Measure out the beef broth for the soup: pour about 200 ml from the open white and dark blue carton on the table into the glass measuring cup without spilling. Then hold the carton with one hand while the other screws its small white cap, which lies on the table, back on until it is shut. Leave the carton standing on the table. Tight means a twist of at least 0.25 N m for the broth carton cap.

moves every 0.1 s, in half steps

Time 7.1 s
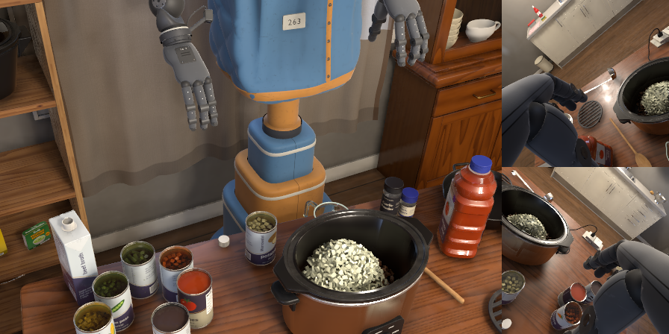C537 R470656512500600500543500410096t517487622i529606624m506607625r482607621e417564583 L570628528500600500457500590096t517513622i529394623m506393625r482393621e623591597

R501496504 L501498504
R497500503498502499500
R492504500495506497500
R481510499493514496500
R470518497488522493500
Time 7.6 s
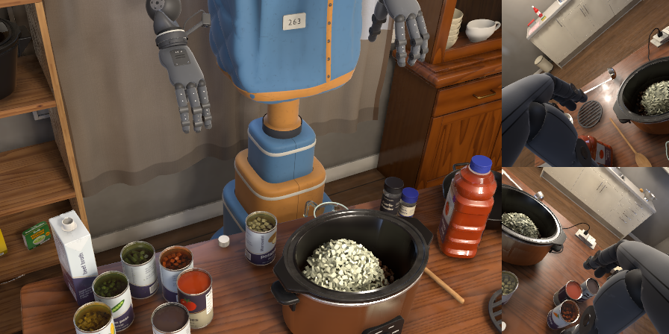C537 R467658511502600496536495407096t517487622i529606623m506607625r482607621e413568584 L570628528500600500457500590096t517513622i529394623m506393625r482393621e623591597

R463522494483526491500
R461524495480528489500
R462524492480528489500
R462524491482526489500
R457522488486524488500
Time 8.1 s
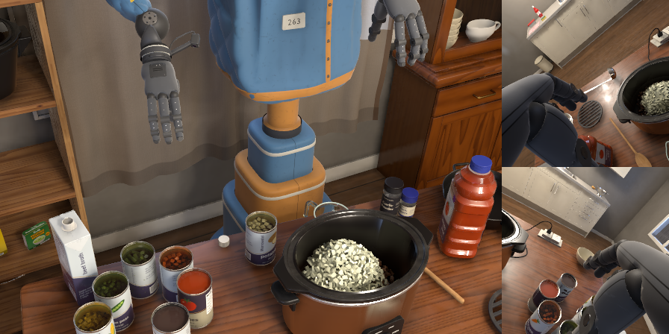C537 R456665507511597477509476403096t517487622i529606623m506607625r482607621e399588591 L570628528500600500457500590096t517513622i529394623m506393625r482393621e623591597

R451520483488522487500
R445518477491520484500
R439514472496518480500
R432510468500514479500
R428506463501510477500
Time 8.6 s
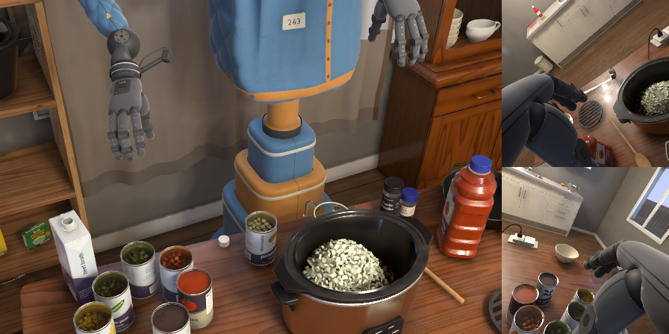C537 R440670499523593471489473404096t517487622i529606623m506607625r482607621e396595595 L570628528500600500457500590096t517513622i529394623m506393625r482393621e623591597

R422502456505508474500
R417500452508504472500
R419498451510502472500
R423496452508500472500e524484434
R426498455509500474500e520506435
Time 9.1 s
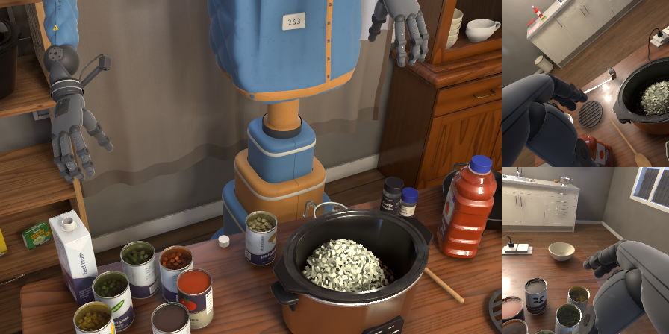C537 R419670485547586478481485403096t517487622i529606623m506607625r482607621e400591585 L570628528500600500457500590096t517513622i529394623m506393625r482393621e623591597

R421506461512502476500e515530437
R418514464510502478500e509554441
R421526473509504483500
R425538485509508487500
R427548495507510494500
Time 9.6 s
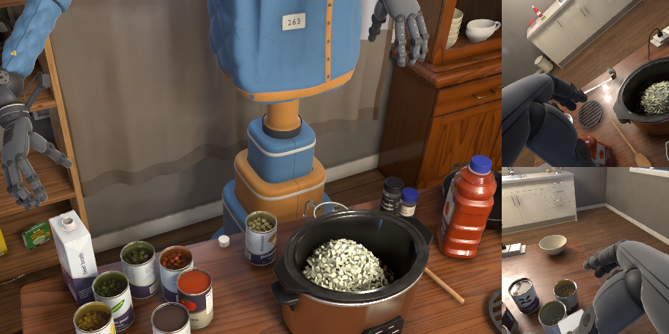C537 R398678477561578485476500403096t517487622i529606623m506607625r482607621e403606571 L570628528500600500457500590096t517513622i529394623m506393625r482393621e623591597

R431558506506512498500
R438564514504514501500
R447564520502516501500
R460558520500516500500
R473550521497516497500r500498500
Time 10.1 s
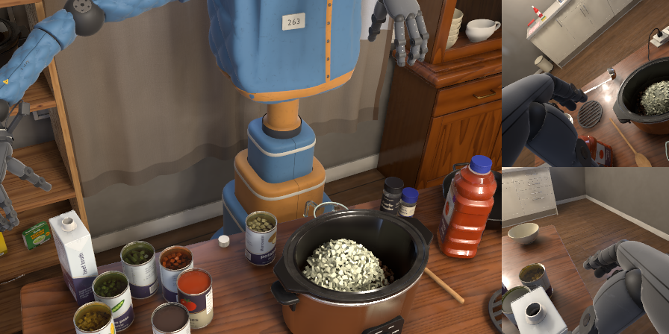C537 R383696480559578479463503407096t517487622i529606623m506607625r482607621e403629571 L570628528500600500457500590096t517513622i529394623m506393625r482393621e623591597

R484540522493518492500t500505501i500497501m500498500
R492530521490520488500t500503501m500497500r500497500
R504522522488520487500t500504501i500496501m500495500r500497500
R510516520486520488500t500503501m500499500r500499500
R515514521485522484500i500498500r500497500
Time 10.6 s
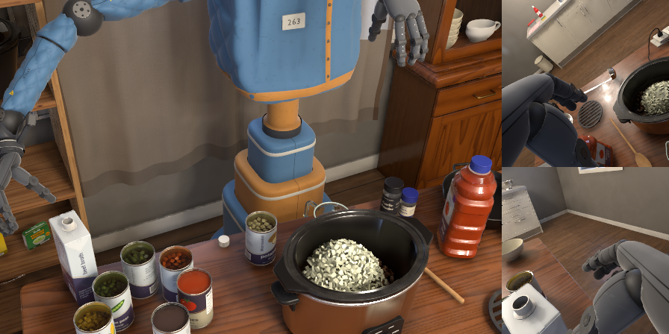C537 R382704483562567460447499415093t517492623i529601625m506603625r482603621e401631576 L570628528500600500457500590096t517513622i529394623m506393625r482393621e623591597

R518514524484524482500t500506501i500497500m500499500r500497500e488496522
R518516526482526480500t500501500i500499500m500496500e490506528
R518516524482526480500t500503500i500498500m500499500e489528541
R518514524482524480500t500498499i500501500m500498500e491542553
R518514524482524480500t500498500
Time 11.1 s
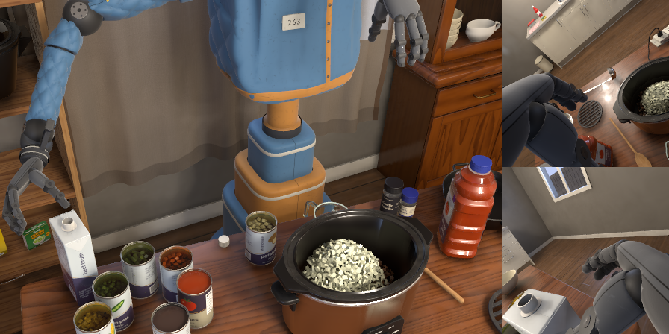C537 R386708488561549438430498429088t517496624i528599625m506602625r483600621e398636586 L570628528500600500457500590096t517513622i529394623m506393625r482393621e623591597

R516512520484522482500i500501500
R515510516485520484500
R512508513488516489500
R509504510494510493500
R504500507497504497500
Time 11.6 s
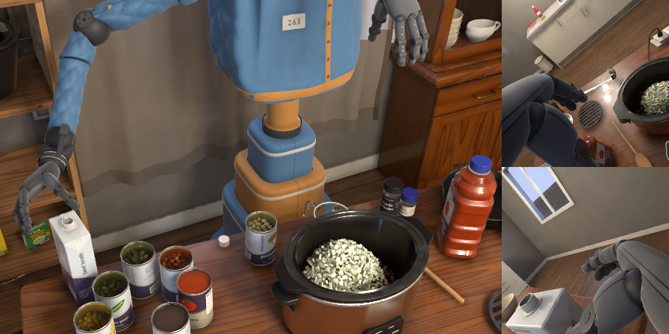C537 R389711491554533423418500442090t517493624i528600625m506601625r483600621e399648598 L570628528500600500457500590096t517513622i529394623m506393625r482393621e623591597

hold
hold
hold
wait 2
R504494505
R504492505
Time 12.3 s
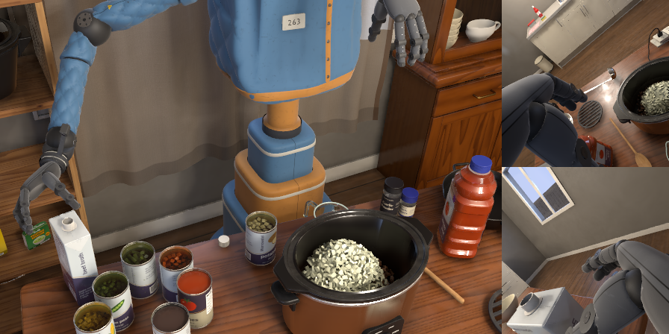C537 R389711491555533423418500442090t517493624i528600625m506601625r483600621e399649598 L570628528500600500457500590096t517513622i529394623m506393625r482393621e623591597

hold
R501494504
hold
hold
R508502498498502499500
R518510490t500502500i500498500m500498500r500498500
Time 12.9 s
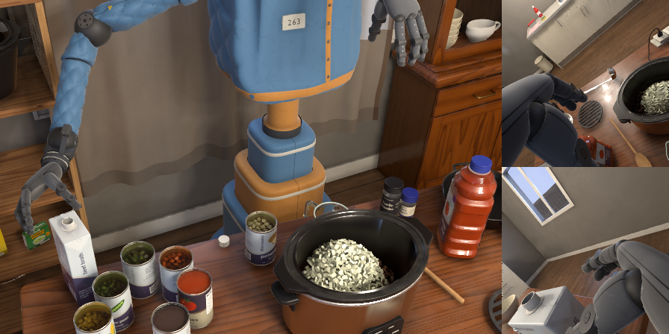C537 R390712491554532422418500443090t517493624i528600625m506600625r483600621e399649599 L570628528500600500457500590096t517513622i529394623m506393625r482393621e623591597

R530520481500504500500t500503501m500499500
R535524471t500501500i500498500m500498500
R537524462500502500500t500502500i500499500r500498500
R534522459t500509501i500495501m500497500r500496500
R528520462t500502499i500497500m500496500
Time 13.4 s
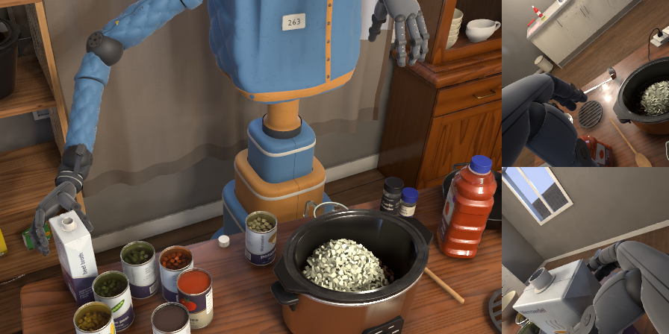C537 R398719482553532421417500444083t517498624i528597625m506598624r483597621e406660593 L570628528500600500457500590096t517513622i529394623m506393625r482393621e623591597

R522516468t500503500i500497500m500498500r500496500
R516510478t500512500i500492500m500495500r500498500
R511504488t500500499i500499499m500497500
Rt500506500i500497500r500496500
Rt500494499i500503500r500499500
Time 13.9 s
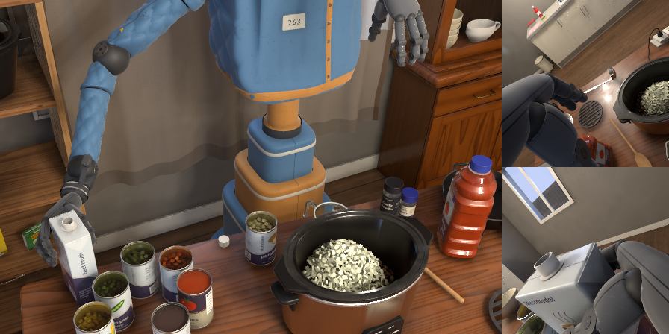C537 R402722476553532421417500444071t517504624i528591625m506593624r483592621e410664588 L570628528500600500457500590096t517513622i529394623m506393625r482393621e623591597

Rt500498500i500497500m500497500r500498500
Ri500496500m500495500r500495500
Rm500495500
R502496501i500495500m500495500r500495500
Ri500496500m500495500r500495500
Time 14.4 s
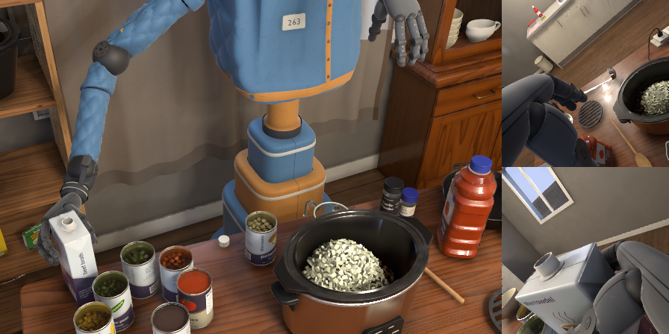C537 R402722476553532421417500444069t517501624i527587625m506587624r484587621e410664588 L570628528500600500457500590096t517513622i529394623m506393625r482393621e623591597

Ri500496500m500495500r500495500
Rt500499500i500495500m500495500r500495500
Ri500495500m500495500r500495500
Ri500495500m500495500r500495500
Ri500495500m500495500r500495500
Ri500500499m500498500r500501500
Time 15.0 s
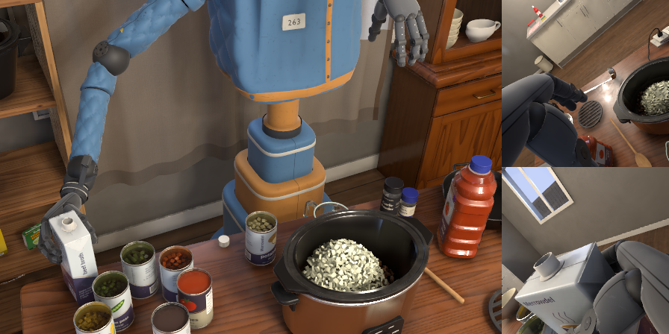C537 R402722476553532421417500445063t517500624i526579625m506580625r485579621e411664588 L570628528500600500457500590096t517513622i529394623m506393625r482393621e623591597

Rt500512500i500495499m500498499r500499500
Rt501525500i499489499m500495499r500497500
Rt502534497i499483497m500491498r500495499
Rt501526498i499482497m500490498r500494499
Rt502528495i498478495m500485497r500493499
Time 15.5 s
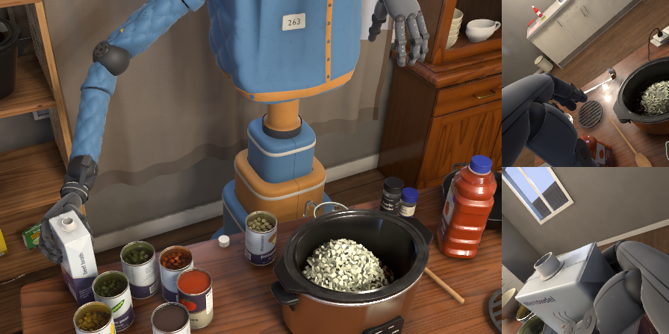C537 R402722476552532421417500445052t517509624i526577625m506578624r485578621e411664588 L570628528500600500457500590096t517513622i529394623m506393625r482393621e623591597

Rm500486497
hold
Rt502529496
R504494505
R504488505
R502478506500498500500
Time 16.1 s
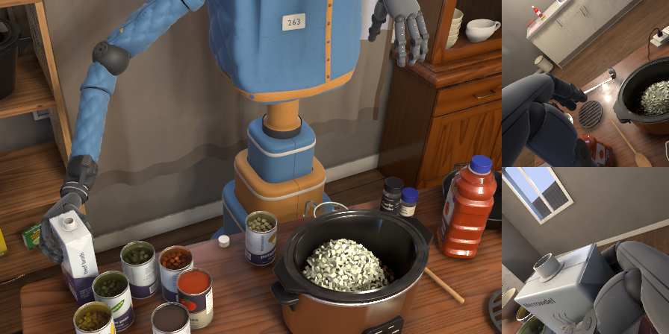C537 R402722476552532421417500445051t516508624i526576625m506576625r485577621e410664588 L570628528500600500457500590096t517513622i529394623m506393625r482393621e623591597

R503468510500494500500
R503458516498486501500
R509464529498476501500t505531496i499481496
R512472540500468500500
R511478543500464500500
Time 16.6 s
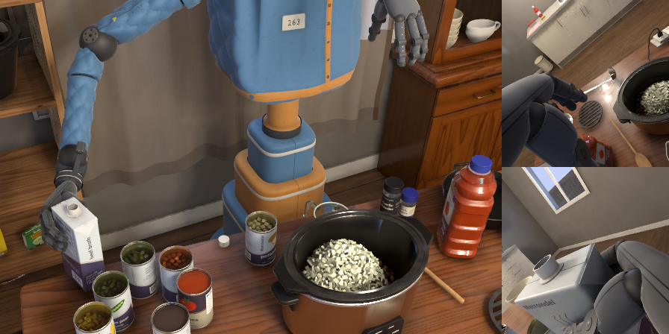C537 R404717481562533429425500434051t515508624i526575625m506576625r485577621e403653588 L570628528500600500457500590096t517513622i529394623m506393625r482393621e623591597

R511480543499462498500
R513482542499462498500
R517484543502464499500
R525484543504466499500
R533486542508468498500t506531496m500489497
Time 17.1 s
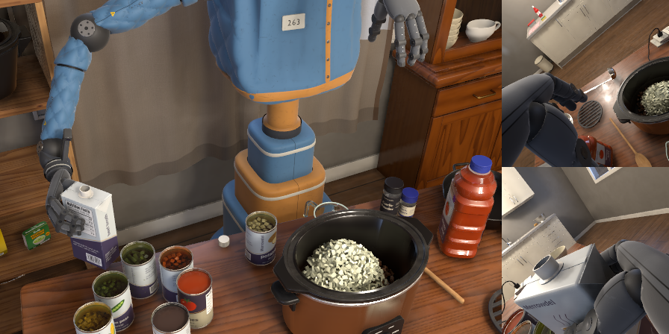C537 R409714494585533458455502411051t515508624i526575625m506576625r485577621e401645583 L570628528500600500457500590096t517513622i529394623m506393625r482393621e623591597

R545488539511470497500
R557492537513470496500
R570494538518472497500
R580494537524474495500
R586494535525476494500
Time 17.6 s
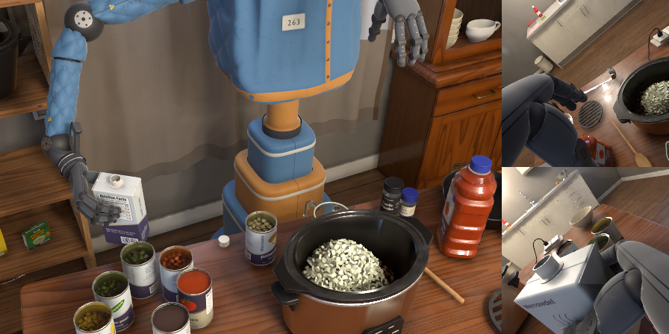C537 R426714505593533488481518403051t516508624i526575625m506576625r485577621e400636579 L570628528500600500457500590096t517513622i529394623m506393625r482393621e623591597

R588496534524478495500
R589494534522482496500
R592490535522486498500
R593486533520490498500
R595484532518492499500
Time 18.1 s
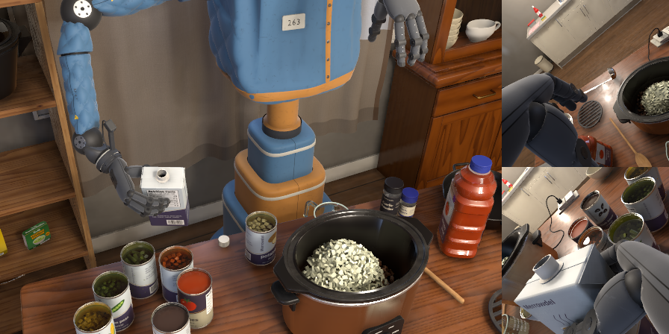C537 R451714514595530509496538408051t515508624i526575625m506576625r485577621e401627574 L570628528500600500457500590096t517513622i529394623m506393625r482393621e623591597

R597480532516496499500t507531496
R597476532514500498500
R595476532514500498500
R595476532515500500500
R597476532515502500500
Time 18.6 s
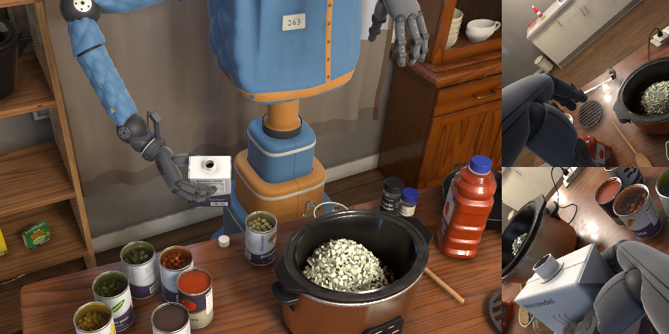C537 R475710521595528514498550413051t516508624i526575625m506576625r485577621e401625572 L570628528500600500457500590096t517513622i529394623m506393625r482393621e623591597

R598478533515502500500
R595482532512504498500
R595488532512506498500
R596496534512508498500e519614549
R597498530510510499500t503534494i498478495m500486497r500495499e536626552
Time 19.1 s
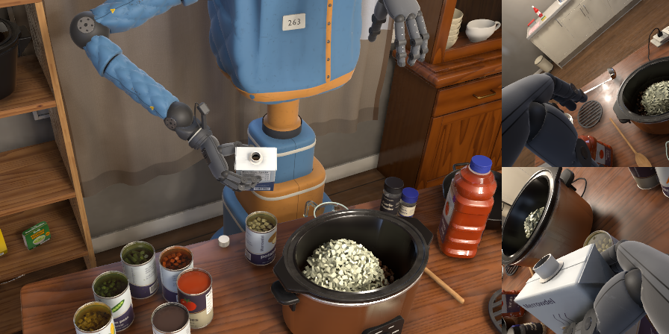C537 R502708529596526514495560420051t516508624i526575625m506576625r485577621e402647582 L570628528500600500457500590096t517513622i529394623m506393625r482393621e623591597

R596504528510512499500
R596510528510512497500
R595516526508516498500t505534494m500485496r500495499
R595520526506518498500
R595524526506520498500
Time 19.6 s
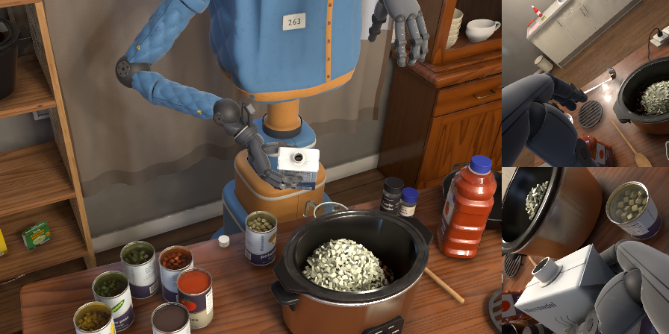C537 R531713536597524501485566426051t512509623i526575625m506577625r485579621e424681599 L570628528500600500457500590096t517513622i529394623m506393625r482393621e623591597

R597526525508520498500t506535494i498477494m500484496r500496499e622576558
R595526524508520498500e622558551
R590526523508518498500e617542549
R575522519511516497500e590526527
R556512513515514494500e558514499
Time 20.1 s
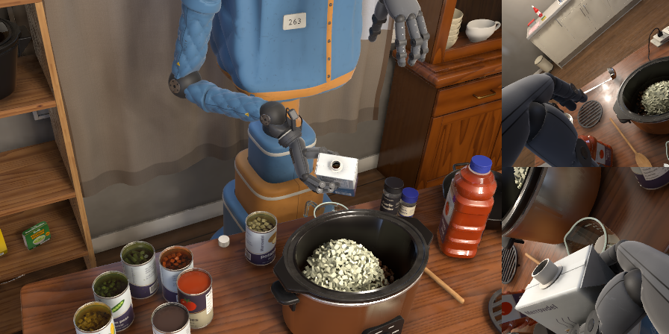C537 R554721541596523487474570433050t511509623i526575625m506577625r484580621e455696613 L570628528500600500457500590096t517513622i529394623m506393625r482393621e623591597

R530504503517508493500e522506475
R511500495521504492500e502500464
R500496492522500491500e494498466
R495494491519500492500e491498471
R494494495513500494500
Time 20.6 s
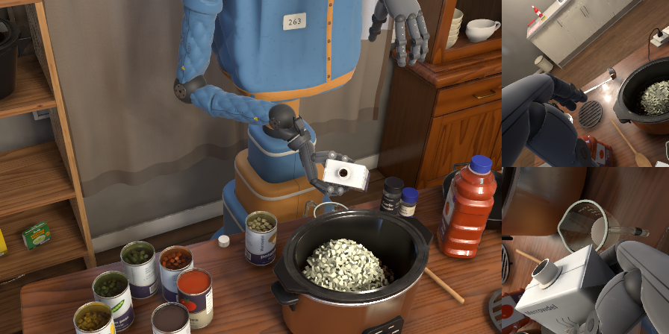C537 R559723540597519485476581447050t511509623i526575625m506577626r484580621e457696607 L570628528500600500457500590096t517513622i529394623m506393625r482393621e623591597

R497492497509500495500
hold
R499494502504500499500
hold
hold
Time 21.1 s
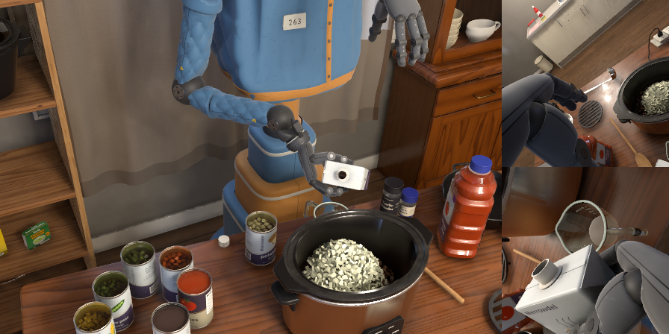C537 R559722539597518485477584451050t511509623i526575625m506577626r484580621e456696606 L570628528500600500457500590096t517513622i529394623m506393625r482393621e623591597

R501494502
hold
hold
hold
R501496502503500497500
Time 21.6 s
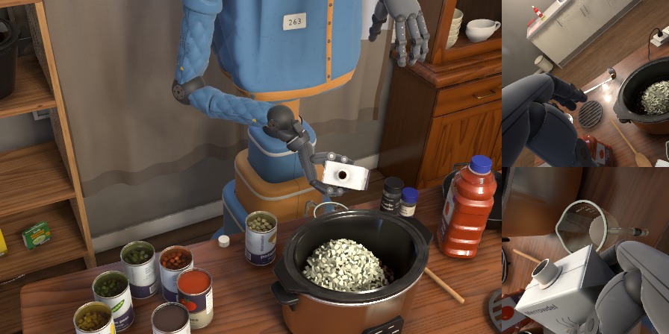C537 R559722539597518486477584451050t511509623i526575625m506577626r484580621e456696605 L570628528500600500457500590096t517513622i529394623m506393625r482393621e623591597

hold
R498494501
hold
hold
hold
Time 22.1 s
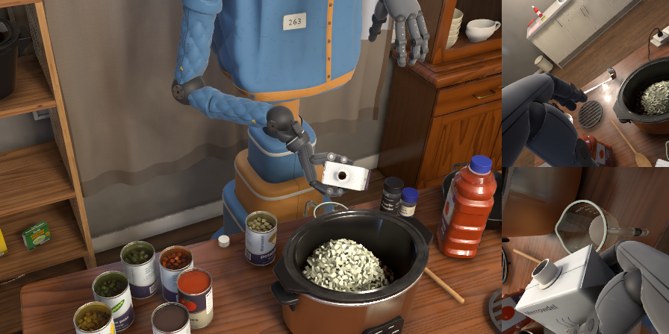C537 R559722539597517486478585452050t511509623i526575625m506577626r484580621e456696605 L570628528500600500457500590096t517513622i529394623m506393625r482393621e623591597

hold
hold
hold
hold
hold
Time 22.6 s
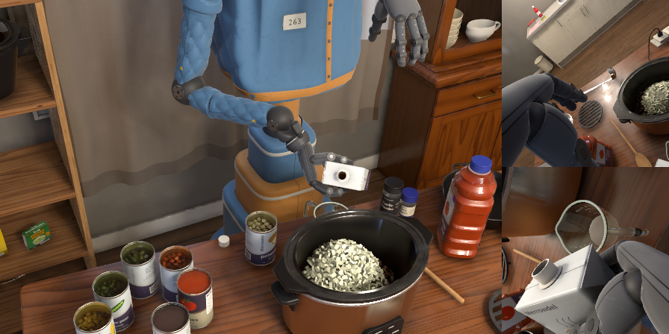C537 R559722539597517486478585452050t511509623i526575625m506577626r484580621e456696605 L570628528500600500457500590096t517513622i529394623m506393625r482393621e623591597

hold
R500496508504500499500
R501496510506500498500
R500494508507500496500
R498492501507500496500
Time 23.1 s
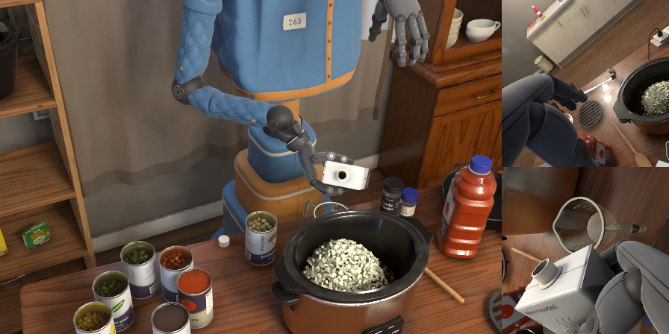C537 R559723540598517486479586454050t511509623i526575625m506577626r484580621e456696606 L570628528500600500457500590096t517513622i529394623m506393625r482393621e623591597

R497494497508500498500
R497494497510500497500
R498494499509500495500
R497492497509500495500
R498496499511500497500
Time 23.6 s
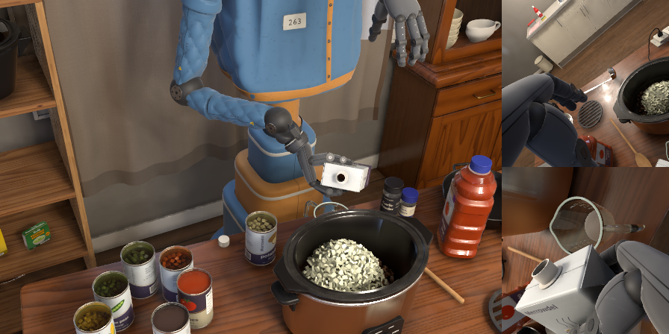C537 R558722539598515487481590460050t511509623i526575625m506577626r484580621e455696603 L570628528500600500457500590096t517513622i529394623m506393625r482393621e623591597

R500500500511500495500
R501502502511500495500
R499500502511500495500
R499500502511500497500
R501500502511500497500
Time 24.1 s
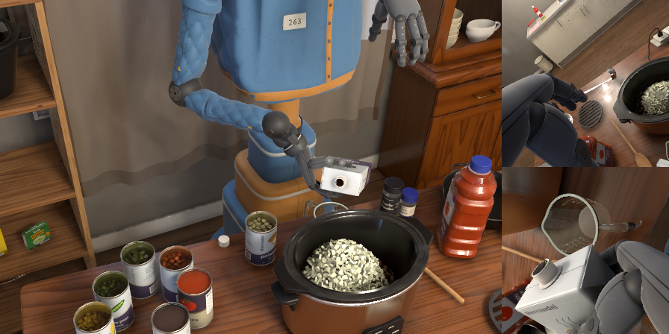C537 R558724539599512488485594468050t511509623i526575625m506577626r484580621e455695601 L570628528500600500457500590096t517513622i529394623m506393625r482393621e623591597

R501500502511500495500
R499500502509500495500
R499498502509500495500
R501496502511500497500
R500496500510500497500
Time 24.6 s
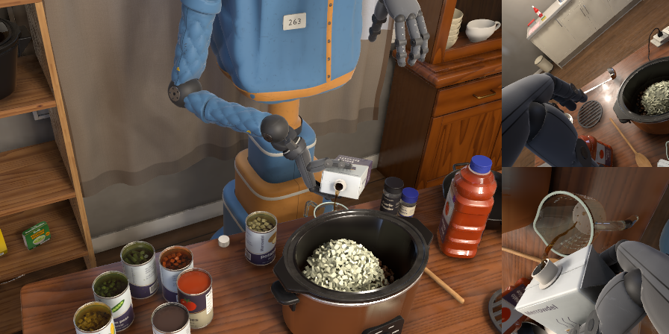C537 R558725539599510489488596475050t511509623i526575625m506577626r484580621e454695600 L570628528500600500457500590096t517513622i529394623m506393625r482393621e623591597

R500494500509500495500
R499492502509500495500
R499492502508500498500
R499492502508500498500
R501492502507500496500
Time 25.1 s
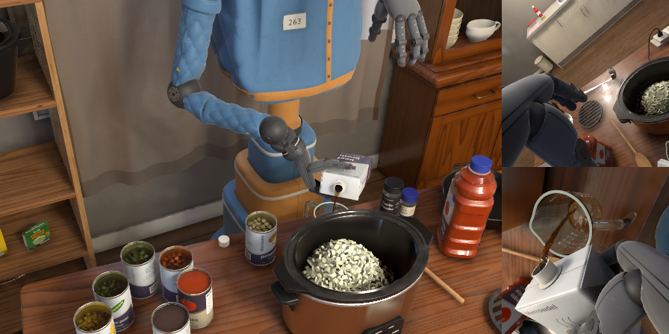C537 R558724538599508490490598482050t511509623i526575625m506577626r484580621e454695599 L570628528500600500457500590096t517513622i529394623m506393625r482393621e623591597

hold
hold
hold
hold
hold
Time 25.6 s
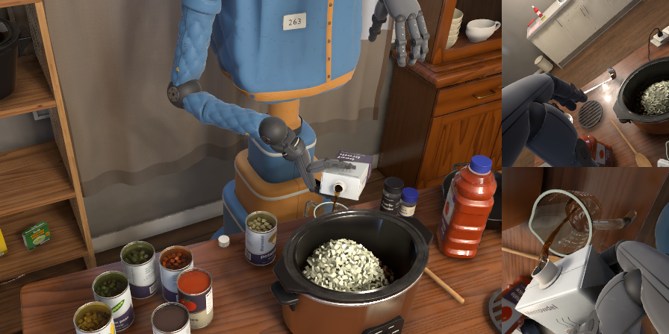C537 R558724538599507490491598483050t511509623i526575625m506577626r484580621e454695598 L570628528500600500457500590096t517513622i529394623m506393625r482393621e623591597

hold
hold
hold
R499494502504500499500
hold
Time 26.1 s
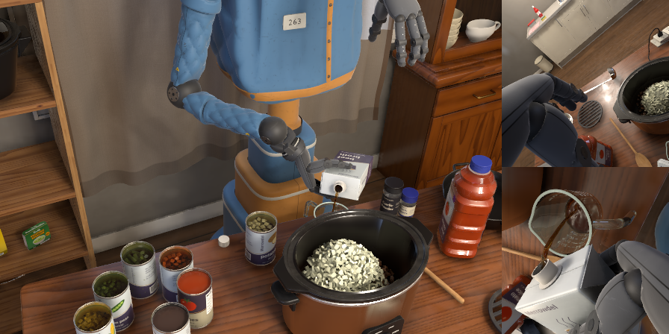C537 R558724538599507490491598484050t511509623i526575625m506577626r484580621e454695598 L570628528500600500457500590096t517513622i529394623m506393625r482393621e623591597

R501494502504500499500
R501494502506500498500
hold
R501492502505500496500
R501492502505500496500
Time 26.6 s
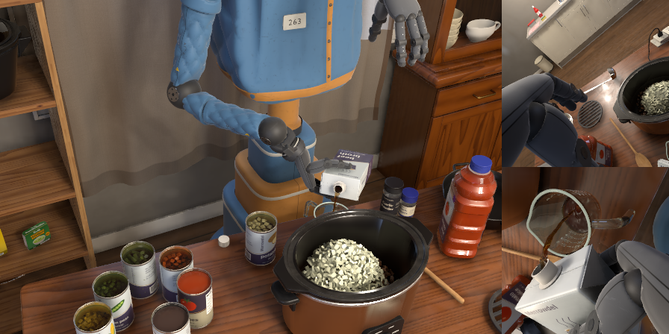C537 R558724538599507490492599486050t511509623i526575625m506577626r484580621e454695598 L570628528500600500457500590096t517513622i529394623m506393625r482393621e623591597

R500492500506500498500
R499494502506500498500e497498489
R499494502506500498500e497498490
R501494502506500498500e500498492
R500492500505500496500
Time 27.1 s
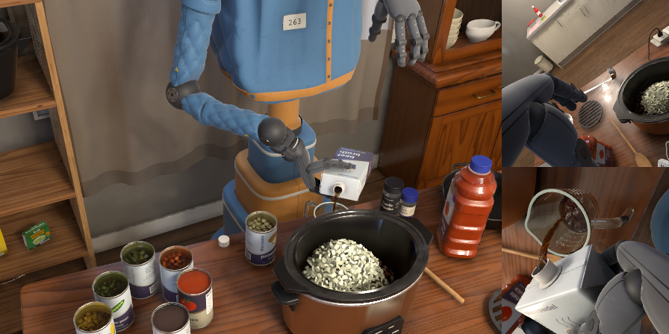C537 R558724538599506490493599489050t511509623i526575625m506577626r484580621e453694596 L570628528500600500457500590096t517513622i529394623m506393625r482393621e623591597

R501494502505500496500
R499494502506500498500
R499492502506500498500
R501492502506500498500
R501494502506500498500
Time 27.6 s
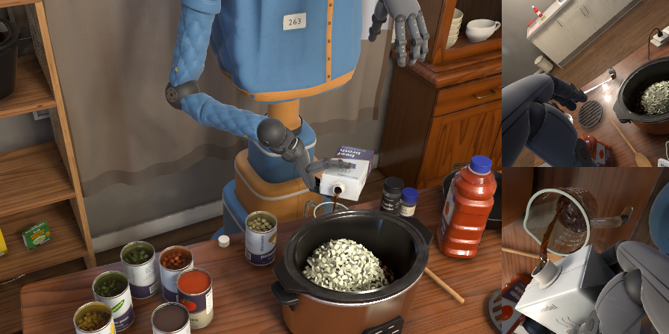C537 R558723538599505490494600493050t511509623i526575625m506577626r484580621e453694596 L570628528500600500457500590096t517513622i529394623m506393625r482393621e623591597

R501494502505500496500
R499494502505500496500
R499494502506500498500
hold
R501494502504500499500
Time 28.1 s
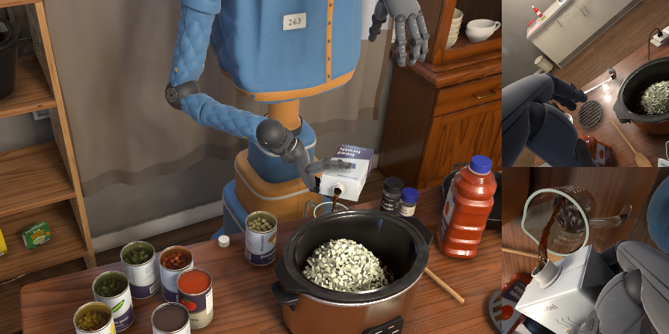C537 R558723538599504491496600496050t511509623i526575625m506577626r484580621e453694595 L570628528500600500457500590096t517513622i529394623m506393625r482393621e623591597

R501494502
R501494502503500497500
R501494502
R501494502504500499500
hold
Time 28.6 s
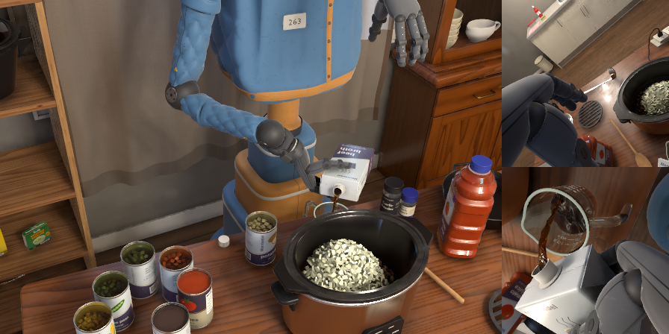C537 R558723538600503491496600497050t511509623i526575625m506577626r484580621e453694595 L570628528500600500457500590096t517513622i529394623m506393625r482393621e623591597

R501494502504500499500
hold
R501494502504500499500
hold
hold
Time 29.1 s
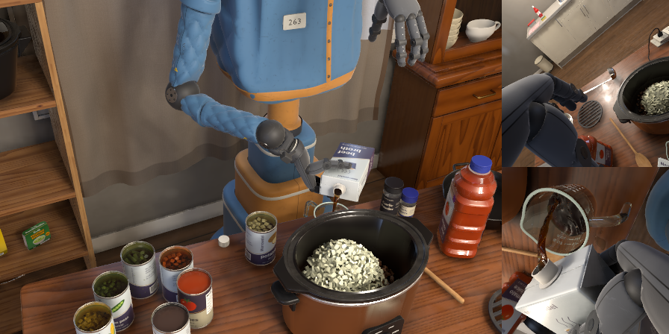C537 R558723538600503491497600498050t511509623i526575625m506577626r484580621e453694595 L570628528500600500457500590096t517513622i529394623m506393625r482393621e623591597

R499494502503500497500
hold
hold
hold
hold
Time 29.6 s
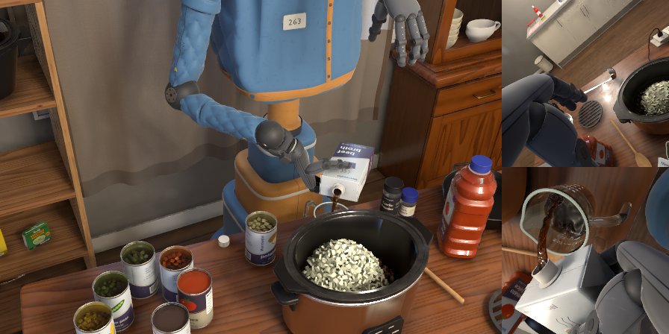C537 R558723537600502491498600499050t511509623i526575625m506577626r484580621e453694595 L570628528500600500457500590096t517513622i529394623m506393625r482393621e623591597

hold
hold
hold
hold
hold
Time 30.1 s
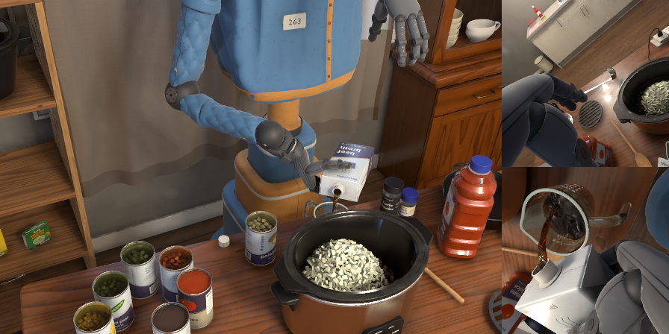C537 R558723538600502491498600499050t511509623i526575625m506577626r484580621e453694595 L570628528500600500457500590096t517513622i529394623m506393625r482393621e623591597

hold
hold
hold
hold
hold
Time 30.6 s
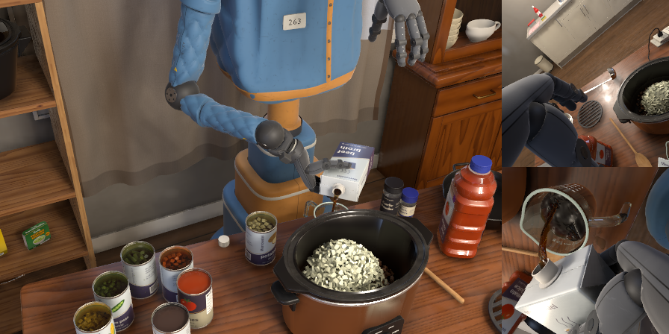C537 R558723538600502491498600499050t511509623i526575625m506577626r484580621e453694595 L570628528500600500457500590096t517513622i529394623m506393625r482393621e623591597

hold
hold
hold
R501496504497500503500
R501498504491500505500
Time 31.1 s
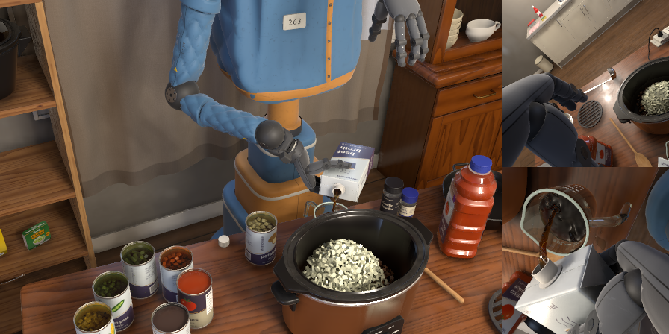C537 R558723537600503491496600497051t511509623i526575625m506577626r484580621e453694595 L570628528500600500457500590096t517513622i529394623m506393625r482393621e623591597

R502500506485500506500
R502502506479500508500
R502504506478500509500
R502502506476500509500
R502492506476500509500
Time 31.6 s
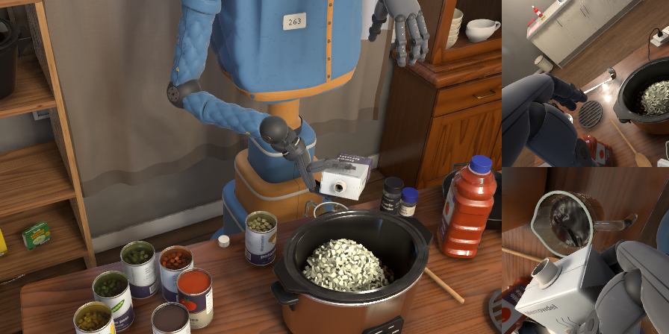C537 R558725538599509490489597479050t511509623i526575625m506577626r484580621e454695599 L570628528500600500457500590096t517513622i529394623m506393625r482393621e623591597

R501484504478500509500
R501482502485502506500
R501486502492502502500
R501492502498500501500
hold
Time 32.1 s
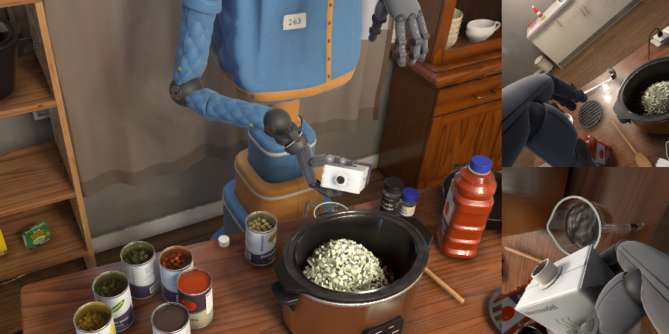C537 R559723538598514487483591463050t511509623i526575625m506577626r484580621e455695602 L570628528500600500457500590096t517513622i529394623m506393625r482393621e623591597

hold
hold
hold
hold
hold
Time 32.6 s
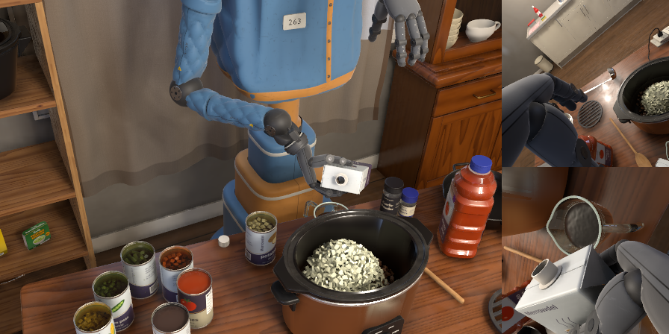C537 R559723538598514488482591464050t511509623i526575625m506577626r484580621e455695602 L570628528500600500457500590096t517513622i529394623m506393625r482393621e623591597

hold
hold
hold
R501492504498498499500
R502490506492496500500
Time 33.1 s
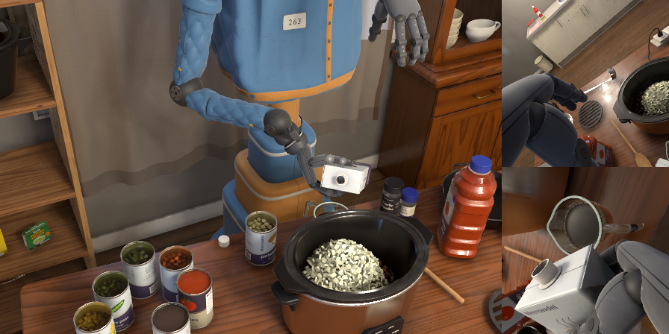C537 R559723538598514488483591463050t511509623i526575625m506577626r484580621e455695602 L570628528500600500457500590096t517513622i529394623m506393625r482393621e623591597

R504488505484492501500
R504486505478488502500
R506484507473486502500
R506482507471486502500e486496488
R506484507471486502500e488496487
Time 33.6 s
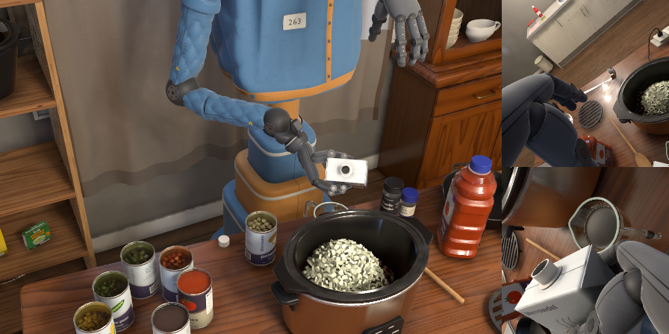C537 R560720540599514495485581443050t510509623i526575625m506577626r484580621e452695601 L570628528500600500457500590096t517513622i529394623m506393625r482393621e623591597

R506484507471486502500e490496488
R506484507471486502500e490496488
R508484506471486502500e492496486
R507486504473488502500e494496485
R507488502474488504500e495496485
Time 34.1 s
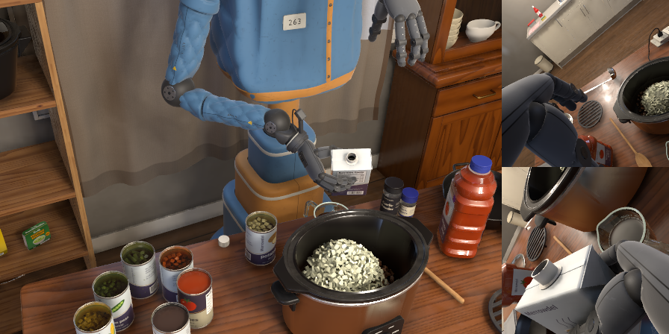C537 R562717541598517504493558419050t510509623i526575625m506577626r484580621e450694599 L570628528500600500457500590096t517513622i529394623m506393625r482393621e623591597

R507490502474488504500e497496484
R509490502473488502500e497496482
R509492502475488501500
R508492500476488503500
R510494499476488503500
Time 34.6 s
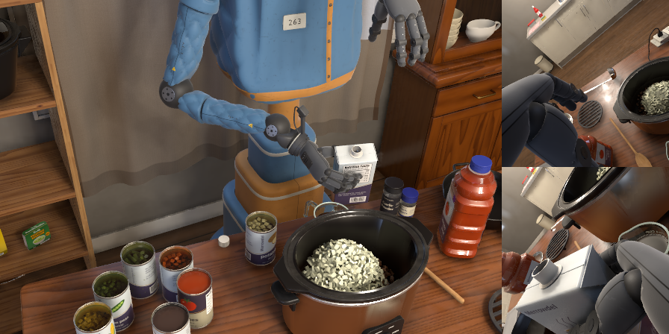C537 R564716541597522510502535407050t511509623i526575625m506577626r484580621e449693595 L570628528500600500457500590096t517513622i529394623m506393625r482393621e623591597

R510494499476488503500
R510496499476490503500
R510494499478490502500
R508494500480490502500
R506494500482492501500
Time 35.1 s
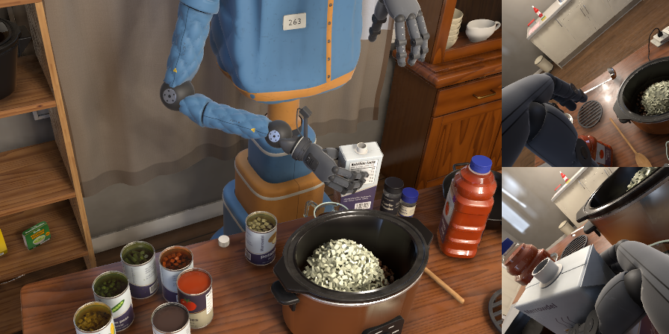C537 R567716540595527515512514402050t512508623i526575625m506577626r485579621e450692592 L570628528500600500457500590096t517513622i529394623m506393625r482393621e623591597

R504494501486494502500
R502494501492496502500
R501496502496498501500
hold
hold
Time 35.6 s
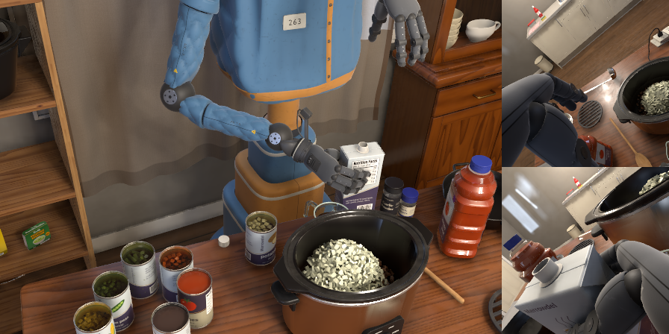C537 R568716540594529516515506401050t512508623i526575625m506576626r485579621e450692591 L570628528500600500457500590096t517513622i529394623m506393625r482393621e623591597

Rt505535493r500496500
R500498500
R501502498
R501502498
R501502498
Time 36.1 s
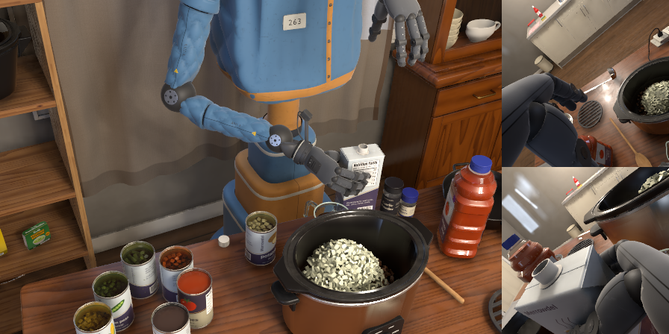C537 R568718539594529516515506401050t511508623i526574625m506576625r485579621e451692590 L570628528500600500457500590096t517513622i529394623m506393625r482393621e623591597

R501502498
R501504498
R499504498
R500502500
R500504500
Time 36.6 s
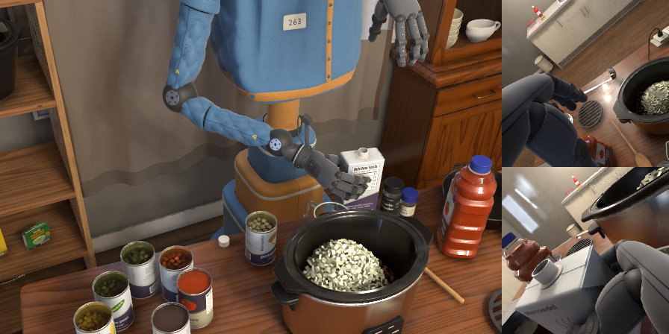C537 R568720538594529516515506401050t511508623i526574625m506576625r485579621e452693590 L570628528500600500457500590096t517513622i529394623m506393625r482393621e623591597

R501504502
R501504502
R501506502t505527497i499484496m500489497r500497500
Rt501509500i500495499m500496499r500499500
R499496504t499500500i500501500m500501500r500501500
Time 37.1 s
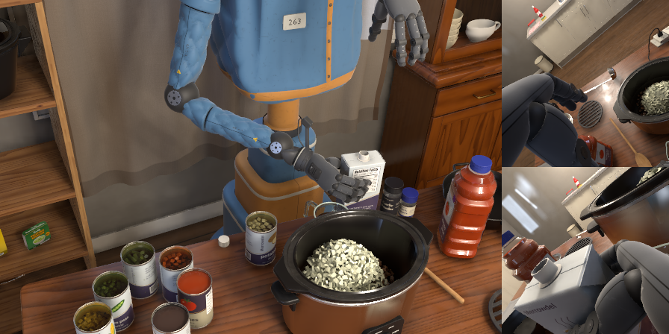C537 R569722538594529516515506401051t512507623i526574625m506576626r485579621e453693590 L570628528500600500457500590096t517513622i529394623m506393625r482393621e623591597

Rt499499500i500501500m500501500r500502500
Rt500499500i500501500m500501500r500502500
Rt500498500i500501500m500502500r500502500
Rt501496500i501506500m500506500r500505500
Rt504492500i501515499m500513499r499510500
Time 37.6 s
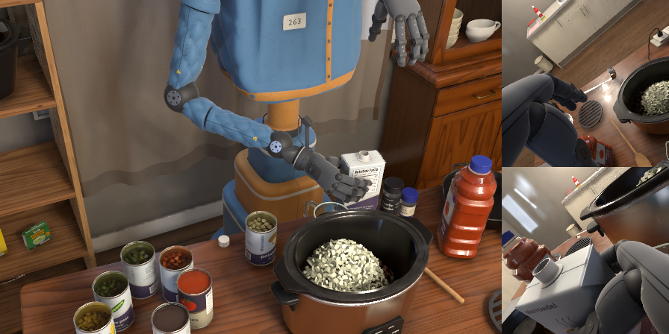C537 R569721538594529516515506401058t511505623i526578625m506580626r484582621e453693590 L570628528500600500457500590096t517513622i529394623m506393625r482393621e623591597

Rt505489500i502522498m500516498r499514500
Ri502517499m500513499r499512500
Rt503499501i500503500m500503500r500504500
Rt501498500i500501500m500504500r500505500
Rt501493499i501505500m500508500r499507500
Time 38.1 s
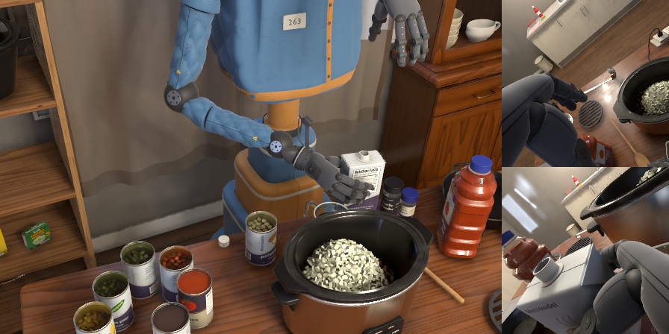C537 R569721538594529516515506401085t516495623i528596625m506596625r483597621e453693590 L570628528500600500457500590096t517513622i529394623m506393625r482393621e623591597

Rt501491498m500510500r499508500
Rt501492498
Ri500501500m500502500
hold
Rt501501501
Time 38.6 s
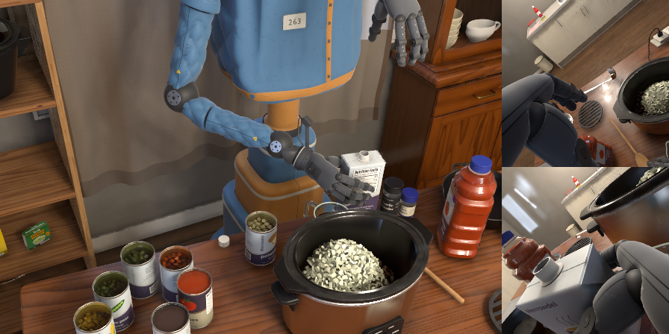C537 R569721538594529516515506401096t517484621i529604624m506605625r482604621e453693590 L570628528500600500457500590096t517513622i529394623m506393625r482393621e623591597

Rt500507503i500498501m500499500r500495500
Rt500510503i500496501m500498500
Ri500497501
R496496499i500498501r500497500
R485494498t500501500i500499500
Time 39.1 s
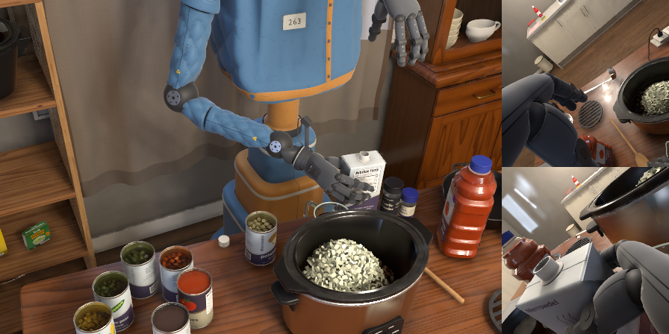C537 R568721538594529516515506401095t516491623i529603625m506603625r483599621e452693590 L570628528500600500457500590096t517513622i529394623m506393625r482393621e623591597

R469488495t501500500
R445482491t501499500
R427476486t500498500i500504499m500501500r499507500 L501502504499500502500
R416468485m500502500 L506512507498500507500
R430472488499500502500 L511518509497502509500
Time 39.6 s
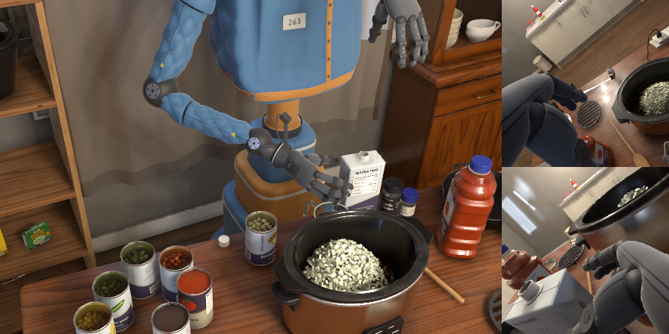C537 R552716534594529516514506401096t517490623i529604624m506604625r482603621e437686588 L571629528498600500457499590096t517513622i529394623m506393625r482393621e625592597

R465486496 L508510506
hold
hold
R501496502 L499496502
R496496501 L499498504
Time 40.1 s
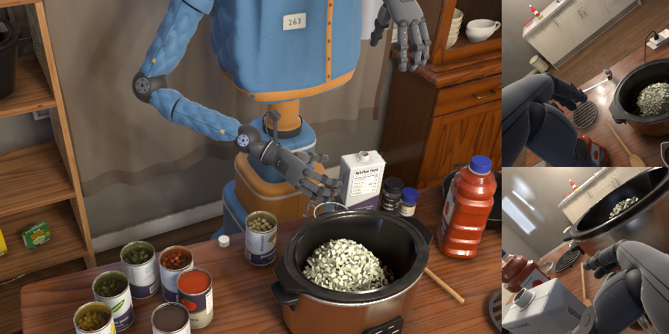C537 R548715534594530516514506401096t517489623i529604624m506605625r482605621e433684587 L572631528495600499458499591096t517513622i529394623m506393625r482393621e627594598

R471498502499502511500 L512522511497502509500
R443500505499502523500t500502501i500498501m500498500r500498500 L526552517492504523500
R431502506499504532500 L534568521490504530500
R431508508498504534500t500504501i500496501 L534570521489504533500
R433512507496504535500i500499500r500497500 L534572521489504533500
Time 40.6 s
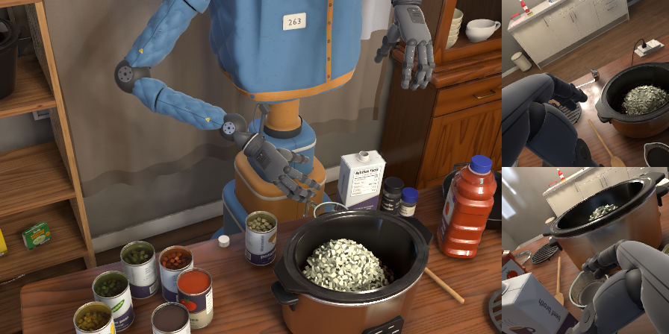C537 R535716534587547513511508401095t517491623i529602625m506603625r482603621e421675586 L576643531478597493460497592096t517513622i529394623m506393625r482393621e642607606

R433512507496504537500t500509502i500497501m500498500r500495500 L534572521488504531500t500498501i500502501m500502500r500503500
R434512509498504536500t500503500i500500499m500495500r500496500e464454484 L534572521488506531500t500496501m500501500
R434512509498504536500i500501499r500496500e468454483 L532572522489506533500t500498501m500502500r500502500
R433514507498504536500i500501498m500495500r500496500e473458485 L532574522491504532500t500497501i500503501m500501500r500503500
R435514507498504534500t500503500i500500498m500495500r500496500e478464488 L532574522490504530500t500496501i500505501m500503500
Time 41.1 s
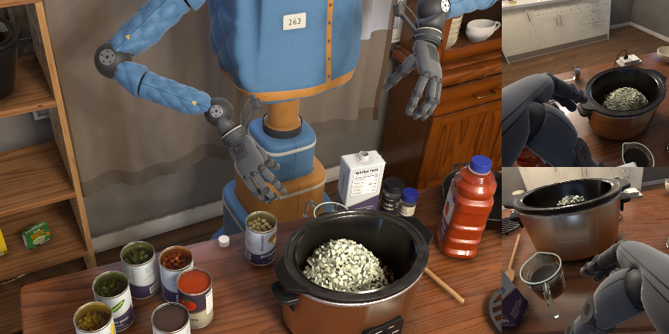C537 R514722535564576508503507400084t517496624i528596627m506598625r483597621e411663583 L585665537447584484466496594096t517510623i529396624m506395625r482396621e656628625

R437514506496504535500t500506499i500496498m500495500r500496500 L531574520488504531500m500505500r500505500
R438514502496504537500t500503499i500498499m500495500r500496500 L533574519489506533500i500503500m500505500
R443514490498504536500t500503500i500496500m500495500r500496500 L532574522489506533500t500497500m500501500
R448514478498504534500t500505500i500495500m500495500r500496500 L529570521490504530500t500493501i500503500m500501500
R463510475499502525500m500495500r500496500 L521552515492502521500t500501500i500500499m500501500
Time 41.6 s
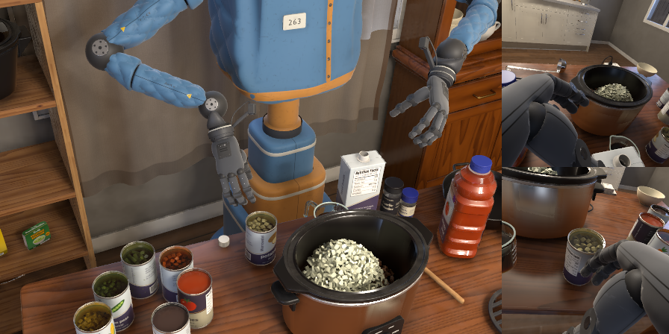C537 R498726534539592503498505400074t517501624i528592625m506591625r483591621e409657580 L592683542426565481472497596087t517504624i528402625m506399625r483401621e660641642

R479504479499502517500i500496500m500496500r500496500 L513530509494502514500i500499500
R486504481500502513500t500502500m500499500 L507522508497502511500t500504499e503478491
R486504481500500513500t500508500i500495500m500497500 L508522506497502509500e504466480
R487504483500500513500t500501500i500499500m500499500 L506524505497500509500e502452464
R487504479500502513500i500499500m500498500r500499500 L511526507497500511500e496440451
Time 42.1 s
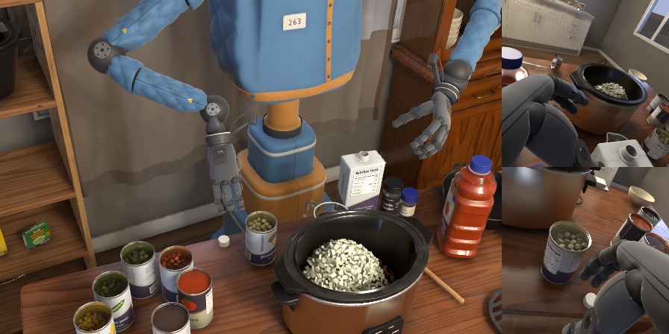C537 R491729527522597503496504400059t517510624i527585625m506586625r484587621e411658577 L595693543418553479474498597088t517506624i528401625m506400624r483401621e660635638

R479508458497504520500t500501500i500499500r500497500 L524540510493500519500e489456449
R470514440496504528500t500508500i500495500m500498500r500495500 L526562517491504526500e481506456
R473522445498502528500t500504500i500496500m500496500r500496500 L513566515492506523500e478548475
R482530461498502521500t500506500i500496500r500496500 L493554511494504516500e478560488
R489530483t499500500i500499500m500498500r500499500 L483534505e483544493
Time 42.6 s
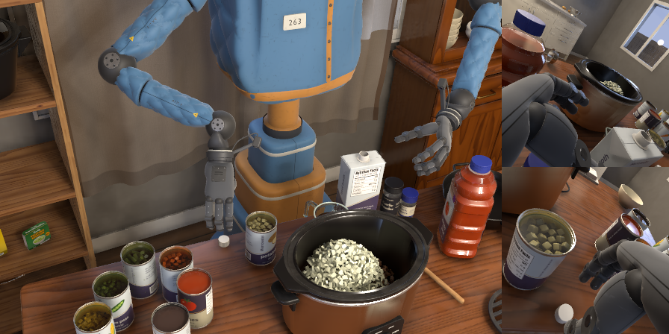C537 R485734515503600501493501400052t517513624i527581625m506583625r484582621e418663573 L599706546409536478477500597089t517506623i528401625m506400624r483401621e656638630

R494524495t500502500i500498500m500499500r500498500 L482518501499500502500e488524493
R499514502t500499500i500499500m500498500 L489506499e492514494
hold
R501498502 L499498502
hold
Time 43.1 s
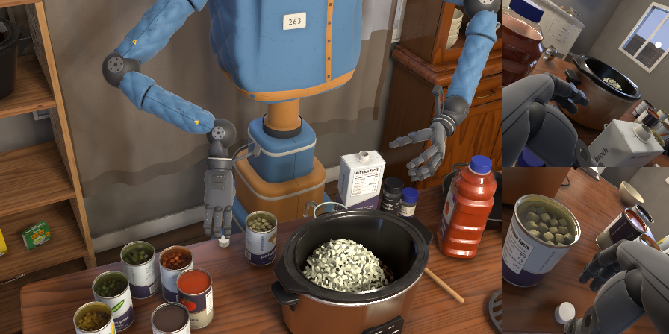C537 R484739513500600500492500400049t517514624i527580625m506580625r484580621e419665573 L596710545409534478477500597089t517506623i528401625m506400624r483401621e654642629

hold
hold
hold
R498498501 L499496504
hold
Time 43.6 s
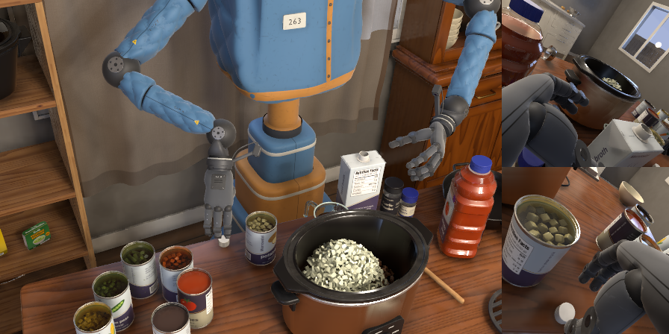C537 R484739513500600500492500400049t517514624i527580625m506580625r484580621e419665573 L596710546409534478477500597089t517506623i528401625m506400624r483401621e654642629

L501496502
hold
hold
R501498502t500501500i500499500m500499500r500499500
R501502502
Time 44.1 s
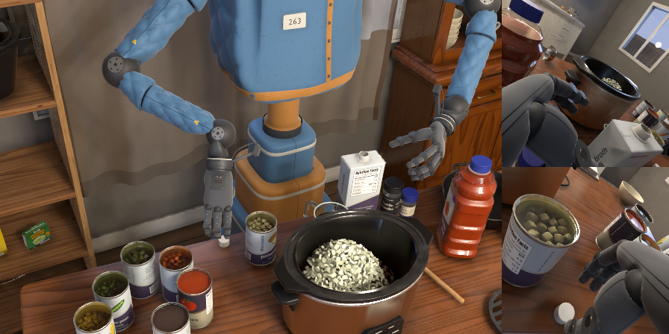C537 R483739513500600500492500400049t517514624i527580625m506580625r484580621e419665573 L596710546409534478477500597089t517506623i528401625m506400624r483401621e655642629

R499508502
R499510502
R501508502
R501506502
R499508502
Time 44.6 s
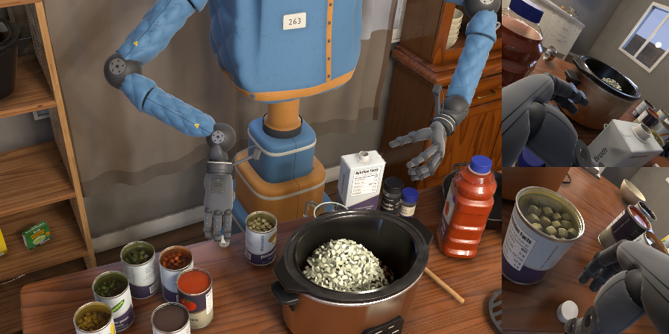C537 R483742513500600500492500400048t517515624i526579625m506579625r485579621e420666574 L596710546409534478477500597089t517506623i528401625m506400624r483401621e655642629

R499508502
R499508502
R500508500
R500508500
R501506502
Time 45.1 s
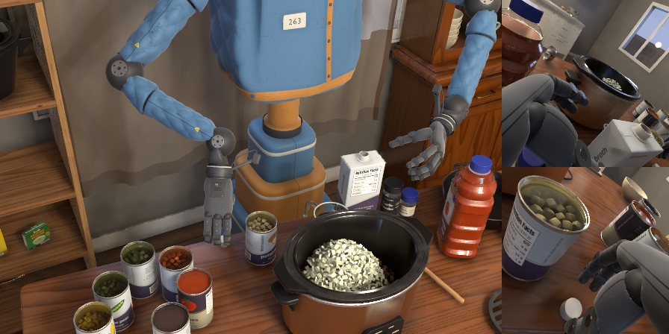C537 R483745513500600500492500400048t517515624i526579625m506579625r485579621e421668574 L596710546409534478477500597089t517506623i528401625m506400624r483401621e655642629

R499506502
R499508502
R501508502
R501508502
R500508500
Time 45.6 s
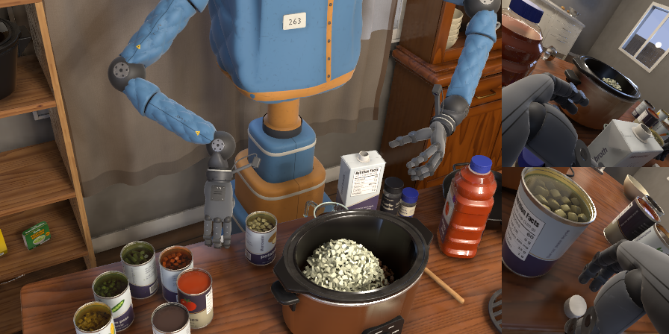C537 R483747513500600500492500400048t517515624i526579625m506579625r485579621e422669575 L596710546409534478477500597089t517506623i528401625m506400624r483401621e655642629

R501508502
R501508502
R499508502
R499508502
R499508502
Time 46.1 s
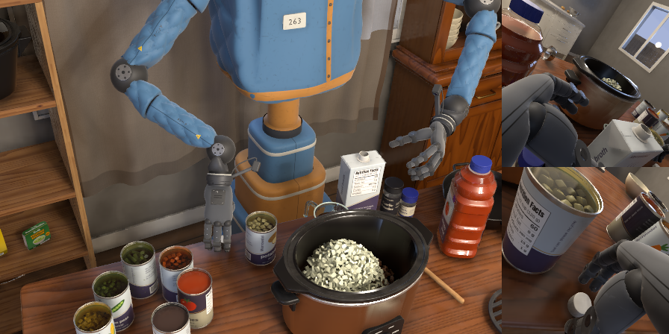C537 R483750513500600500492500400048t517515624i526579625m506579625r485579621e423671576 L596710546409534478477500597089t517506623i528401625m506400624r483401621e655642629

R501508502
R501508502
R501498502
Ri500501500
hold
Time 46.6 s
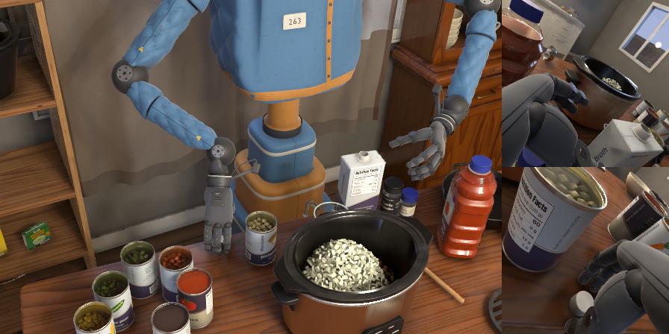C537 R483752513500600500492500400047t517515624i526579625m506579625r485579621e423671576 L596710546409534478477500597089t517506623i528401625m506400624r483401621e654642629

hold
hold
Rm500501500
hold
R499496502
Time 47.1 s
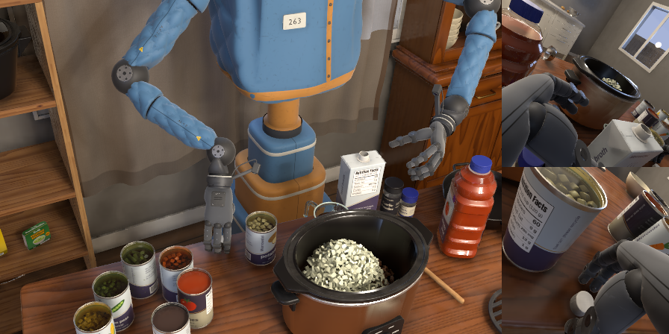C537 R483752513500600500492500400048t517515624i526579625m506579624r485579621e423671576 L596710546409534478477500597089t517506623i528401625m506400624r483401621e655642629

R499494502t500501500i500499500m500499500r500499500
Rt500505500i500495500m500495500r500495500
hold
R500496500t500505500i500495500m500495500r500495500
Rt500504500i500495500m500495500r501494500
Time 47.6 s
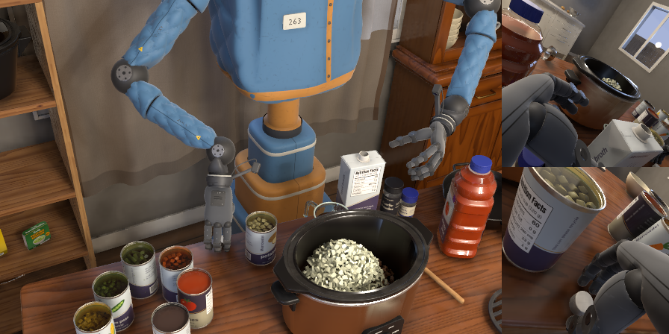C537 R483751513500600500492500400039t517519624i526574625m506574624r485575621e423671576 L596710546409534478477500597089t517506623i528401625m506400624r483401621e655642629

Rt500504500i500495500m500495500r500494500
Rt500504500i500495500m500495500r501494500
Rt500505500i500495500m500495500r501494500
Rt500505500i500495500m500495500r501494500
Rt500505500i500495500m500495500r501494500
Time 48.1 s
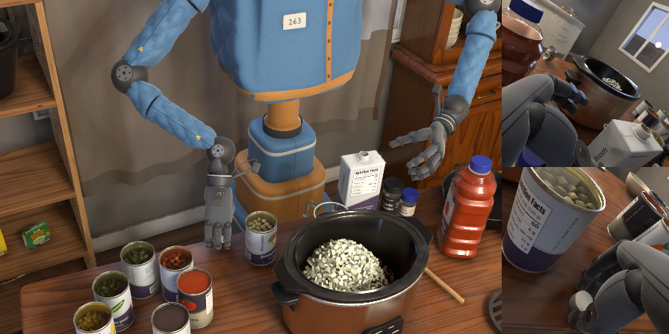C537 R483751513500600500492500400026t517524624i525568625m506567625r486566621e423671576 L596710546409534478477500597089t517506623i528401625m506400624r483401621e655642629

Rt500505500i500495500m500495500r501494500
Rt500502499i500499499m500499499
Rt501515496i499493498m500497499
Rt502526491i499487496m500494497
Rt503531488i499483494m500491496
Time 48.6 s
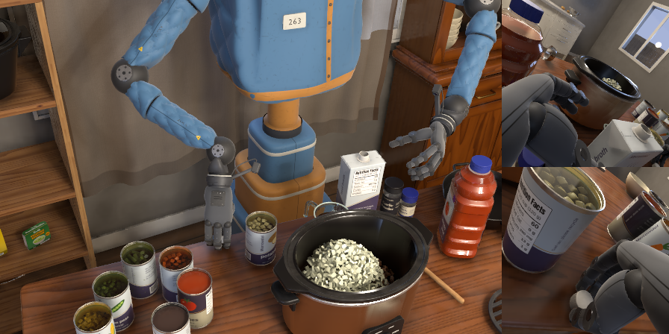C537 R483751513500600500492500400020t517529623i525565625m506566625r486559621e423671576 L596710546409534478477500597089t517506623i528401625m506400624r483401621e655642629

Rm500490496
Ri498481493m500488495r500499500
hold
Rt505528489
hold
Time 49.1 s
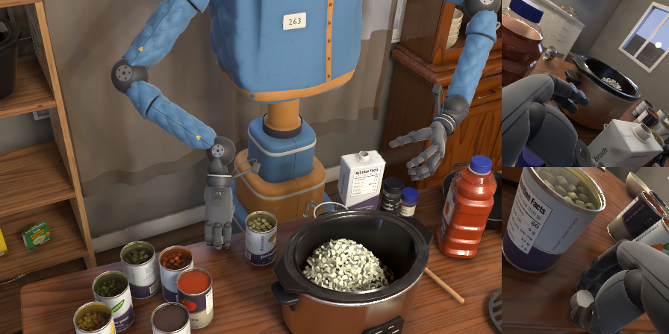C537 R483751513500600500492500400019t516530623i525565625m506566625r486559621e423671576 L596710546409534478477500597089t517506623i528401625m506400624r483401621e655642629

R501490502
R501480502
R501462504
R502446506500496500500
R509436510500486500500
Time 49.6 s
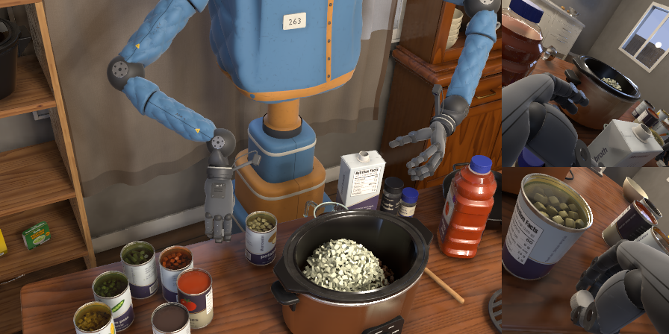C537 R484745513500600500493500400019t516530623i525565625m506566625r486558621e420668575 L596710546409534478477500597089t517506623i528401625m506400624r483401621e655642629

R520432517501476502500
R528432523500470500500
R531434526500466500500
R531434526500464500500 L492498502500498500500
R531432526500462500500 L484500503500496500500t500498500m500501500r500501500
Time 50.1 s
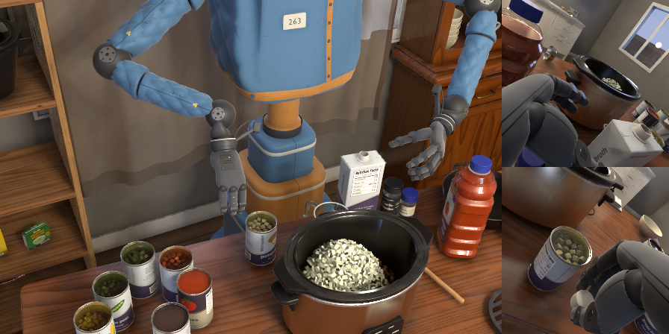C537 R491726519500600499522499402019t516530623i525565625m506566625r486558621e414657571 L595710546409534478476500597089t517506623i528401625m506400624r483401621e654642630

R531434526502462499500 L474506504500492500500t500497501i500501500
R533438526502464499500 L461510503500492500500t500499500i500499500
R533442526500464500500 L456512499500494500500t500498500i500499500r500502500
R532446524500462500500 L458514492t500494501i500503501m500502501r500503500
R534450521500462500500 L459516489t500498500i500503500m500503500
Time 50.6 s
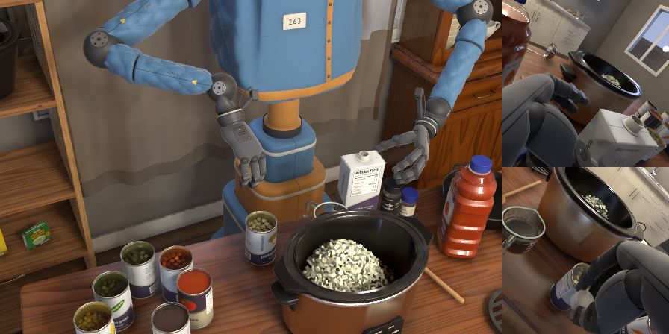C537 R500710525500600500555500416019t516530623i525565625m506566625r486558621e411648567 L585713545410534473471500596084t517502624i528401625m506402625r483403621e652651631

R535454519500464500500 L462516491t500499500i500503500m500504500r500502500
R535458519502464499500 L464514492i500502499
R535464519502464499500t506528489 L469512493i500499500m500501500r500502500
R536468516499464498500 L475508495t500492501i500503501m500502500
R538472514499464498500 L487506498t500499500i500503500m500503500r500503500
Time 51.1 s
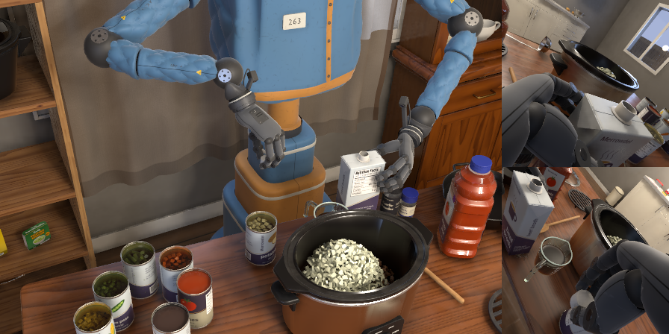C537 R509699530500600500580500441019t518530623i525565625m506565624r486558621e414646562 L576717542410534473471500596079t517500624i528404625m506405625r483406621e646657629

R537474512500464500500 L494500500t500498499i500503499m500505500r500505500
R537476512500464500500 Lt500500499i500501499m500505500r500505500
R536476514500462500500 Lt500498500i500503500m500505500r500505500
R536476514500462500500e531504472 Lt500495500i500505500m500505500r500505500
R538476514500464500500 Lm500505500r500505500
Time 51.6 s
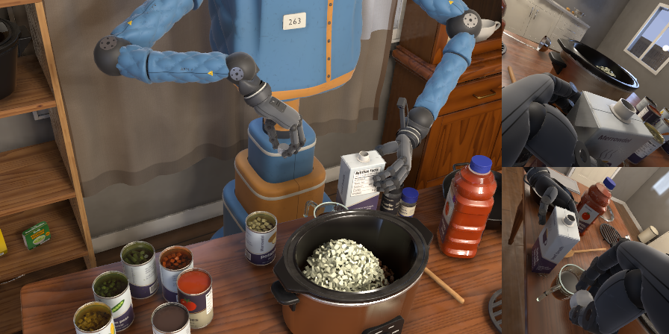C537 R519693533500600500596500473019t518529623i525565625m506565624r486558621e421647556 L575718541410534473471500596068t517496624i528410625m506413625r484413621e646658628

R537476512500464500500 Li500504500m500505500r500505500
R538476514500464500500 Lt499496500i500505500m500505500r500501500
R538476514500464500500 Lt499496500i500505500m500499500
R536476514502464499500 Lt500496500i500505500m500499500r500499500
R536476514502464499500 Lt500496500i500505500
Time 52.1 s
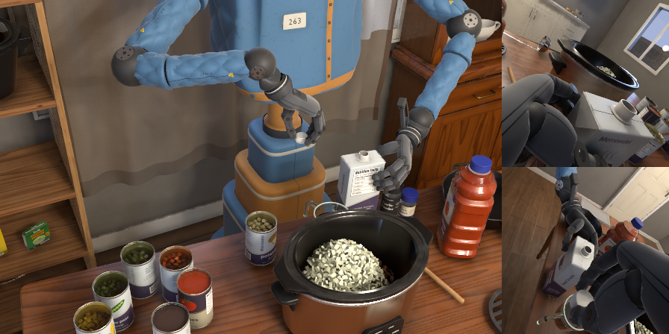C537 R529688536500600500600500504019t518529623i525565625m506565624r486558621e432650548 L576718541410534473471500596058t517490624i527416625m506415625r484415621e646658628

R537476512500464500500 Lt500496500i500501500
R537478512500464500500t503528489m500489496 Lt500496500i500499500
R537480512500464500500 Lt501492500i500505500m500503500r500501500
R539484511500464500500 Lt501481497i499514499m500507499r500503500
R538488509499464498500 Lt502470493i498521497m500511498r500505500
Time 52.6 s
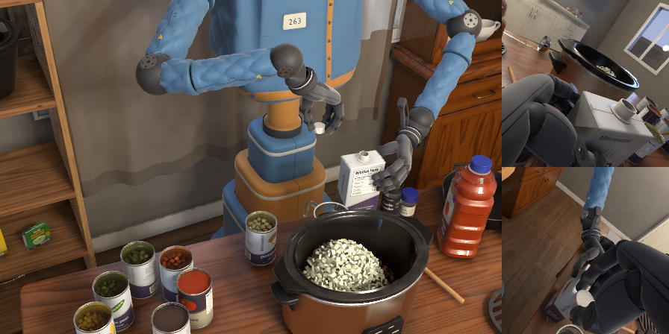C537 R540682539500600501591500541019t518529623i525565625m506565624r486558621e447652541 L576718541410534473471500596053t517486624i527416625m506415625r484415621e646658628

R538492508499464498500 Lr500505500
R538498508500464500500 Lt502470493i498522497m500512498r500505500
R539502505498464501500
R540506503498464501500 Lr500505500
R540510503500464500500
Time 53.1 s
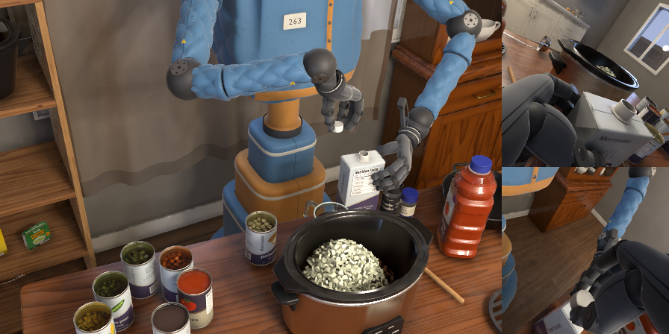C537 R550682540500600500574500568019t518529623i525565625m506565624r486558621e465652538 L576718541410534473471500596051t516485624i527418625m506417625r484416621e646658628

R542514502500464500500
R542518500500464500500
R541518498500464500500
R540518501498464499500
R538516501498466499500
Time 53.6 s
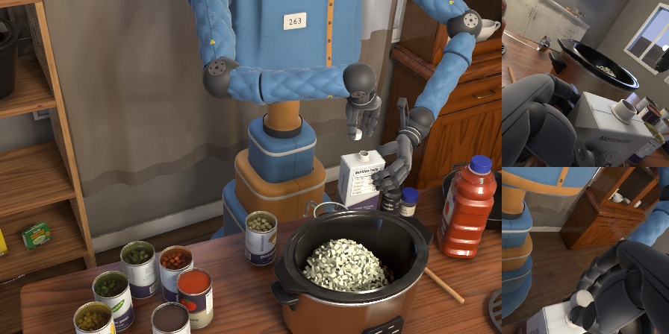C537 R563688540500600500543500590019t518529623i525565625m506565624r486558621e485651538 L576718541410534473471500596051t516485624i527418625m506417625r484417621e646658628

R534516500500470500500
R523510499500478500500
R513506500498486501500
R506502500
R501498502
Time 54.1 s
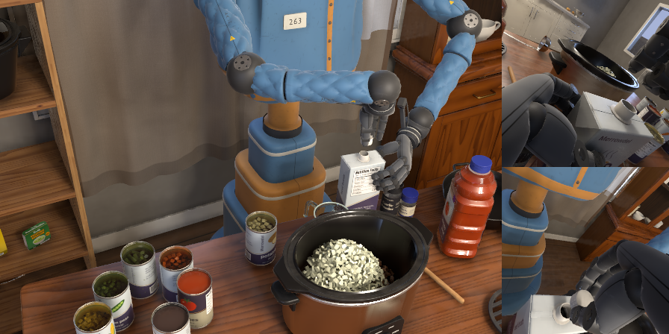C537 R569691539499600500525500597019t518529623i525565625m506565624r486558621e496649540 L576718541410534473471500596051t516485624i527418625m506417625r484417621e646658628

R499496502499500498500
hold
hold
R499502502
R498506501 Lt503469492i498520497m500510498
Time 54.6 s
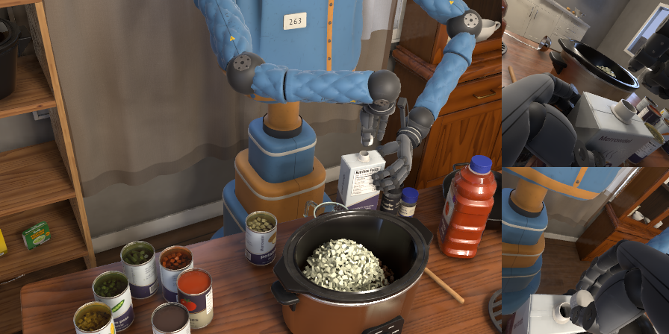C537 R569692539500600500525500597019t518529623i525565625m506565624r486558621e496649540 L576718541410534473471500596051t516485624i527418625m506417625r484417621e646658628

R498508501
R499508502
R499508502t503528490
R498508501
R498510501
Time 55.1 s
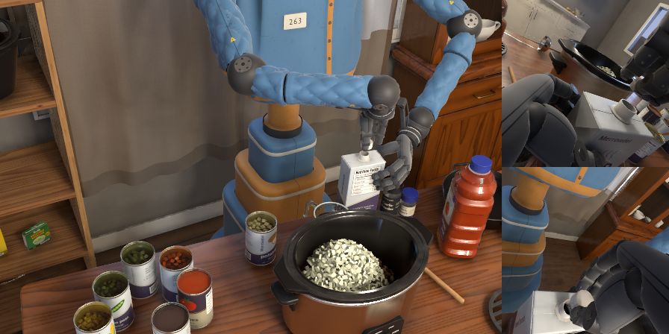C537 R569694539500600500525500597019t517529623i525565625m506565624r486558621e496650540 L576718541410534473471500596051t517485624i527418625m506417625r484417621e646658628

R499510502
R499508502
R498508501
R498508501
R499508502
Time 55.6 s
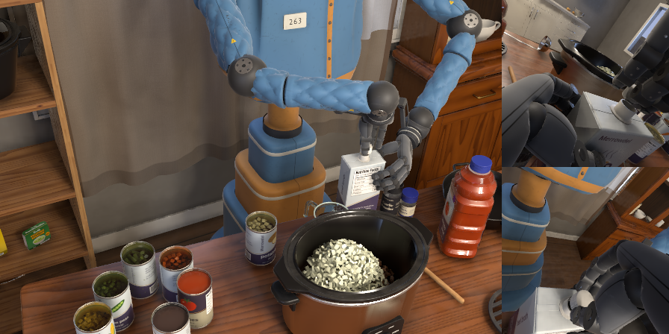C537 R569698539500600500525500597019t517529623i525564625m506565624r486558621e497651541 L576718541410534473471500596051t517485624i527418625m506417625r484417621e646658628

R497508503
R497508503
R498508501
R499508502
R497496503
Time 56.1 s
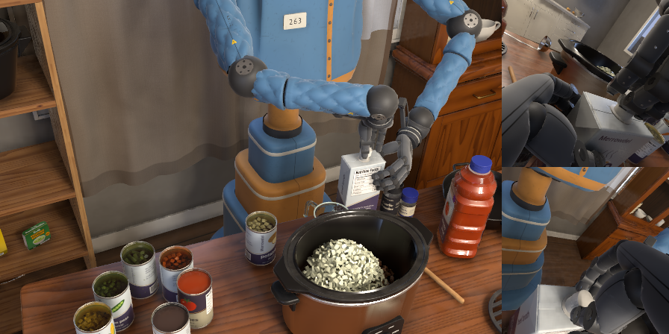C537 R569700539500600500525500597019t517529623i525564624m506565625r486558621e497652541 L576718541410534473471500596051t517485624i527418625m506417625r484417621e646658628

hold
hold
hold
hold
hold
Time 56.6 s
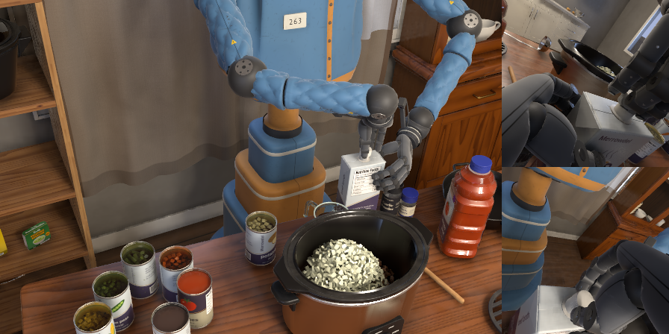C537 R569700539500600500525500597019t516529623i525564624m506565625r486558621e497652541 L576718541410534473471500596051t517485624i527418625m506417625r484417621e646658628

R498498501
R498500501
R499502502
hold
R496502501
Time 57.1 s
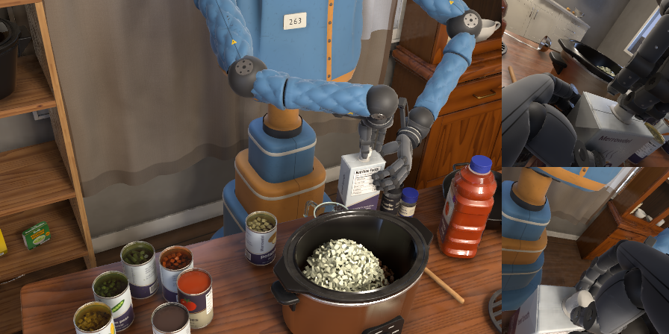C537 R569700539500600500525500597019t516529623i525564624m506565625r486558621e497652541 L576718541410534473471500596051t517485624i527418625m506417625r484417621e646658628

hold
hold
R497500503
hold
R496500501
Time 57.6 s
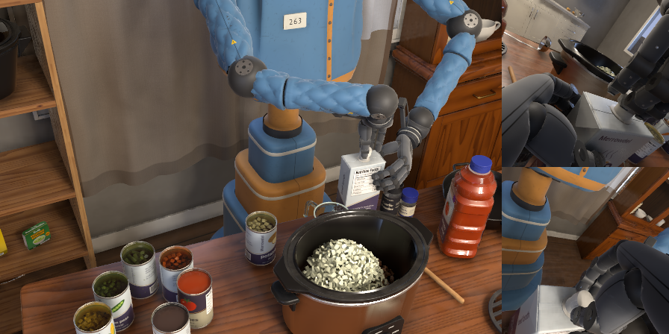C537 R569700539500600500525500597019t516529623i525564624m506565625r486558621e497652541 L576718541410534473471500596051t517485624i527418625m506417625r484417621e646658628

R499496502
R499498504
R501498502
R500496500t505528489m500488495
R499498498
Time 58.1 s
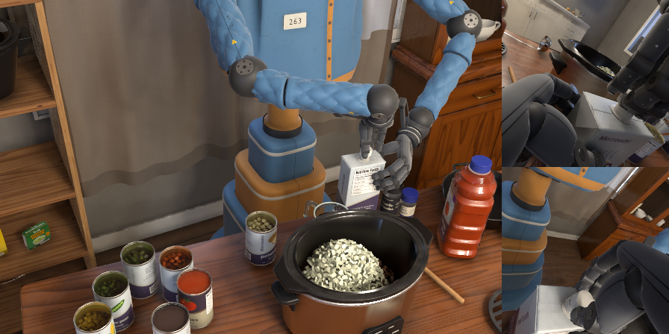C537 R569699539500600500525500597019t516529623i525564624m506565625r486558621e497652541 L576718541410534473471500596051t517485624i527418625m506417625r484417621e646658628

R498500501
R498502501
hold
R496502501
hold
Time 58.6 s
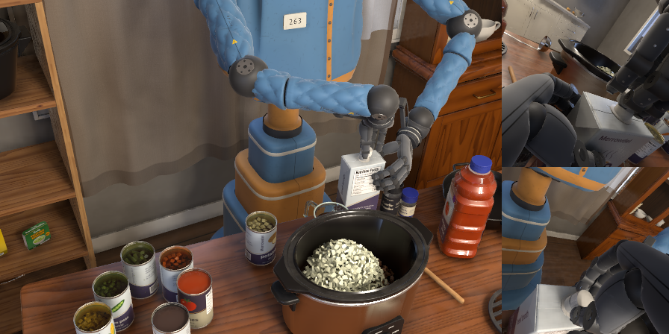C537 R569700539500600500525500597019t517529623i525564624m506565624r486558621e497652541 L576718541410534473471500596051t517485624i527418625m506417625r484417621e646658628

R494500500
hold
R494498500
R492496500
R492498502
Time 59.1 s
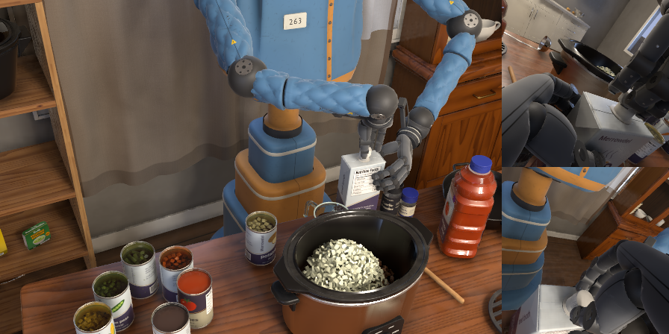C537 R569699538500600500525500597019t517529623i525564624m506565624r486558621e496652541 L576718541410534473471500596051t517485624i527418625m506417625r484417621e646658628

R497500503
R499502502
R499502502
R499502504
R502502506
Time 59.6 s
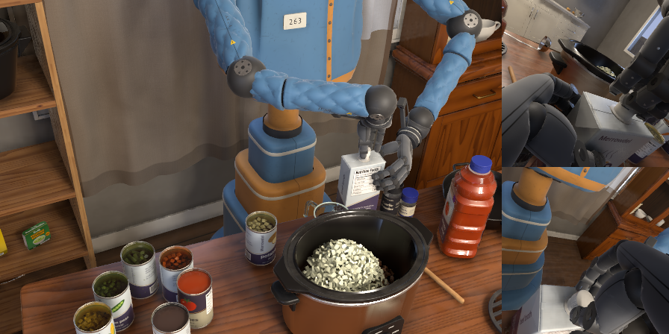C537 R568700538500600500525500597019t517529623i525564624m506565624r486558621e496652541 L576718541410534473471500596051t517485624i527418625m506417625r484417621e646658628

R502500508
hold
R499496504
R499492504
R499494504
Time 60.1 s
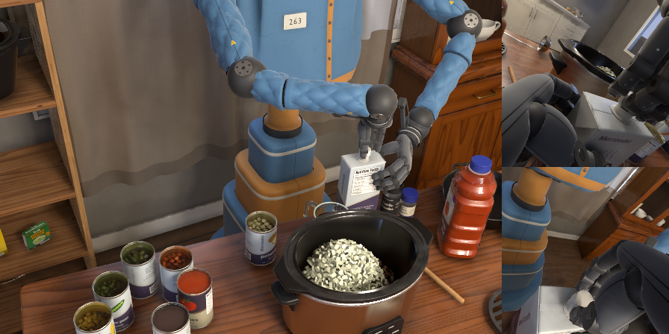C537 R569700539500600500525500597019t518529623i525564624m506565624r486558621e496652541 L576718541410534473471500596051t517485624i527418625m506417624r484417621e646658628

R501498502
R498502501
R499504502
R499506502
R499504502
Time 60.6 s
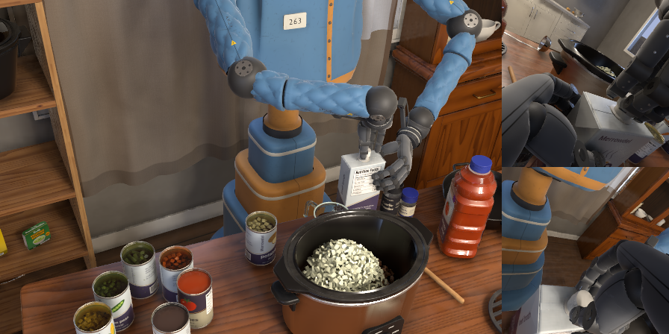C537 R569701539500600500525500597019t518529623i525564624m506565624r486558621e496653542 L576718541410534473471500596051t517485624i527418625m506417625r484417621e646658628

R499502502
R499502502
R498502501
R498502501 Lt504469493i499520497m500509499r499505499
R499502502
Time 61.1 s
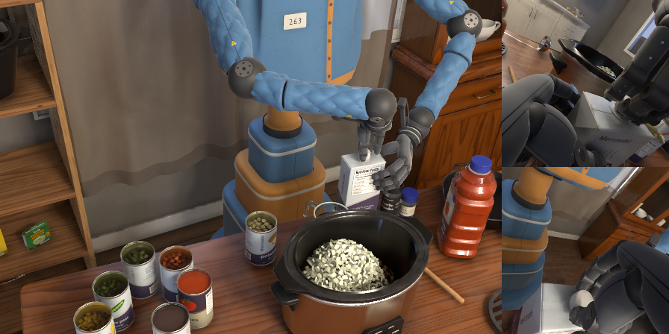C537 R569702539500600500525500597019t518529623i525564624m506564624r486558621e497653542 L576718541410534473471500596051t517485624i527418625m506417625r484417621e646658628

hold
R497504503
R496506501
hold
hold
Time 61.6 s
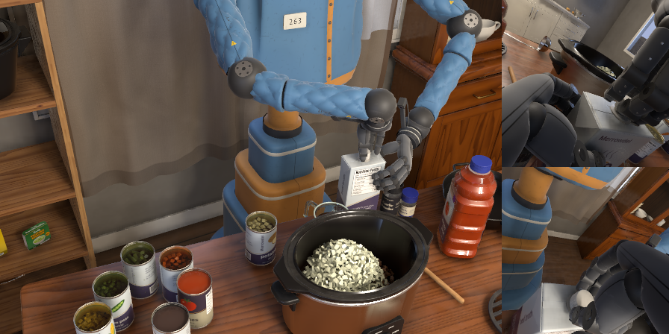C537 R569702539500600500525500597019t518529623i525564624m506564624r486558621e496653542 L576718541410534473471500596051t517485624i527418625m506417625r484417621e646658628

R496504501
R496502501
R498498501500500500500
hold
hold
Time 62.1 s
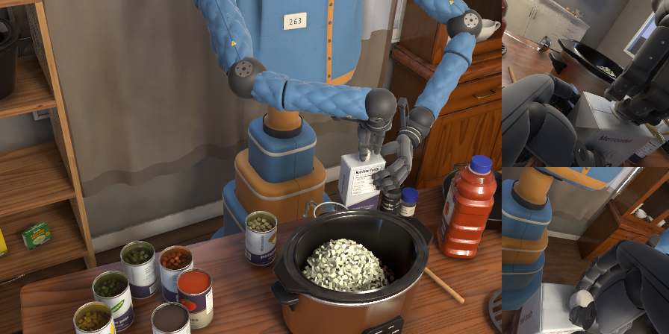C537 R569702539500600501525499597019t518529623i525564624m506564624r486558621e496653542 L576718541410534473471500596051t517485624i527418625m506417625r484417621e646658628

hold
hold
R499498502500514500500
R499498502500530500500
R497500503499544498500t502528490
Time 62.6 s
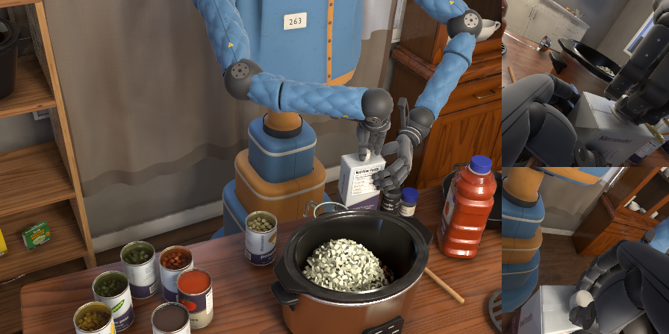C537 R569702539500600500535500594019t518529623i525564624m506564624r486558621e493655542 L576718541410534473471500596051t517485624i527418625m506417625r484417621e646658628

R497500503499558498500
R499500502500568500500
R499500502500576500500
R499500502500578500500
R499500502500578500500
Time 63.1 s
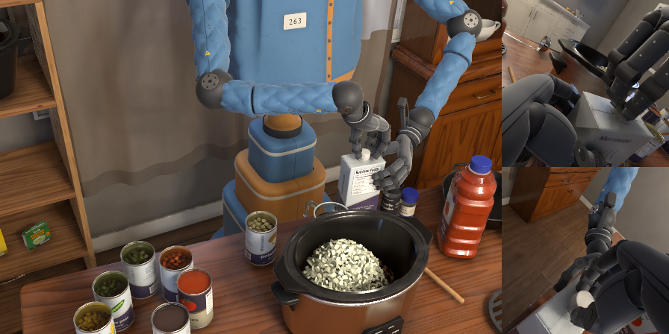C537 R569702539500600500585500553019t516528624i525563624m506565624r486558621e477662543 L576718541410534473471500596051t517485624i527418625m506417625r484417621e646658628

R499500502499580498500t505529489
R499500502499580498500
R499500502500578500500
R499500502500578500500
R499500502500578500500
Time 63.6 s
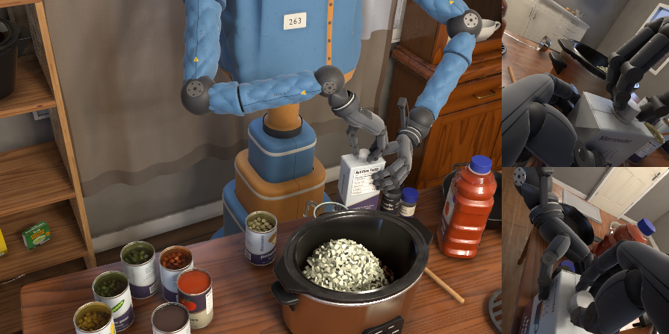C537 R569702540500600500598500481019t516528624i525563624m506565624r486558621e469669548 L576718541410534473471500596051t517485624i527418625m506417625r484417621e646658628

R499500502500578500500
R499500502500580500500
R499500502500580500500
R501500502500578500500
R501500502499578502500
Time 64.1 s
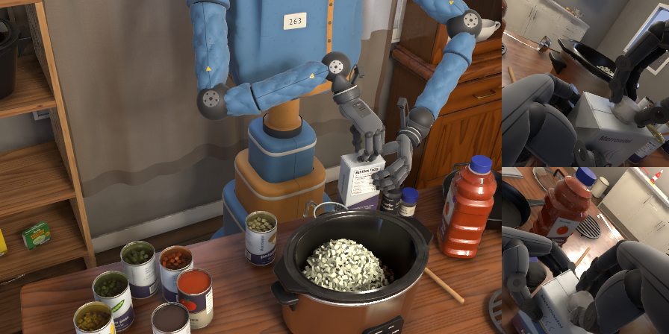C537 R569702540501600500559499419019t516528623i525563624m506565624r486558621e479679558 L576718541410534473471500596051t517485624i527418625m506417625r484417621e646658628

R499500502499580502500e570514533
R499500502501574502500
R499500502501546502500
hold
hold
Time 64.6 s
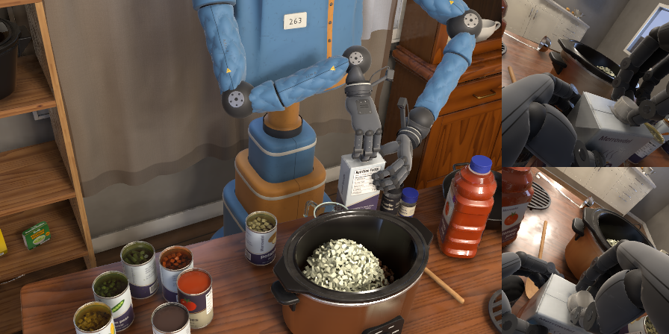C537 R569702539500600499512499401019t516529623i525564624m506565624r486558621e492681565 L576718541410534473471500596051t517485624i527418625m506417625r484417621e646658628

R497500503t504522493i499487496m500492497
Rt501508498i500495499m500497499 Li499520497r499504500
Rt500499500i500501500m500501500r500501500 Li499520497r499504500
Rt500499500i500501500m500501500r500502500 Li499520497r499504500
Rt500498500i500501500m500501500r500503500 Li499520497r499504500
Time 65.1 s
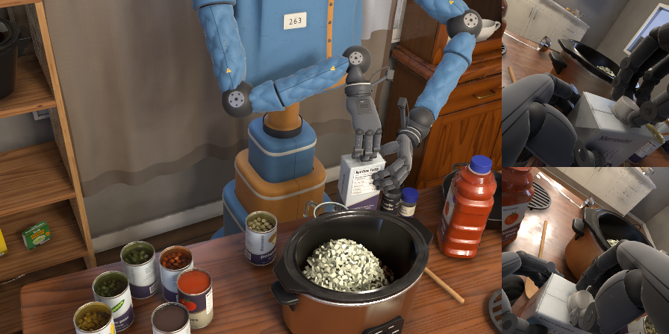C537 R569702540500600499513499401023t516527624i525566625m506567625r486559621e492681565 L576718541410534473471500596051t517485624i527418625m506417625r484417621e646658628

Rt500498500i500502500m500502500r500503500 Li499520497r499504500
Rt500493500i500505500m500505500r499507500 Li499520497r499504499
Ri501508500m500508500r499512500 Li499520497r499504499
Rm500506500r499509500 Li499520497r499504499
Ri500503500m500502500r499507500 Li499520497r499504500
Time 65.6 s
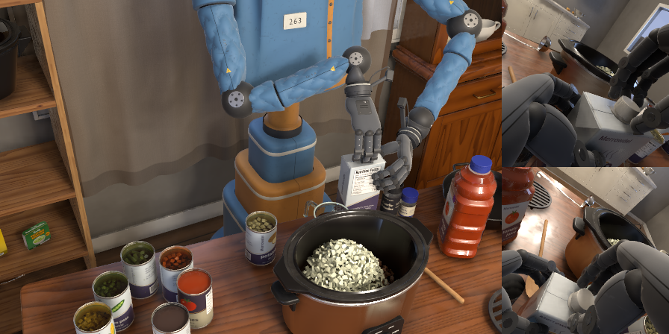C537 R569703540500600499513500401037t516520624i526573625m506574625r485571621e492681565 L576718541410534473471500596051t517485624i527418625m506417625r484417620e646658628

R498496501500494500500m500499500 Li499520497r499504500
R498498501499458498500t501500500i500499500 Li499520497r499504500
R498500499499418498500 Li499520497r499504500
R494500500500400500500e414474449 Lt503469493i499520497r499504500
R496496501500396500500 Li499520497r499504500
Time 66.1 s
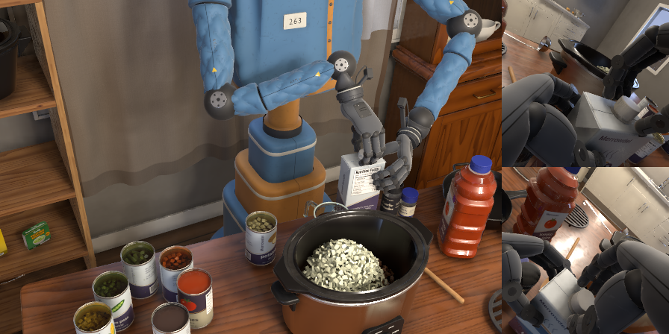C537 R569703539500600499560500420037t517520624i526573625m506573625r485574621e479678558 L576718541410534473471500596051t517485624i527418625m506417625r484417621e646658628

R497496503501396498500 Li499520497r499504500
R496494501501396498500 Li499520497r499504500
R496494499501402498500 Li499520497r499504500
R498494499501408498500 Li499520497r499504499
R498496501500410500500 Li499520497r499504499
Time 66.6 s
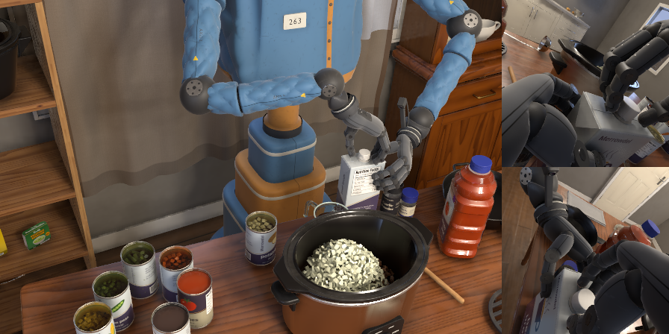C537 R568703540500600500600500501037t517520624i526573625m506573625r485574621e469666546 L576718541410534473471500596051t517485624i527418625m506417625r484417621e646658628

R500496500500410500500e536456468 L499498502i499520497r499504500
R500496500502408499500 Li499520497r499504500
R500496500502404499500 Li499520497r499504500
R501496502500402500500 Li499520497r499504500
R499496502500400500500 Li499520497r499504500
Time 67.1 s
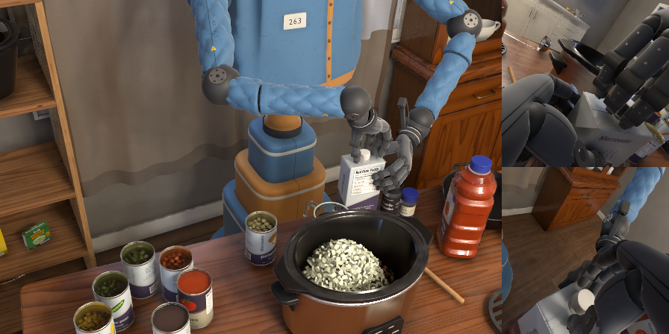C537 R569703539500600500562500579037t517520624i526573625m506573625r485574621e484656540 L576718541410534473471500596051t517485624i527418625m506417625r484417621e646658628

R498496501500412500500t500505500i500495500m500496500r500495500e590460500 Li499520497r499504500
R500494500500452500500i499494500m500495500r501494500 Li499520497r499504500
Rt500505500m500495500 Li499520497r499504499
Rt500504500i499494500m500495500r501494500 Li499520497r499504499
R497498503t500504500i499494500m500495500r501494500 Li499520497r499504499
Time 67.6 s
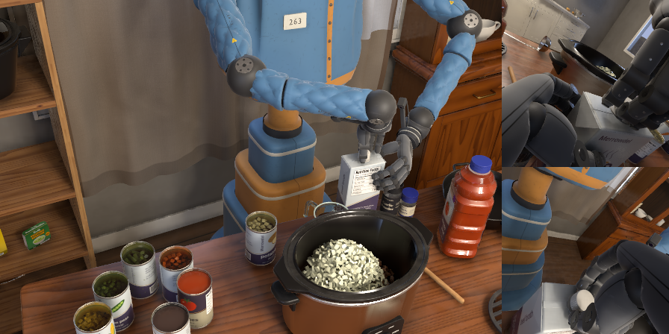C537 R569703539500600501526499597025t517525624i525567625m506567625r486567621e496651540 L576718541410534473471500596051t517485624i527418625m506417625r484417621e646658628

Rt500504500i499494500m500495500r501494500 Li499520497r499504500
Rt499500500i500498500m500499500r501494499 Li499520497r499504500
Rt501510498i500494498m500498499 Li499520497r499504500
Rt502522493i499488495m500495497 Li499520497m500510498r499504500
Rt503532488i499482493m500492496r500499500 Li499520497r499504500
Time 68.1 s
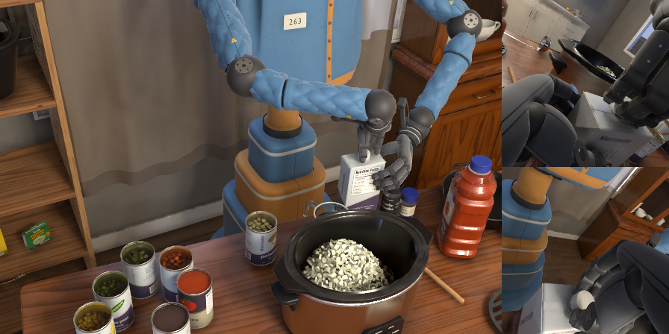C537 R568703539500600501526499597020t517527624i525564625m506565624r486559621e496651540 L576718541410534473471500596051t517485624i527418625m506417625r484417621e646658628

Rt503530488 Li499520497r499504500
Ri498481494m500490497r500499500 Li499520497r499504500
Ri498481493 Li499519497r499504500
Rt505528489 Li499519497r499504500
Li499519497r499504500
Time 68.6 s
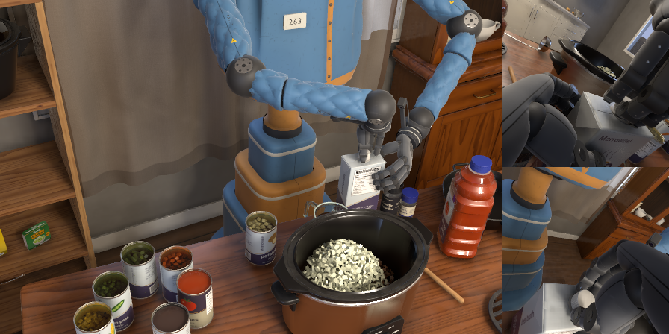C537 R568703539500600501526499597019t516529623i525564625m506565625r486558621e496651540 L576718542410534473471500596051t517485624i527418625m506417625r484417621e646658629

R499498502500504500500 Li499519497r499504499
R499498502500516500500 Li499519497r499504499
R499498502500532500500 Li499519497r499504500
R499498502499548498500 Li499519497r499504500
R499498502498562499500 Li499519497r499504500
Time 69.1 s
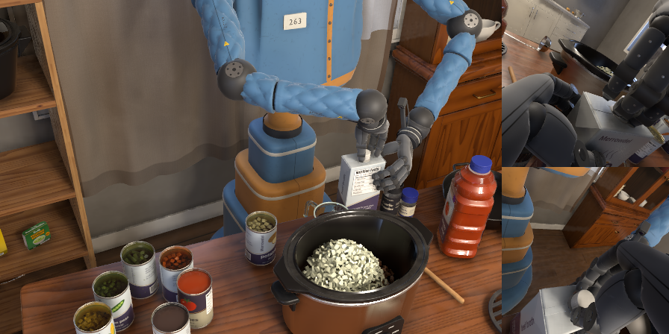C537 R569703539500600501547499588019t516529623i525564625m506565625r486558621e489654540 L576718541410534473471500596051t517486624i527418625m506418625r484417621e646658628

R499498504500572500500e433516499 Li499519497r499504500
R499498504500576500500 Li499519497r499504500
R499500504500578500500 Li499519497r499504500
R499498504500578500500 Li499519497r499504500
R501498504500578500500 Li499519497r499504500
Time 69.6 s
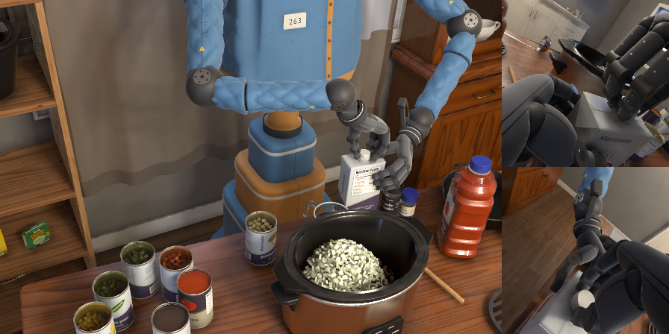C537 R569703540500600500591500542019t516529623i525564625m506565625r486558621e472658541 L576718541410534473471500596051t517485624i527418625m506417625r484417621e646658628

R501500504500578500500 Li499519497r499504499
R501498504501580498500 Li499519497r499504499
R501498504502580499500 Li499519497r499504500
R501500504500578500500 Li499519497r499504500
R503500503500578500500 Li499519497r499504500
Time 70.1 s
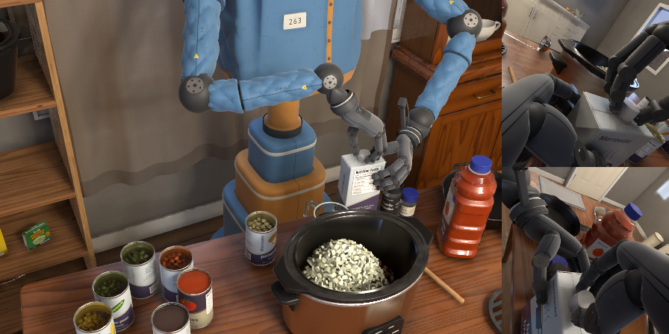C537 R569703540501600500593499462019t515529623i525563625m506565625r486558621e469666546 L576718542410534473471500596051t517486624i527418625m506418625r484417621e646658628

R502498501501580502500t507529489m500489496 Li499519497r499504500
R502498499501580502500 Li499519497r499504500
R499500498499580502500t510530489i499485495m500488495 Li499519497r499504500
R498500499498574501500 Li499519497r499504499
R498498499498558501500 Li499519497r499504499
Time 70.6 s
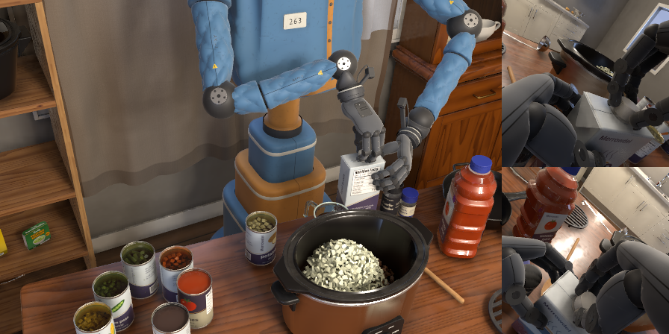C537 R570703540501600499544499410016t516530623i524558624m506567625r486558621e482676556 L575718541410534473472500596051t517485624i527418625m506417625r484417621e645658628

R496498501500480500500t507528489i499490496m500486494 L501498502i499519497r499504500
Rt502525489i499490496m500482493r500497500 Lt502469493i499519497r499504500
Rt498520491i499490496m500487496 Li499519497r499504500
R496498501501498502500 Li499519497r499504500
Rm500488496r500498500 L505500503500500500500i499519497m500509499r499504500
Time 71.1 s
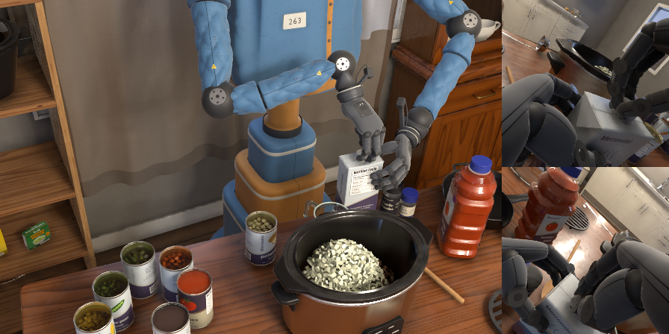C537 R570703540502600499552498414002t524540621i524552622m506565625r487556621e481675555 L575717541410534473472500596051t517486624i527418625m506418625r484417621e645658628

R496500501501504502500t497520491i499490496m500487496 Li499519497r499504500
R494498502500516500500r500498500 Li499519497r499504500
R494498502500526500500i499489495m500486495r500497500 Li499519497r499504500
R496500501501530502500t498521490e526502509 Li499519497r499504500
R496500501501526502500t498522490i499489495 Li499519497r499504500
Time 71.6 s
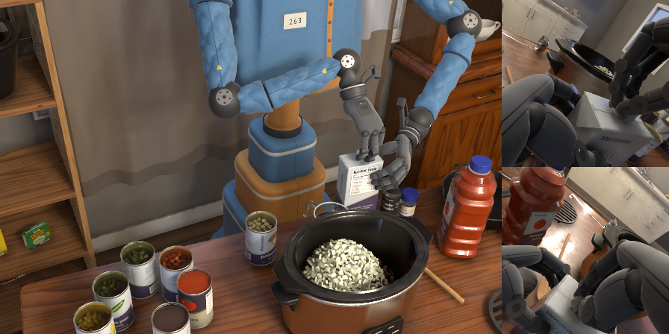C537 R571703540502600499539498408002t522540621i524551622m506565626r487557622e485676557 L575717541410534474472501596051t517486624i527418625m506418625r484417621e645658628

R494500502501514502500m500485495 Li499519497r499504500
Li499519497r499504500
Rr500495498 Li499519497r499504500
R498498501500500500500t499523489i499489495m500484494r501492496 L498498501500500500500i499519497r499504500
Li499519497r499504500
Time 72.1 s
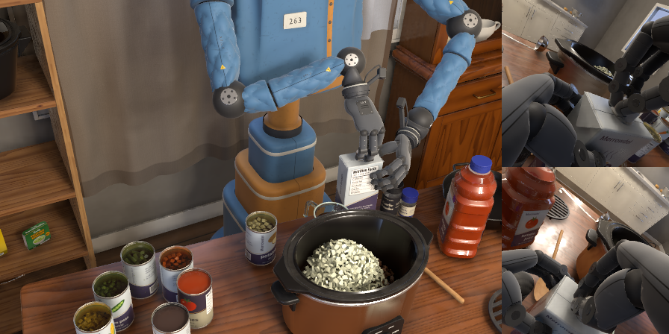C537 R571702540502600498530498405002t521539622i524551622m506565626r487557622e487677558 L575717541410534474472501596051t517486624i527418625m506417625r484417621e645657627

L499498502i499519497r499504499
Rt499523490r500495498 Li500519497r499504499
Li500519497r499504500
R498498501500500500500m500487495 L500498500i500519497r499504500
Rt499523489i499487494 Li500519497r499504500
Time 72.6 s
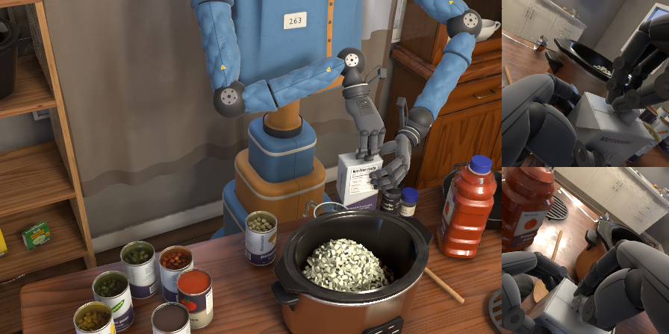C537 R571702539502600498529497404000t522542621i524553623m506560625r487554621e487677558 L574717542410534474473501596051t516486624i527419625m506418625r484417621e645657628

Ri499485494m500488495 Li500518497r498504500
Rr500496499 Li500518497r498504500
Li500518497r498504500
Rt499518491i499488494m500491496r500499499 Li500518497r498504500
Rt497502498i500502499m500502498r499507500 Li500518497r498504500
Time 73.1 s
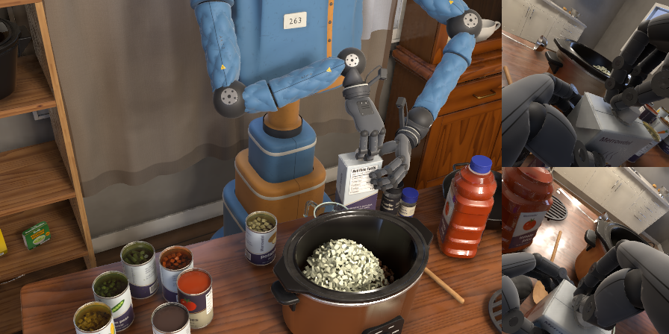C537 R571702539502600498529497404000t522543621i524553624m506559625r487553621e487677558 L574717542409534474473501596051t516486624i527419625m506418625r484417621e645657628

Rt495481502i502517501m500514500r498520502 Li500518497r498504500
Rt495473502i502522501r498524501 Li500518497r498504500
Rt495472502i502519501m500514500r499516500 Li500518497r498504500
Rt496478501m500507500 Li500519497r498504500
R497498503t499493500 Li500519497m500509498r498504500
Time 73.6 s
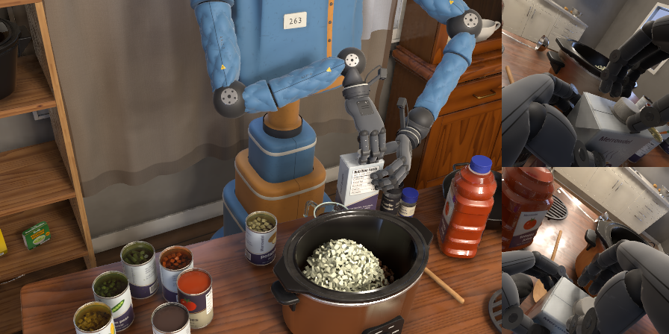C537 R571702540502600498529497404043t517515623i526575625m506575624r485576622e487677558 L575718541410534474472500596051t516486624i527418625m506418625r484417621e645657628

Rt500501500 Li500519497r498504500
Rt501505501 Li500519497r498504500
Li500519497r498504500
R496498501500492500500 Li500519497r498504500
R490498503501478502500t500501500 Lt504468492i500519497r498504500
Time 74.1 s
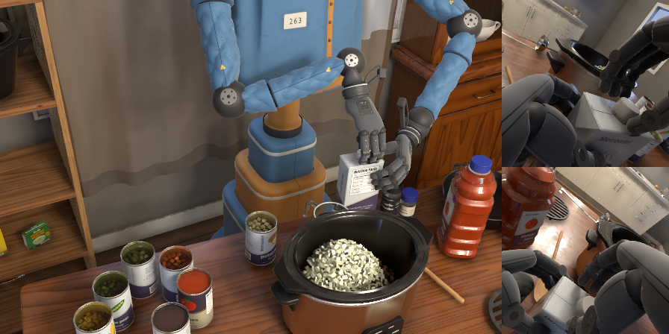C537 R571703540502600498532498405042t517517624i526576625m506576625r485576621e486677558 L575718541410534474472500596051t516486624i527419625m506418625r484417621e645657628

R486498502501458502500 Li500519497r498504499
R487500500502438501500 Li500519497r498504499
R489498499502428501500 Li500519497r498504500
R494498500502424501500e445464462 Li500519497r498504500
R496496501502432499500 Li500519497r498504500
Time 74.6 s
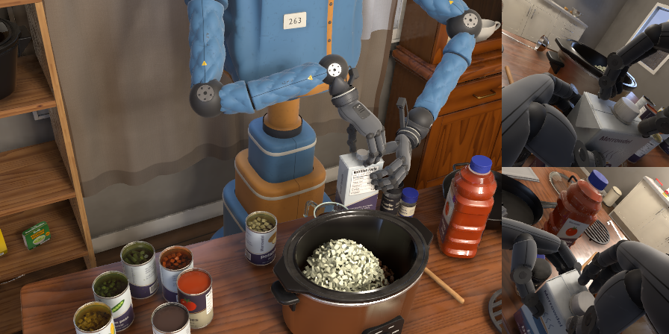C537 R568703540500600500578500437042t517518624i526576625m506576625r485576621e472671550 L575718541410534474472501596051t517486624i527418625m506418625r484417621e645657628

R496496501500450500500 Li500519497r498504500
R499496502500470500500 Li500519497r498504500
Li500519497r498504500
Li500519497r498504500
Li500519497r498504500
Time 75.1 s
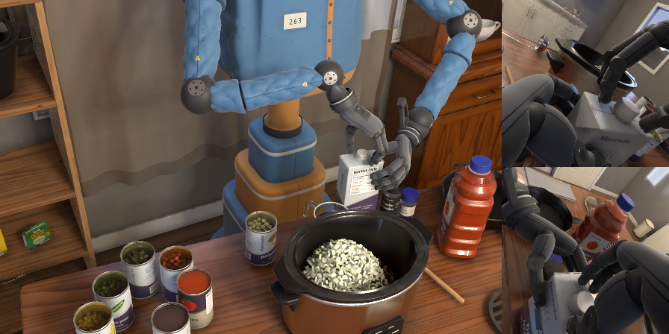C537 R568703540500600500591500459042t517518624i526576625m506576625r485576621e469667547 L575718541410534474472501596051t517486624i527418625m506418625r484417621e645657628

Li500519497r498504500
Li500519497r498504500
Li500519497r498504500
R497500503 Li500519497r498504500
Li500519497r498504500
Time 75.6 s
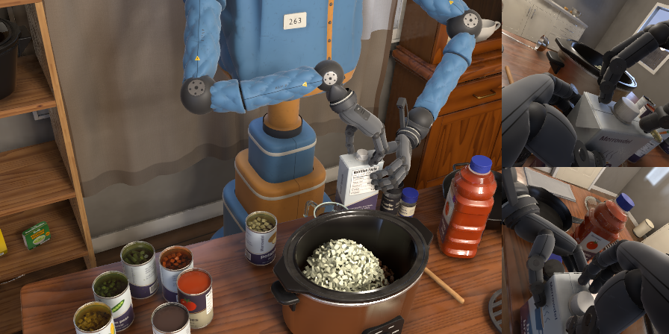C537 R568703540500600500591500459042t517518624i526576625m506576625r485576621e469667547 L575718541410534474472501596051t517486624i527418625m506418625r484417621e645657628

Li500519497r498504500
Li500519497r498504500
Li500519497r498504500
Rt500503500i500497500m500497500r500497500 Li500519497r498504500
R496496499i500498500m500499500 Li500519497r498504500
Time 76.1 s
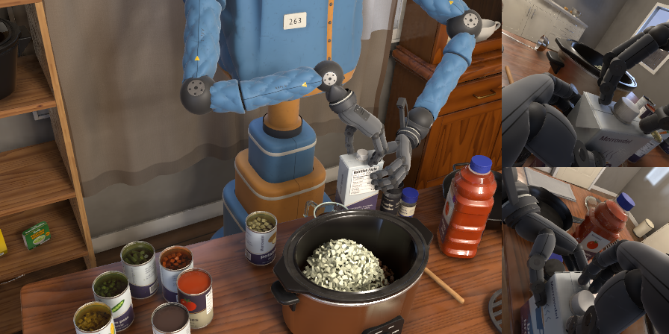C537 R568703540500600500591500459041t517518624i526576625m506576625r485575621e469667547 L575718541410534474472501596051t517486624i527418625m506418625r484417621e645657628

R495496497t500510498i500495499m500497499r500494500 Li500519497r498504500
Rt500504500i500496500m500496500 Li500519497r498504500
Rt500504500i500495500m500495500r501494500 Li500519497r498504500
Rt500501501r501494500 Li500519497r498504499
Rt500503500i500495500m500495500r501494499 Li500519497r498504499
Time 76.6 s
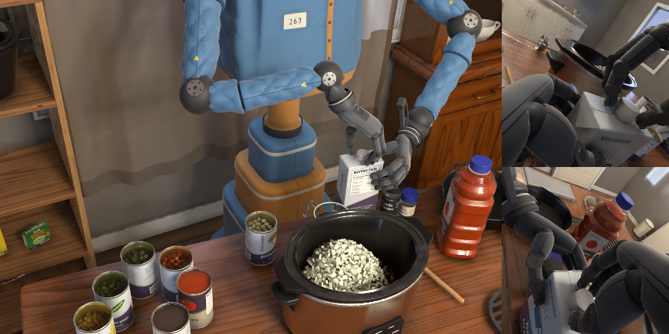C537 R568703539500600500591500459028t517525624i526569625m506570624r486567621e468667547 L575718541410534474472501596051t517486624i527418625m506418625r484417621e645657628

Rt500504500i500495500m500495500r501494499 Li500519497r498504500
Rt500504500i500495500m500495500r501494500 Li500519497r498504500
Rt500499500i500500499m500495500 Li500519497r498504500
Rt500501500i500499500m500499500r500498500 Li500519497r498504500
Rt501514496i499492498m500497498 Li500519497r498504500
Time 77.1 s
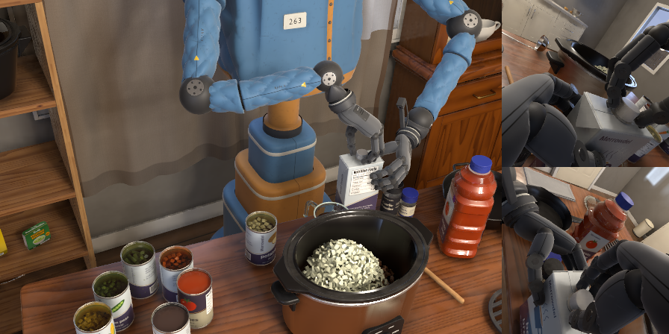C537 R568703539500600500591500459023t517526624i525567624m506565625r486560621e468667547 L575718541410534474472501596051t517486624i527418625m506418625r484417621e645657628

Rt502525492i499486496m500495497 Li500519497r498504500
Li500519497r498504500
Rm500494498 Li500519497r498504500
Rt503523493i499486496m500493498 Li500519497r498504500
Rt503526491i499484495m500492497 Li500519497r498504500
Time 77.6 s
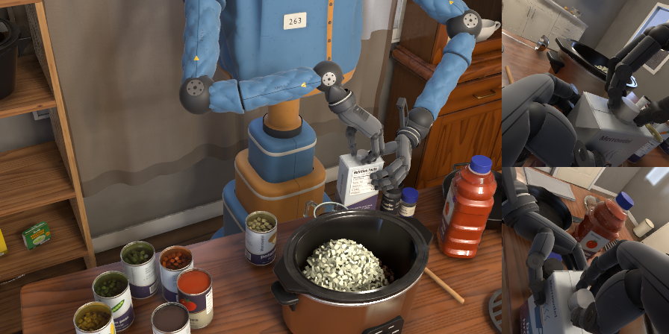C537 R568703539500600500591500459020t516529623i525565625m506565624r486560621e468667547 L575718541410534474472500596051t517486624i527418625m506418625r484417621e645658628

Rt504529489i499483494m500491497 Li500519497r498504500
Ri499482494 Li500519497r498504500
Li500519497r498504500
Li500519497r498504500
Li500519497r498504499
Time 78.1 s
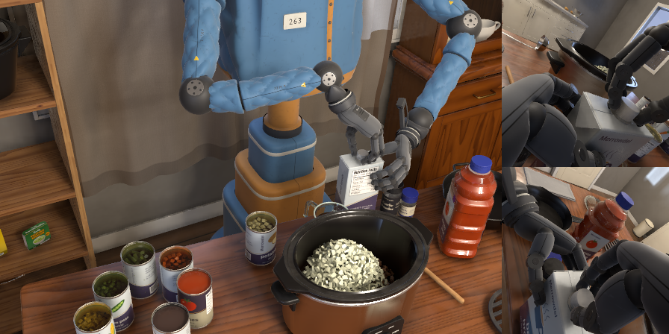C537 R568703539500600500591500459019t516529623i525565625m506565624r486560621e468667547 L575718541410534474472500596051t517486624i527418625m506418625r484417621e645658628

R498496501 Li500519497r498504499
Li500519497r498504500
Li500519497r498504500
Li500519497r498504500
Li500519497r498504500
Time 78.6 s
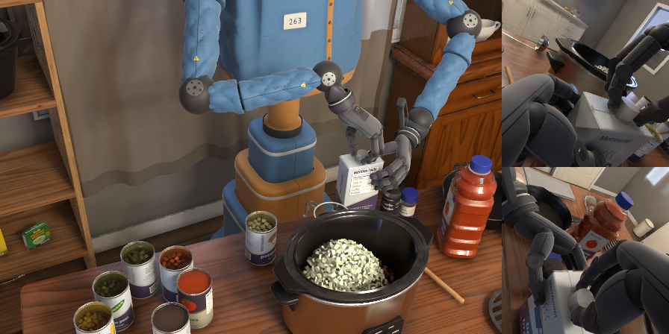C537 R567703539500600500591500459019t516529623i525565625m506565624r486560621e468667547 L575718541410534474472500596051t517485624i527418625m506418625r484417621e645658628

R501496502500504500500 Li500519497r498504500
R501496502500512500500 Li500519497r498504500
R499496502500518500500 Li500519497r498504500
R499496502500520500500 Lt503469493i500519498r498504500
R500496500500520500500 Li500519498r498504500
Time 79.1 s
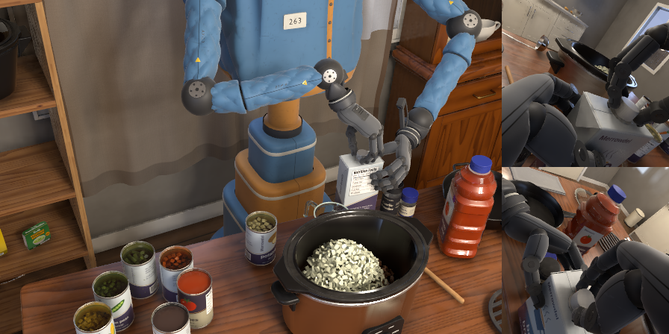C537 R568703539500600501586500448019t515529623i525565625m506565625r486560621e469669548 L575718541410534474472500596051t517485624i527418625m506417625r484417621e645658628

R500496500500522500500 Li500519497r498504500
R499496502500522500500t508529489m500489496 Li500520497r498504499
R499496502498520501500 Li500520497r498504499
R498496501498516501500 Li500520497r498504499
Li500520497r498504500
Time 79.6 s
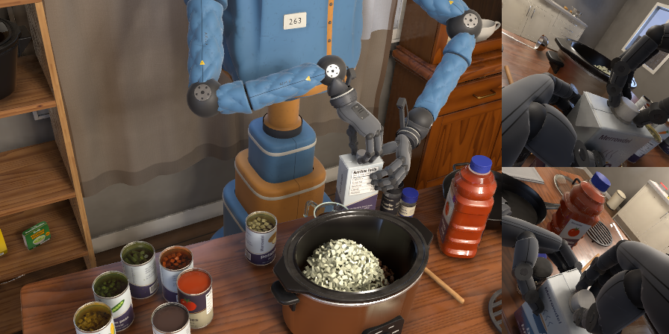C537 R568703539500600500575500434019t512529623i525564624m506566625r486560621e472671550 L575718541409534474473500596051t517485624i527418625m506417625r484417621e645657627

Rt511529488m500489495 Lt503470493i500520497r498504500
Li500520497r498504500
Li500520497r498504500
R500496500500506500500 Li500520497r498504500
R500496500500514500500t512530489 Li500520497r498504500
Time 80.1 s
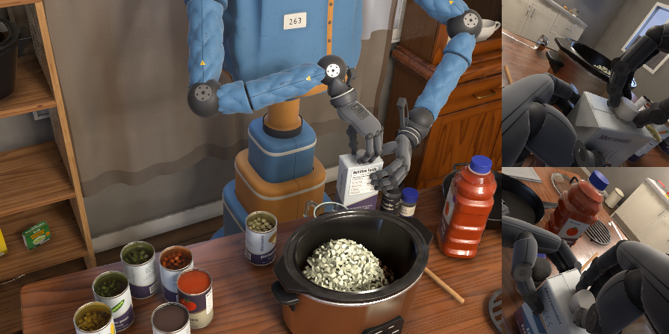C537 R568703539500600500574500432019t513529623i525564624m506566624r486560621e473672551 L575717541409534474473500596051t517485624i527418625m506417625r484416621e645657627

R498496501500518500500 Li500520497r498504500
R498496501500520500500 Li500520497r498504500
R500496500500516500500 Li500520497r498504500
Rt514530488 Li500520497r498504500
Li500520497r498504500
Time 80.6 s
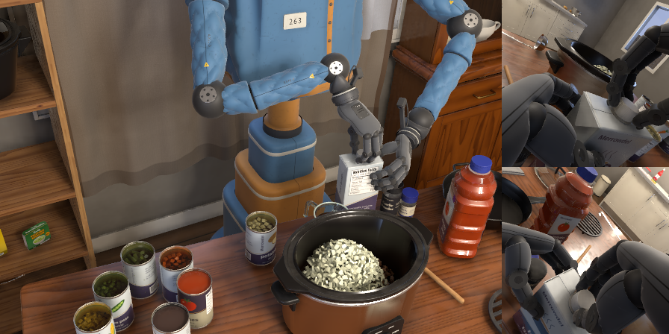C537 R568703540500600501565500424019t513529623i525563624m506565624r486560621e475673552 L575718541409534475473500596051t516485623i527418625m506417625r484416621e645657627

R498496501498504501500 Li500520497r498504500
Li500520497r498504499
Li500520497r498504499
L499496502500500500500i500520497r497504499
Rt514531487 Li500520497r498505500
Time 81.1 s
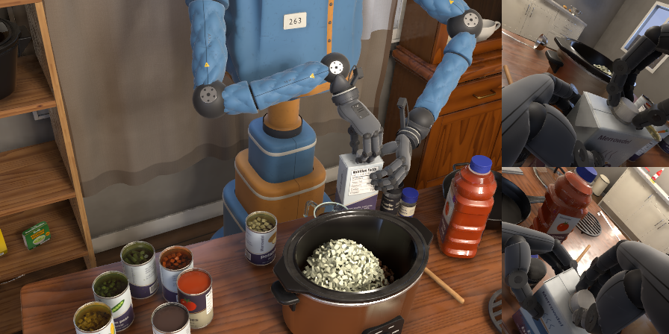C537 R568703540500600500565500424019t514529623i525564624m506565624r486560621e475673552 L575717541409534475474500597051t516485623i527418625m506417625r484416620e645656627

Lt505470493i500520497r498505500
Li500520497m500511498r497505500
Rt509519494i499490497m500494498 Lt503482497i500512499m500506499r499503500
Rt501503500i500498500m500499500 Lt500497500i500502500m500501500r500501500
Rt500499500i500501500m500501500r500501500 Lt500501500i500499500m500499500r500499500
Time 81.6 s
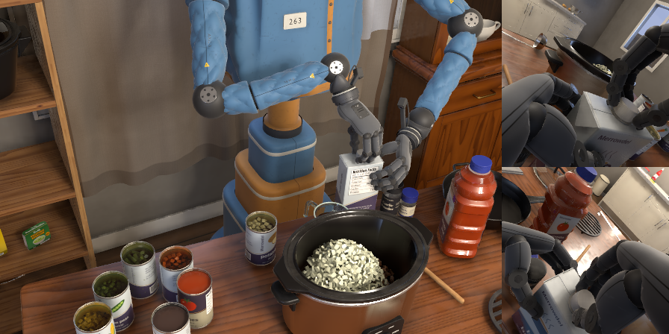C537 R568703540500600500565500424020t513528623i525564625m506565624r486560621e475673552 L575717541409534476474500597052t516486623i527417625m506416625r484416621e645656626

Rt500499500i500502500m500502500r500502500 Lt500501500i500499500m500499500r500498500
Rt501499500i500502500m500502500r500503500 Lt500501500i500498500m500498500r500497500
Rt501499500i500502500m500503500r500503500 Lt500501500i500498500m500497500r500497500
Rt502493500i501507500m500507500r499510500 Lt501509500i501493500m500493500r499493500
Rt503487500i501513500m500512500r499512500 Lt502516500i501488500m500488500r499489500
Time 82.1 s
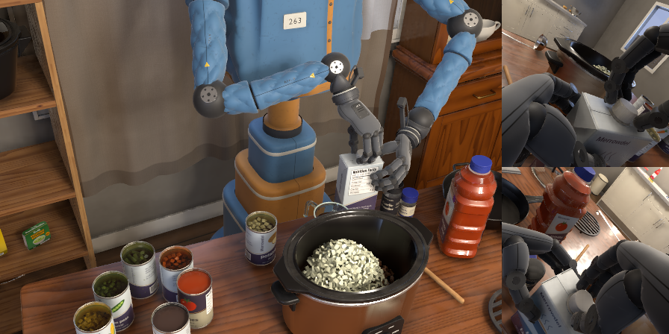C537 R568703539500600500564500423028t514524624i525568625m506569624r486564621e475673552 L575717541409534475473500596061t515490624i527413625m506412625r484411621e645657627

Rt503489500i501511500 Lt501516500i501489500m500487500r499489500
Rt502494500m500506500r499510500 Lt501510500i501492500m500492500r499492500
Rt501499500 Lt500503500i500498500m500498500r500497500
Lm500502500r500501500
R498494501t500501500 L501496502
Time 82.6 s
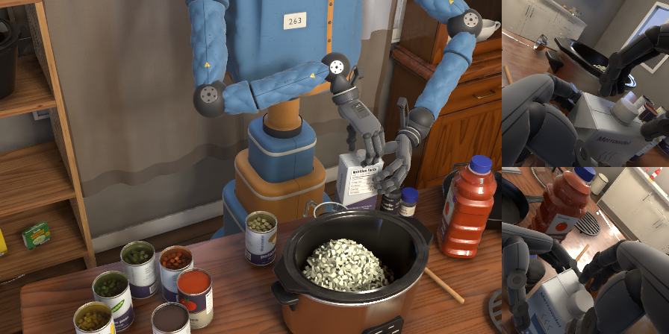C537 R568703539500600500564500423049t517514624i526579625m506579624r485579621e476673552 L575717541409534475473500596087t517505624i528402625m506401625r483400621e645657627

R498486501 L510494505
R496472501 L524486510498498499500
R494456502 L542478515
R482444503 L556470519
R460440506 L565458520
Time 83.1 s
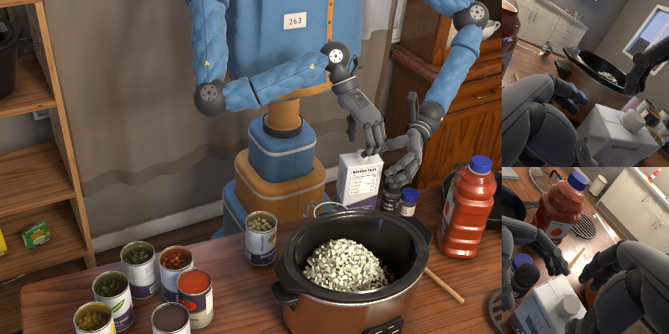C537 R566694539500600500564500423048t517514624i526579625m506579624r485579621e476671550 L584713544410534473472501596086t517505624i528402625m506402625r483401621e651652631

R445442504 L565452522
R443450505 L560452520
R449460505 L549458517
R465472502 L533470511
R480484502 L519482507
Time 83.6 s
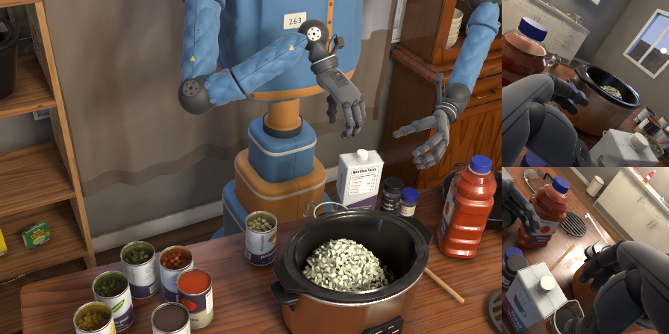C537 R553682540500600500564500423048t517514624i526579625m506579624r485579621e467668547 L599703549410534473472501596086t517505624i528402625m506402625r483401621e659639637

R490492503
R496496501
hold
hold
R499498502
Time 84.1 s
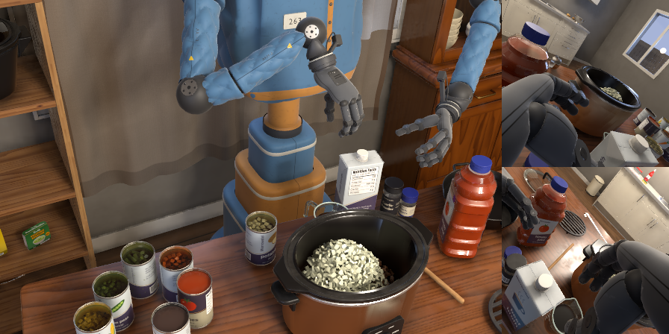C537 R552682540500600500564500423048t517514624i526579625m506579624r485579621e466667547 L600702549410534474472501596086t517505624i528402625m506402625r483401621e659638638

hold
hold
L496498501
hold
hold
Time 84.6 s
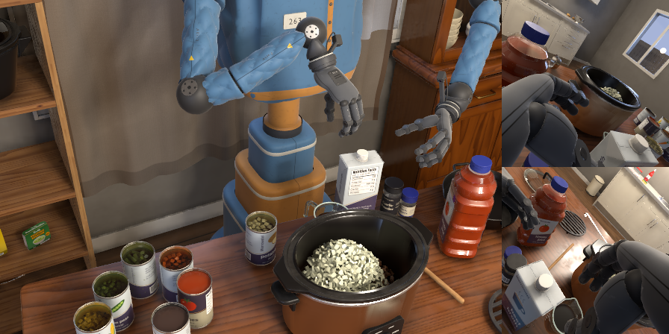C537 R552682540500600500564500423048t517514624i526579625m506579624r485579621e466667547 L600702549410534474472501596086t517505624i528402625m506402625r483401621e659638638

hold
hold
hold
hold
hold
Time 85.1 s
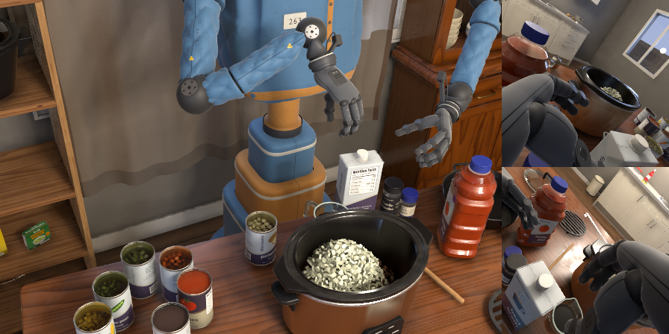C537 R552682540500600500564500423048t517514624i526579625m506579624r485579621e466667547 L600702549410534474472501596086t517505624i528402625m506402625r483401621e659638638

hold
hold
hold
hold
hold
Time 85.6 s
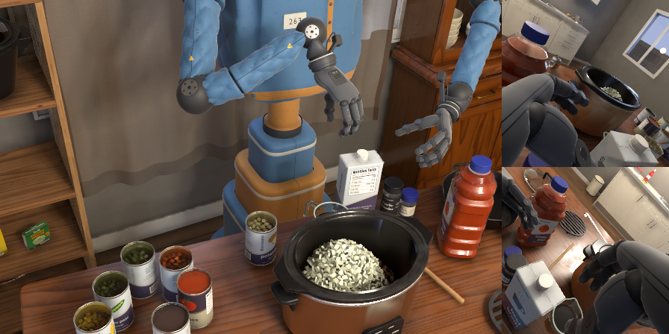C537 R552682540500600500564500423048t517514624i526579625m506579624r485579621e466667547 L600702549410534474472501596086t517505624i528402625m506402625r483401621e659638638

hold
hold
hold
hold
hold
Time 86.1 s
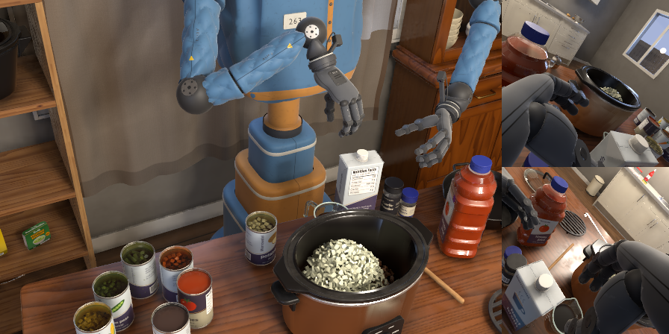C537 R552682540500600500564500423048t517514624i526579625m506579624r485579621e466667547 L600702549410534474472501596086t517505624i528402625m506402625r483401621e659638638

done
